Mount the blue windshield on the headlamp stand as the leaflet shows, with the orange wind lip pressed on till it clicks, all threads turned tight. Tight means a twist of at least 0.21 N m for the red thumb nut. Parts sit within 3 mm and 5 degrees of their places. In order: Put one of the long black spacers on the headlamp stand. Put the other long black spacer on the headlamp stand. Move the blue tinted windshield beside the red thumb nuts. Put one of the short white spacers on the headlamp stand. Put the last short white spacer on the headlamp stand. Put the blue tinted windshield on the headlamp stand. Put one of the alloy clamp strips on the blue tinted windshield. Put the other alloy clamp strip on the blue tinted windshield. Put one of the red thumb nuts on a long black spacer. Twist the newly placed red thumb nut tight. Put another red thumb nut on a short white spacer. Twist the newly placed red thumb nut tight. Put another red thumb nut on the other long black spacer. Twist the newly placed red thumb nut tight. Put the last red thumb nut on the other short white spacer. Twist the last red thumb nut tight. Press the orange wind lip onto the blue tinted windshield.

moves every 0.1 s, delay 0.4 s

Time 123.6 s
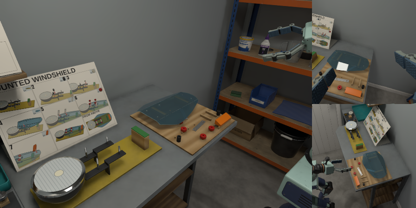C530 R601549448426538555540460582138e643496326

hold
R500497500
R500490500e500491500
R500482500e500482500
R500477500e500478500
R500476500e500479499
R500477500e500479499
R500482500e500479501
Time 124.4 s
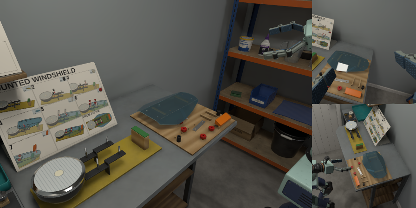C530 R601546448426538555540460582138e643495326

R500491500e500484502
hold
hold
hold
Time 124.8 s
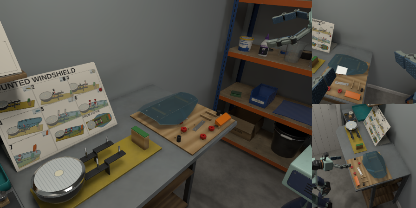C530 R601536448426538555540460582138e643485326

hold
hold
Re504500499
Re510502498
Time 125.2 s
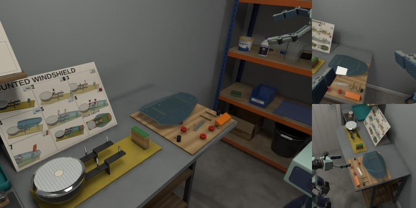C530 R601535448426538555540460582138e643481326

hold
hold
hold
hold
B505504506
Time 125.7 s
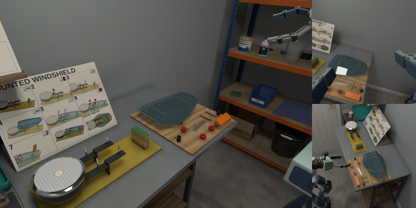C530 R601535448426538555540460582138e645482326

B513512518
B522520531
B527525537
B526524535
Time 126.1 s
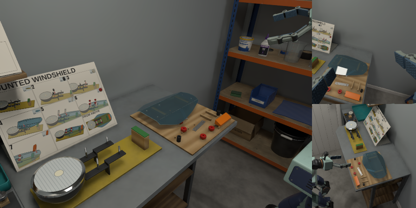C530 R601535448426538555540460582138e646482326

B519518527
B508508513
hold
hold
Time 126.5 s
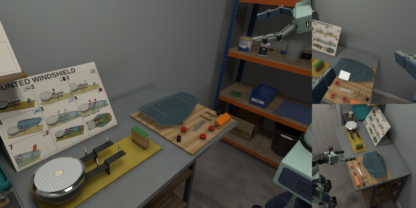C530 R583535446422538549534460585138e637482328

hold
hold
hold
hold
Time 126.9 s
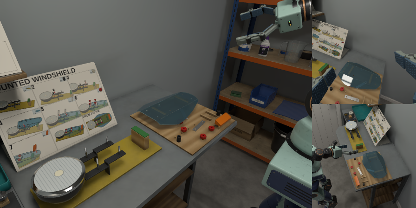C530 R571535444419538545530460587138e632482329

R490510501499500499460
R479521503498500498460
R468532506496501496460e500491523
R462539506493501493460e503490532
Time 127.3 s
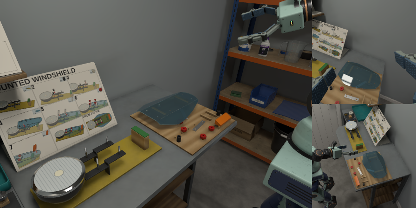C530 R572535444419538545530460587138e632482329

R460544503490502490460e500489538
R460547500488503488460e494489541
R462549496486503486464e485490542
R465550491485503485474e472491539
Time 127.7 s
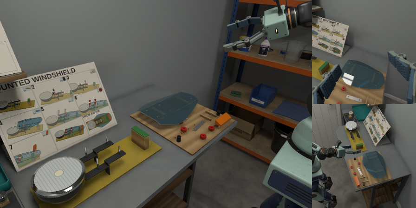C530 R562545446421544544528463588108e632480335

R471550485485504483500e464493533
R476551477484505482497
R484549470484505482500
R492548464485506483497
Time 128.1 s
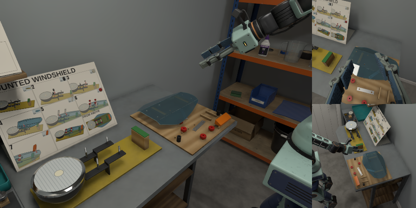C530 R545566446433566535525476594049e629475353

R496547461487505485500
R497546461489504487500
R496544471493503491500
R494541482497502495500
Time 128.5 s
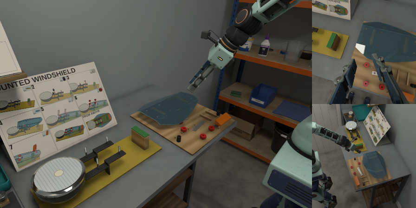C530 R536588435456588520527492596040e613473367

R494532493
R495522499499500500500
R497510501
R499503501
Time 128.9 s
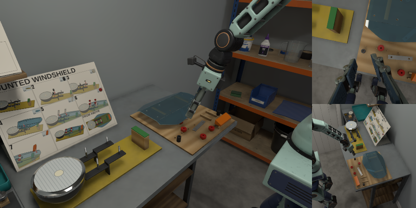C530 R534608421473596510532499595039e600475377

hold
hold
R498511502
R495524503500501500500
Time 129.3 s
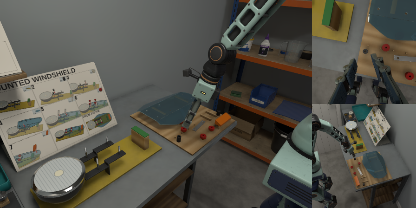C530 R532616420474596509532500595039e591478383

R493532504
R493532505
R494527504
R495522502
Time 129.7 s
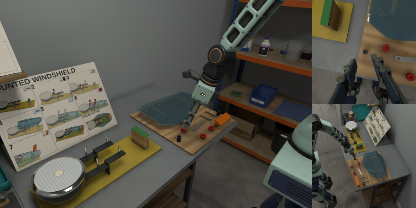C530 R532618420473596509532500595039e590478385

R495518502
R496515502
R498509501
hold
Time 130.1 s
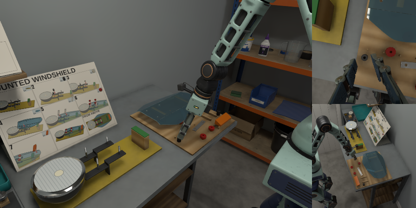C530 R528633422474596509533500594039e580486396

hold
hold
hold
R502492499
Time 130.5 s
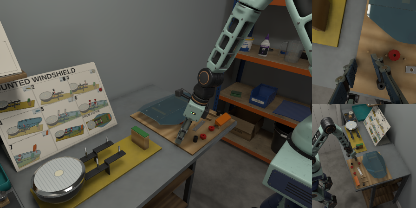C530 R527638423474596509533500594039e576490401

R504484498
R505483498
R504487499
R502493500
hold
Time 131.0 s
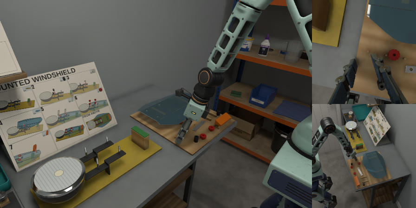C530 R527638423474596509533500594039e577489400

hold
hold
R511500501500491499500
R523499503500481498500
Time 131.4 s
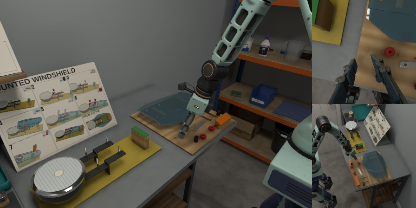C530 R529631422473596509533500594039e581485396

R531499505500475497500
R532500504499473496500
R527500503499477496500
R520500502500484497500
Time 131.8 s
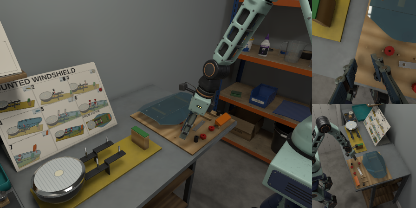C530 R532631422474596507524500597039e582485397

R510500501500492498500
hold
R500501500
R500501500500500500500
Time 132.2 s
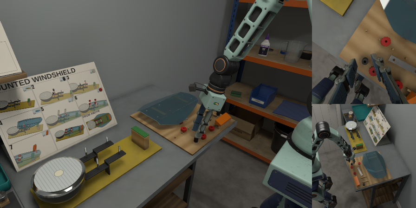C530 R545631424478598498488500599039e593484404

R500500500
R500501500
R499508500
R497515500
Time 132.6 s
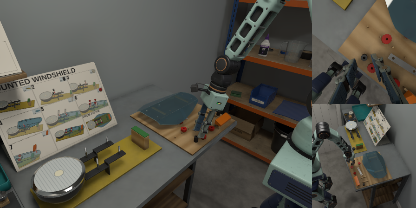C530 R546631424479598497484500599039e594484404

R496516500
R498513500
R499507500
R499502500500499500500
hold
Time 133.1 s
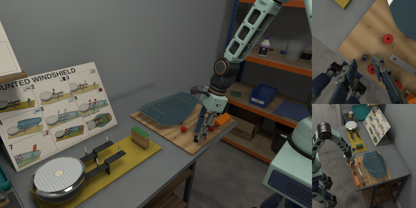C530 R546634424479598497484500599039e592486407

hold
R501500500500500500461
hold
hold
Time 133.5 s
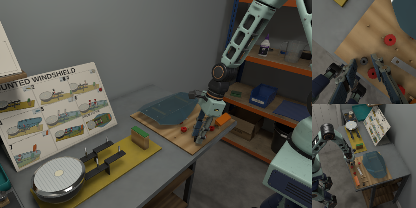C530 R545638424479598497484500599039e590489410

hold
hold
hold
R500498500
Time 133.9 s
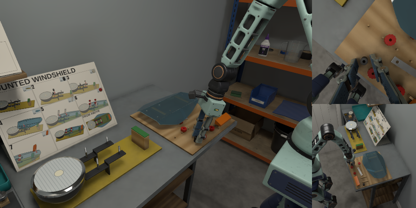C530 R545638424479598496483500599027e590489410

R499486500
R499472500
R500457500
R497448499501500501500e526476457
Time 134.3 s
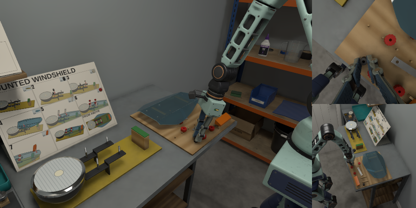C530 R545638424479598496483500599017e590489410

R486446495503498502500
R474453490506497503500
R459469484507496504500
R448484481507495505500
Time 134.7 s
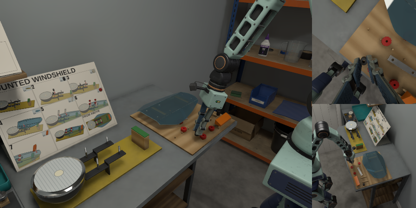C530 R545626424479598497483500599016e595482400

R442493479507495504500
R442498478505496503500
R442500477504495503500
R443501477502495502500
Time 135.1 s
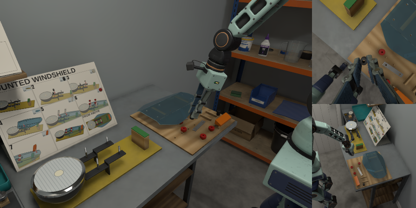C530 R535607420475597504480491597016e601476382

R444501477500495500500e465514509
R443501477498495498500e463518512
R443501478496495498500e461521513
R444500477495494497500e461525513
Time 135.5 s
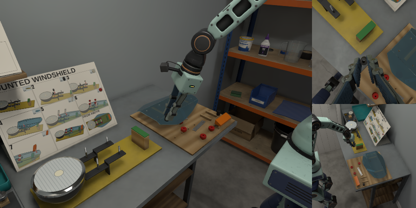C530 R513605412471595510474483595016e590478383

R444500477494494497500e459529513
R444501478494495497500e458534511
R443501478494495497500
R445501479495496498500
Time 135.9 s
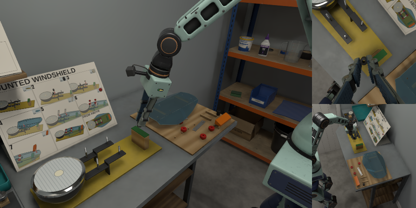C530 R488605402473596507467484593016e573486388

R451504480496497499500
R460508484
R475513491
R489515497
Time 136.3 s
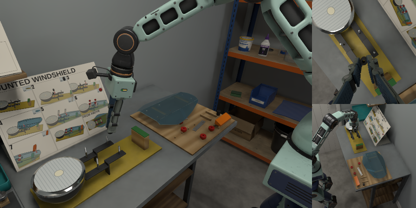C530 R461605392480598495458496590016e554501392

R497510500
hold
R500500500499500500500
hold
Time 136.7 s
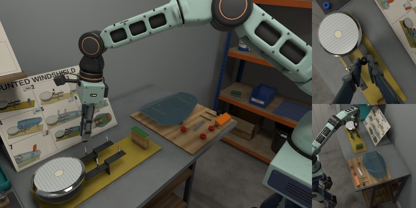C530 R444609385482598491455500589016e540517389

R500500501
hold
hold
R501501500
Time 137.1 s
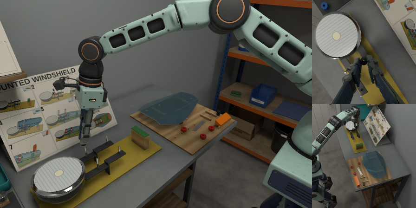C530 R443611384481598490455500589016e540518389

R501503501501500501500
R501505502
R502505502
R502505501
R500505500
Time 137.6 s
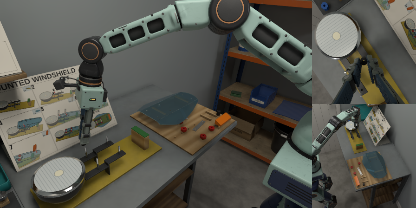C530 R443612385481598490455500589016e540518389

R500506500
R500506500
R500506500
R500506500
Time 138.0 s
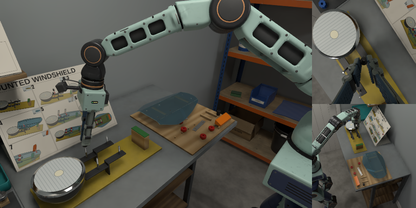C530 R444614385480598491455499589016e540517390

R500506500
R500505500500500501500
R500505500
R500505500
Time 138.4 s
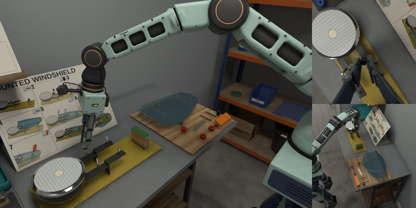C530 R443616385480598491455499589016e540518390

R500506500
R500506500
R500505500
R500506500
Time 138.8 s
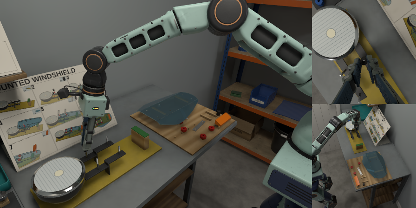C530 R443619385480597491455499589016e539519390

R500506500
R500506500
R501506500
R501506500
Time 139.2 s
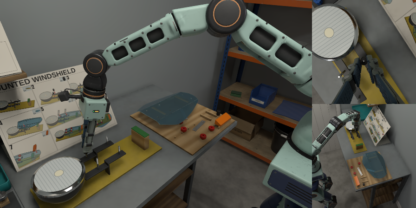C530 R443621386480597491455499589016e539520390

R500506500
R500506500
R500505500
R500505500
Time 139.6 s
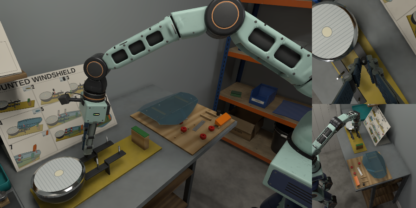C530 R443624385480597491455499589016e538521390

R500504500
hold
hold
R501502500500500500513
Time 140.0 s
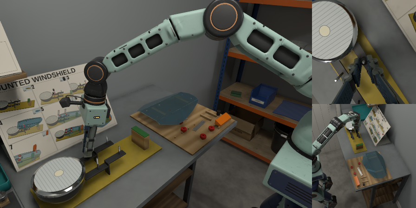C530 R443626385480597491455499589016e537522390

hold
R500501500
hold
R499496500e501500503
R500484500e504494503
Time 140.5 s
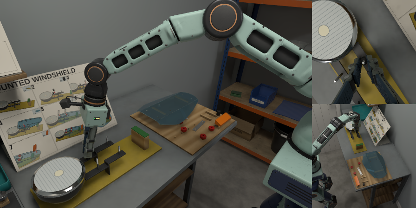C530 R443627385479597491455499589018e537522390

R502470501
R508457504
R517456511501502499500
R534473521502504499500
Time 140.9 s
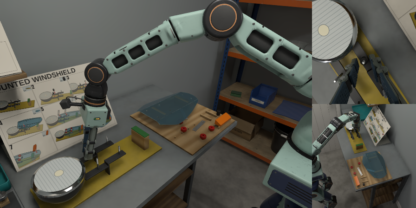C530 R443627385480597491455499589030e537523391

R548491529502505500500
R555499534503507500500e539464509
R555499534504509500503e538467505
R554500532504510500500
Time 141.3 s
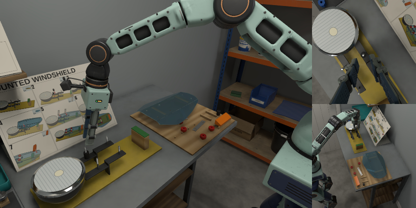C530 R446613387479597491455498590030e544513391

R554500532504511500500
R555500533504512500500
R555499533504511501500
R555500533503511501500
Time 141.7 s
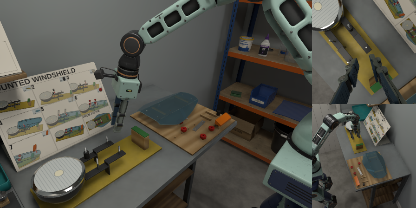C530 R470608401478598499466493594031e560496394

R555500533503511501500
R554500533502511501500
R555500533501511502503
R555500533501511502503e530492500
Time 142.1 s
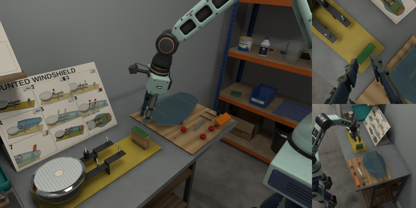C530 R493608415476597509483487598033e575486391

R554500532500510501503
R554500533499510501500
R555500533498511502500
R555500532497511502500
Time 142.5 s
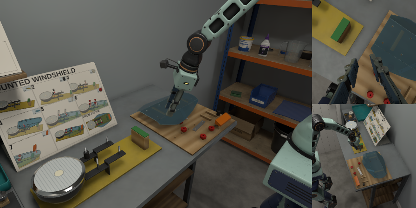C530 R514608428475596515498484599033e589479388

R555500533496510501500
R555500533496510501500
R555500532496510501500
R555501532496510501500
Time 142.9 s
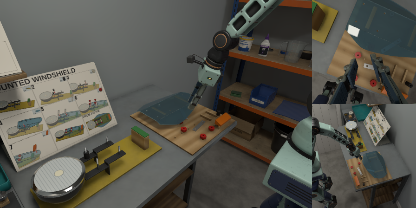C530 R538609442474595518514485598036e601477389

R553506533496510502500
R546519532496509501500e520513532
R536532530497508501500
R518541523498505500500
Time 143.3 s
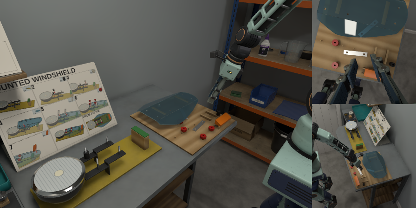C530 R562608456474595516529492595036e610477393

R502543515499503500500
R494535507
R494523504
R496510501
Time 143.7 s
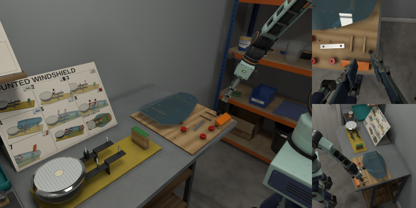C530 R585616471473595514544499590036e618483406

hold
hold
hold
R496506501
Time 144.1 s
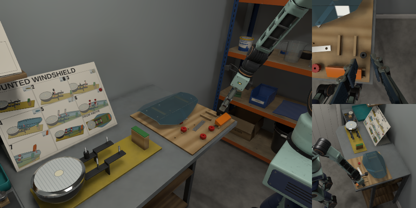C530 R586630476473595513546501589036e620492420

R493511503501499500500
R494512503
R496509502
R498506501
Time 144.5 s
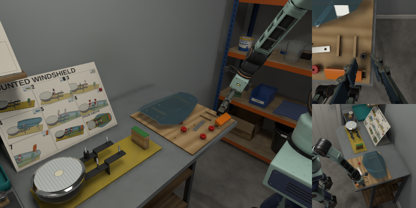C530 R585631476473595514546500589036e619492420

hold
hold
hold
hold
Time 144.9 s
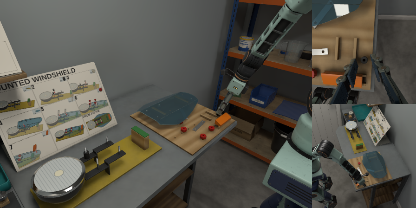C530 R582636477473595514545500589036e618495424

R500500500500500500464
hold
hold
hold
hold
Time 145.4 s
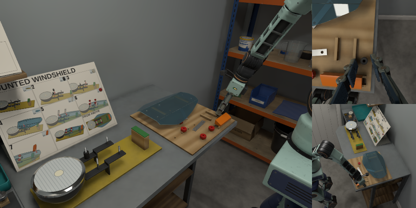C530 R582637477473595514545499589036e618496424

hold
R500498500
R500487500
R500472500
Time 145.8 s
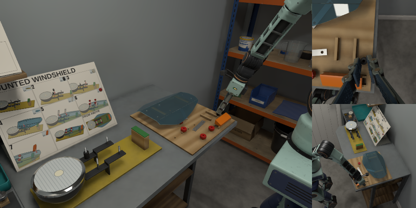C530 R582637477473595514545499589017e618496424

R499456500
R497447498500499499500
R488447490501496499500e492475458
R477453482502493499500e492478458
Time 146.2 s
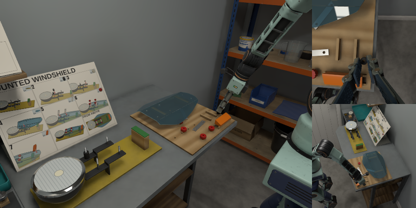C530 R582633477473595514545499589016e618494423

R466469472503491498500e488483463
R457486465504490497500e486488471
R453496462504489497500
R453499461504489498500
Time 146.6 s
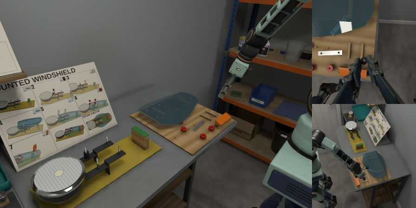C530 R580613475474595515543498590016e615483407

R453500461503489498500
R453500461503488498500
R453500462503488498500
R453500461502489498500
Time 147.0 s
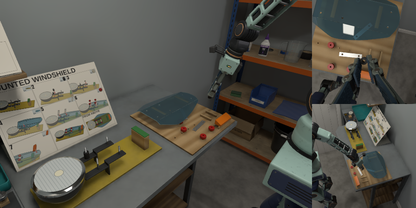C530 R561605459476595517527490596016e609477393

R453500461501489499500
R453500461500488499500
R453500461498488499500
R453500460497488499500e481507508
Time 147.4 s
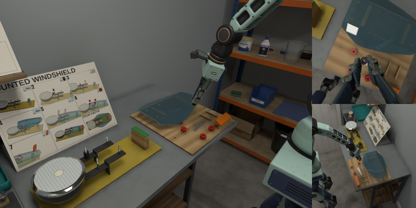C530 R540605442476595518510484598016e602476387

R453500461497488499500e480508510
R453500461496488500500
R453501460495488500500
R453501461495488501500
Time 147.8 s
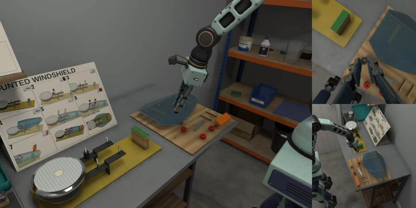C530 R522605428476596514494484599016e594477385

R453500461495487501500
R454500461494487502500
R454500461494489502500e473519511
R453500461495490502500e470521509
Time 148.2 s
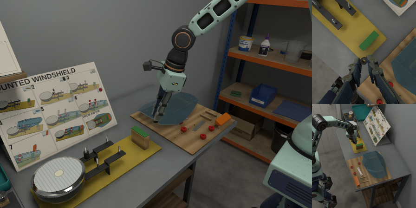C530 R499605408476597503474490596016e584482389

R454500461496492502500e469521503
R454501461497493502500
R460505466498496502500
R467509473499498502500
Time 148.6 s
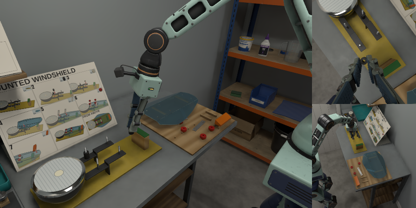C530 R479605391475597491457498590016e571489393

R480513484
R492515493
R499511499
hold
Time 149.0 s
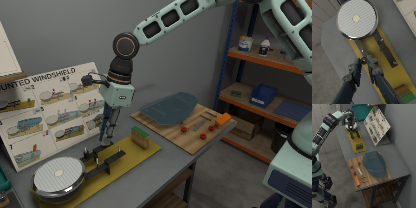C530 R460606376475596485450501586016e557499392

hold
hold
hold
R500502501
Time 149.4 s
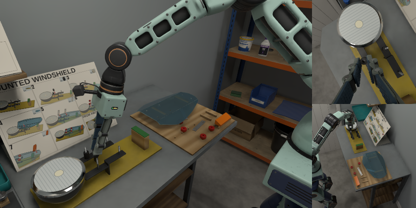C530 R456611373474595485449500586016e551503391

R500504501501500501500
R500506501
R500506500
R500506500
R500506500
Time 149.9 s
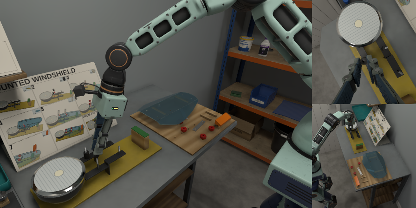C530 R456612373474595485449500586016e551503391

R500506500
R500506500
R500506500
R500506500
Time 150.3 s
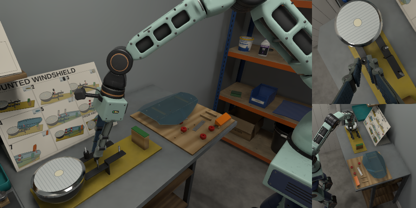C530 R456614373473595486449499586016e551504390

R500505500
R500505500
R500506500
R500506500
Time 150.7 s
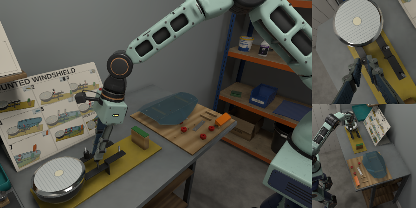C530 R456617373473595486449499586016e550505391

R500506500
R500506500
R500507500e499504504
R500501500e500500500
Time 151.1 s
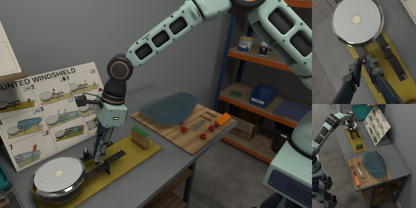C530 R456619373473595486449499586016e549506391

hold
hold
hold
hold
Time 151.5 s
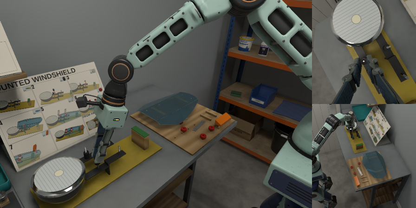C530 R456620373473595486450498586016e548507391

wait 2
R501501499
R502502499
hold
R500501499
R500503499
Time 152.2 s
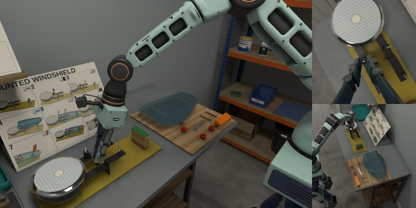C530 R456620373473595486449499586016e548506391

R500505499
R501506499
R501506500
R501506500
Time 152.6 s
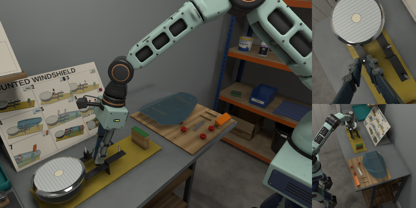C530 R457621373473595486450498586016e548506391

R500506499
R500506499
R500506500
R501506500
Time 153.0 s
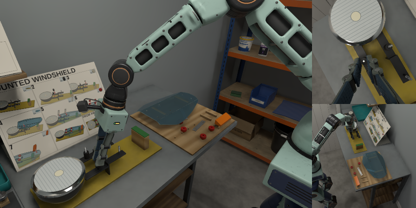C530 R457623373473595486449498586016e548507391

R501505500
R500503500
hold
hold
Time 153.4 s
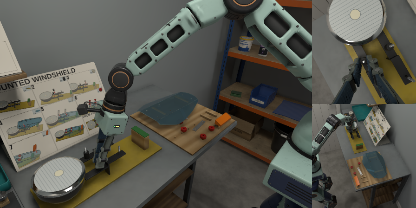C530 R456625373473595486449498586016e547509391

R500500500
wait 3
R500500500500500500513
hold
R499500500
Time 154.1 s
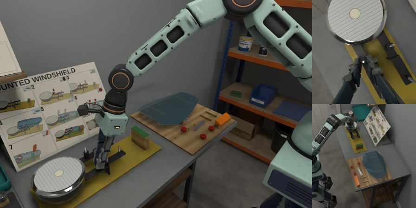C530 R456626373473595486449499586016e546509391

hold
R500499500
R500489500
R501476501
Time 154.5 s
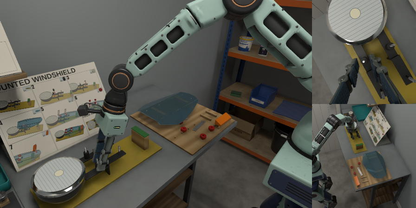C530 R457626373473595486449499586030e546509391

R505463507500501501500
R512457514499502502500
R523470528497505502500
R533490541496508503500
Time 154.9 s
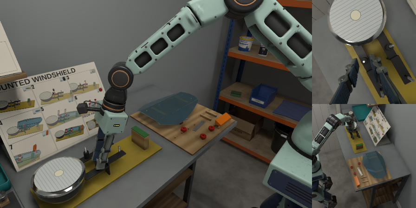C530 R456623373473595486449499586029e547508391

R538500548494511505500e539484530
R539500548492513506500e543488534
R539499548491515507500e545492536
R538500547490517508500
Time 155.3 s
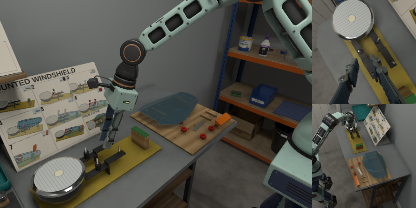C530 R464609382469594486455499589029e558498392

R538500548488517508500
R539500549487516508500
R538500549487516508500
R538500548486515507500
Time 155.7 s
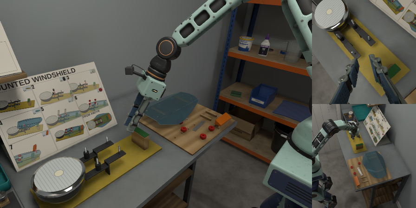C530 R479609400458589483471505596029e576492406

R538500548485514507500e564530535
R539500550484514508500e566534530
R539500549484514508500e560534521
R538501547484513507500e554533514
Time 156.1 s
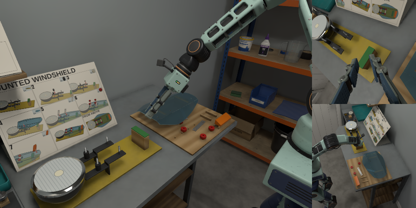C530 R497609423441578480497522597029e601496423

R539501548483512507500e548534510
R539500548482512507500e541533507
R538501548482511507500e533531506
R538501548482510507500e527531506
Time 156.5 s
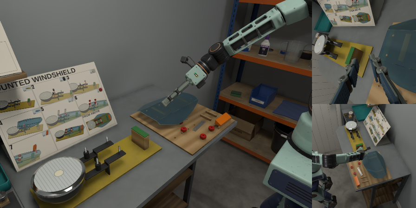C530 R514608444428566477513545588029e628508435

R538501547481510507500e520531506
R539501547481509506500e515531506
R538500547481508506500e509532508
R537500547480507507500e504536510
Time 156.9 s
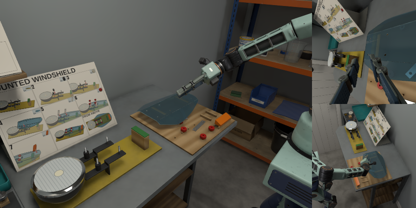C530 R531608465418551475520568570029e646523439

R537502548480507507500e499539511
R536505546482506506500e493543513
R532518541484504505500e485553515
R526533534486503505500
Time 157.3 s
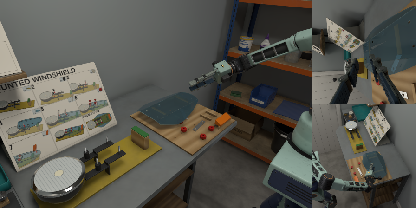C530 R549608486410534473520587545029e653536442

R514543520491502503500
R504546507496501501500
R499537501
R498526500
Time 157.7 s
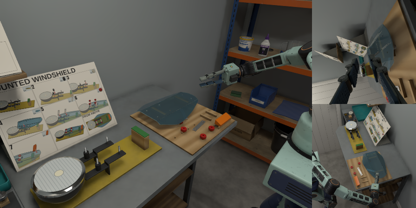C530 R564613505406519473514597519029e650556447

R499513500
hold
hold
R488499500
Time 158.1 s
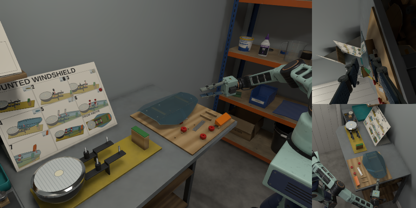C530 R567628508405515473512598513029e641577450

R476499499499501500497
R470500496
R471502494
R475503494
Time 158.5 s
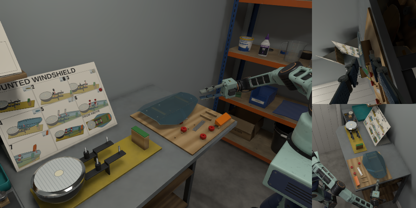C530 R567632508405516473513598513029e639580450

R480503494
R489502496
hold
R500500500
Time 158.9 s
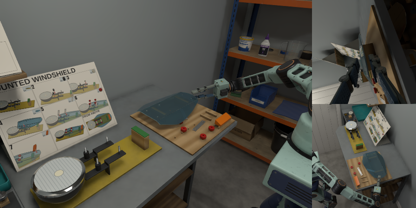C530 R554632506405515473512599512026e637577451

hold
R500500500500500500493
R500498500499500502500
R500496500497500503486
R499496500496499504500
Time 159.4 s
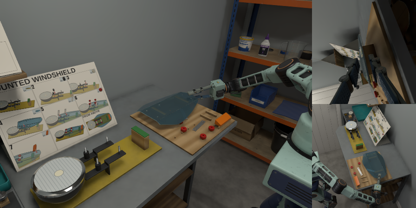C530 R550633505405515474512599512026e636576451

R499496500496499504496
R499496499496499504500
R500495499497500504500
hold
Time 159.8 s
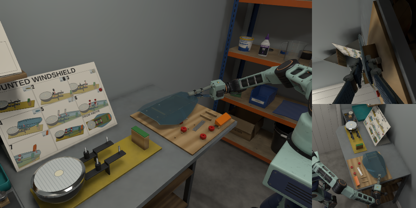C530 R550632505404512473510599510012e636578451

hold
R500500500499500500493
hold
R500500500500500500500
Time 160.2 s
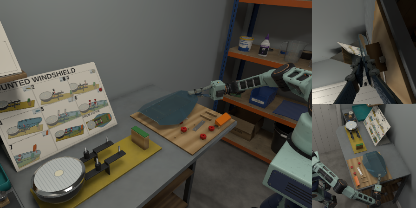C530 R550630505404505472504600504007e633582451

hold
R500498500
R500490500
R500481499e511488501
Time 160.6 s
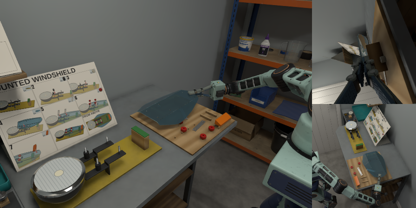C530 R550630505404505472504600504003e633582451

R500474497499500501500e516483499
R500472492499499503500e515479498
R499475486502496503500e511482499
R499480481505493503500e505488501
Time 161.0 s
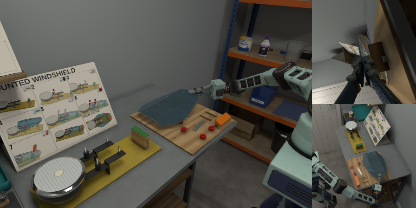C530 R550629505404505472504600504002e634580451

R498485475507490504500
R498489469507490505500
R498492469508490505500
R499496472507491504500
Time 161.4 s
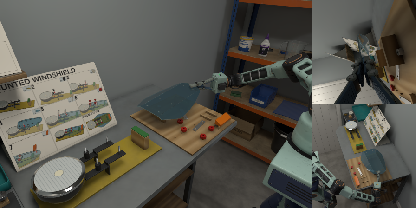C530 R549618501405505470503600506002e641571451

R499502478505493503500
R499508485503495503500
R500512492
R500512497
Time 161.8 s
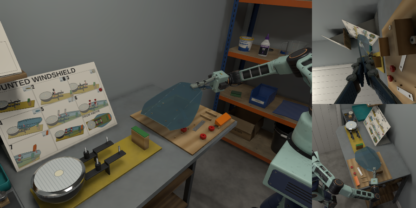C530 R548613488410505456496598520002e643565450

R500507499
R500502500498500501500
hold
R500499500
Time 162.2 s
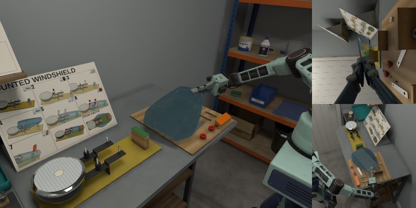C530 R548616482413506451492597525002e642566450

R500499500
R500504500
R500509500
R500510499
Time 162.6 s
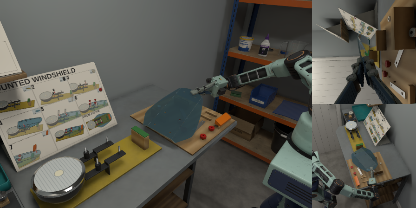C530 R548618482413505450492597524002e642568450

R500510499
R500509499499501501500
R500510499500501500510
R501510499502501499500
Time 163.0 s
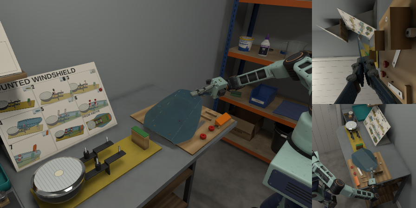C530 R548620482413505451492597524002e641569451

R500511500503500498513
R500512500505501497500
R500515499506501497517e505499498
R500514499508501497500e505498499
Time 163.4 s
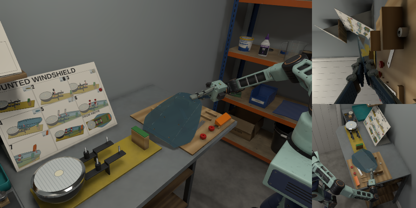C530 R548624482413505452492597524002e641572451

R500511500507501497515e505496499
R501512500506501496500
R501510501505501497500
R500506500
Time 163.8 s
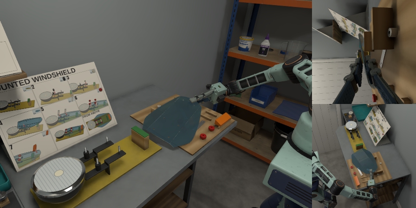C530 R548630482412511453496596529017e641572450

hold
hold
hold
R510497506
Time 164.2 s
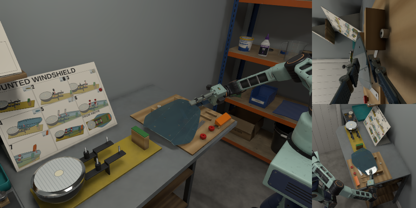C530 R548634482412518456501593537026e643571450

R521495511
R527494514
R527492514
R521482511501500499500
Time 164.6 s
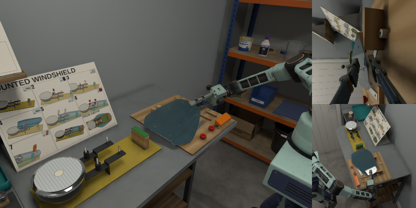C530 R548634482412518456501593537026e643571450

R513470508503500498500
R502459504510500494500e513452495
R490455501518499488503e509431491
R474464499525498483500
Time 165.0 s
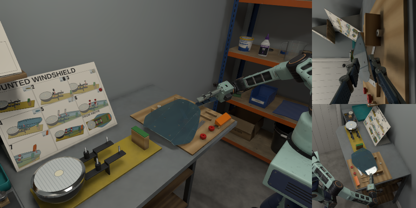C530 R560631488412519456501593537026e644570449

R458478497528497481506
R447491497528496480500
R443498497527495480504
R444504497527494479500e438453488
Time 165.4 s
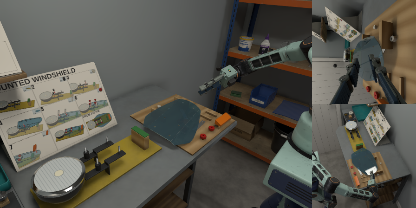C530 R560616489415533460510586550027e649550447

R447510498527493478500e429461485
R452519499526492477500e421472483
R458528501523493478500
R467533503517495484500
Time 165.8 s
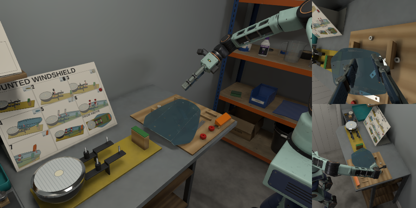C530 R538611488432570477527553581037e632521442

R477536504510497491500
R487532504
R493524502
R498512501
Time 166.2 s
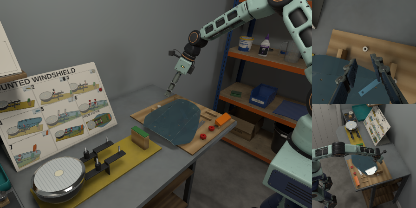C530 R515620488464593503525507596037e600509436

R500505500
hold
hold
R498508501
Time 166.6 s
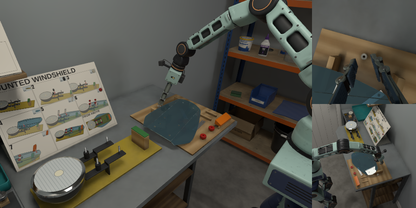C530 R510632489468595508524500597037e587515436

R495516501
R494518501
R495513501
R498507501501500500500
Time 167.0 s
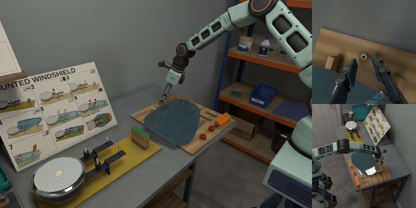C530 R510633489468594508524500597037e586516437

hold
hold
hold
R500500500500500500463
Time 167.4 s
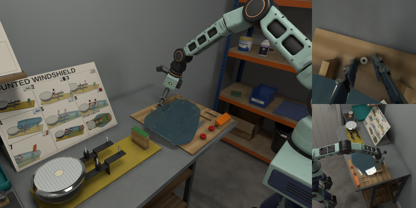C530 R508639489468595508524500597037e583521438

hold
hold
hold
hold
hold
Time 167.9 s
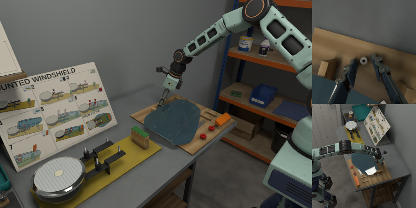C530 R508639489468594509524499597036e583521438

hold
hold
R500492500
R500479500e506490497
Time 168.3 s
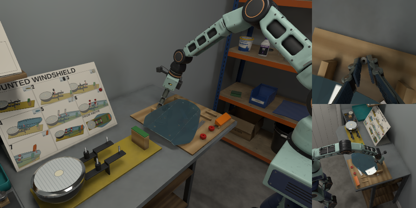C530 R508639489468594508524499597016e583521438

R500463500
R500449499501499499500
R495445491503497499500
R487449478506493498500
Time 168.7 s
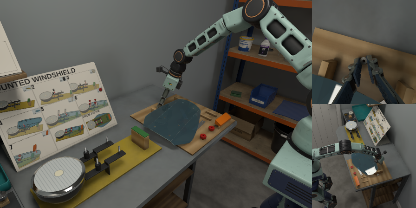C530 R508638489468594509524499597016e583520438

R480463465509491497500e493469468
R474481454509490497500
R470494448508490498500
R469499446506490498500
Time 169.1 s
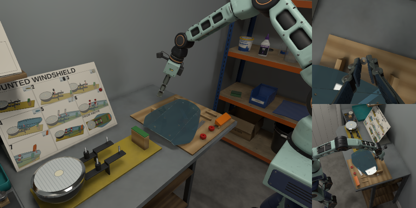C530 R507618488469594510522497597016e586509431

R470499445504490497500
R471499445501489497500e484497482
R470500445497488498500e487502491
R470501445494488499500e488505497
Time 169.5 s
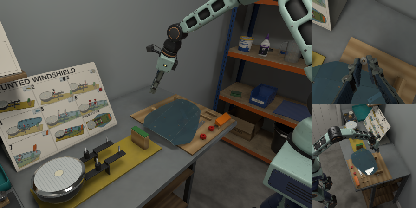C530 R496608469470594518508483598016e581497417

R470501444492488499500e488508501
R470501445491488500500e487511504
R470500446491488501500e486513505
R470500445491489501500e484514503
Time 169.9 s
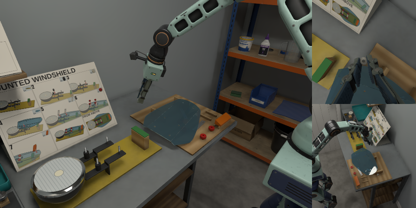C530 R483608445471594515491481598016e573495408

R473502449493492501500e482514499
R475506454495495501500
R483511468497497501500
R491516483
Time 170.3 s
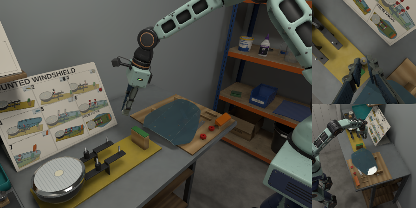C530 R470608421470595499473493596016e567500409

R497513495
R500507499
hold
hold
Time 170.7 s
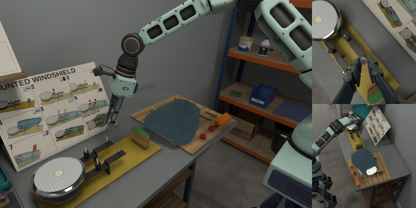C530 R460611402470595489464500593016e559505407

hold
hold
hold
R499502500501500500500
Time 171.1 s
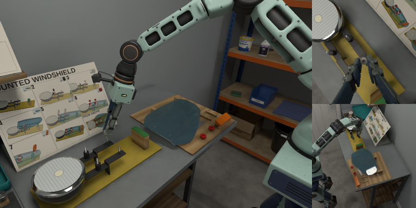C530 R459614400470595488464500593016e557507407

R499504500501500501500
R499505500501500501500
R500506501
R500506500
R500506500
R500506500
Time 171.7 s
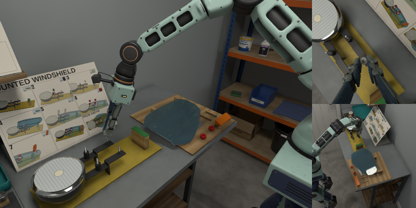C530 R459615400469595489464499593016e557507406

R500506500
R500506500
R500506500
R500506499
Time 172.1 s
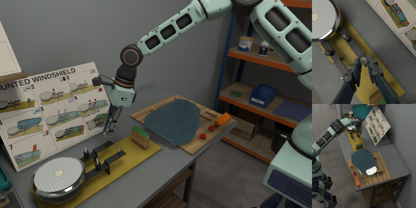C530 R459618401469594489464499593016e556508406

R500505500
R500505500
R500506500
R500506500
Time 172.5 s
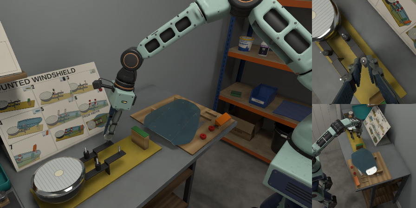C530 R459620401469594489464499593016e555509407

R500506500
R500506500
R500506500
R500505500
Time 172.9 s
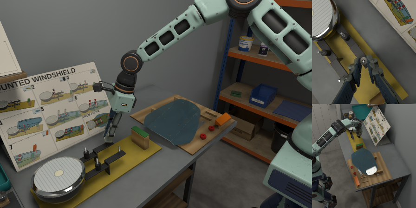C530 R459622401469594489464499593016e554510407

R500505500
R500504500
hold
hold
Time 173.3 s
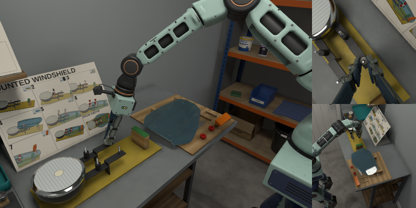C530 R459625401469594489464499593016e553511407

R499501500
hold
hold
hold
R500500500
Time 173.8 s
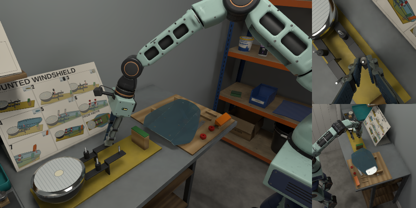C530 R459626401469594489464499593016e553512407

hold
hold
hold
R500500500500500500514
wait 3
R500499500
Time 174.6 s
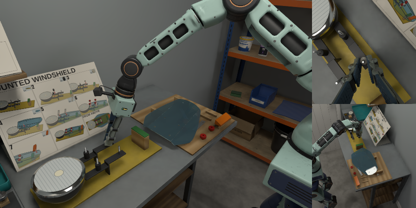C530 R458626401469594489464499593016e553511407

R500488500
R501475501
R505461506502500500500
R511455513503499500500
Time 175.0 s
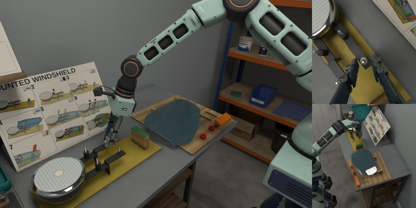C530 R459626401469594489464499593030e553511407

R522468527505498500500e527477502
R534489542508497500500e529482508
R540500549510496500500
R541500549512495499497
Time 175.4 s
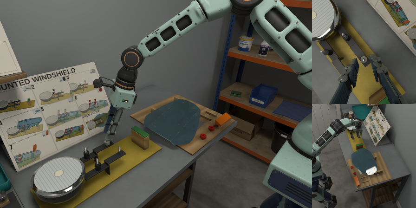C530 R459616402469595491464497593030e557506405

R541500548512495499500
R541501549512495498500
R541500549511495497500e521490502
R541500549511495496500e521493506
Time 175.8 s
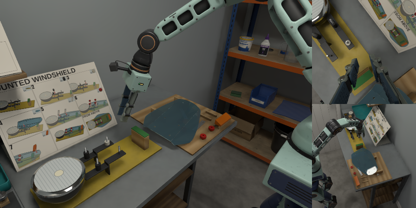C530 R473608418468595500460487591030e569497407

R540500549508495496500e521496509
R540500548505494495500e520500513
R542500549503494493500e521504519
R542501549501494492500
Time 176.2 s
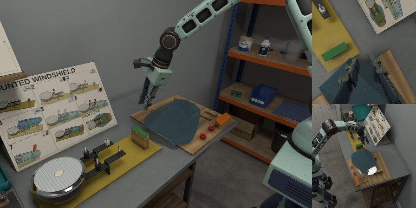C530 R488608436469594513454473585027e579491407

R541501549498493491500
R541501548495493490500
R541502548494493490500
R541505548494493490497e511527532
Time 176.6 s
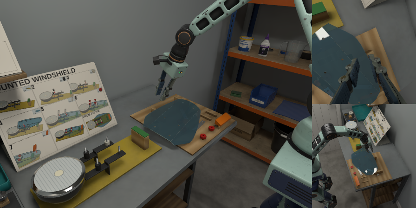C530 R509608460475595520444469576027e589491412

R538517544493493490500e505535535
R534531539493494490500e498541534
R522542525495495493500
R511545513
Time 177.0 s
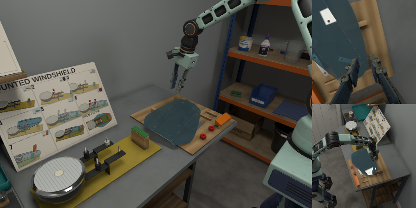C530 R525608478485598513433480572027e596498425

R504537504500499499500
R500525501
R499513500
hold
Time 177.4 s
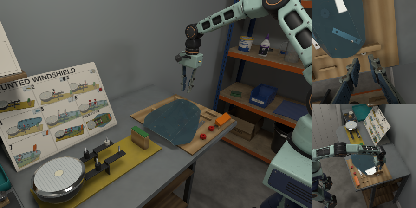C530 R541620497499600500424499565024e597514439

hold
R500500500
hold
R501503501497502502500
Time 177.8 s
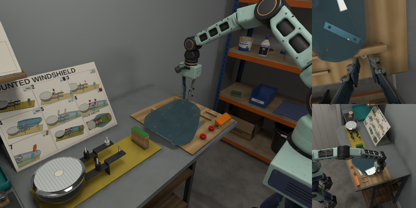C530 R542632498500600500424500565024e595521442

R501506501494504505500
R501510502493504506500
R500511501493503505500
R500512500496502503500
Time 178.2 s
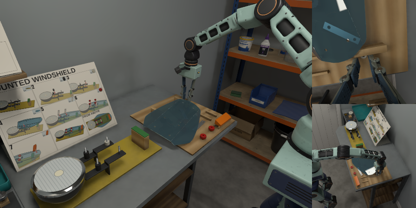C530 R542632498499600500424499565024e595520442

R499513499
R500509499
hold
R500500500
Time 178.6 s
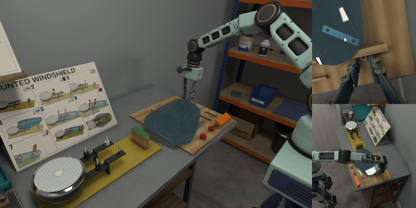C530 R542636499491599490428501569024e598527446

hold
R500500500500500500476
hold
hold
hold
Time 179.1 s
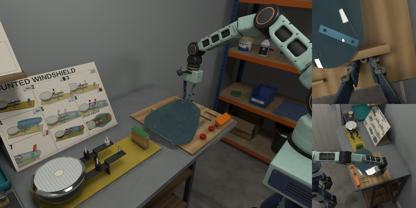C530 R542639499491599490428500569024e599529447

hold
hold
R500498500
R501489501
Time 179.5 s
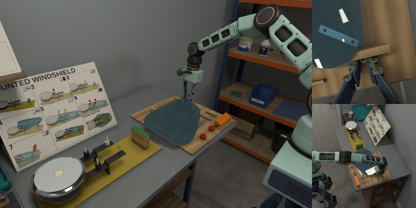C530 R542639499491599490428500569017e599529447

R503478503e507491497
R503467503
R502460502
R497451497502501501500
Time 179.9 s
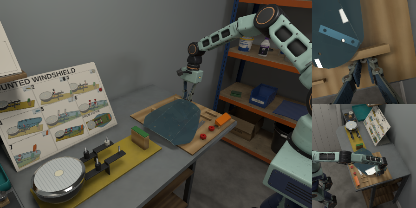C530 R542639499491599490428500569016e599529447

R492448490504503503500
R484458474506504504500e509457473
R474475460508505505500e506458468
R468490452509506506500
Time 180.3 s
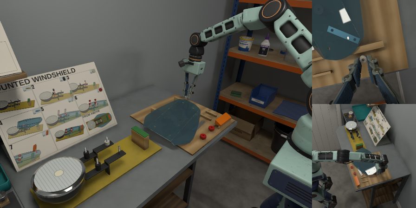C530 R543628500491599491428500569016e601522444

R466496448509506507500
R467499449508506507500
R467499449506506506500
R467499449504505505500e480482468
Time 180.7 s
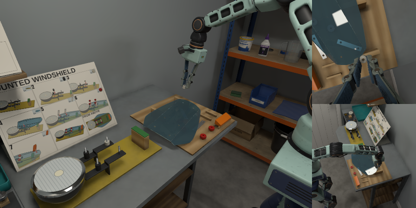C530 R536609489485599501432489573016e604504433

R467500448503505504500e478486470
R468500449501505502500e477491473
R467500448498505501500e477495478
R467500447495505499500e478500484
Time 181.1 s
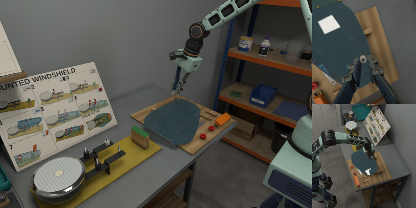C530 R522608467476596515441473576016e598491416

R468500448493505498500e478503490
R468501448491504497500
R467501448490504496500
R467501447489504496500
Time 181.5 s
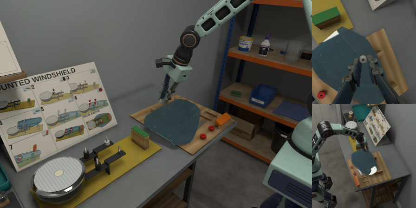C530 R507608445474595519449470580016e588486404

R468500448490504496500e474514500
R468500448491504496500e473516498
R468501450492503497500e472516494
R471504454494502498500e474515492
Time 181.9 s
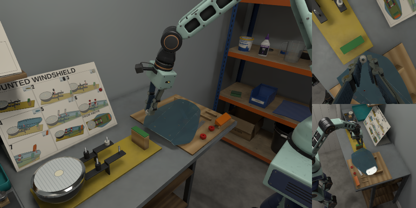C530 R493608422480597509453482587016e577489401

R477508462497501499500e477514492
R485513476
R493516490499500501500
R499511497
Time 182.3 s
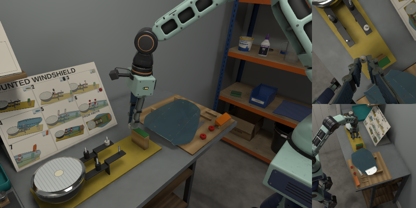C530 R479608399486599497458497591016e565495399

R500504500
hold
hold
hold
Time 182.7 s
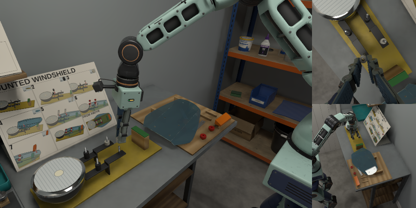C530 R472613388487599494459500591016e557501396

R500502501501500499500
R500504501
R500506501501500499500
R500506501
R500506500
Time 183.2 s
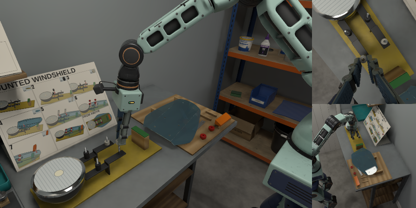C530 R472614388487599494459500591016e557501397

R500506500
R500506500
R500505500
R500505500
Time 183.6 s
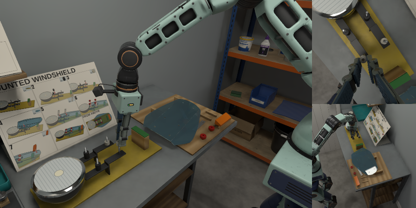C530 R472616388488599495459500591016e555502396

R500506500
R500506500
R501506500
R501506500e497501496
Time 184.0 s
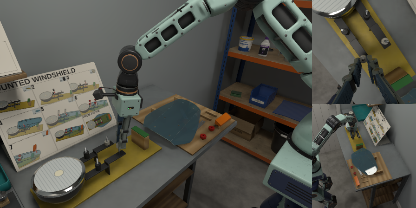C530 R472619388488599495459500591016e554503396

R500506500e497501496
R500505500e497502497
R500505500e497502498
R500505500e497502499
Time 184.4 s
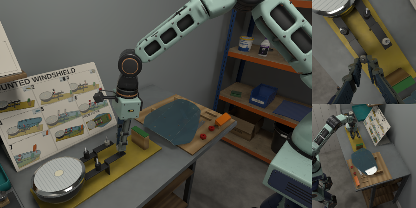C530 R472621388488599495459500591016e553504397

R500506500
R500506500
R500505500
R500504500
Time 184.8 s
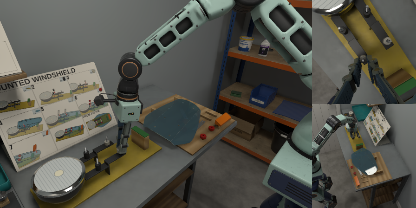C530 R472624388488599495459500591016e552505395

hold
hold
R500500500
hold
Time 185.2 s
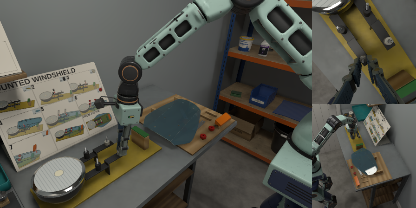C530 R472626388488599495459500591016e551506395

hold
hold
R500500500500500500513
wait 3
R500495500
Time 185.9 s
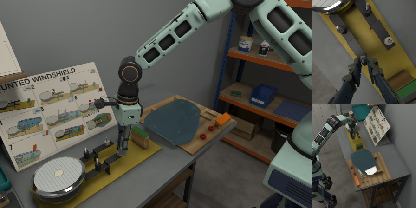C530 R472626388488599495459499591016e551506395

R500483500
R502470503499501500500
R507460510499502501500
R516462520498504503500
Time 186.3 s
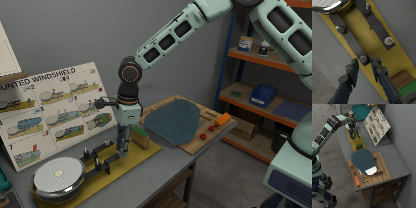C530 R472626388488599495459500591030e551506395

R529479533495507506500
R538494543493510508500e546481526
R541500547491513510500
R541500546489514512500
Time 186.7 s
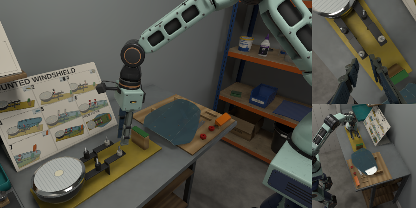C530 R474612391486599494461500592030e557500395

R542500546487515512500e550494527
R542500547486515511500e546499524
R541500548486515511500e548506530
R541500547485514511500e554515536
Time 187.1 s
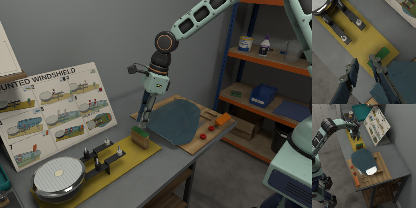C530 R488609407474596489474504596030e576491404

R541500546484513511500e555522536
R541500547483513511500
R541500547482512511500
R541501546482511510500
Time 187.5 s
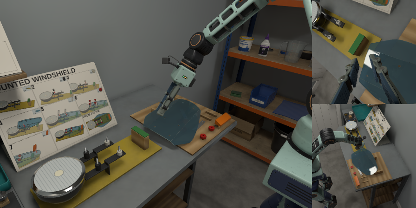C530 R506609427453586479494521598030e598490415

R541501546481510509500e539535524
R540500546481510509500e535539523
R541501546480509509500e529542521
R541501545480508509500e523545520
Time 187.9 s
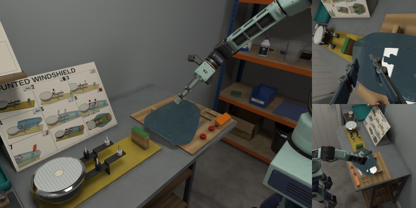C530 R526609450433567469508548588030e621501429

R541501546479507509500e519550520
R538507544480506508500e513555520
R535522540481505507500
R525535529484503506500
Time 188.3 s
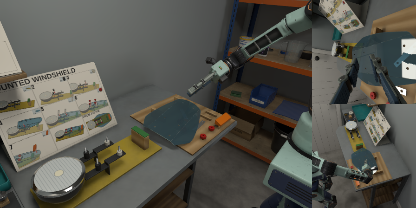C530 R544608470420547463510572569030e636517439

R512544515490502503500
R503544505496501501500
R499533500
R499521499
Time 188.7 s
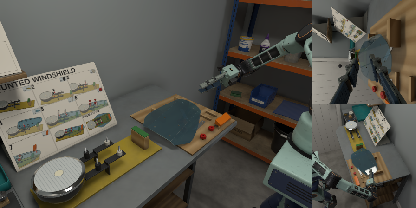C530 R559612486413528460506588547030e642541447

R499510499
hold
hold
hold
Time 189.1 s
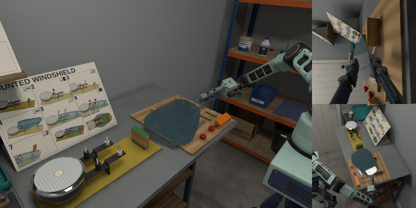C530 R563629491411521459503592539030e639561451

R490502495499500501500
R479504490499500501497
R473506487
R474506488500500500497e495498501
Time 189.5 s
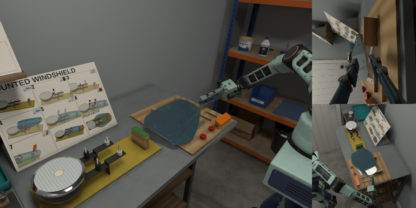C530 R563631490411521459504592539030e639563451

R477505489e497501501
R481504491e497500501
R489502495e497500501
Re499499500
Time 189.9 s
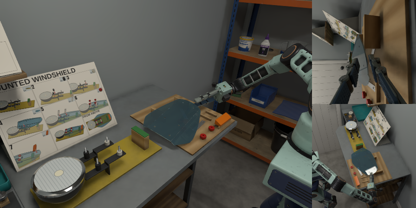C530 R554633486411520458503592538026e637562452

hold
R501500500
R501500500500500501495
R500496500498500502500
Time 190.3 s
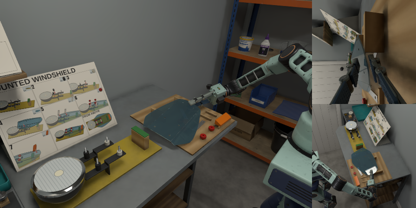C530 R547634483411520458503592538026e636562452

R500492500496499503491
R500489500495498503500
R500489500494498503495
R500489500494499504500
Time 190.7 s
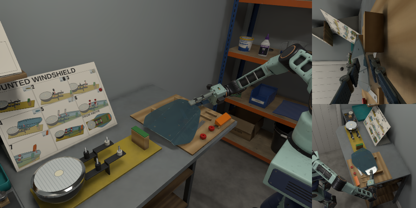C530 R548634483411520458502592538025e636563452

R500490500495499504497
R500491500495499503500
R500491500496499503500
R500495500497499502500
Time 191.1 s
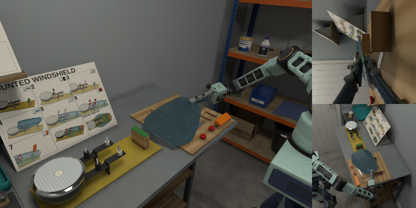C530 R548630483411512455497595530011e635565453

R500498500
R500500500
R500500500500500500494
hold
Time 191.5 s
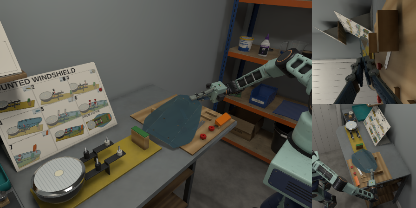C530 R548626483412504453492597524006e634567453

hold
hold
hold
R500500500501501501500
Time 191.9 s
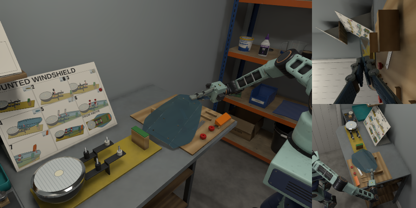C530 R548626483412504453492597523004e634568453

R500498500
R500490500497500499500
R500482500494500497500
R500475499491499496500
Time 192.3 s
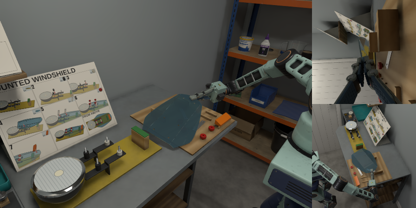C530 R548626483412504453492597523002e633568453

R499472497488499496500
R493474492489500497500
R488478485491501497500
R480485475494502499500
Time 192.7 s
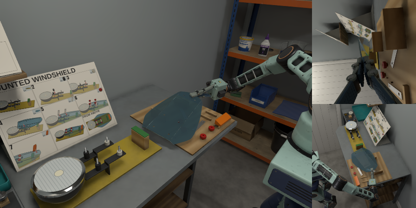C530 R548622483412504453495598519002e634564453

R474493467497503500500
R470498462498503501500e506485495
R469499461499503501500e505490496
R469499461499503502500e502495498
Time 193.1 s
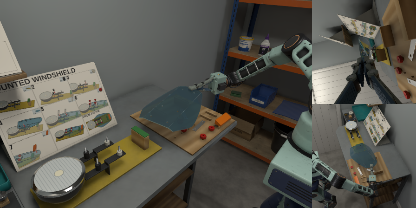C530 R545611480412503453501600505002e635553452

R469499461499503502500e501498499
R469500461498503501500e501501500
R469500461498503501500e499507502
R469500460499503502500e499511503
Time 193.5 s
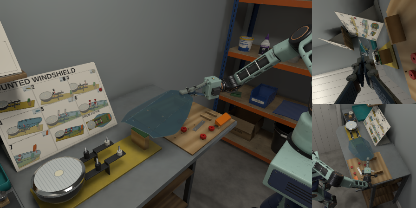C530 R531610462408503460502600503002e638544450

R469500462499503502500e499516504
R470499463499503502500e500521504
R472501465499503502500e497527505
R478508472e498532505
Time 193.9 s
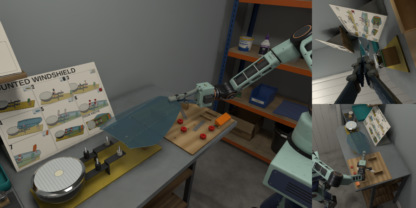C530 R517610445406503466502600502002e639544449

R485514481498501502500e496533504
R491517491e495525504
R496514496499500501500e496516502
R499508499
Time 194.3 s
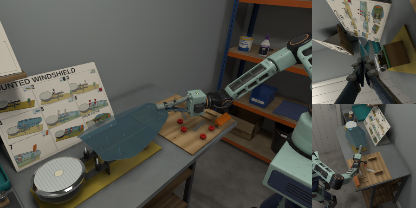C530 R504611430404502472502600502002e639552451

hold
hold
hold
R500500503
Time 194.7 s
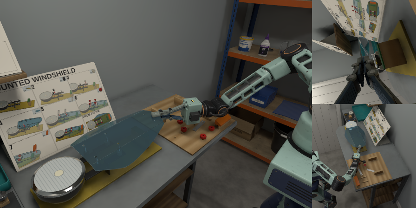C530 R501618426404502472502600501002e637562452

R501501506
R501503507
R500503506499501501500
hold
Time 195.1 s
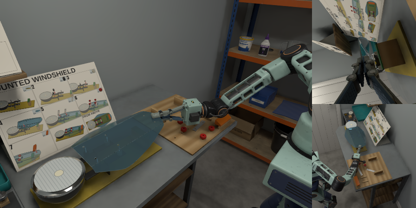C530 R501618426404502472502600501002e637562452

R500499501
hold
hold
R500500500
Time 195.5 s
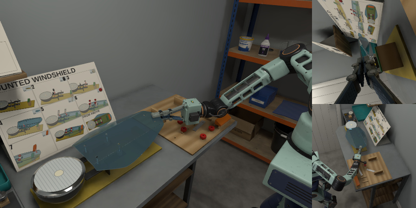C530 R501619429404502473501600501002e636562452

R500501500
R500502500499499501500
R500503500
R500503500
R500504499
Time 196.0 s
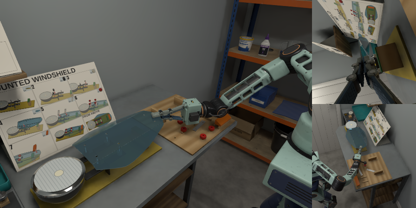C530 R501619429404502473501600501002e636562452

R500505500
R500506500
R500506500
R500506499
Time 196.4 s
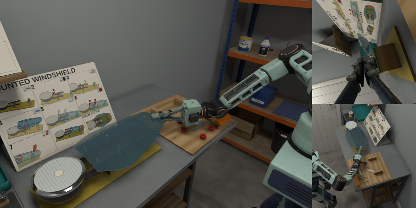C530 R501620429404501472501600501002e635563452

R500506500
R500506500
R500506500
R500503499
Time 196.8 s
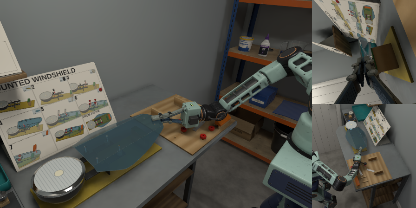C530 R501623429404500472500600500002e634565453

R500503500
hold
hold
hold
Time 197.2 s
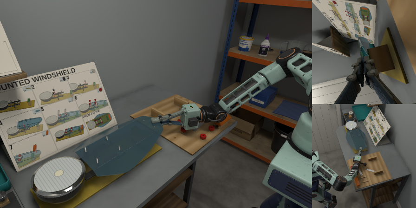C530 R501625429404502472501600501002e634566453

hold
R501501500501500500500
R501504500502500499500
R501506500502500497500
R500506500503500496520
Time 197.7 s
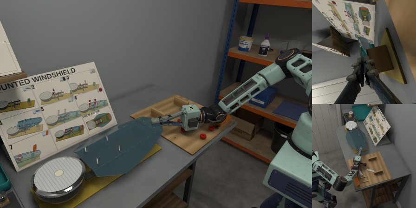C530 R501626429404501472501600501002e634567453

hold
R500501500
hold
R502500501
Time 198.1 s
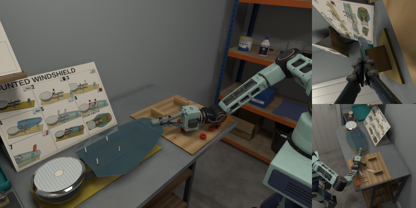C530 R501627429404503473502600502002e634567453

R512497503501500500500
R523494507
R531492509
R531489509e521479493
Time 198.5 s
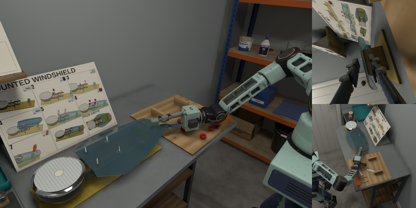C530 R501628429404506473505600504026e634566453

R523477507503499499500
R514464505508498497500
R511466505520497493500
R513475508531495490500
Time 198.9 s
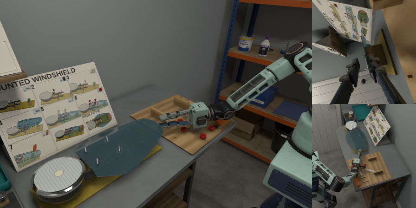C530 R512626432404506473505600505026e639560451

R517485510536491488500
R520492512536489487500e488436472
R522497514535486487500
R525500516533484487503
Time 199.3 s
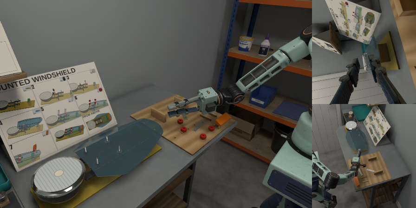C530 R518614434405516473511597520026e645540446

R525501516532481487500
R526501516530479486500
R526501516529477485500
R525502515527475484500
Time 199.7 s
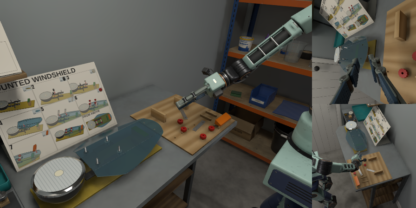C530 R528610440418552476519564574026e640511434

R523504514524474483500
R521507513522472482500e471486483
R519509511520471482500
R518512510518470481500
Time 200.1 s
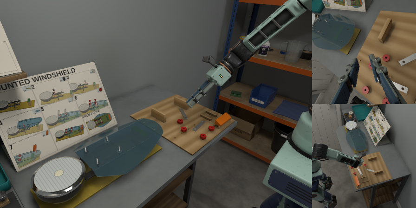C530 R540610446438577482499522598029e628493420

R515515508515468480500
R513519508513469480500
R511529506509474483500
R508536504506480486500
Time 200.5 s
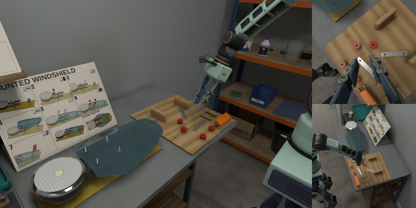C530 R549613452467594490460495592029e616487413

R505533502503489491500
R502525500501496497500
R501514499e497507509
Re500503504
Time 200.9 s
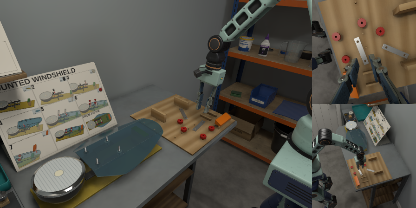C530 R554623455494600498425497566029e602488414

hold
hold
R500509500500500499500
R500518501500501499500
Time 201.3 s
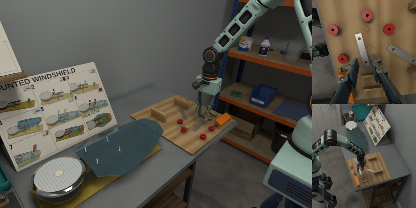C530 R555632455499600500421500561029e596493419

R500520501
R500514500
R501508499
hold
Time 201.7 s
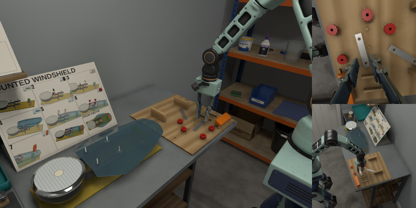C530 R555633455500600500421500561029e595494420

hold
hold
R500501500
R500503500
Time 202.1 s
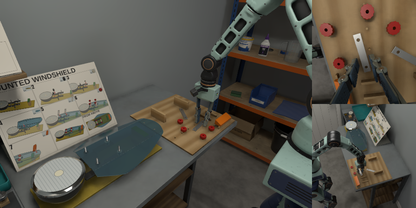C530 R555640455500600500421500562029e592498423

R500505500
R500505500
R500500500
hold
hold
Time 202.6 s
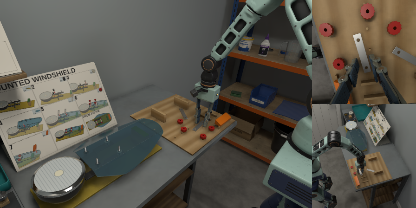C530 R555640455500600500421500562029e592498423

hold
hold
hold
R500501500
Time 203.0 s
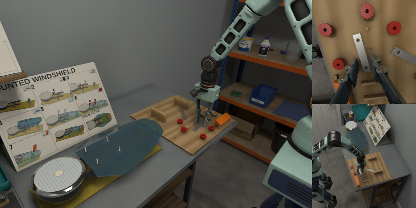C530 R555640455500600500421500562029e592498423

R500501500500500500490
R500502500500500500490
R500502500500500500472
hold
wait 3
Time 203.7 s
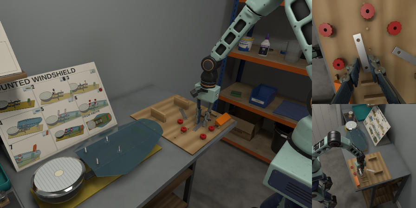C530 R555641455500600500421500562019e592498423

hold
R500498500
R500486500
R499471500
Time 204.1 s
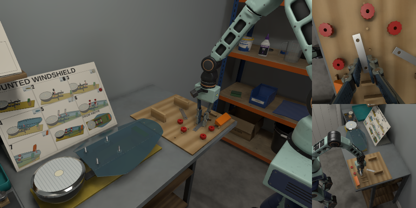C530 R555641455500600500421500562017e592498424

R498454500501499501500
R496444498501496502500
R484445490503490505500
R470455481505484508500
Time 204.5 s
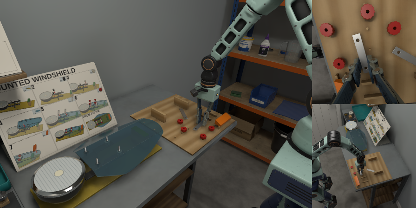C530 R555638455500600500421500562017e593497422

R457472472506479509500
R450488467507477510500e500493484
R446497465508478509500e493497491
R445499464508479508500
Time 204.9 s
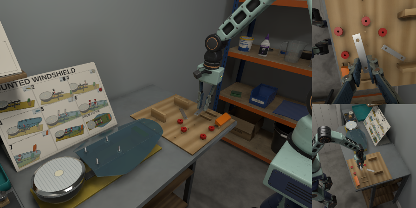C530 R552616453496600503417495556017e600485408

R446500463508479506500
R447500463508479504500
R447500464507480501500
R447500464505480497500
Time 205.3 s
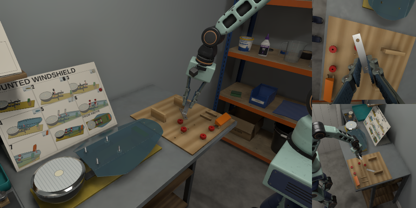C530 R532609440481598511406479525017e600481399

R447501464504479494500e466517509
R448501464502479493500
R448500464501479491500
R448500464500479489500
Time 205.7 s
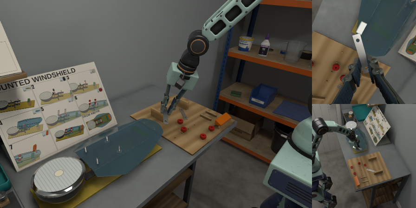C530 R508609425472595514404473492017e589482396

R447501464499479489500
R447501464497480490500
R448501464497483491500
R449501465498486493500
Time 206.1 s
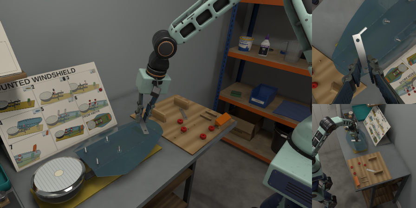C530 R485609409480597510409485461017e572492401

R453504468498491496500
R460508474499495498500
R475513485
R489516494
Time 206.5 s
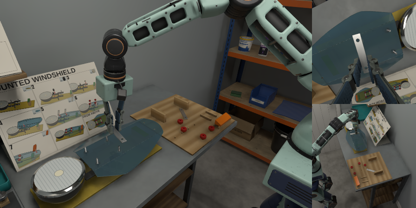C530 R463609393495600502423498437017e549511399

R496510500
hold
hold
hold
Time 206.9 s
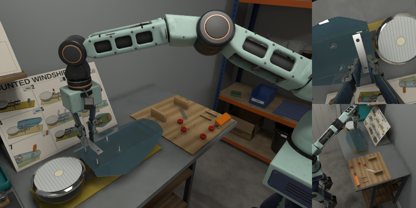C530 R446613382501600500430501429017e532531388

hold
R500500500
R501502500e500502504
R501504500
R500506501
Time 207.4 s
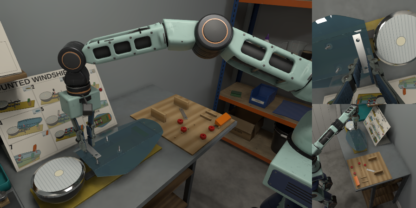C530 R445615382500600500429500429017e532532387

R500506500
R500506500500499500500
R500505500
R500505500
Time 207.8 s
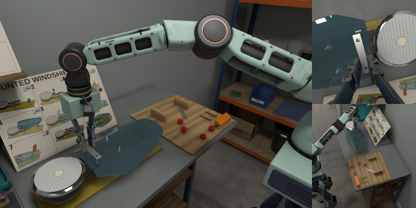C530 R446616382500600500429500429017e532533389

R500506500
R500506500
R500506500
R500505500
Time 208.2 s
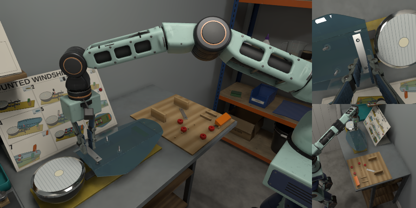C530 R445619382500600500430500429017e532534389

R500506500
R500505500
R500503500
R500500500
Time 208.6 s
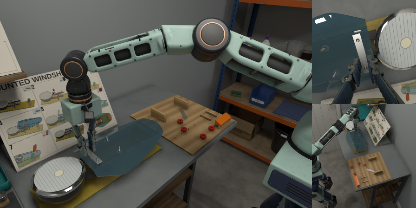C530 R446621382500600500430500429017e531535389

hold
hold
hold
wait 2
R500500500500500500510
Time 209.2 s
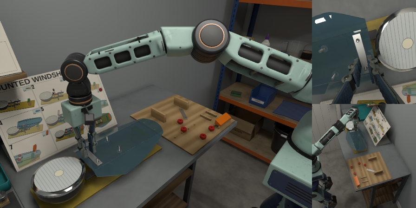C530 R446623382500600500430500429017e531535389

R500500500500500500509
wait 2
R500499500
R500488500
R501475502
R511470512501501502500
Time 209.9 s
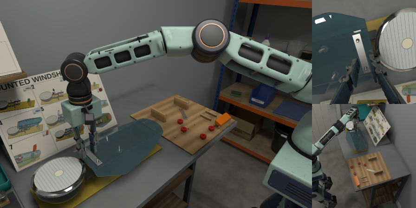C530 R445623382500600500430500429026e531535389

R524474526502503504500
R535483538503505506500
R540493543503506508500
R542499545503508509500e549456525
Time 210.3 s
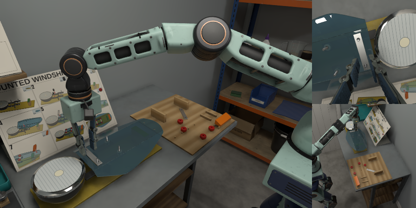C530 R446619382500600500430500429026e532533389

R544500547504509510500e548461519
R543500545503508510500
R543500544503508509500
R543500545502509508500
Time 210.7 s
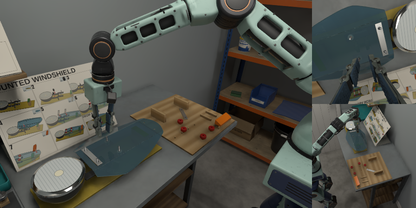C530 R459610396490599505425496433026e548512399

R542500545501509506503
R543500546499509504500
R542500545498509502500e532494514
R542500545496508498500
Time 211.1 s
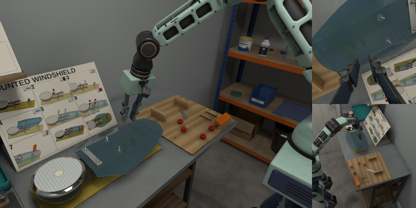C530 R476610414477597512419488442026e569496405

R543501545495508496500
R543501545494509494500
R544501545493509492500
R543501545493509490500
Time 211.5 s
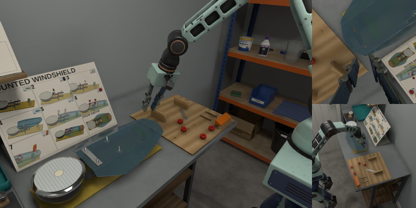C530 R497610436470594516413480455029e584490408

R543504545493509489500e509516523
R540514542494509489500e503522527
R536527537494508490500
R525538525496506492500
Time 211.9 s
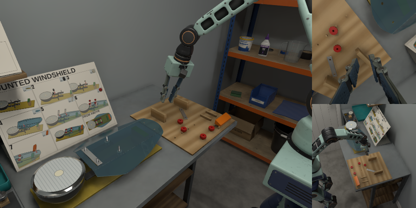C530 R516610456480597510407484468029e594492417

R513543514499503495500
R504536504
R501524501
R500512499
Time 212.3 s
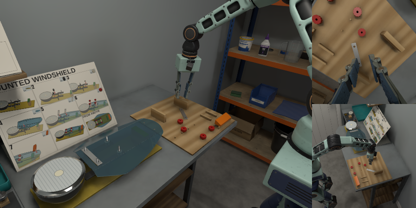C530 R531614472494600503402495481029e596501428

hold
hold
hold
R500508501
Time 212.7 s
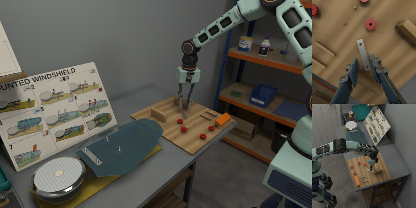C530 R537631477500600500401500485029e593510434

R501516501
R500517500499501500500
R500513500
R500507500500500500500
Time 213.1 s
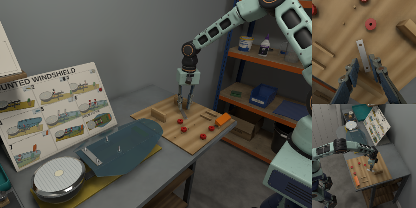C530 R537632477500600500401500485029e592510434

hold
hold
R500500500
R500502500
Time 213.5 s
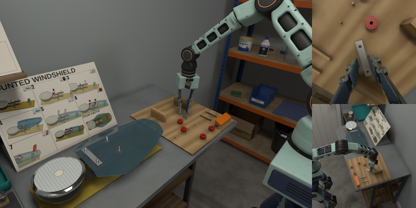C530 R537639477500600499401500485029e591514437

R500504500
R500505500
R500505500
R500500500
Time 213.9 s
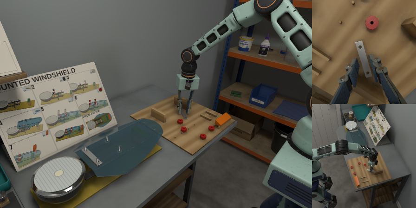C530 R537639477500600500401500485029e591514437

hold
hold
hold
hold
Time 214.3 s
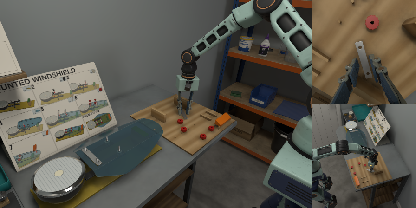C530 R537640477500600500401500485029e590514437

hold
R500501500
R500501500500500500471
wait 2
R500501500
hold
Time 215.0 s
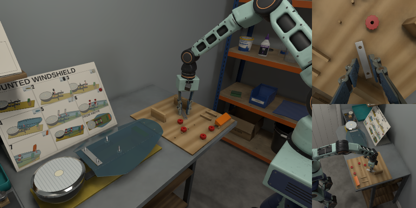C530 R537640477500600500401500485029e590514437

hold
R500499500
R500487500
R500472500
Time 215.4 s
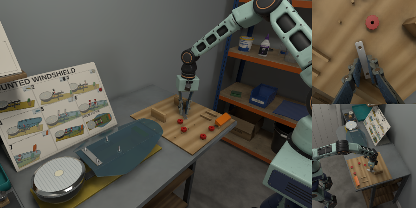C530 R537640477500600500401500485017e590514437

R499456500501499501500
R497447497501498502500
R489446488503495506500
R480453478506492509500e518467471
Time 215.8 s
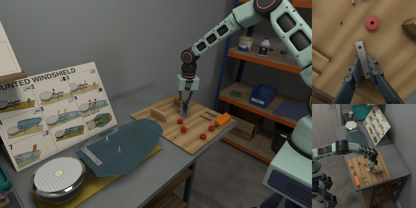C530 R537639477500600500401500485017e591513436

R470469467509490511500
R462485459509489511500
R459495455508489510500
R459499454507490508500
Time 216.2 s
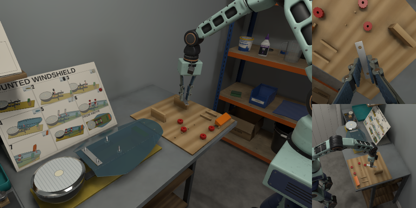C530 R536620476497600502402497483017e596500427

R459500453506490505500
R460500454504490502500e477497485
R460500454502490498500e475503491
R461500455500490495500
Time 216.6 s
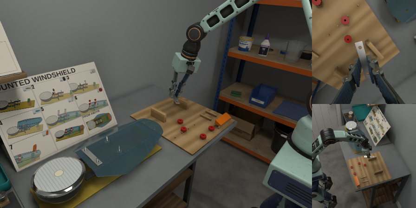C530 R520609459479597514408485465017e597490414

R460500453498490492500
R460501453496490490500
R461501454495489489500
R461501455495490489500
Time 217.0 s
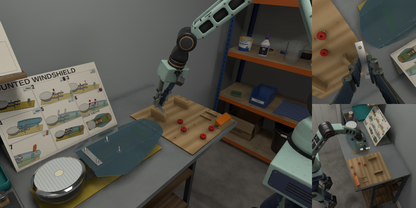C530 R502609439473595517415485450017e587488407

R461501453494491490500e455533498
R461502454495492491500e456536494
R466505460497495494500e461532488
R472509467498498497500
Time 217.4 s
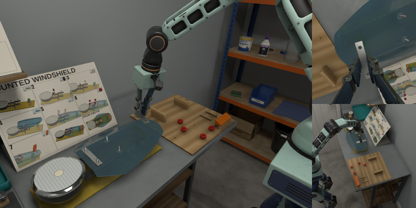C530 R487609421483598510421493440017e571496407

R483513480
R493515492
R498510499
hold
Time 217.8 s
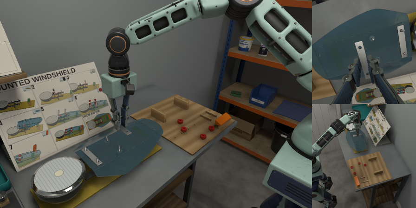C530 R468610399499600501429500430017e551511404

hold
hold
R500501501
R501504501500499500500
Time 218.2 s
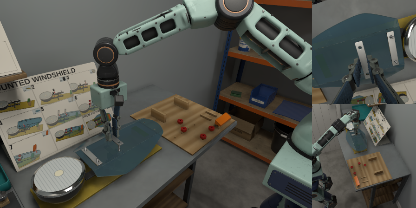C530 R464615394500600500429500429017e546516401

R501506501
R500506500
R500505500
R500506500
R500506500
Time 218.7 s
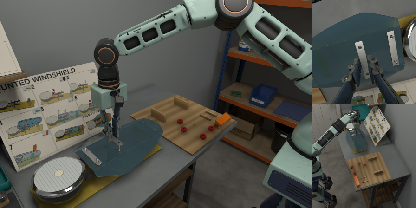C530 R463615394499600500429499429017e546516401

R500506499
R500506499
R500506500
R500505500
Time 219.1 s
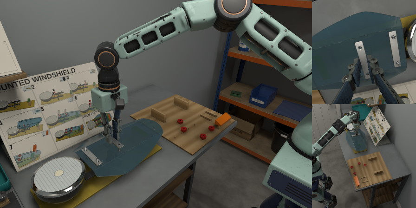C530 R464618394499600500430500429017e545517402

R500505500
R500505500
R500505501
hold
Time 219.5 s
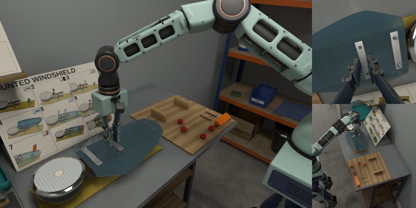C530 R464621394499600500430500429017e545518402

R500500500
hold
hold
hold
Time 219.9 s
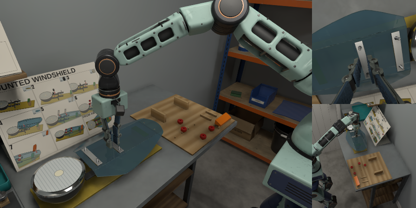C530 R464623394500600500430500429017e544519402

hold
hold
R500500500500500500510
R500500501500500500509
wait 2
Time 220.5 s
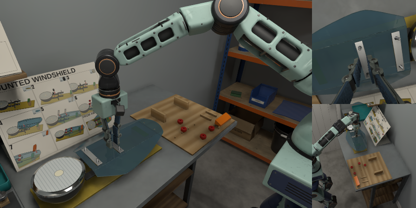C530 R464623394499600500430500429017e544519402

R500498500
R500487500
R502474502
R514470513502496503500
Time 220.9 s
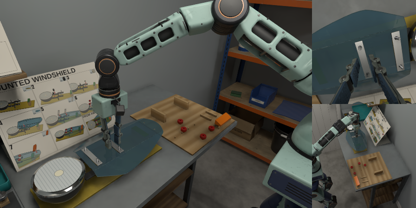C530 R464623394500600500430500429026e544519402

R527475525504492506504
R538484536506487510500
R542494541508483511505e554462514
R544499543510482510500
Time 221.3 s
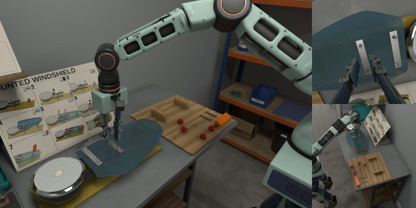C530 R464619394499600500430500429026e546516401

R544500542510482509500
R545500541509482506500
R545500542507482502504
R545500543505481497500e540496519
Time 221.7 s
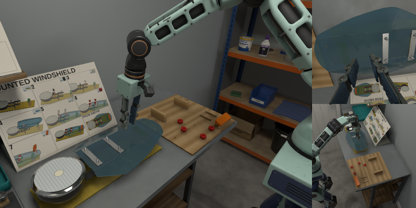C530 R479610409485599508444498417031e566499406

R545500543503481493500e537504526
R546501543500482489500e533511530
R545504542498481485505e526518533
R542516539496480483500
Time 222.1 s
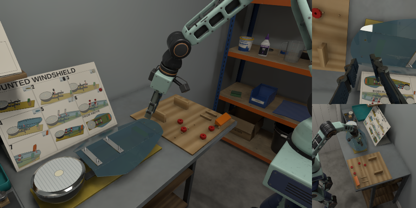C530 R498610427472595515469506405036e586489408

R538529535494480483500
R526539523495486487500
R513542511498492493500
R505535503
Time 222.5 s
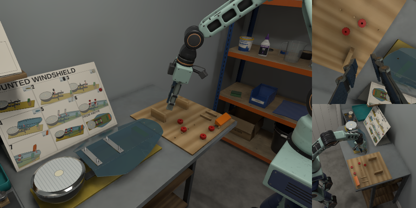C530 R518611445482598509499509400040e601493420

R501524501
R500512500e497507505
hold
hold
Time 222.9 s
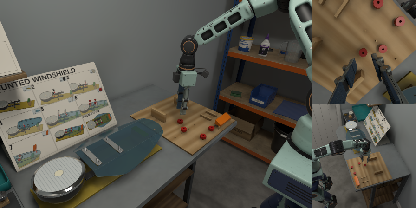C530 R530625456499600500521500402040e600507434

hold
R500508500
R501516500
R500517500499500499500
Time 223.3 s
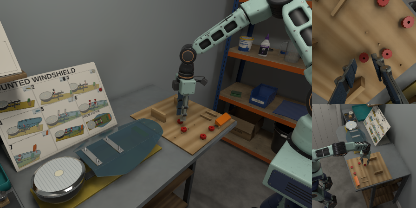C530 R531632456500600500522500402040e598510436

R500514500
R500508500
hold
hold
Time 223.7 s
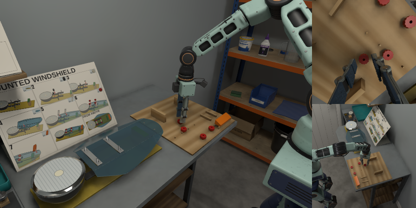C530 R531635456500600500522500402040e597512437

hold
R500500500500500500460
hold
hold
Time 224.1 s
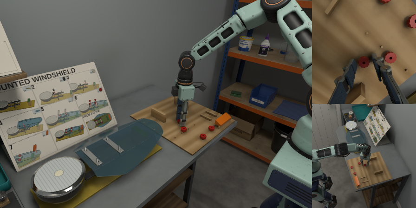C530 R531639456501600500522499402040e596514438

hold
hold
hold
R500497500
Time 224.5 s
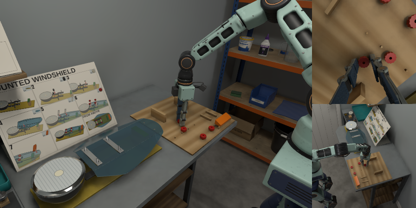C530 R531639456501600500522500402027e596514438

R500485500
R500470500
R499454500501497501500
R496444498502493503500e521473482
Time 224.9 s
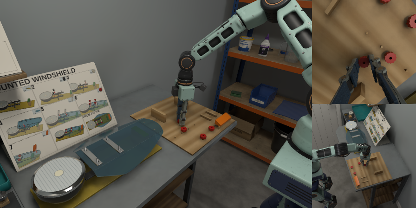C530 R531639456501600500522499402026e596514438

R487446490504482506500
R476457482506471509500
R466474473508466510500
R460488468510464510500
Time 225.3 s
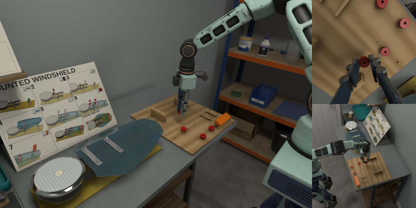C530 R530624456499600501525501403026e599507434

R454496465512463509500e488499496
R452499462513463507500e480502498
R450500459513463503500e471506499
R451500459513463500500e465510501
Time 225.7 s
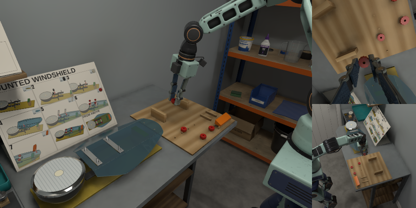C530 R519608447484598508562516423026e606498427

R451500460511463496500
R452500461509463493500
R451500461507463490500
R452501461505463488500
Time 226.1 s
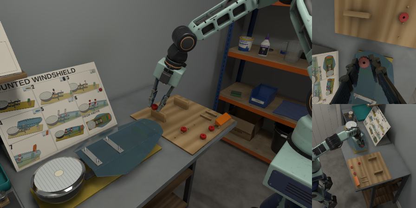C530 R498608430471595514591531473026e597499425

R453501461503463486500e439542488
R455501462502464487500e439543478
R457501464500469489500
R458500465499473491500
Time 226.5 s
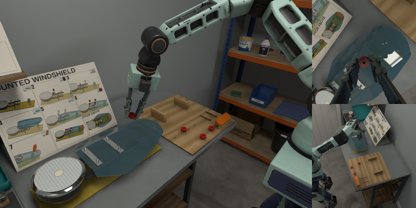C530 R476607413477597510594519530026e576509426

R460502468499480493500
R463506472499487496500
R471510478500493499500
R484515488
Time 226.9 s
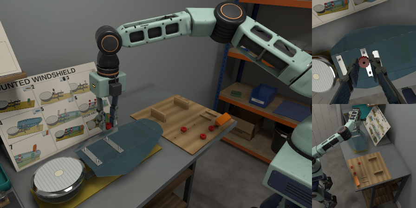C530 R457607397494600502569503572026e550527417

R493514497
R498507501500500501500
hold
hold
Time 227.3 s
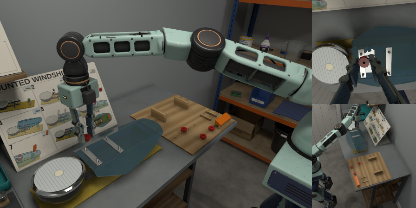C530 R444610386501600499556500583026e531542394

hold
R499500501
hold
R500502500
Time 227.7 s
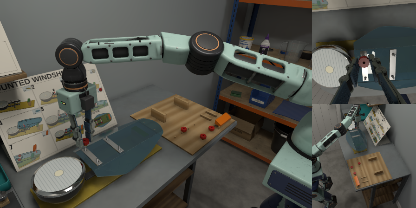C530 R443614385500600500555500583026e530544393

R499504500
R499506501
R499506500
R500505500
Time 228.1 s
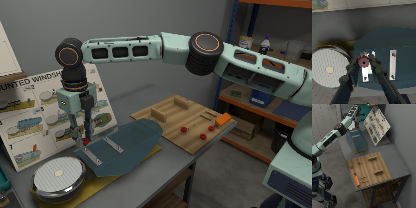C530 R442614385500600500555500583026e530544392

R500505500
R500506500
R500506500
R500506500
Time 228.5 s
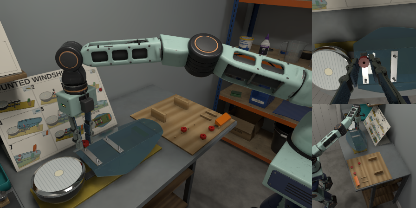C530 R442616385500600500555500583026e530545392

R500506500
R500505500
hold
hold
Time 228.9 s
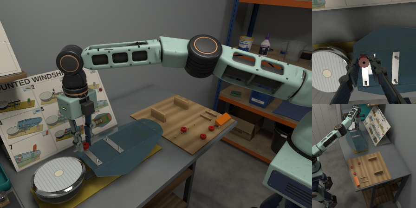C530 R442619385500600500555500583026e530546393

R500503501500523500500
R500503501500546500500e500501502
R499503501500556500500
R499503501499556500500
R500503501500556501500
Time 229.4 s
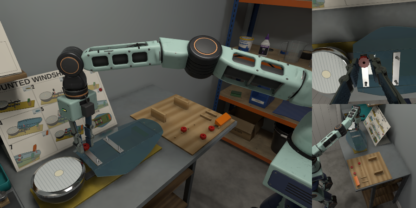C530 R442620385500600500555500583026e529547393

R500503501500557501500
R500503501500556500500
R499503501500556500500e501501499
R500503501500556500500
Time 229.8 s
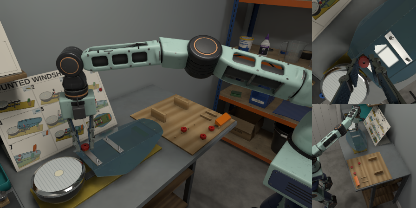C530 R442620385500600500594500533026e529546392

R500503501500557500500
R500503501500556500500
R500503501500555500500
R500503501500556500500
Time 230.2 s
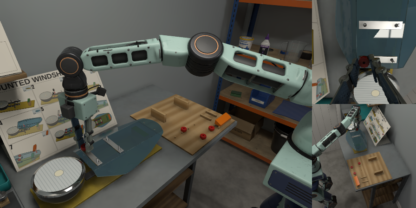C530 R442620385500600500583500444026e529545391

R500503501500556500500e500499499
R500503501500556500500
R500503501500556500500
R500503501500556500500
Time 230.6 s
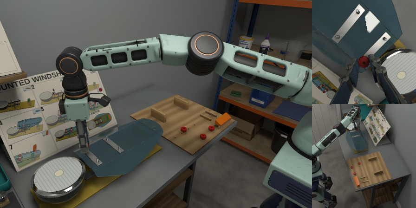C530 R442620385500600500523500403026e529544390

R500503501500556500500
R500503501500556500500e499500499
R500503501500556500500
R500503501500557500500
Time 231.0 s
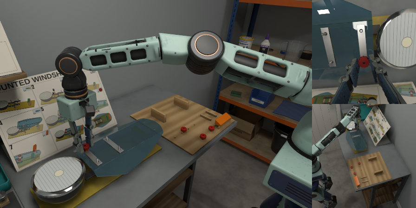C530 R442620385500600500443500418026e529543388

R500502501500556500500
R500502501500557500500
R500502501500556500500e501498500
R500502501501556500500
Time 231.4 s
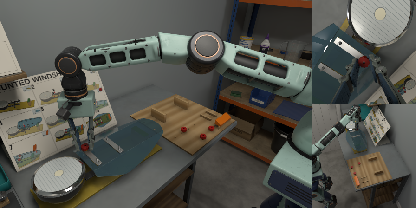C530 R442620385501600500400501498026e529542387

R500503501501552500510
R500502501500534500508
hold
hold
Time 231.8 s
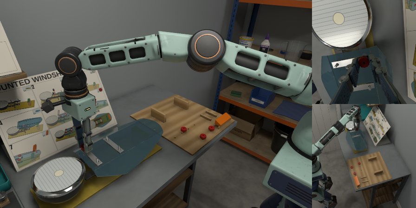C530 R442620385501600499424501565026e529541386

R500500499501496500500
R499500499501477500500
R499500500500456500500
R500500501500447500500
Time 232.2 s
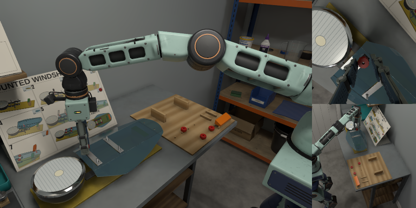C530 R442621385500600499475501597035e529540385

R501501501500445500500e500503507
R500500499500445500500
R500500500500444500500
R500500500500445500500
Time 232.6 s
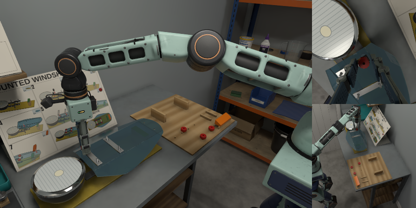C530 R442620385500600500444500583035e529541385

R500500500500445499500
R500500500500445500500
R500501499500445500500e501503506
R500500501500445500500
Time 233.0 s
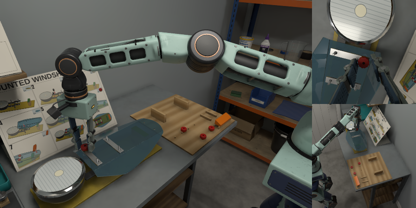C530 R442620385500600500403500524035e529542387

R500500500500444500500
R500500500501445500500
R500500500501445500500
R500501500500445499500
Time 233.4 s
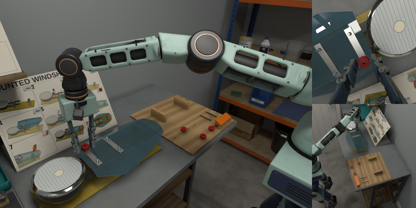C530 R442620385500600500423500436035e529543389

R500500500500445499500e501505504
R500500499500444500500
R500500500500444500500
R500501500500444500500
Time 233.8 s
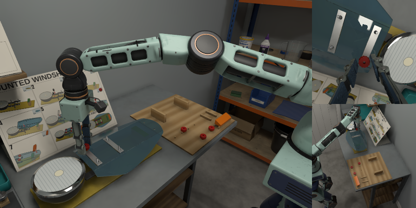C530 R442620385500600501486501401035e529543390

R500500500500445500500
R500500500500445500500e500505503
R500500500500444500500
R500500500500444500500
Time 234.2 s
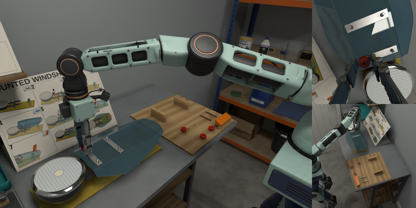C530 R442620385500600500572500431035e529545391

R500500500501444500500
R500500500500445500500
R500500499500449500500e500504502
R500500500500467500500
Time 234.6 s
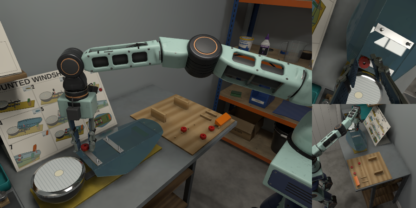C530 R442621385500600499600500507035e530546393

hold
hold
R500500500500500500465
hold
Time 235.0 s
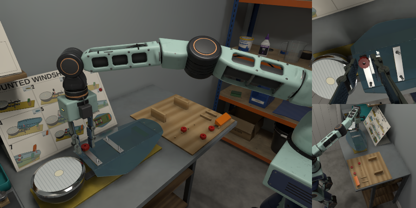C530 R442620385500600499563501577035e529547393

hold
hold
hold
hold
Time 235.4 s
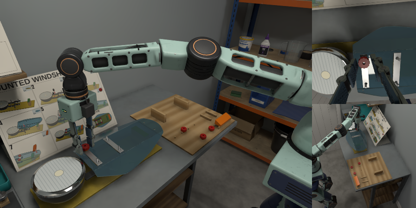C530 R442620385500600499555500583035e529548393

hold
hold
R500500500500523500500
R500500500500547500500
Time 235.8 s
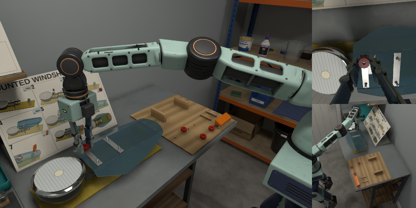C530 R442620385500600499555501583025e529548393

R500500500500556500500
R500500500500555500500e500498500
R500500500500555500500
R500500500500555500500
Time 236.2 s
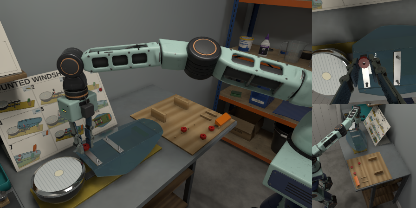C530 R442620385500600499566501576025e529547393

R500500501500556500500
R499500501500556500500
R499500501500555500500e499500497
R499500501500555500500
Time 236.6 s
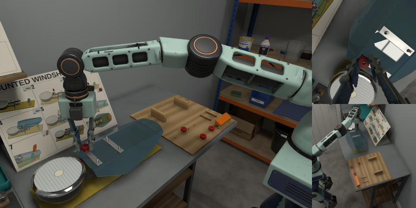C530 R442621385500600500599500512025e530546393

R499500501500555500500
R499500501500555500500
R499500501500556500500
R499500501500556500500e501501499
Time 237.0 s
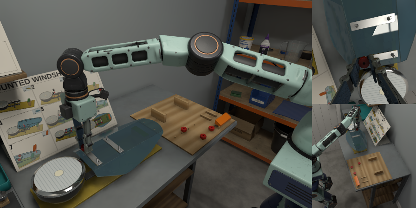C530 R442621385500600500568500427025e529545391

R499500501500556500500
R499500501500556500500
R500500501500556501500
R500500501500556501500
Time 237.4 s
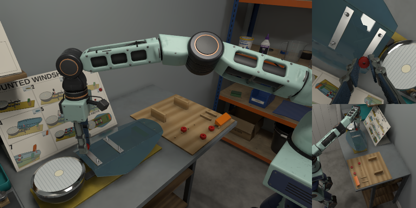C530 R442621385500600500502500400025e529544389

R500500501500556500500
R500500501500556500500
R500500501500555500500
R500500501500555500500e499500499
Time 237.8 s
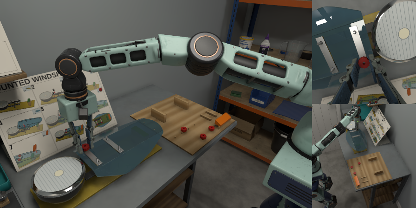C530 R442621385500600500420500440025e529543389

R500500501500555500500
R500500501500556500500
R500500501500556500500
R500500501500551500510
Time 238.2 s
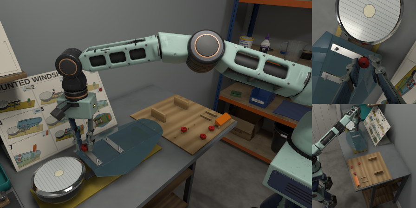C530 R442621385500600500402501519025e529542387

R500500501500533500500
hold
hold
R500500499500496500500
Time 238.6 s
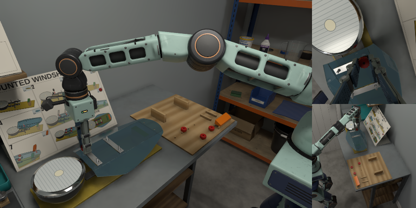C530 R442621385500600499448501586025e529541386

R500500499500477500500
R500500500501456500500e499504504
R500500500501446500500
R500500500500444500500
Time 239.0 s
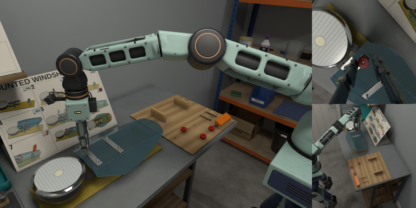C530 R442621385500600499475501597035e529540385

R500500500500445499500
R500500500500445499500
R500501500500445500500
R500500500500445500500
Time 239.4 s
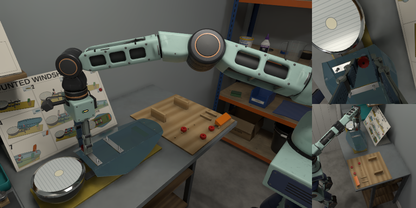C530 R442621385500600500436500577035e529541387

R500500500500445500500e500504505
R500500500500444500500
R500500500500444500500
R500500500500444500500
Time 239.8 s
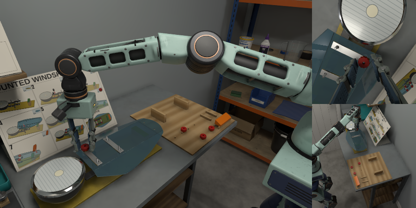C530 R442621385501600500400501493035e529542387

R500501500500445500500
R500501500500445500500e499505505
R500500500501444500500
R500500500501444500500
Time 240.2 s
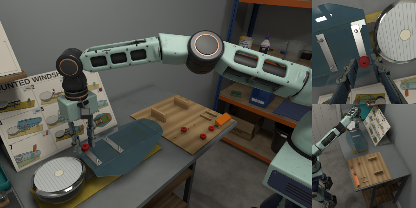C530 R442621385500600500438500421035e529543389

R500499500500445500500
R500500500500445499500
R500500500500445500500
R500501499500444500500e500505504
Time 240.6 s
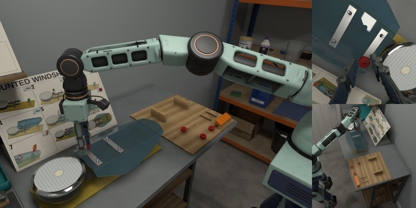C530 R442621385499600500518500402035e530544391

R500500500500444500500
R500500500501444500500
R500500500501445500500
R500500500500445500500
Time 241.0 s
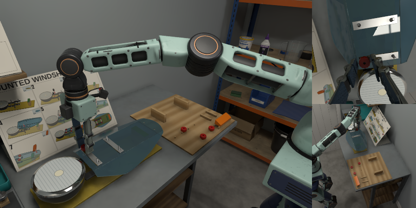C530 R442621385499600500585500447035e530545392

R500500500500445500500e499506503
R500500500500449500500
R500500500500468500500
R500500500500488500500
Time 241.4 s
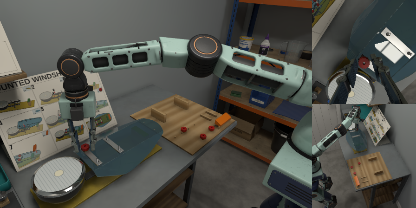C530 R442621385499600500598501518035e530546393

hold
R500500500500500500465
hold
hold
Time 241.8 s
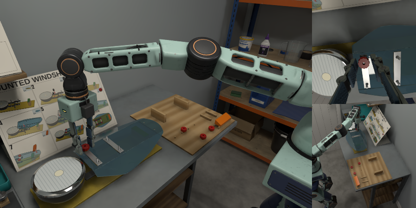C530 R442621385500600499557501582035e529548393

hold
hold
hold
hold
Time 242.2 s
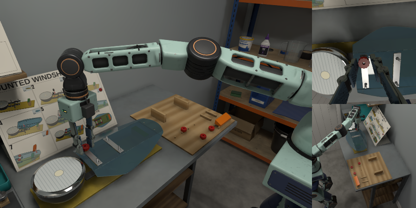C530 R442621385500600499555501583032e529548393

hold
R500500500500524500500
R500500500500547500500
R500500500500554500500
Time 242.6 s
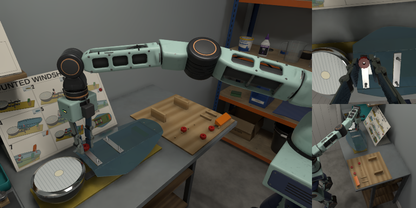C530 R442621385500600499555501583025e529548393

R500500500500555500500
R500500500500556500500e501498500
R500500500500555500500
R500500500500555500500
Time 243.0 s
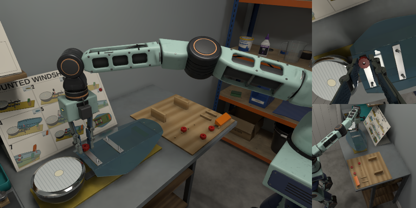C530 R442621385500600500580501560025e529547393

R499500500500556500500
R499500500500556500500
R499500501500556500500e500500498
R499500501500556500500
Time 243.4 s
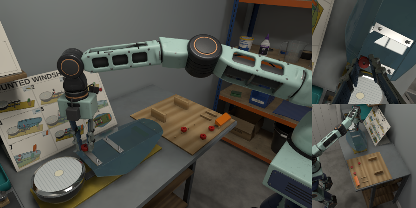C530 R442621385500600500598500481025e530546392

R499500501500555500500
R499500501500556501500
R499500501500555501500
R499500501500555500500
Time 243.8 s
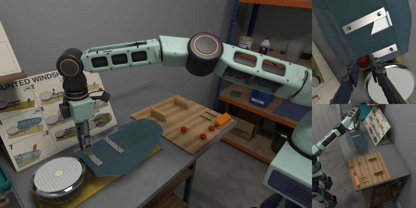C530 R442621385500600500560500420025e529545391

R499500501500556500500e500501498
R499500501500556500500
R499500501500555500500
R500500501501556500500
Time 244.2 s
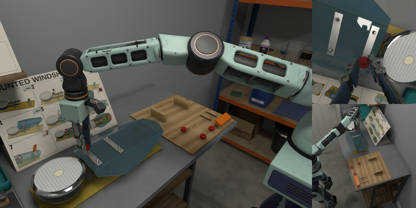C530 R442621385500600500481500402025e529543389

R500500501501556500500
R500500501500555500500
R500500501500556500500
R500500501501556500500e500499499
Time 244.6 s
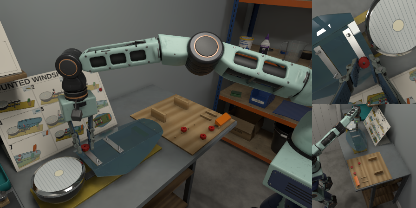C530 R442621385501600500410500457025e529543388

R500500501501556500500
R500500501500555500500
R500500501500551500510
R500500501500532500500
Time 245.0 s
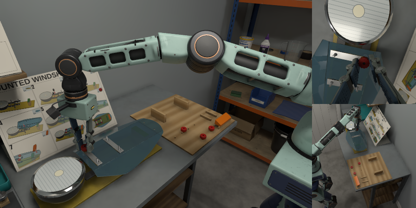C530 R442621385501600499404501529025e529542386

R500500501500512500500
hold
R500500499500496500500
R500500499500476500500
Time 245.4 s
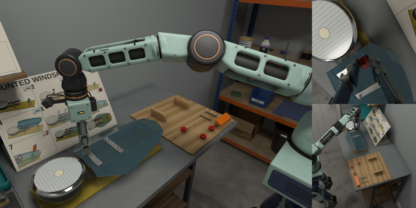C530 R442621385501600499457501590025e529541385

R500500500500455500500
R500500500500446500500
R500500500500445500500e502503505
R500500500500445500500
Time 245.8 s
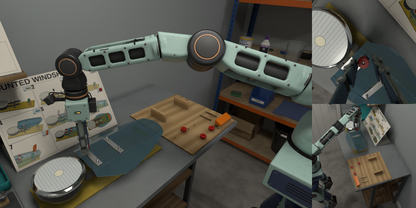C530 R442621385500600499475501597035e529541385

R500500500500445500500
R500500500500445500500
R500500500500445500500
R500500500500444500500
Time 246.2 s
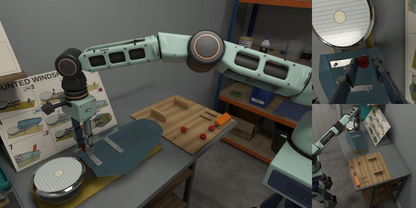C530 R442621385501600500415501553035e529542387

R500500500500445500500e501504506
R500500500500445500500
R500501500500445500500
R500500500501445500500
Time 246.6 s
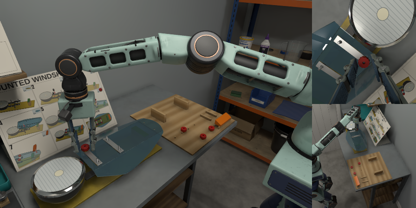C530 R442621385500600500404500472035e529543388

R500500500501444500500
R500500500500444500500
R500500500500444499500e501505504
R500500500500445500500
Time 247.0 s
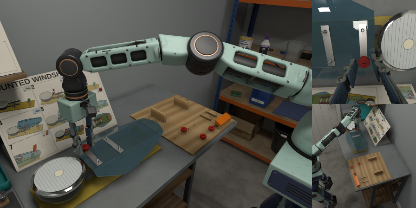C530 R442621385500600500456500410035e529544390

R500501500500445500500
R500500500500445500500
R500499500500448500500
R500500500500468500500
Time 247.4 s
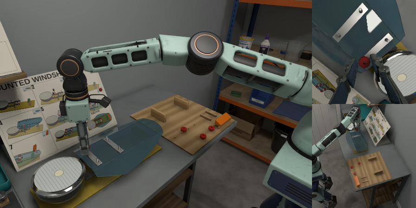C530 R442621385500600500537501407035e529544391

R500500500500488500500
hold
R500500500500500500464
hold
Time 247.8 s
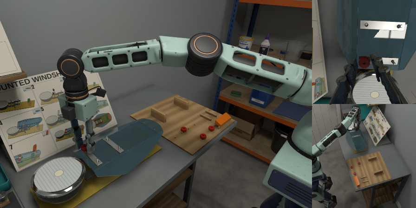C530 R442621385499600500593500463035e530545392

hold
hold
hold
hold
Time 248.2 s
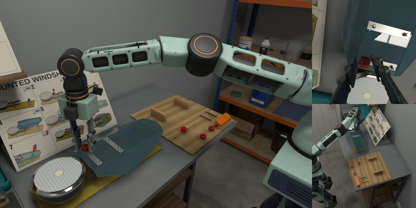C530 R442621385499600500596500474034e530545392

hold
hold
R499500500500523500500e501502500
R499500500500546500500
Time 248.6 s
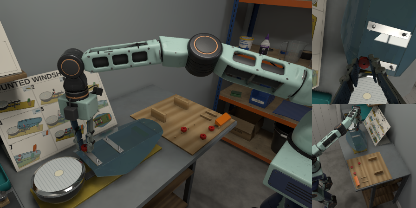C530 R442621385500600500596500474025e530545392

R499500500500554500500
R499500500500555500500
R499500500500555500500
R499500500500554500500
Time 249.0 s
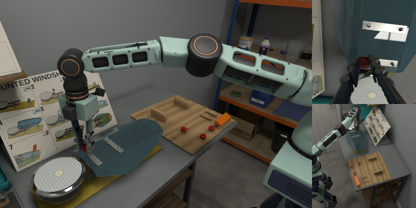C530 R442621385500600500588500452024e530546392

R499500500500555500500e499501498
R499500501500555500500
R499500501500555500500
R499500501500554500500
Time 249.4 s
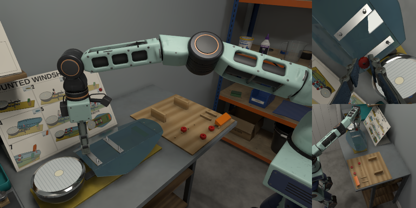C530 R442621385500600500525500403024e530544391

R499500501500554500500
R499500501500555500500
R499500502500555500500
R499500502500554501500e500498501
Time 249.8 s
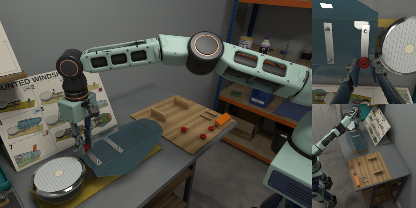C530 R442621385500600500447500415024e529544390

R499500502500547501500
R500500500500489500500
hold
hold
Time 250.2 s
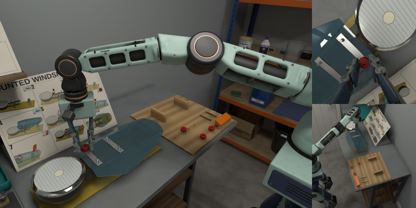C530 R442621385501600500402501481024e529543387

hold
hold
R500500500500510500500
R500500500500518500500
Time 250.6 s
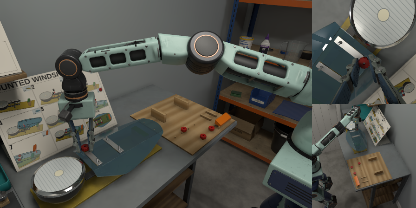C530 R442621385501600500402501482024e529543388

R500500500500514500500
hold
hold
R500500500500508500500
R500500500500513500500
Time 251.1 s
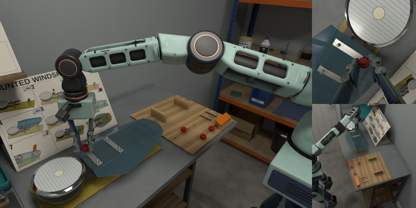C530 R442621385501600500400501495024e529543388

R500500500500510500500
hold
hold
R500500500500501500511
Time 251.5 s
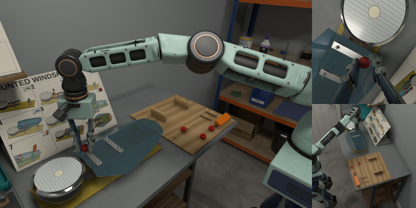C530 R442621385501600500400501503024e529542387

hold
hold
hold
R500498500
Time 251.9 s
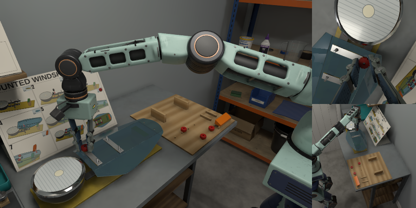C530 R442621385501600500401501511024e529542387

R500486500
R502474501500499500500
R512473505501496501500
R523480510501494503500
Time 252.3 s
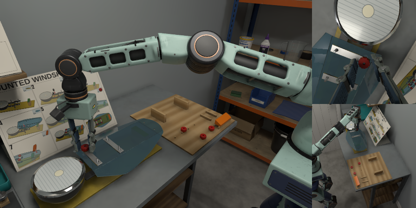C530 R442621385501600500401501512036e529542387

R530484513501492504500
R537490515502487505500
R542497516504482506500
R548499520505478507500e551456527
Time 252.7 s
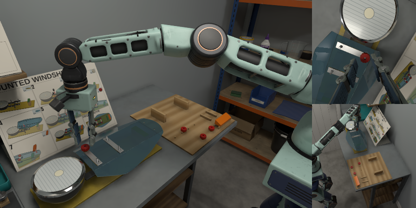C530 R444613385500600500400500509036e531535389

R554499521507474508500e557457523
R558500522508471508503e559459515
R559500521509471506503e558464507
R558500522510471504500e555471503
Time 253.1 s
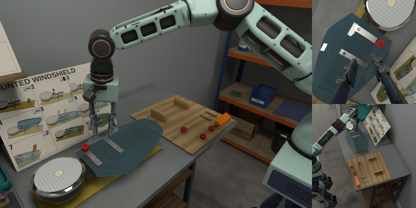C530 R459609392491599504401491490036e548513401

R558501523510471501500
R559501523509471498500
R558501523507472495500
R558501524506472491500e547498515
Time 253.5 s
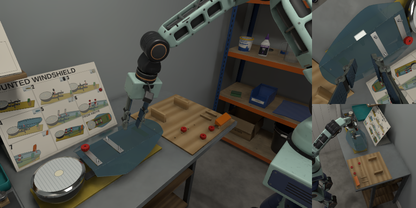C530 R483608402475596510415483449039e574495408

R557501523505472489500e546505521
R558501524503470487500
R559502524501469486500
R556511522500470485500
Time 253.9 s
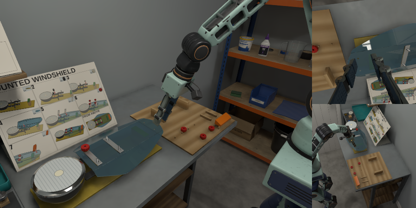C530 R506608411470595512441491419039e597486407

R550525520499470485500e521527532
R537537515498476488500
R523544509498486492500
R510540503499494496500
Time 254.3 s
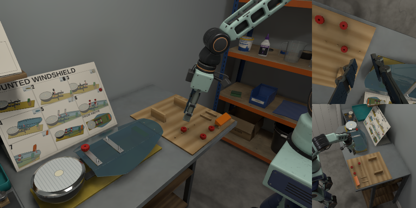C530 R535609422484598506487504401039e617489416

R503530500
R501518500500500499500e491510510
R500507500e496506506
hold
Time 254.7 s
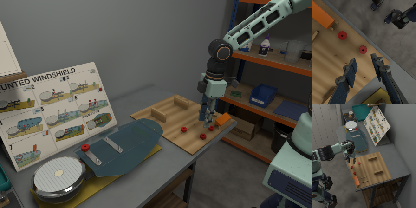C530 R551623428498600500522501403039e622500428

hold
hold
R501509501
R502517502
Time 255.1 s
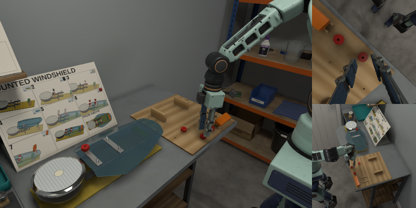C530 R552632428500600500524500403039e618505433

R501518502
R500515500
R500508500501501500500
hold
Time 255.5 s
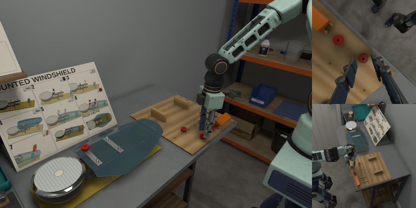C530 R552634429500600500524500403039e617505434

hold
R500500500
R500501500500500500461
hold
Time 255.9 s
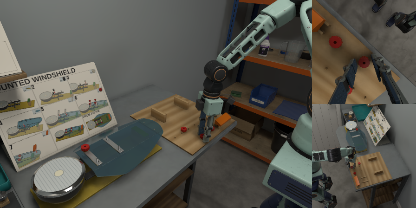C530 R552640429500600500523500403039e614508436

hold
hold
hold
hold
R500497500
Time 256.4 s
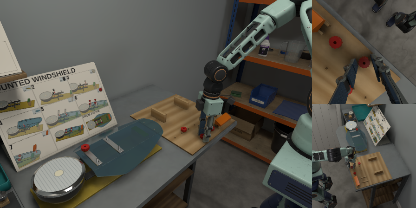C530 R553640429500600501523500403036e614508436

R500486500
R500472500500499500500e515487489
R499457500500497501500e524481481
R497447499501493502500e528477475
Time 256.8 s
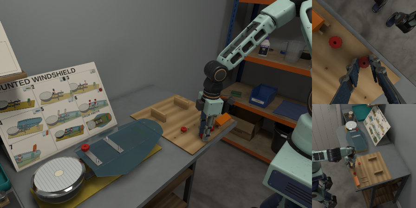C530 R553640429500600501523500403026e614508436

R490449495503482505500e527482478
R482457491505471508500e524490485
R474471487507466508500e513498495
R467482485509465508500e500503503
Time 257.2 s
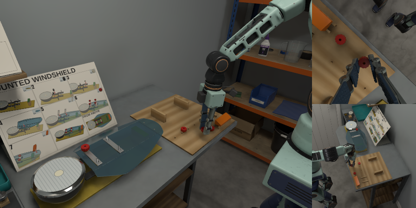C530 R552628429499600501525501403026e620502431

R460491481510464507500
R456497478510464506500
R453500476511464503500
R453500476510464501500e458509512
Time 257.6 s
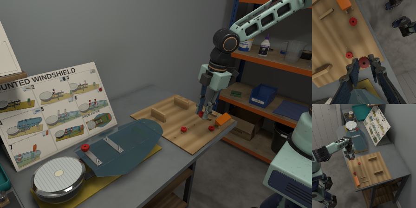C530 R545610426488599506558512419026e629497424

R453500475509464498500e454515514
R455500476508465495500e449520512
R455500476506465492500e445524510
R455500477504465490500e443527506
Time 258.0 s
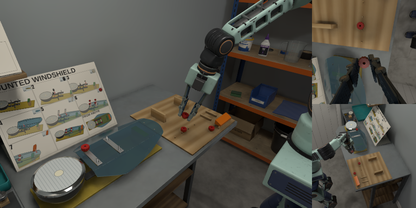C530 R529608418477597511587525457026e618498427

R456501477503464489500e441530501
R456501477502465489500e441531494
R453501475500466489500e439532486
R452501474499469491500e440532479
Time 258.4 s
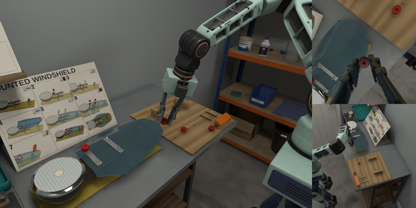C530 R509608407477597510597521512026e596507433

R455505477499478494500
R462509481499487497500
R477513488
R490515496500499501500
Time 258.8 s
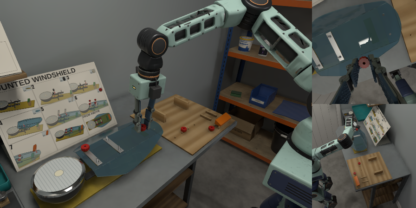C530 R489608397491600504579504561026e569521430

R498510501
hold
hold
R499499500
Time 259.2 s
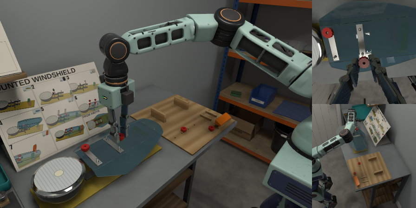C530 R471611387501600500558499581026e550531420

hold
R499502501
R499504502
R499505501
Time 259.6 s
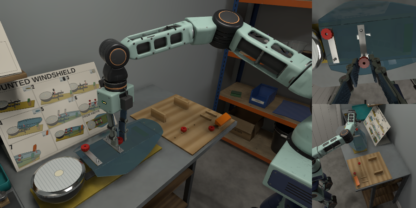C530 R470614387500600500558500581026e550532421

R500506500
R500506500
R500506500
R500506500
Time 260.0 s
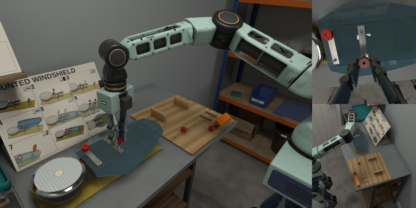C530 R470615388500600500558500581026e550533421

R500506500
R500507500
R500510500
R499501500
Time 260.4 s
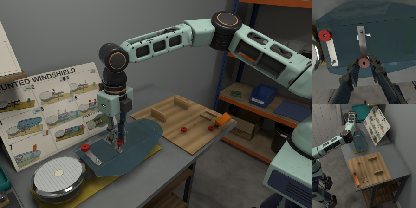C530 R469617388500600500558500581026e549534421

R499495500
hold
hold
hold
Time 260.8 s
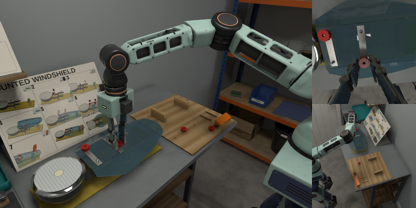C530 R470619388500600500558500581026e549535421

hold
R499501500
R500503500
R500505500
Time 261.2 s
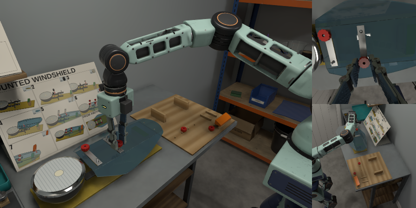C530 R470618388500600500558500581026e549534421

R500506500
R500505500
R499503500
hold
hold
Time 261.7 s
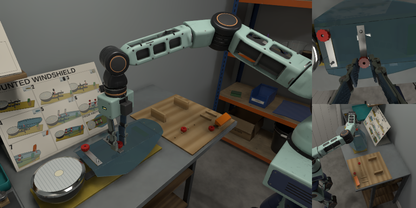C530 R470619388500600500558500581026e549534421

R499500500500523500500
R499500500500546500500e500492496
R499500500500555500500
R499500500500556500500
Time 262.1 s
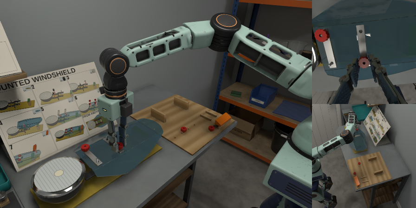C530 R470620388500600500558500581026e549535421

R499500500500556500500e500490493
R499500500500556500500
R499500500500556500500
R499500500500556500500e499490492
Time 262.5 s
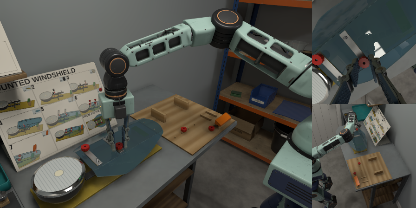C530 R470620388500600500596500529026e549532419

R499500500500557500500
R498500501500556500500
R498500501500556500500e499489490
R498500501500556500500
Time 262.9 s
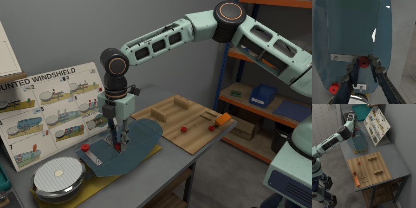C530 R470620388500600500591500459026e549527416

R498500501500556500500
R498500501500557500500e500490489
R498500501500556501500
R498500501500556501500
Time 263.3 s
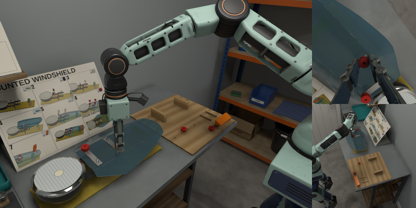C530 R470620388500600500530500405026e549522412

R498500501500556500500
R498500501500556500500e499491487
R499500501500556501500
R499500501500556500500
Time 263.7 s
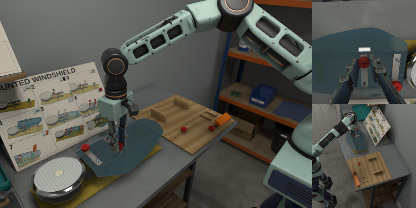C530 R470620388500600500440500420026e548517407

R499500502500556500500e498493486
R499500502501556500500
R499500502501555500500
R499500502501556500500e498495485
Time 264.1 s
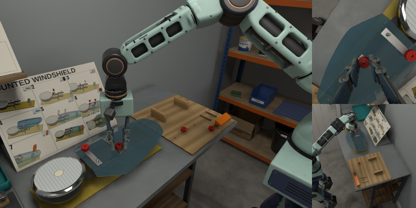C530 R470620388500600499400500490026e548513400

R499500502501556500500
R499501502500553500510e497494478
R499500502500532500509
R499500501501512500500
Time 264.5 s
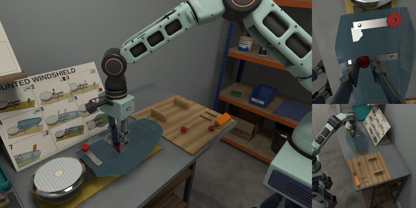C530 R470620387500600500426500567026e547510394

hold
R500500499500496500500
R500500500500476500500e500500498
R500500501500455500500
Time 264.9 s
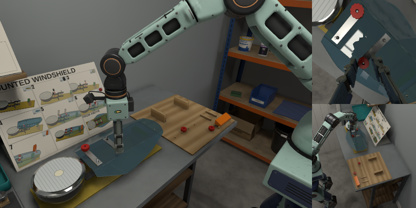C530 R469621388500600499478500597035e546508387

R500499499500446500500
R500500500500445500500
R500500500500444500500
R500501500500445500500
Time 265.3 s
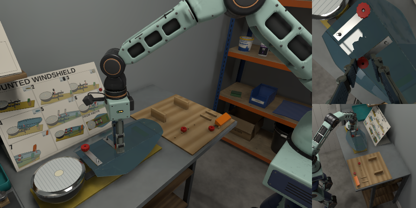C530 R470621388500600500456500590035e546508386

R500500500500445500500e502507518
R500500500500445500500
R500500501500445500500
R500501500500445500500
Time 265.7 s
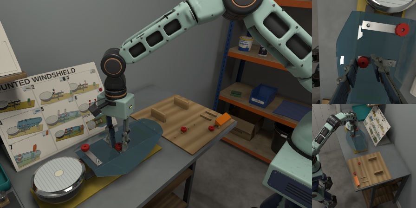C530 R469620388500600500407500537035e547509391

R500500499500445500500e501509516
R501500500500444500500
R500500500500444500500
R500501499500444500500
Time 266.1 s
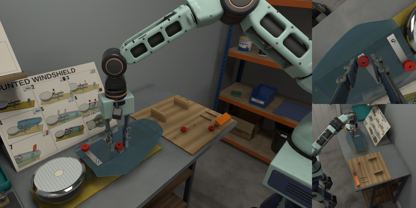C530 R469620388500600500415500447035e547512398

R499500499500445500500e501512514
R500500500500445500500
R500500501500445500500
R501500500500444500500e500512512
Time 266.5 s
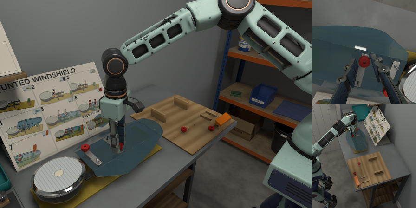C530 R470621388500600500483500401035e548516404

R500500500500445500500
R500501500500445500500
R500500499500445500500e500512510
R500500500501445500500
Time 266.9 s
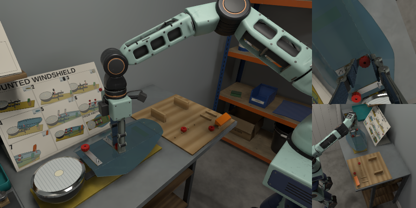C530 R470620388500600500561500421035e549520410

R500501500500444501500
R500501499500444501500e501513510
R500500500500445500500
R500500500500449500500
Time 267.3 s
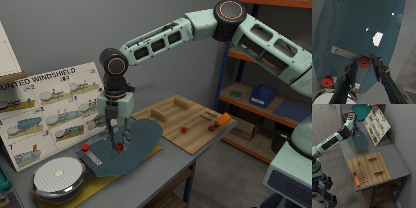C530 R470620388501600500600499492035e549525415

R500500500500468500500
R500500501500489500500
hold
R500500500500500500465
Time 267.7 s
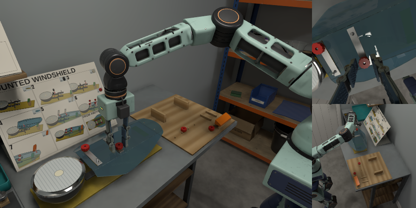C530 R470621388500600500579500562035e549531419

hold
hold
hold
hold
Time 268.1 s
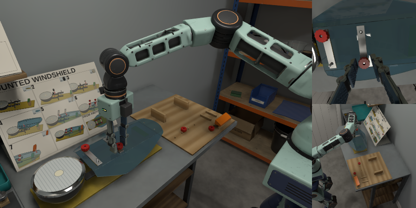C530 R470620388500600500558500581035e549532419

hold
hold
hold
R500500500500523500500e500496498
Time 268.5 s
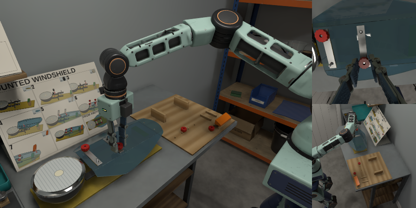C530 R470620388500600500558500582027e549532419

R500500500500547500500
R500500500500555500500e499490493
R500500499500555500500
R499500499500556500500
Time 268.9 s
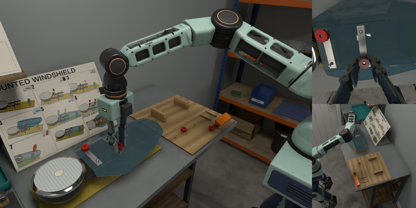C530 R470620388500600500561500579026e549532419

R499500499500555500500e499490492
R499500499500555500500
R498500499500556500500
R498500500500556500500
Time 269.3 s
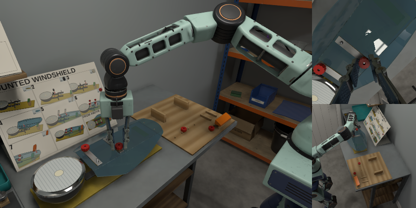C530 R470621388500600500600500509026e549527417

R498500500499556500500e499491490
R498500500499555500500
R497500500500555500500
R497500500500555500500e498492489
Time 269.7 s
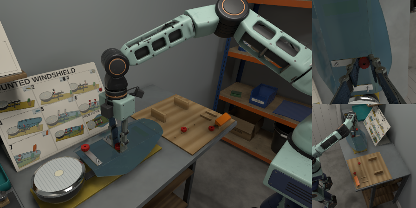C530 R470621388500600500573500432026e549522412

R497500501500556501500
R497500501500556501500
R497500502500556501500
R497500502500555501500
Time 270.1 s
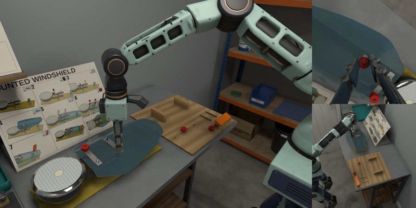C530 R470621388501600500509500400026e548517407

R498500502500555501500e499493487
R498500502500555501500
R498500503500556501500
R498500503501556500500
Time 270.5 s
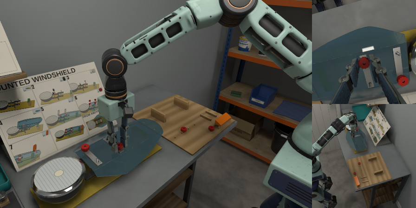C530 R470621387501600500432500427026e547513401

R499500503501556500500e498495486
R499500503501555500500
R499500503501555500500
R500500503501555500500
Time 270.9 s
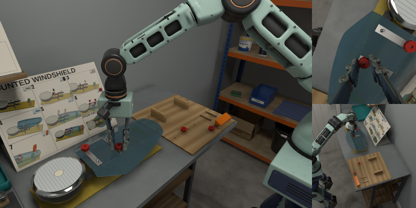C530 R470621387500600499400500501026e547510395

R500500503501552500510
R500500502501532500509
hold
hold
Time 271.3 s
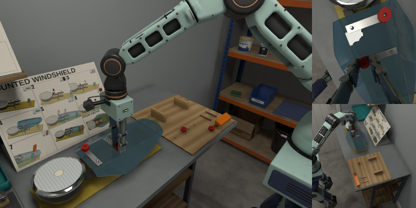C530 R470621387500600499443500582026e546508388

R500500500500496499500
R500500500500477499500
R500501500500456500500
R501501500500446500500
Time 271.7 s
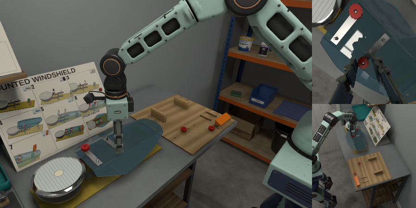C530 R469621388499600500478500598035e545507383

R500500500500445500500
R500500500500445500500
R500500500500445500500e503506519
R500500500500444500500
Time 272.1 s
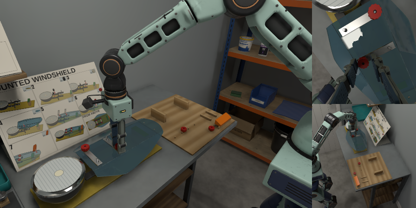C530 R470621388500600500438500579035e546508385

R500500501500445500500
R500500500500445500500
R500500500500445499500
R500500500500445499500e501510517
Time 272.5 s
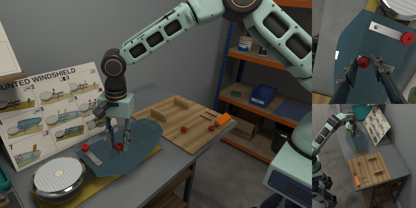C530 R470621388500600500400500507035e547510392

R500500499500445500500
R500501500500445500500
R500500500500445500500
R500500500500445500500e501512516
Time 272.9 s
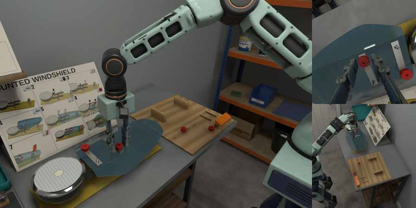C530 R469621388500600500429500430035e547512399

R500500500500445500500
R500501500500444500500
R500501500500445500500
R500500500500445500500
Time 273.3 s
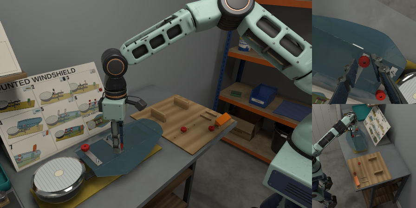C530 R470621388500600500503500400035e548516405

R500500500500445500500e500513512
R500500500500445500500
R500501500500445500500
R500500500500445500500e500512509
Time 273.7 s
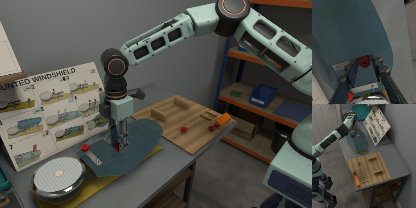C530 R470621388500600500577500436035e549521411

R500500500501445500500
R500500500500445501500e501512509
R500500499500449500500
R500501500500468500500
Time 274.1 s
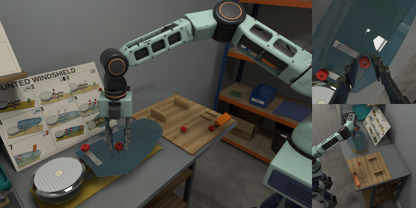C530 R470621388500600500599500514035e549526415

R500500500500488500500
hold
R500500500500501500465
hold
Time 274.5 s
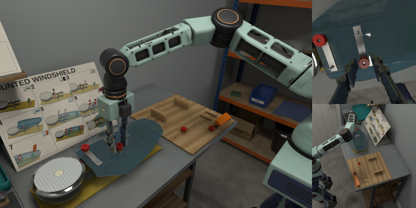C530 R469621388500600500561500579035e549531419

hold
hold
hold
hold
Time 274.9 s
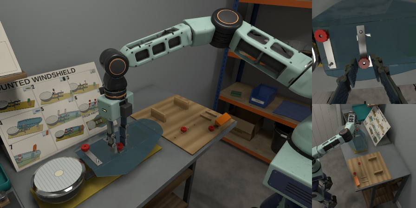C530 R470621388500600500558500581034e549531419

hold
hold
R500500500500523500500
R500500500500546500500e500492495
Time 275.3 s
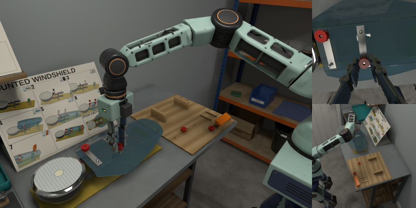C530 R470621388500600500558500581025e549531419

R500500500500554500500
R500500499500556500500
R499500499500555500500e499490492
R499500499500556500500
R499500499500556500500
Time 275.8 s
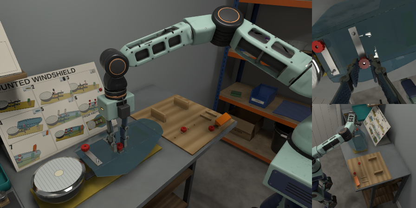C530 R470621388500600500582500557025e549530418

R498500499500555500500
R498500500500555500500e499491490
R498500500500555500500
R498500500500556500500
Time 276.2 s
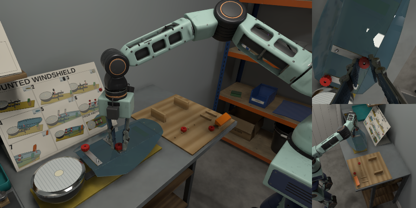C530 R470621388500600500597500477025e549525414

R497500500500555500500
R497500500500555500500e498493489
R497500501500555500500
R497500501500555501500
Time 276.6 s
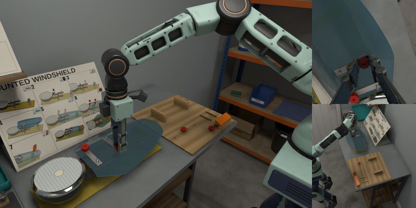C530 R470621388500600500548500412025e549520409

R497500502500556501500
R497500502500555501500
R498500502500555501500e499492486
R498500502501556501500
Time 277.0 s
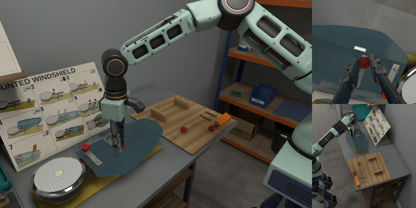C530 R470621387501600500468500405025e548516404

R498500502501556500500
R499500502501555500500e498494486
R499500502501556500500
R499500502501556500500
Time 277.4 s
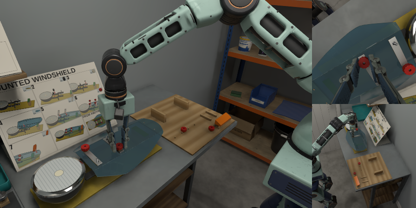C530 R470621387500600499408500460025e547512397

R499500502501556500500
R499500502501555500500
R499500502501552500510
R499500502501532500500
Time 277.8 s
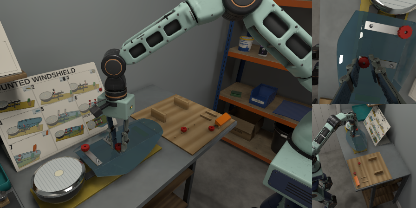C530 R470621387500600499409500542025e546509391

R499500502501511500500
hold
R501500499500496499500
R501500500500476499500
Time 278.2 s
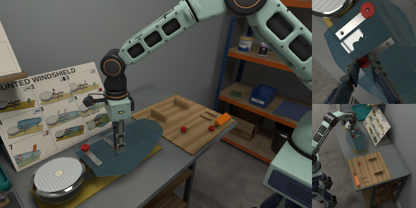C530 R470621387500600499460500592025e545507383

R500501501500456500500
R500500500500446500500
R500500499500444500500
R500500500500444500500e503505519
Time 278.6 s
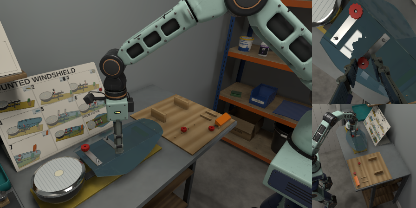C530 R469621388500600500476500597035e545507382

R500500500500445500500
R500500500500446500500
R500500500500445500500
R500500500500444499500
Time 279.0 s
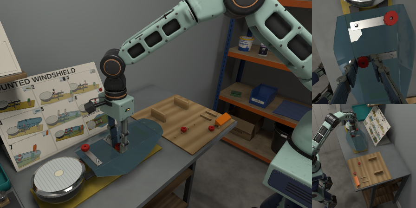C530 R470621388500600500417500555035e546508387

R500501500500445499500e501510518
R500501500500446500500
R500500501500445500500
R500500499500444500500
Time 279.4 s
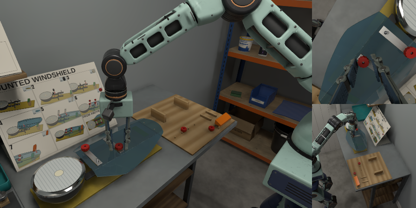C530 R470621388499600500401500486035e547510395

R500500499500445500500
R500500500500445499500e501512516
R500500500500445500500
R500501500500445500500
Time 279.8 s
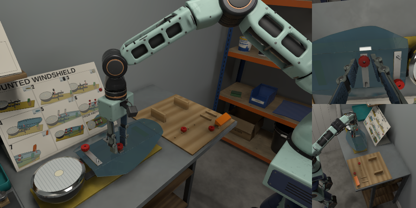C530 R470621388500600500453500411035e548514402

R500500499500445500500
R500500500500445500500e501512512
R500500500500448500500
R500500501500467500500
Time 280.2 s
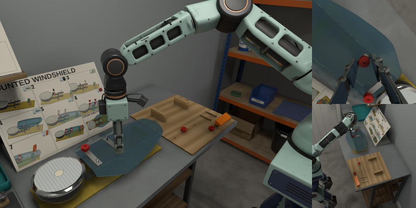C530 R469621388500600500535500406035e548518408

hold
R500501500500499500500
R500501500500500500465
R500500500
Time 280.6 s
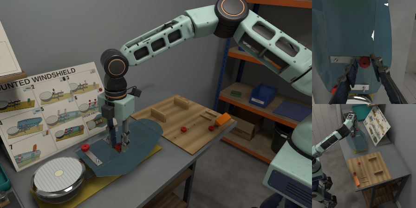C530 R470621388500600500592500460035e549523413

hold
hold
hold
hold
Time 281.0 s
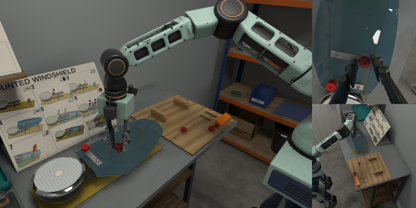C530 R469621388500600500595500470034e549523413

hold
hold
R499499500500523500500
R499499500500546500500e499492492
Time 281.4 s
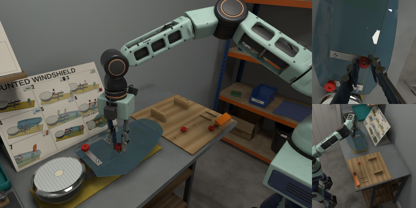C530 R470621388500600500595500470026e549524413

R498499500500555500500
R498499500500554500500
R498499501500555500500
R498499501500555500500e499491488
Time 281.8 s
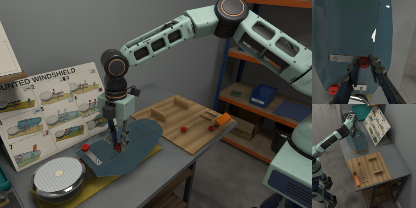C530 R470621388500600500591500458026e549523412

R498499501500556500500
R498499501500556500500
R498499501500555500500
R498499501500555500500e498493488
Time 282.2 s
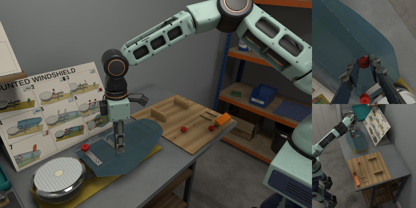C530 R470621388500600500532500405026e548518407

R498499501500556500500
R498499502500555500500
R498499502500556501500
R498499502501555501500
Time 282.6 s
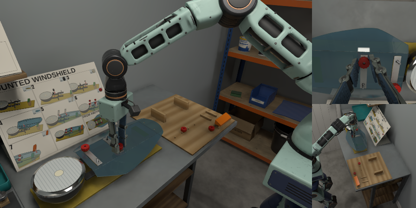C530 R470621388500600500453500412026e548514401

R499499502501547500500e499495488
R499499502501538500500
R500500500500490500500
hold
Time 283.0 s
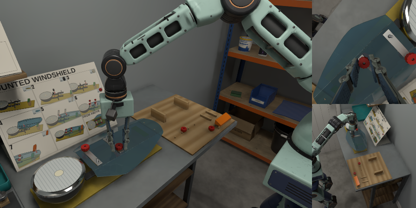C530 R470621387500600499401500484026e547511395

hold
hold
hold
R500500500500510500500
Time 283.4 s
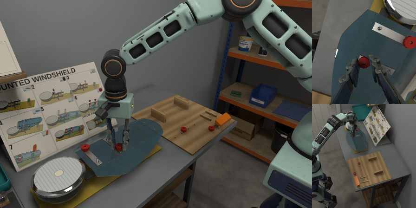C530 R470621387500600499400500509026e547510393

R500500500500518500500
R500500500500514500500
hold
hold
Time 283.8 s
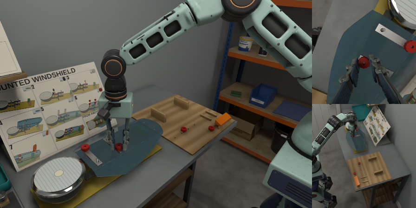C530 R470621387500600499400500502026e547510393

R500500500500508500500
R500500500500514500500
R500500500500510500500
R500500500500504500500
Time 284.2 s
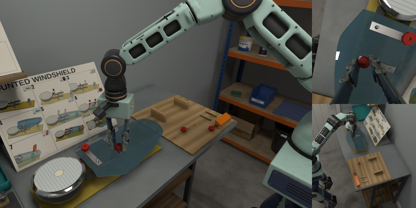C530 R470621387500600499402500518026e546509392

hold
hold
R500500500500508500500
R500500500500514500500
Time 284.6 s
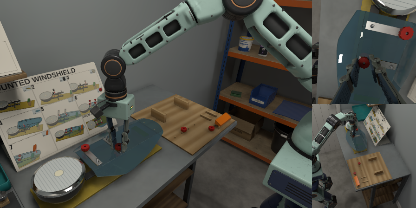C530 R470621387500600499405500530025e546509390

R500500500500510500500
R500500500500504500500
hold
hold
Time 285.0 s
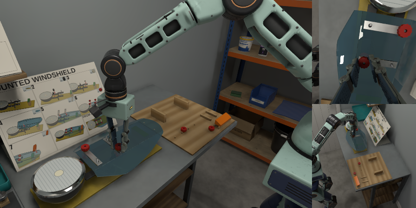C530 R470621387500600499407501538025e546509390

R500500500500501500511
hold
hold
hold
R500493500
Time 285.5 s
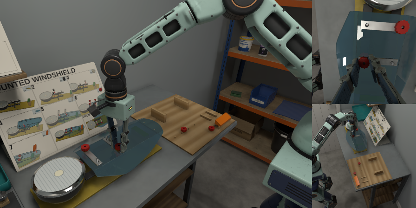C530 R470621387500600499410501543024e546509389

R500480500
R508472505501497501500
R522472514502491503500
R536479522503484505500
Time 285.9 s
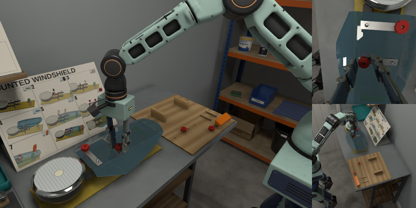C530 R470621387500600499410501543036e546509389

R545489528505477507500
R550497530507471507500
R551500531509467506500e549473506
R551500531511465505503
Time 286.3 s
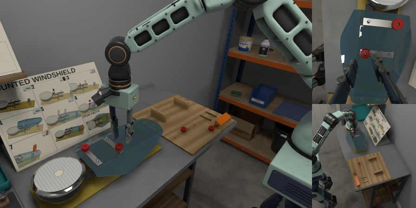C530 R474611390498600501407498538036e553501389

R550500531511465504500
R551500531511465502500
R552500532511466499500
R552500531509466496500
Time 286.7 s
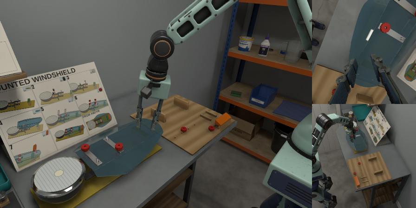C530 R492609401487599507401486503036e575486391

R551500531508466493500
R552500532506465491500
R552500532504465488500e530502515
R551501531502465487500e527505520
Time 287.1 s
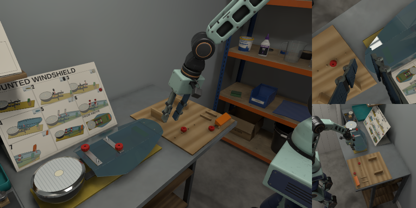C530 R518609417475596514418486444039e594479390

R549504530501465487500e524507523
R545513527499465488500
R540526524498467488500
R530537518498474490500
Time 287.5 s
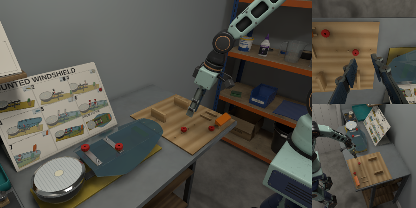C530 R540609430480598510456500410039e608478394

R517542510499485494500
R508539504500493497500
R503529501
R501517500501500499500
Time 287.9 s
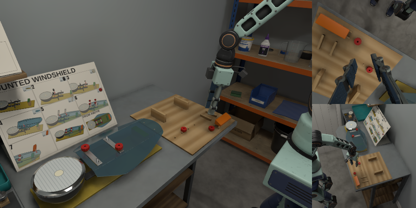C530 R560615441494600502507502400039e617484407

R500506500
hold
hold
hold
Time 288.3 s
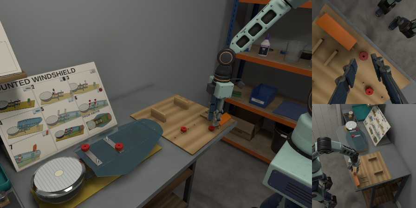C530 R565630444499600499522499402039e614492420

R500509501
R501518501
R500519500
R500514500
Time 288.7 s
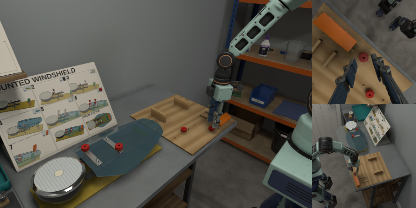C530 R565632444500600500522500402039e613493421

R500508500
hold
hold
hold
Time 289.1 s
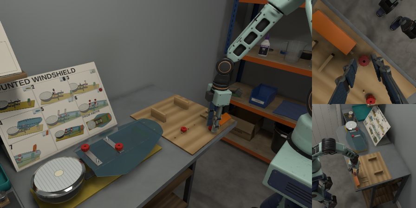C530 R565638444500600500522500402039e610496425

R500500500500500500461
hold
hold
hold
hold
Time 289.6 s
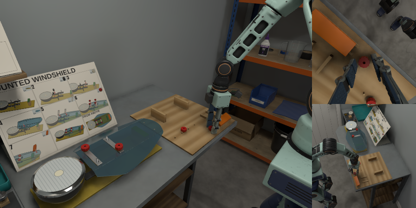C530 R565640444500600500522500402039e609497426

hold
R500492500
R500478500e514490489
R500462500500498500500
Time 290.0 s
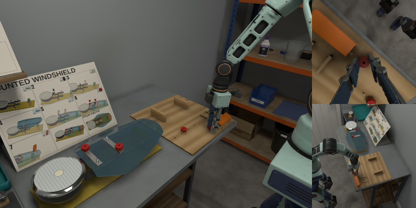C530 R565640444500600500522500402027e609497426

R499448499500496501500
R491444494501489503500
R479448486503479506500
R465463478505470508500
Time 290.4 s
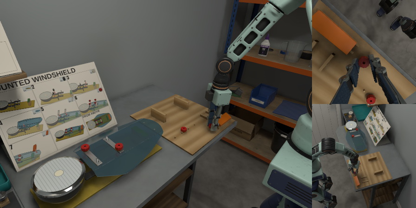C530 R565637444500600500522500402026e612495423

R455480471507466508500
R449492467509464508500e493498497
R446498465510464507500
R445500464510464506500
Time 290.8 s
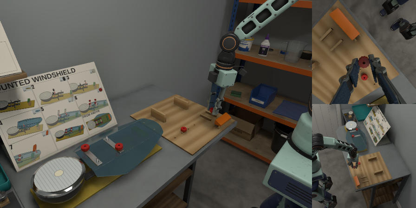C530 R560613441495600503538505408026e620484407

R445500464510465504500
R446500464509465501500
R447500465509466498500
R447500465508466496500
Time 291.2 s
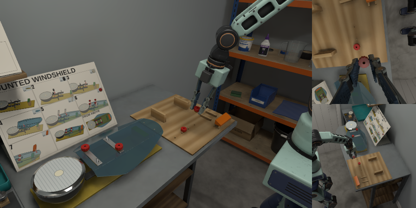C530 R539607428481598510578521441026e616482403

R448500465507466493500
R448501465505466491500e448535525
R448501465503466490500e444541520
R448501465502466490500e441542509
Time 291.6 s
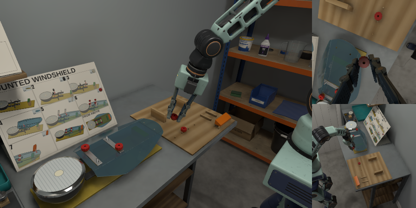C530 R519607414475596512595527486026e601485408

R448500465501465490500e439543498
R447501464500467490500e439544487
R447501465499473492500e441543475
R450503467499480495500e449538467
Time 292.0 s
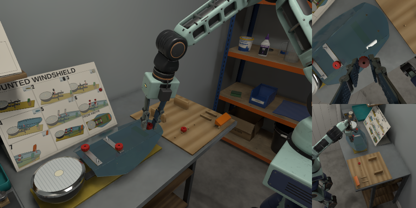C530 R495608399482598508591514538026e578500418

R456506471499488498500e459533465
R467510479500494500500
R482515490500498501500
R494513498
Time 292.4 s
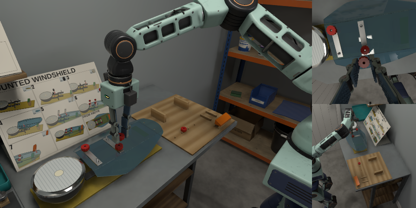C530 R469608382498600502560500580026e551520413

R498506501
hold
hold
hold
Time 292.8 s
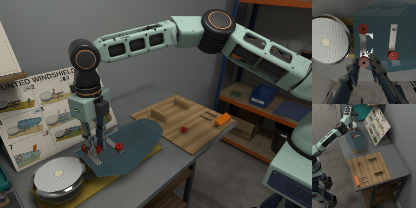C530 R456612372501600500549499587026e537532400

R500502501
R500504501
R499506500
R499506500
R500506500
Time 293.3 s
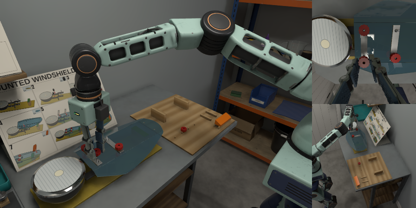C530 R455614372500600500549500587026e537532401

R500505500
R500505500
R500506500
R500507500
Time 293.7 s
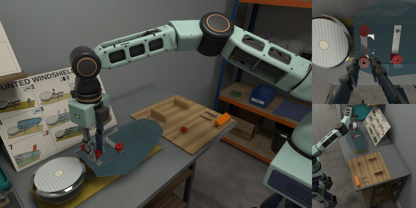C530 R455616373500600500549500587026e537533401

R500507500
R500504500
hold
hold
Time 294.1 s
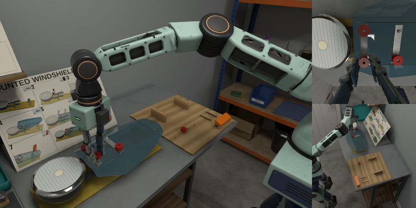C530 R455618373500600500549500587026e536534401

R500501500500523500500
R500501500500546500500e500495496
R500501501500555500500
R500501501500555500500
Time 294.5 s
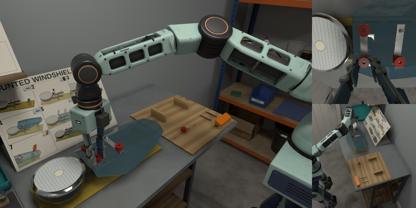C530 R455620372500600500549500587026e536535401

R500501501500555500500
R500501501500556500500e500493494
R500501501500556500500
R500501501500555500500
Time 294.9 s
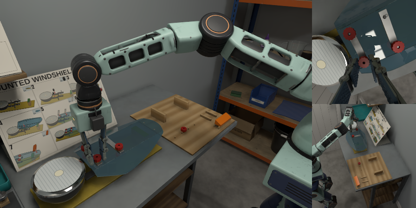C530 R455620372500600500588500548026e536533399

R500501501500555500500
R500501501500556500500e500494493
R501501501500555500500
R501501501500556500500
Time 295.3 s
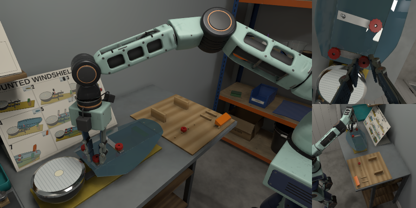C530 R455620372500600500597500477026e536529396

R501501501500556500500
R501501501500556500500
R501501500500555500500e500495492
R501501500500556500500
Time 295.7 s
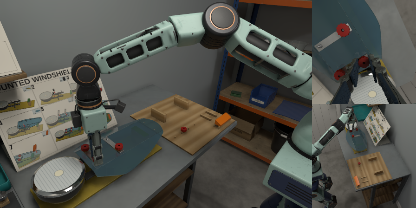C530 R455620372500600500539500408026e536526393

R501501500500556500500
R501501500500556500500
R500501500500555500500
R500501500500555500500
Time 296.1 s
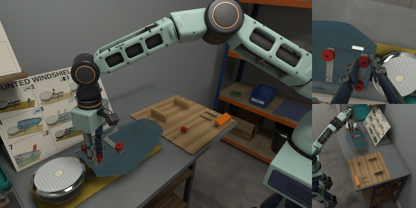C530 R455620372500600500468500405026e536523388

R500501500500555500500e501496491
R500501500500555501500
R500501500500556501500
R500501500500556500500
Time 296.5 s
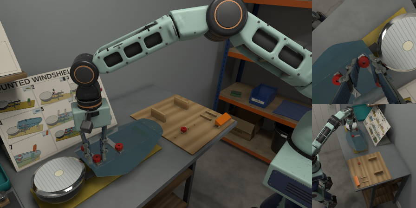C530 R455620373500600500404500471026e536521383

R500501500500556500500
R500501500500551500510
R500501501500532500509
R499501501501511500500
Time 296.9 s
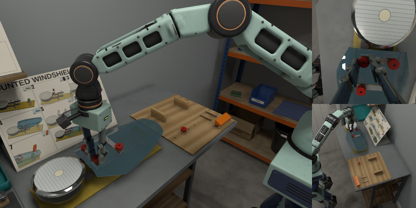C530 R455620372500600500414500551026e536519378

hold
R500499499500496500500
R500500499500477500500
R500500500500456500500e501501514
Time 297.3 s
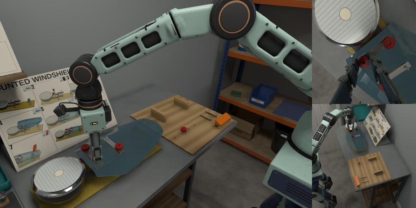C530 R455621373500600500467500594034e536518373

R500500500500446500500
R500500501500444500500
R500500500500444500500
R500500500500445499500
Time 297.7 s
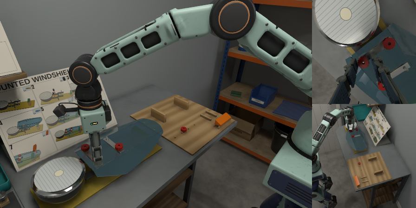C530 R455621373500600500455500589035e536518373

R500500500500445499500
R500500500500445500500e500506515
R500500500499445500500
R500500500500444500500
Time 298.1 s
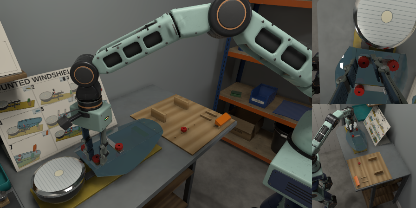C530 R455621373499600500404499527035e536519379

R500500499500445500500
R500500499500445500500
R500501500500445500500
R500501500500444499500e499510512
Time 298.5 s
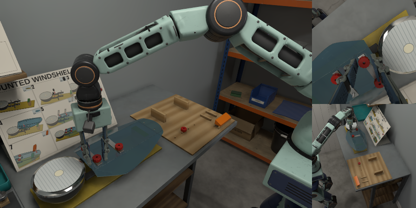C530 R455621373500600500416500446035e536521385

R500500500500444499500
R500500501500445500500
R500500499500445500500
R500500499500444500500
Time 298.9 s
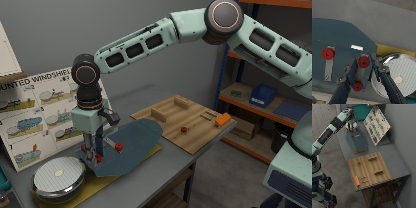C530 R455621372500600500472500404035e537523389

R500501500500445500500e500509510
R500500500500444500500
R500500500500445500500
R500500500500445500500
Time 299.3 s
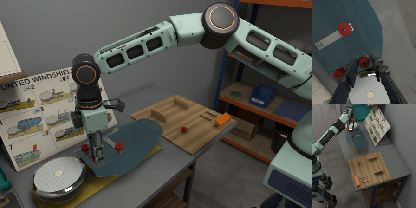C530 R455621373500600500562500421035e536527394

R500500500500444500500e500510509
R500500500500444500500
R500500500500444500500
R501501500500449500500
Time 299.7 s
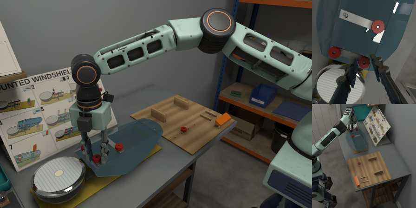C530 R455621372500600500600500493035e536530397

R500500500500468501500
R500500500500489500500
R500500499500498500500
R499501499500500500465
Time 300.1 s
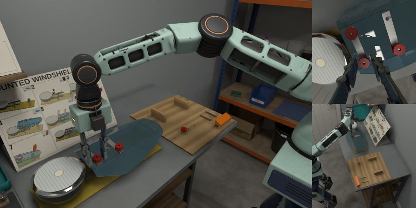C530 R455621373500600500572500570035e536534400

hold
R500500500
hold
hold
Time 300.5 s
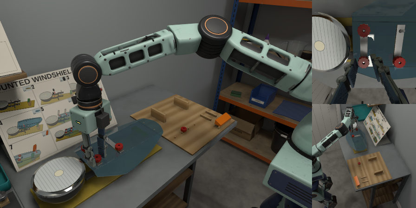C530 R455621373500600500549500587035e536535401

hold
hold
hold
R500500500500523500500e500499499
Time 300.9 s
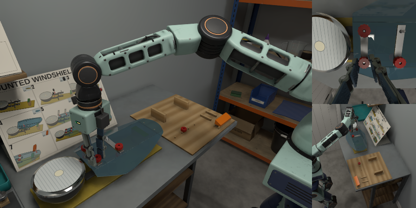C530 R455621373500600500549500587027e536535401

R500500500500547500500
R500500500500555500500
R500500500500555500500
R500500500500555500500e501493495
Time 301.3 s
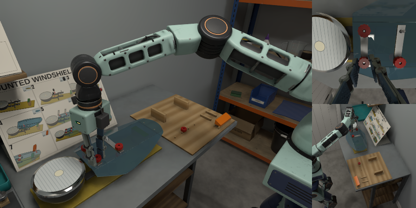C530 R455621373500600500549500587026e536535401

R500500500500556500500
R500500500500556500500
R500500500500555500500
R500500500500555500500e501493493
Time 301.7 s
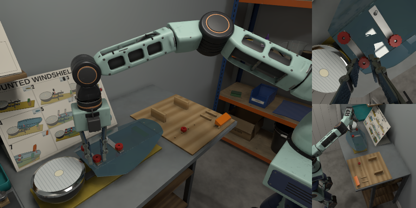C530 R455621373500600500595500530026e536532398

R500500500500555500500
R500500500500556500500
R500500500500556500500
R500500500500556500500e501494493
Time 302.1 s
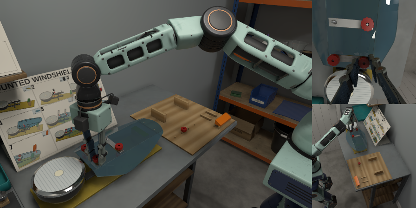C530 R455621373500600500586500449026e536528395

R500500500500555500500
R500500500500555500500
R500500501500555500500
R500500501500556500500
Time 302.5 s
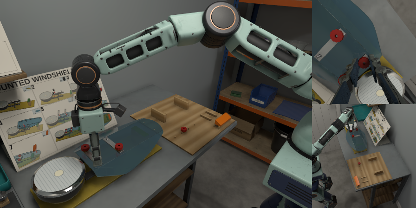C530 R455621372500600500529500404026e536525391

R500500501500556500500
R500500501500555500500e500495491
R500500501500556500500
R500500501500555500500
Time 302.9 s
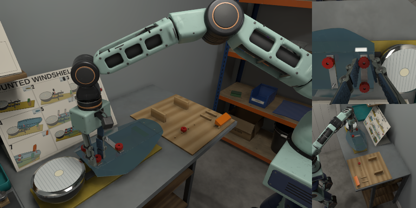C530 R455621372500600500440500420026e536523387

R500499501501556500500
R500499501501555500500
R500499501501555500500e500497489
R500499501501556500500
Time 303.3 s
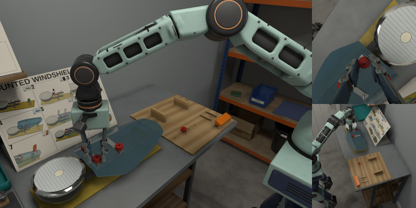C530 R455621372500600499400500491026e536520382

R500499501500552500510
R500499501500531500509
R500499501501511500500
hold
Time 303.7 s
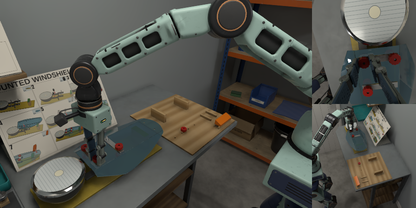C530 R455621372500600500426500568026e536518377

R500501499500496500500
R500501500500477500500
R500500500500456500500
R500500500500446500500
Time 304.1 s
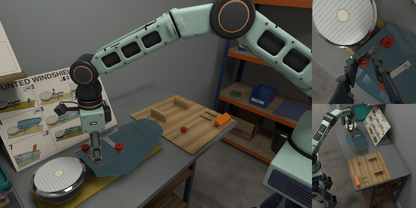C530 R455621373500600500468500595035e536518374

R501500499500444500500
R501501500500444499500e500506515
R500500500500445499500
R499500500500445500500
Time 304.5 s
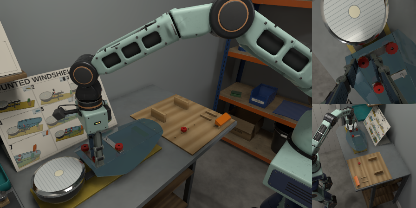C530 R455621373500600500439500579035e536518375

R500500499500445500500
R501500500500445500500
R500500500500444500500e500507515
R500500501500444500500
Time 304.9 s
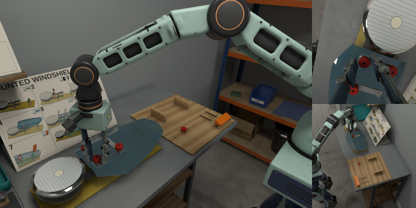C530 R455621372500600500401500517035e536520381

R499500500500445500500
R500500499500445500500
R500500500500445500500
R500500500500446500500
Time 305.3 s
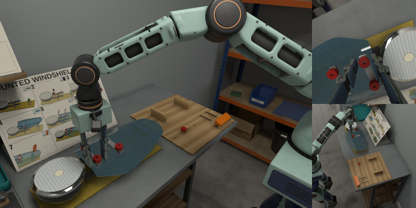C530 R455621372500600500429500430035e536522386

R500501500500445500500e499509511
R500501500500445500500
R500500501500445500500
R500500500501445500500
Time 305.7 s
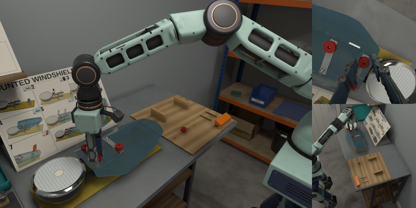C530 R455621372500600500494500400035e537525391

R500500500501444500500e499510509
R500500499500444500500
R500500500500445500500
R500500500500445500500
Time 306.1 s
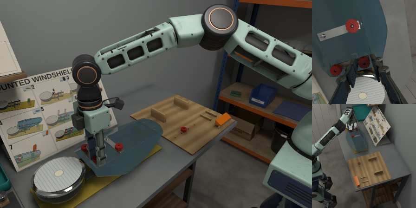C530 R455621373500600500576500436035e536528395

R500501499500445500500
R500500500500445500500e500509507
R500500500500448500500
R500500501500468500500
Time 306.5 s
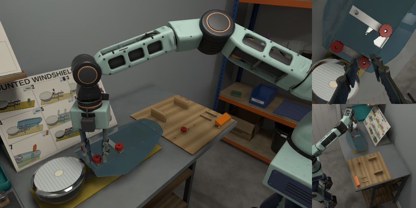C530 R455621373500600500599500514035e536532399

R500500500500489500500
hold
R500500499500500500465
hold
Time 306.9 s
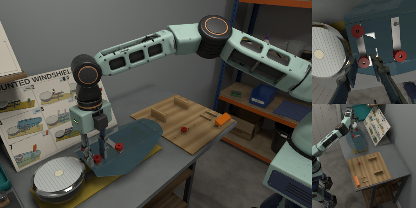C530 R455621373500600500558500582035e536535401

R500500500
hold
hold
hold
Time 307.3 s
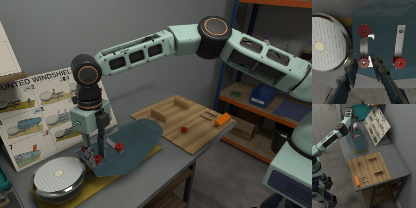C530 R455621373500600500549500587035e536535401

hold
hold
R500500500500523500500
R500500500500547500500e500495496
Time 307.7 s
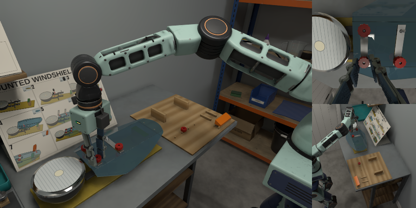C530 R455621373500600500549500587026e536535401

R500500500500555500500
R500500500500555500500
R500500500500556500500
R500500500500556500500e500493494
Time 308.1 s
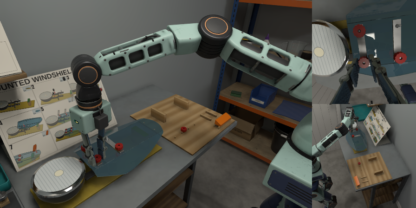C530 R455621372500600500569500573026e536535401

R500500500500555500500
R500500501500555500500
R500500501500555500500
R500500500500556500500
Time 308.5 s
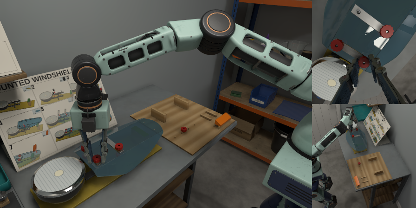C530 R455621372500600500600500498026e536531398

R500500500500555500500e500494493
R500500500500556500500
R500500500500556500500
R500500501500556500500
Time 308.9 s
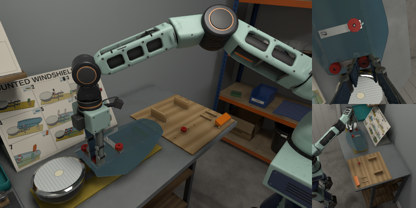C530 R455621372500600500573500432026e536528395

R500500500500555500500
R500500500500555500500e500495492
R500500500500556500500
R500500500500555500500
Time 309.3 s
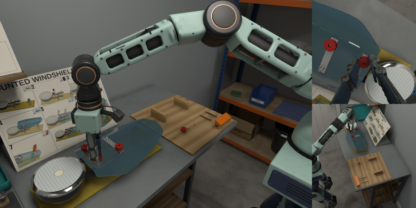C530 R455621372500600500488500401026e536525391

R500500500500556500500
R500500500500556500500
R500500501500555501500
R500500501500555501500
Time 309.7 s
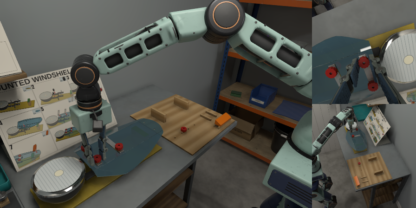C530 R455621372500600500425500434026e536522386

R500500501500556501500e501495490
R500500500500555500500
R500500501501555500500
R500500501501551500510
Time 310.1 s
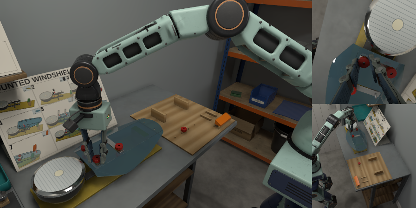C530 R455621372500600500403500523026e536520381

R500500501501532500509
hold
hold
R500500499500496500500
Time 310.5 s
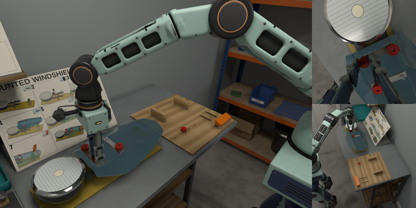C530 R455621372500600500451500587026e536518375

R500500499500477500500
R500500500500456500500e501502514
R500501500500446500500
R500501501500444500500
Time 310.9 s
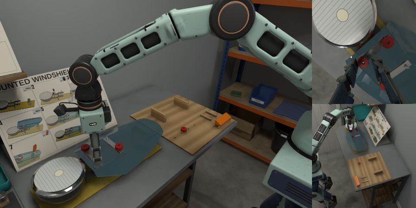C530 R455621373500600500468500595035e536518373

R500500499500444500500
R500499500500444500500
R500500500500445499500
R500500500500445499500e500507515
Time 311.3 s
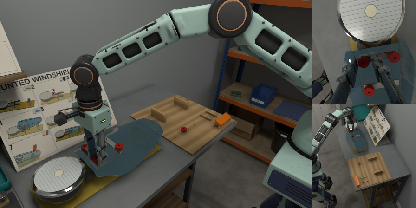C530 R455621373500600500417500556035e536519377

R500500500500445500500
R500500500500444500500
R500500500500445500500
R500501500500445500500
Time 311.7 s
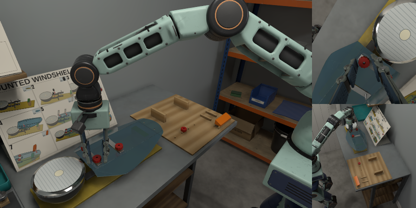C530 R455621372500600500403500476035e536520382

R500501500500445499500
R500500500500444499500e499510512
R500500500500445500500
R501500501500445500500
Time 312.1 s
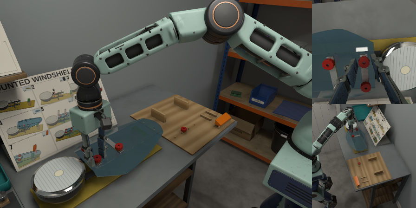C530 R455621373500600500453500412035e536523388

R500500500500445500500
R499501499500445500500
R500500500500445500500e500509509
R500500500500448500500
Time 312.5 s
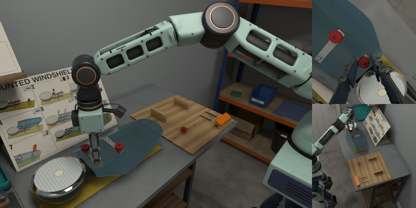C530 R455621373500600500535500406035e536526393

R500500500500468500500
hold
R500500500500499500500
R500500500500500500465
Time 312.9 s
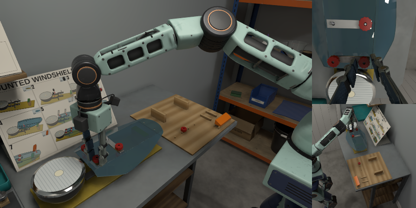C530 R455621373500600500593500463035e536529396

hold
R500500500
hold
hold
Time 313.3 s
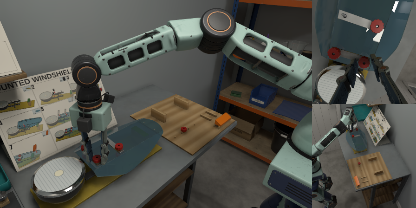C530 R455621373500600500598500480035e536530397

hold
hold
hold
R500500500500523500500
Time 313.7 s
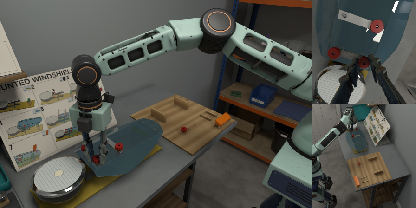C530 R455621373500600500598500480026e536530397

R500500500500545500500e500495495
R500500500500553500500
R500500500500555500500
R500500500500555500500
R500500500500554500500
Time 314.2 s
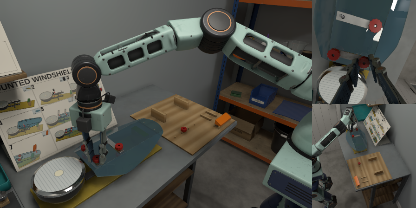C530 R455621373500600500597500476026e536530396

R500500500500554500500e500495493
R500500500500555500500
R500500500500554500500
R500500501500554500500
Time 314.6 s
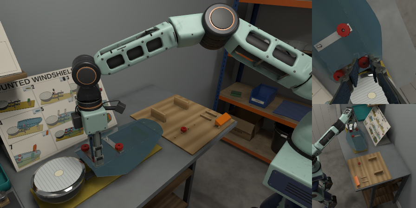C530 R455621372500600500550500414026e536526393

R500500501500555500500
R500500501500554500500
R500500501500554501500e501494493
R500500501500553501500
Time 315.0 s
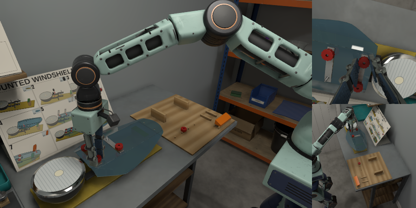C530 R455621372500600500462500408026e536524389

R500500501500546501500
R500500500500500500500
hold
hold
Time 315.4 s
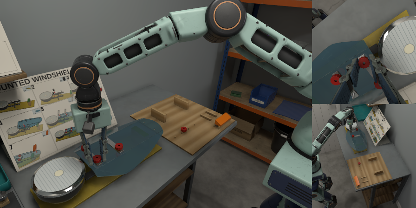C530 R455621372500600500406500465026e536521384

hold
hold
R500500500500501500500
R500500500500510500500
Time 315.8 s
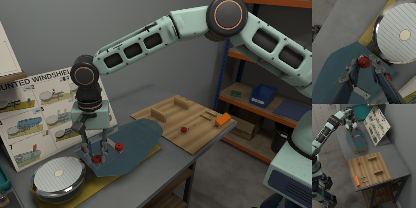C530 R455621372500600500401500486026e536521383

R500500500500519500500
R500500500500515500500
hold
hold
R500500500500501500510
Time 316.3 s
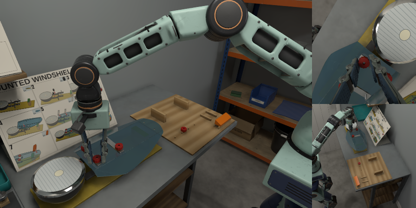C530 R455621372500600500401500490026e536520383

hold
hold
hold
R500498500
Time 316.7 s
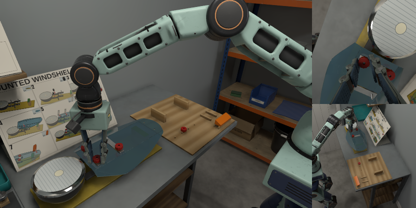C530 R455621372500600500400500502026e536520382

R500486500
R502474502500499500500
R514470513501494503500
R528476525503488505500e535458519
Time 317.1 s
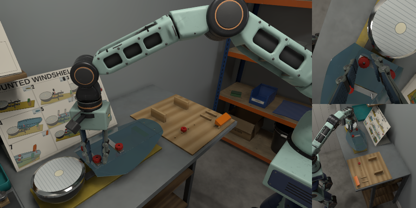C530 R455621372500600500400500503036e536520382

R539484535505480508500
R544494540506474510500
R547499542508470510500
R547500542510468509503
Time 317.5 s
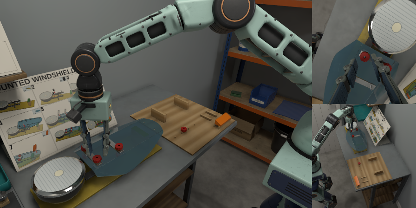C530 R457613375498600501400498499036e541513383

R546500540511468506500
R547500541511468504500
R547500541511468500500e542487516
R547500541510469496500
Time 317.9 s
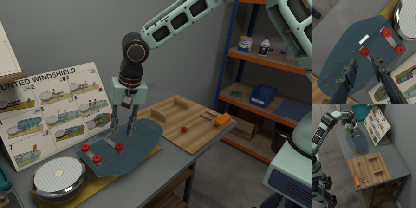C530 R473608389484599506406487469036e562494391

R547501542508469492500
R547501542506469489500
R547503541503468486500
R545507540501467484500
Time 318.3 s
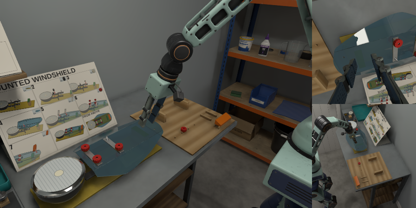C530 R496608409470595511438490422039e582484396

R540519536500467484500
R534531530499469486500e504530542
R523541519498479489500
R512543510499490494500
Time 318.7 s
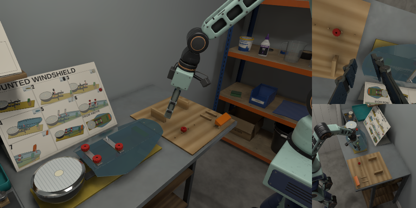C530 R517609427480598508481504402039e597485407

R504536503500496497500
R501525501
R500512500501500500500
R500503500
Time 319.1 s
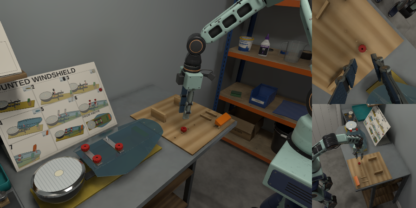C530 R532621440497600500524500403039e600497424

hold
hold
R501506500500499500500
R501512500
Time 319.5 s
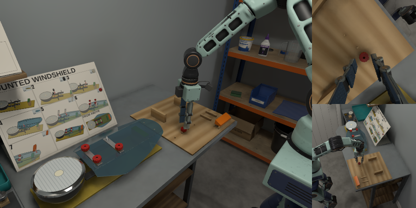C530 R533632441500600500528500404039e595502429

R501513500
R500510500
hold
R500501500
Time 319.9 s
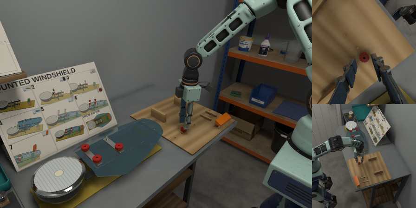C530 R533633441500600500528500404039e595503429

hold
hold
R500500500500500500461
hold
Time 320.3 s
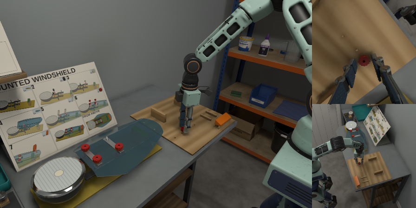C530 R533637441500600500529500404039e593505430

hold
hold
hold
hold
R500498500
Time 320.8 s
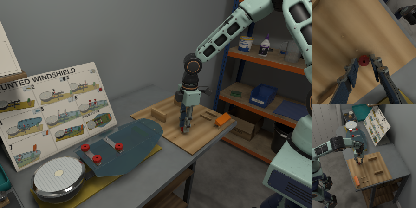C530 R533637441500600500529500404028e593505430

R500486500
R500470500500499500500
R499453500501496501500e522478484
R496444499502490504500e527475479
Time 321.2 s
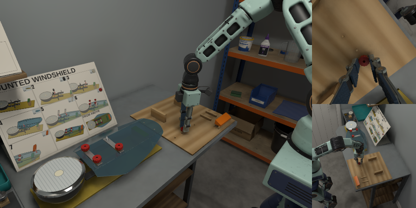C530 R533637441500600500529500404026e593505430

R488448495505479507500e526476477
R480460489508469509500e521482481
R471474485510464510500
R465485482511463509500
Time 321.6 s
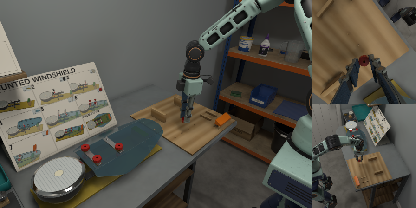C530 R532622440498600502533502406026e599498426

R458493479512463507500
R454497475513463504500
R452499474512463501500
R452500474511463497500
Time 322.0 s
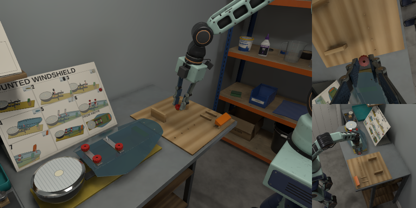C530 R523606436482598510570519432026e608490417

R452501474509463493500
R453501475506464490500e454534518
R454500475504464487500e449540515
R455501476502464486500
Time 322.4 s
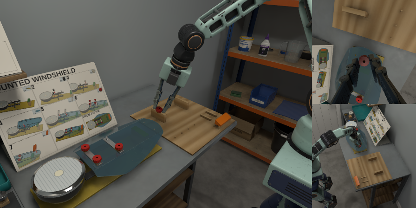C530 R503605425473595514594529484026e599492419

R452501473500463486500
R452502473498466488500
R454505474498475491500
R460508479499484495500
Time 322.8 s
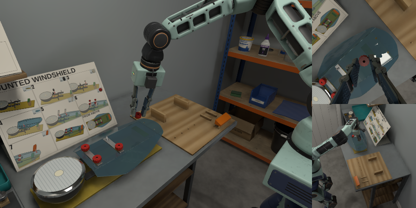C530 R482605414483598508591512539026e579507426

R474513487500492499500
R488516495
R497510501
hold
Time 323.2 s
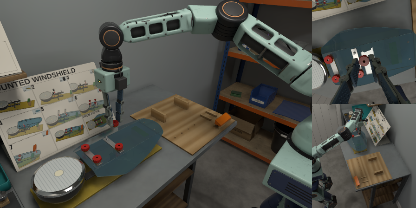C530 R462607402500600500566500575026e551526418

hold
hold
R499501500
R499503500
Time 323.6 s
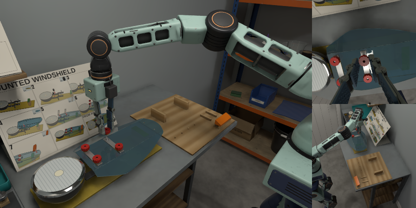C530 R457612400500600500563500578026e544532413

R499505500
R499505500
R499505500e498506502
R500505500
R500506501
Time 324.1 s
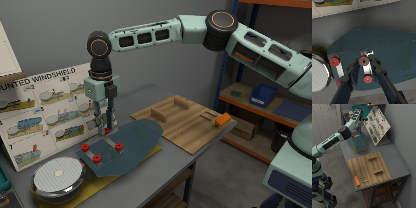C530 R457612400499600500563500577026e544532413

R500506500
R500506500
R500507500
R500506500
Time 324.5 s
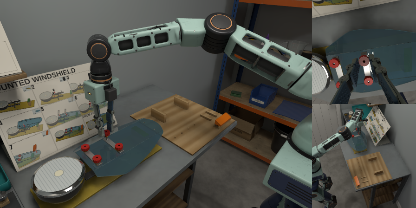C530 R457614400499600500563500577026e543534413

R500505500
hold
hold
R499502500500523500500
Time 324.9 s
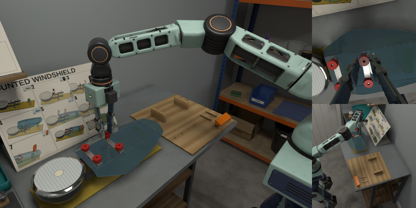C530 R457617400499600500563500577026e543535414

R499502500500546500500
R499502500500555500500e499495495
R499502500499556500500
R499502500499557500500
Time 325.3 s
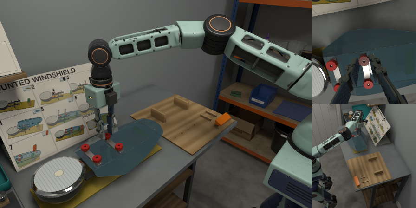C530 R457618400499600500563500577026e543536414

R499502500500557500500
R499502500500556500500e499494494
R499502500500556500500
R499502500500557500500
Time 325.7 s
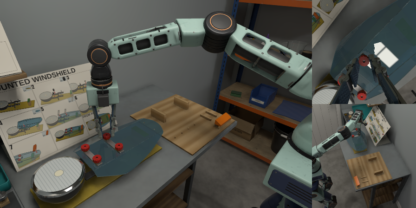C530 R457618400500600501597500524026e543533411

R499502500500556500500
R499502500500556500500e499495493
R499502500500556500500
R499502500500557500500
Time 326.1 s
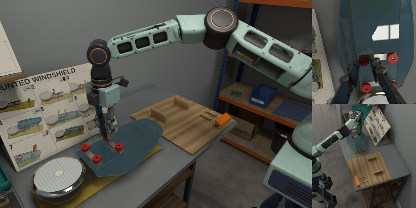C530 R457618400500600500576500435026e542530408

R499502501500555500500
R499502501500556500500e498495492
R499502501500557500500
R499502501500557500500
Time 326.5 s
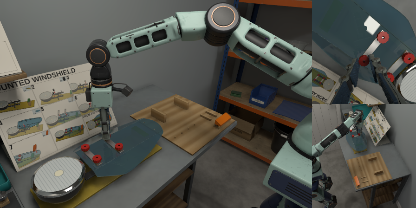C530 R457618400500600500513500401026e542527405

R499502501500555500500
R499502501500556501500e499495492
R499502501500557501500
R499502501500556500500
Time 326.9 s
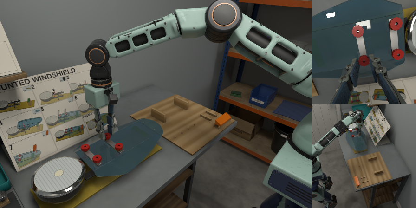C530 R457618400501600500427500431026e541524401

R499502501501556500500
R499502501501557500500e499495490
R499502501501556500500
R500502501500556500500
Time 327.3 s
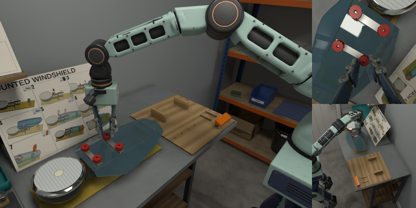C530 R457618400500600499400500497026e540522397

R500502501500552500510
R499502501501532500508
R499502501501512500500
R500500500500502500500
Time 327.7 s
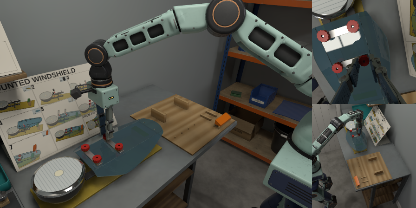C530 R457618400500600499439501579026e539520392

R501499500500496500500
R500500500500477500500
R500501500500456500500
R500501500500446500500e503504514
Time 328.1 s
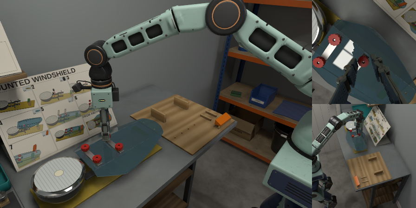C530 R457619400500600500484500599035e539519389

R500500500500444500500
R500501500500445500500
R500501499500445500500
R500501500500445499500
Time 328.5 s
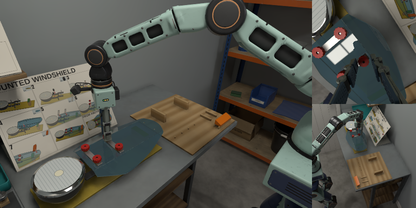C530 R457619400500600500453500588035e539520390

R500501500500445499500e501508513
R500501500500444500500
R500501500500445500500
R500501499500444500500
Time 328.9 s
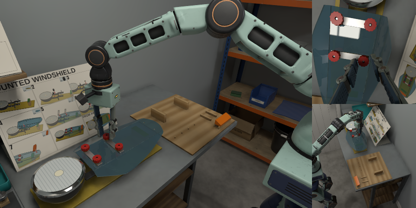C530 R457619400500600500403500524035e540521396

R500501500500445500500
R500501500500445500500e501509511
R500501500500444500500
R500501500500445499500
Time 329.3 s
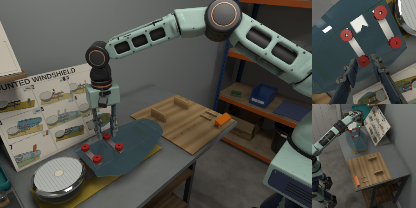C530 R457619400500600500417500444035e540524400

R500501500500445499500
R500501500500446500500
R500501500500445500500e502508510
R500501500500444500500
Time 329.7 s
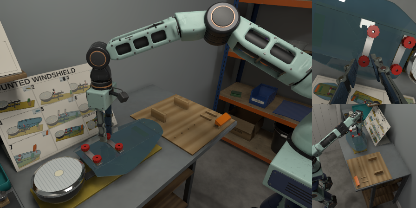C530 R457619400500600500487500401035e541527405

R500502500500445500500
R500502499500445500500
R500501500500445500500e501509507
R500500500500445500500
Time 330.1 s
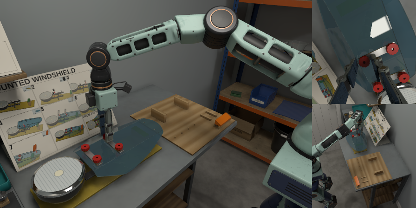C530 R457620400500600500565500424035e542530408

R500501500500444500500
R500501500500445500500
R500501500500448500500e501510507
R500501500500468500500
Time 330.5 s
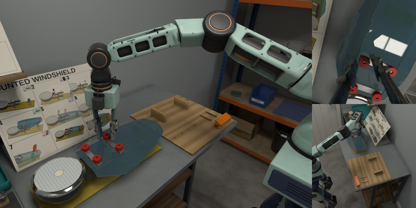C530 R457620400500600500599500486035e542534411

hold
R500500500
R500500500500500500465
hold
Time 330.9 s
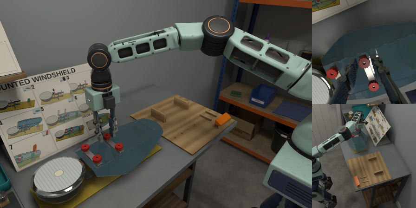C530 R457621400500600500570500571035e542537413

hold
hold
hold
hold
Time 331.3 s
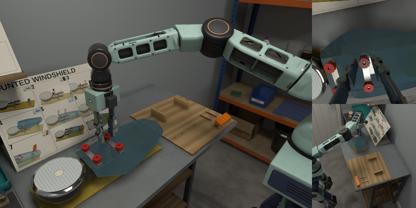C530 R457621400500600500563500578033e542538414

hold
hold
R500500500500524501500
R500500500500547501500
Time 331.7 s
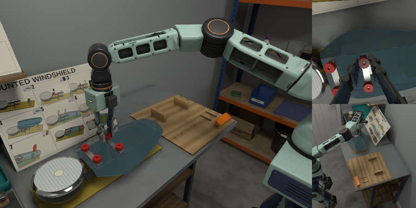C530 R457621400500600500563500578026e542538414

R500500500500554500500
R500500500500555500500
R499500500500555500500e499495495
R499500500500555500500
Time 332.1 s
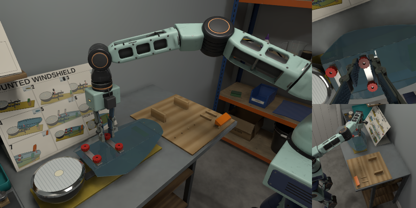C530 R457621400500600500580500560025e542537414

R499500500500556500500
R499500500500556500500
R499500500500556500500e499494493
R499500500500555500500
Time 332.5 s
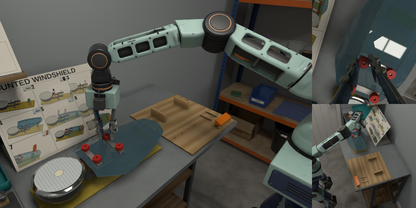C530 R457621400500600501598500482025e542533411

R499500500500555500500
R499500500500556500500
R499500500500556500500e499495493
R499500500500556501500
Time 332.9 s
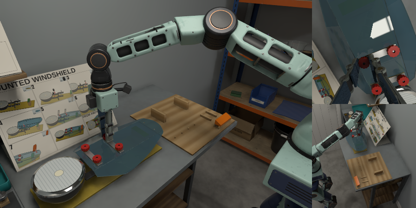C530 R457621400500600500561500420025e541530408

R499500501500555501500
R499500501500555500500
R499500501500556500500e499495492
R499500501500555500500
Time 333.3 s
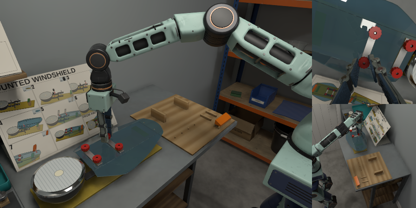C530 R457621400501600500471500404025e541527404

R499500501500555500500
R499500501501556501500
R499500501501555500500
R499500501500556500500e499496491
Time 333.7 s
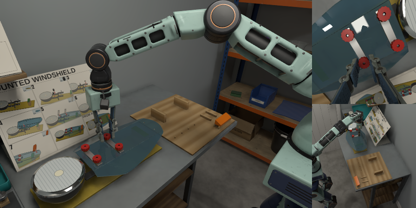C530 R457621400501600500415500448025e540525400

R500500501500556500500
R500500501501556500500
R500500501501555500500
R500500501501551500510
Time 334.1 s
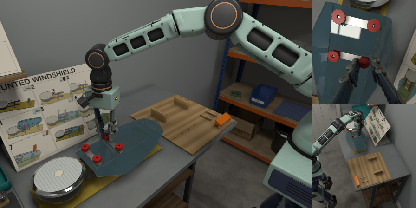C530 R457621400500600499408501538025e539522395

R500500501501532500500e499499495
hold
R500500500500501500500
R500500499500496500500
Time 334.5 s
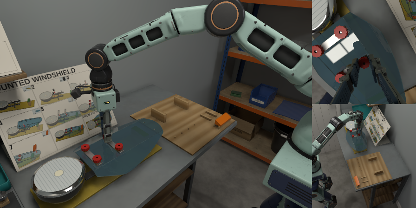C530 R457621400500600499467501594025e538521391

R500500500500477500500
R500501500500456500500
R500501500500446500500
R500500500500445500500
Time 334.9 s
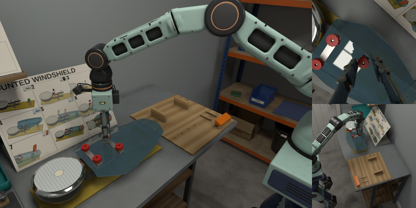C530 R457621400500600500485500599036e538520390

R501500500500445500500
R500500500500445500500e502506513
R500500500500445499500
R500500500500445500500
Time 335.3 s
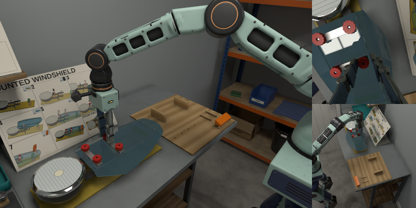C530 R457621400500600500428500569036e539521392

R500500499500445500500
R500500500500445500500e502507512
R500500500500444500500
R500500501500445500500
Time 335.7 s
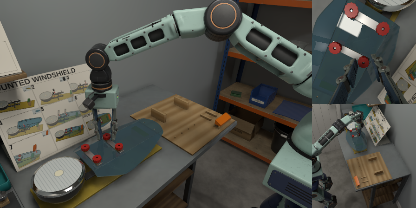C530 R457621400500600500400500492036e540523397

R500500500500444500500
R500500500500445500500
R500501500500445500500e501508510
R500501499501445500500
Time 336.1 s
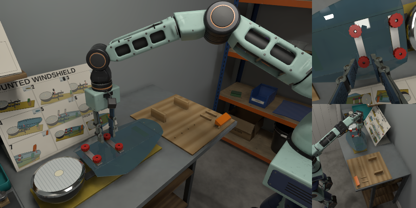C530 R457621400500600500439500421036e541526402

R500500500501444500500
R500500500500445500500
R500500501500445500500e501509509
R500500500500445500500
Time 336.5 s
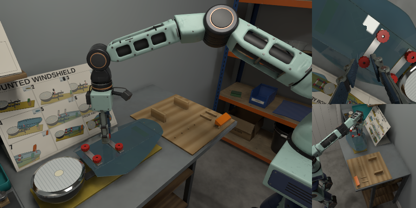C530 R457621400500600500518500402036e541528406

R500500499500444500500
R500500500501445500500e500509507
R500500500501445500500
R500501500500444500500
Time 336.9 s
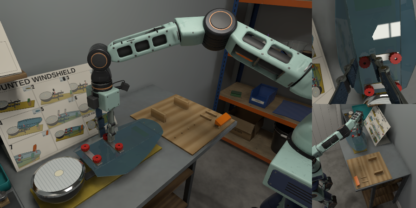C530 R457621400500600500585500447036e542531409

R500500500500445500500
R500500500500449500500
R500500499500469500500e500506504
R500500500500489500500
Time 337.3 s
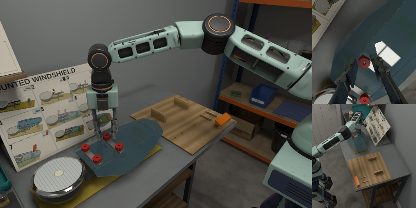C530 R457621400500600500596500528036e542535412

hold
R500501500500500500464
hold
hold
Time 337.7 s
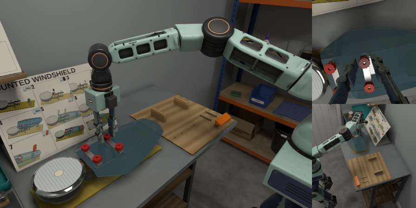C530 R457621400500600500565500576036e543537414

hold
hold
hold
hold
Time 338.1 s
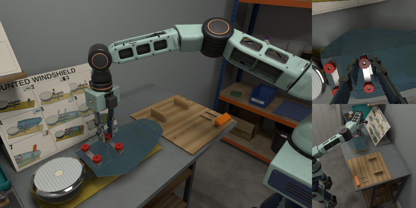C530 R457621400500600500563500578028e543538414

hold
R500500500500523500500
R500500500500547500500
R500500500500555500500
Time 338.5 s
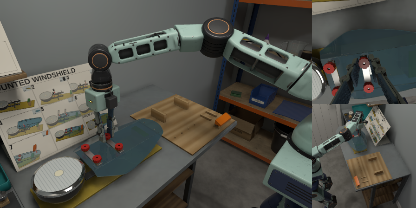C530 R457621400500600500563500578024e542538414

R500500499500555500500e499494495
R500500499500555500500
R499500500500556500500
R499500500500556500500
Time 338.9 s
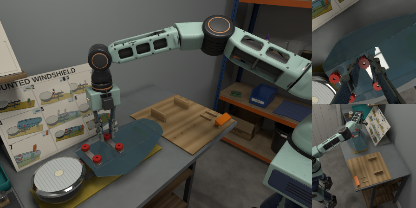C530 R457621400500600500591500542024e542536413

R499500500500556500500e499495494
R499500500500555500500
R499499500500555500500
R499499500500556500500
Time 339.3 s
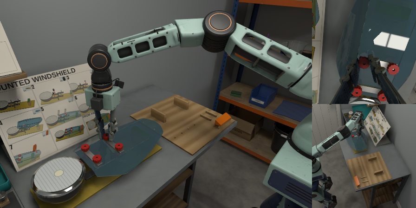C530 R457621400500600500592500461024e542533410

R499499500500555500500
R499500500500555501500e498495494
R499500500500556501500
R499499501500555501500
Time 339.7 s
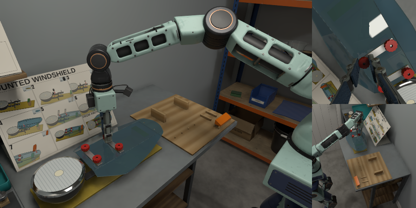C530 R457621400501600500533500406024e541530407

R499499501500556501500
R499499501500556501500
R499499501500556500500e499495492
R499499501500555500500
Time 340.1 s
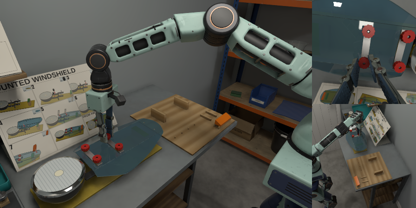C530 R457621400501600500452500412024e541527404

R499499501500555501500
R499499501500555501500
R499499501501555500500e499496491
R500499501501556500500
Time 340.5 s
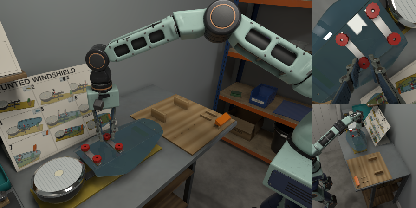C530 R457621400501600499403501477024e540525399

R500499501501556500500
R500499501501556500500
R500499501501552500510
R500499501501532500500
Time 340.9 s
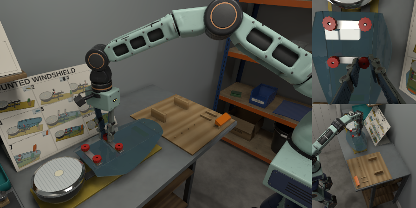C530 R457621400500600499417501556024e539522395

hold
R501501500500501500500
R500501499500496500500
R500500499500477500500
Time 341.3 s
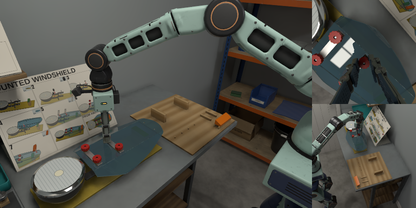C530 R457621400500600500481500598029e538520390

R500500499500456499500
R501501501500446499500e502506514
R500501501500445500500
R500500500500444500500
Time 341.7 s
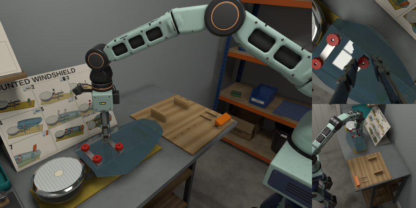C530 R457621400499600500479500598035e538520389

R500500499500444500500
R500500500500445500500e502506513
R500500501500444500500
R500500501500444500500
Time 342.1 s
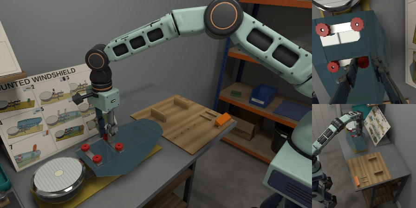C530 R457621400500600500415500553034e539522394

R500500499500445500500
R500500499500445499500
R500501500500445499500e502508510
R500501500500444500500
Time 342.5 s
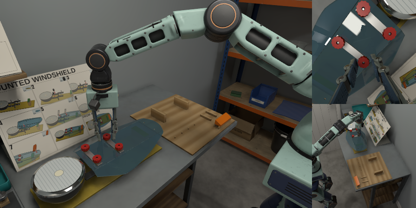C530 R457621400500600500402500482034e540524399

R500500500500445500500
R500500500500444500500
R500500500500444500500e502509511
R501500501500445500500
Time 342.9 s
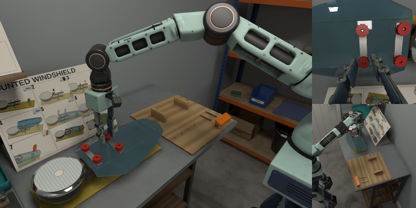C530 R457621400500600500456500410034e540527403

R500500500500445500500
R500500499500445500500
R500500499500449500500
R500501500500468500500
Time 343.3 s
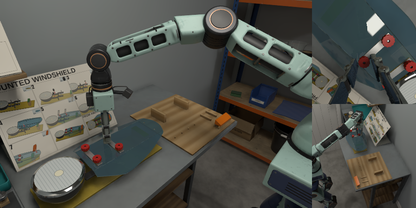C530 R457621400500600500538500408034e541529407

hold
R500500500
R500499500501500500465
hold
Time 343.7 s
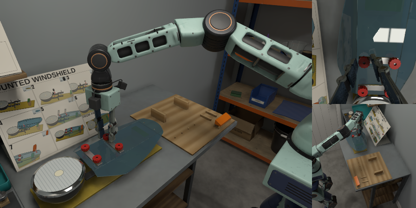C530 R457621400500600500592500460034e542532410

R500500500500500500500
hold
hold
hold
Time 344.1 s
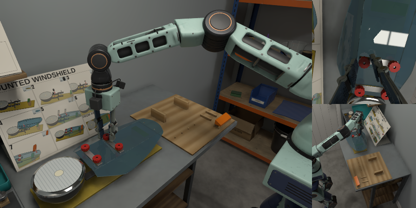C530 R457621400500600501593500464029e542532410

hold
hold
R499500501500523500500e500500500
R499500501500546500500
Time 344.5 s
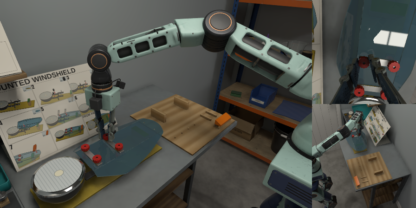C530 R457621400500600500593500464025e542532410

R499500501500554500500
R500500501500555500500
R500500501500554500500
R500500500500555500500e499495493
R500500500500555500500
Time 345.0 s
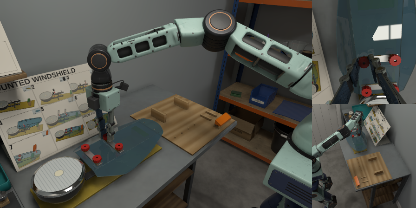C530 R457621400500600500583500444025e542532409

R500500500500554500500
R500500501500554500500
R500500501500555500500
R500500500500553500500e499496494
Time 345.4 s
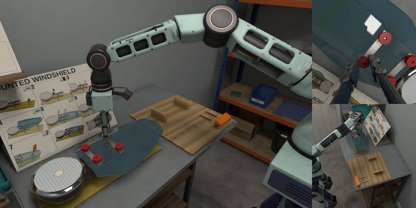C530 R457621400500600500505500400025e541529406

R500500500500553500500
R500500500500554500500
R500500500500553500500
R499500500500546501500
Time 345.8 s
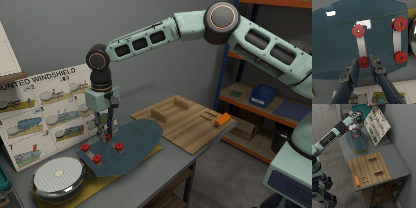C530 R457621400500600500430500429025e540526401

R499500501500538500500
R500500500500497500500
hold
hold
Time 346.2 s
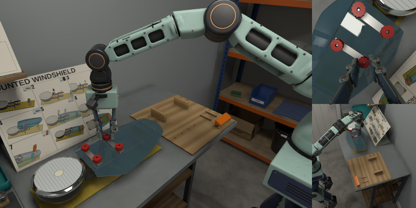C530 R457621400501600499400501500025e540524398

hold
hold
R500500500500510500500
R500500500500519500500
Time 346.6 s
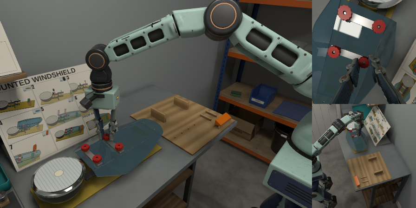C530 R457621400500600499401501514024e539523397

R500500500500515500500
hold
hold
R500500500500501500511
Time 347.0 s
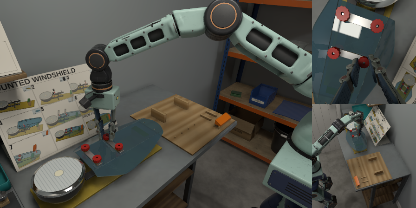C530 R457621400500600499402501519024e539523396

hold
hold
hold
R500498500
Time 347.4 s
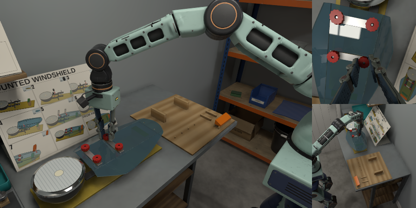C530 R457621400500600499405501532025e539523396

R500487500
R502475501500499500506
R515471507501498501500
R530474515502496503510e532461511
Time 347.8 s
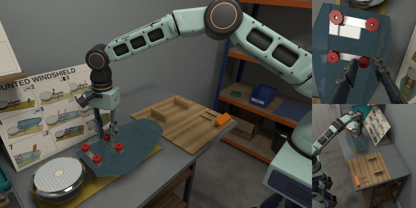C530 R457621400500600499405501532036e539522395

R543484522503493504500e543456514
R551494526504491505509e547457511
R553499525505488506500e549460506
R554499526507486506510e549464501
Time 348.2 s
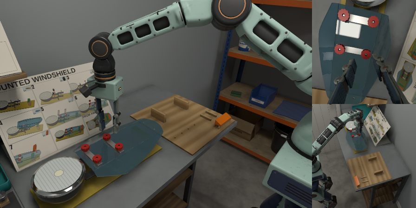C530 R461612402499600500405499530043e543516396

R554500526507486506500
R554500526507486505510
R555500526507486504500
R553500525507486502510
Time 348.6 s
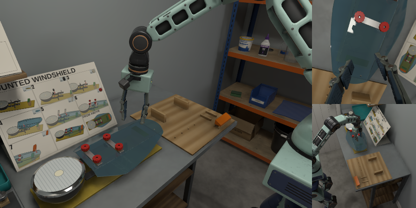C530 R483609413489599507402488514058e563497400

R554500526506486501500
R553500526505486499509
R554500527504487497500
R555500527503486495509e533495504
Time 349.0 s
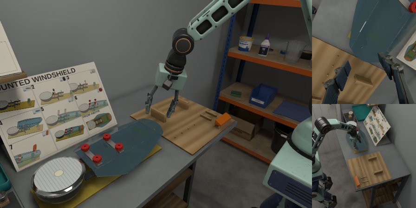C530 R507609424478596515403479491074e584485397

R554500526501486493500e532498507
R555500527499486492510
R555501526498486491500
R555501527497486490510
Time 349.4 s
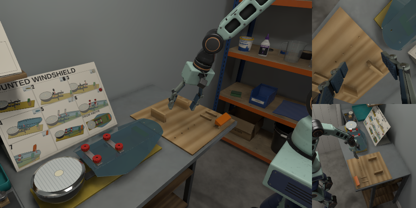C530 R530609436476596517406482470089e599480395

R555502526497486490500
R554505526496485490509
R550517524496486490500
R541531520496489491500
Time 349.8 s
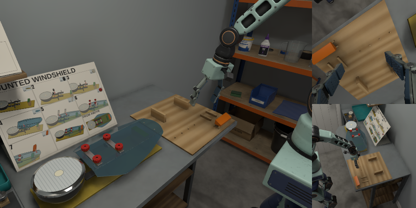C530 R554609447484598511414491450105e612479398

R527540513497493494500
R513541506499496496500e500521532
R505533502
R501523500
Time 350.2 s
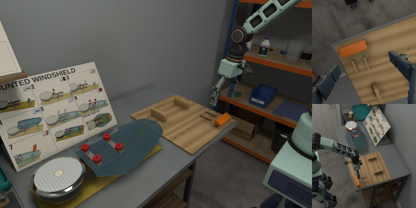C530 R576614457495600502425498433118e621483406

R499511500
R499503500
hold
hold
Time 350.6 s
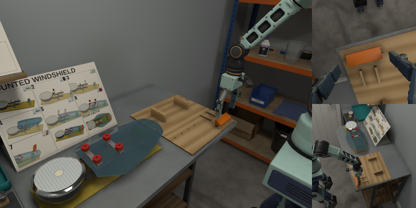C530 R582629460500600499429499429118e622492419

R500509500
R500518499
R500519499
R500514500
R500508500
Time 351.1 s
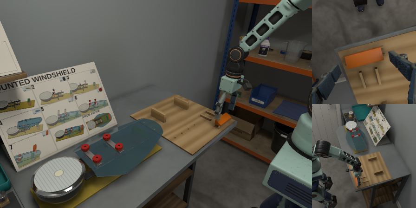C530 R582631460500600500429500430118e621493421

hold
hold
hold
R500500500500499500460
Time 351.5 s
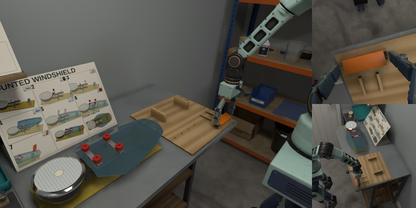C530 R582638459500600500429500430118e619497425

R500500500500499500460
R500500500500500500460
R500500500500500500460
R500500500500500500490
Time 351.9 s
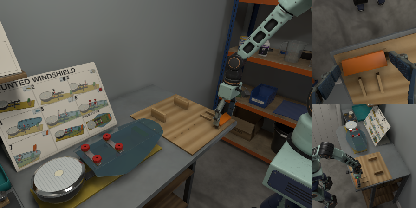C530 R582639460500600500429500430118e619497426

R500500500500500500490
R500493500500500500490
R500480500
R500465500500501500500
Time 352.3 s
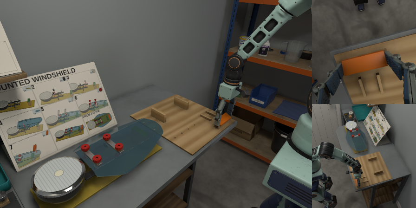C530 R582639460500600500430500429099e619497426

R499452500501503501500
R491449497502509504500
R477455490505519508500e498474457
R462469485506526511500
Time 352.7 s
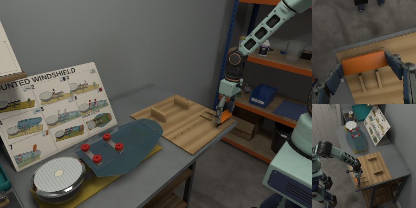C530 R582633460500600500429500429098e620495423

R450485481506529512500
R445496479504529512500
R444499478502528512500
R444500477499528511500
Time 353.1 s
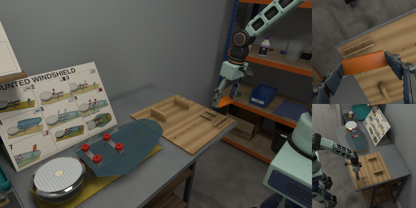C530 R577614458494600506419499441098e621483406

R445500477496527508500
R445501477493528504500e468506504
R445500478491528501500e467510510
R445500477489528499500
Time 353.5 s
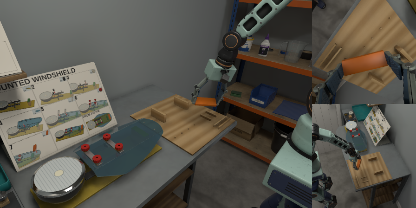C530 R551610448482597519402484485098e610478395

R445501476488528497500
R445501477489527495500
R446501477490524494500
R452505479493518495500
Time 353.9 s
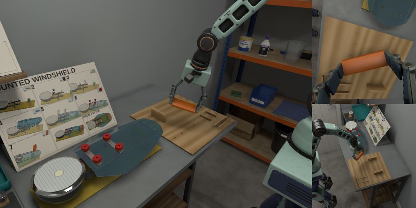C530 R527610438485598516406481529098e595481397

R461513483496512497500e466525508
R474519490498506499500
R489520496
R498514499
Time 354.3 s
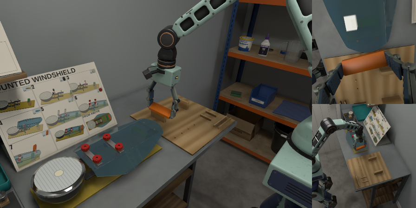C530 R503611428498600503423496564098e576490402

R501506500
hold
hold
hold
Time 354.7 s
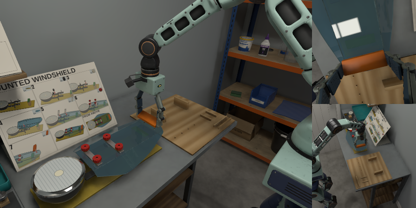C530 R494618424501600500429500570098e564500405

R500501501500501500500
R501503502
R501504503
R501504502
R501504501
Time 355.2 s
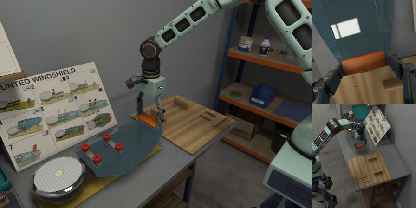C530 R494619424500600500428500570098e564500405

R501505500
R500506500
R500506500
R500505500
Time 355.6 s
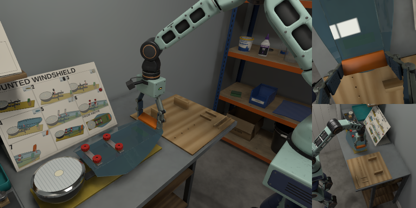C530 R495621425500600500429500571098e564500406

R500505500
R500506500
R500508500
R500509500
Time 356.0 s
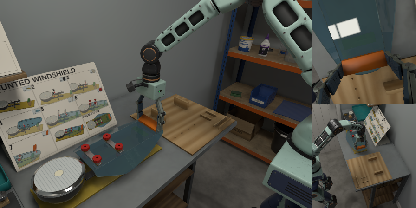C530 R495623425500600500429500570098e563501406

hold
hold
R500504500
R500500500
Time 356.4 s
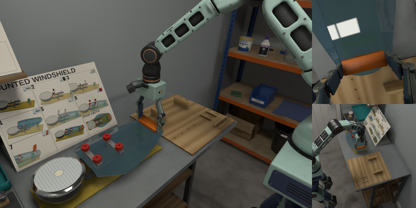C530 R495624425499600500429499570099e562502406

R500498500
R500497500
hold
hold
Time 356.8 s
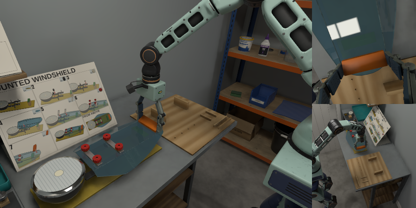C530 R495624425500600500429500570099e562502406

R500500500500500500500
hold
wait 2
R500500500500500500519
hold
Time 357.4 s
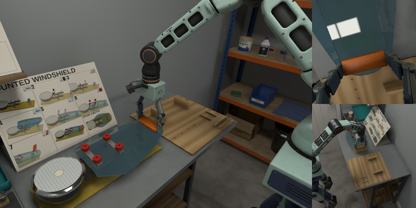C530 R495624425500600500429500570098e562502406

hold
hold
hold
hold
R501495500
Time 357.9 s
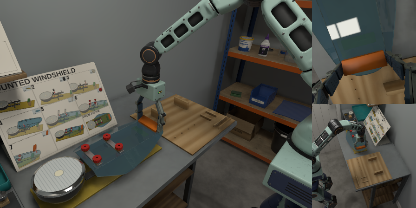C530 R495624425500600500429500570103e562502406

R500482500
R501467499501500502500
R504455498502500506500
R509451496504500509500
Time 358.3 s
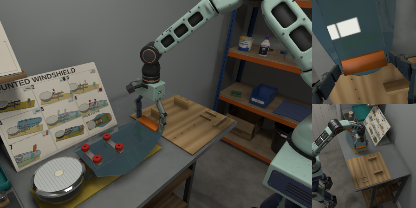C530 R495624425500600500429500570118e562502406

R512455494506500512500
R512464493506500512500
R509473495505500509500
R505484497503500506500
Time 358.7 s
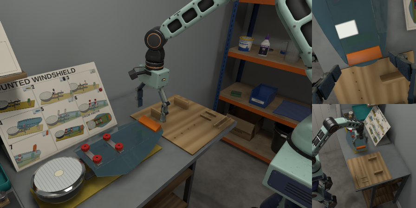C530 R496608425494600503429494570118e569494402

R502493499
hold
hold
hold
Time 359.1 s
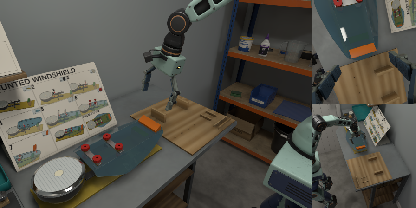C530 R501595422479597511431478569118e585481390

hold
hold
hold
hold
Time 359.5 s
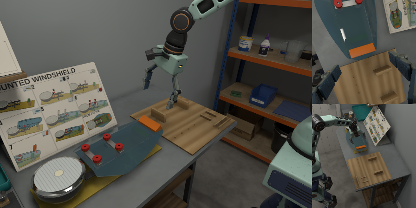C530 R501593422477597512432475569118e588480388

hold
hold
hold
hold
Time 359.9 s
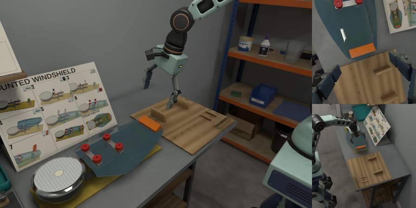C530 R501593422477597512432476569118e587480388

hold
hold
hold
hold
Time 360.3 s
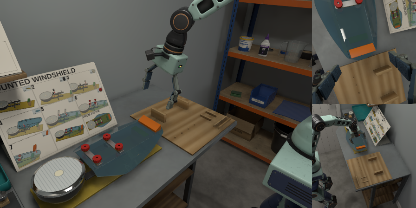C530 R501593422477597512432476569118e587480388

done
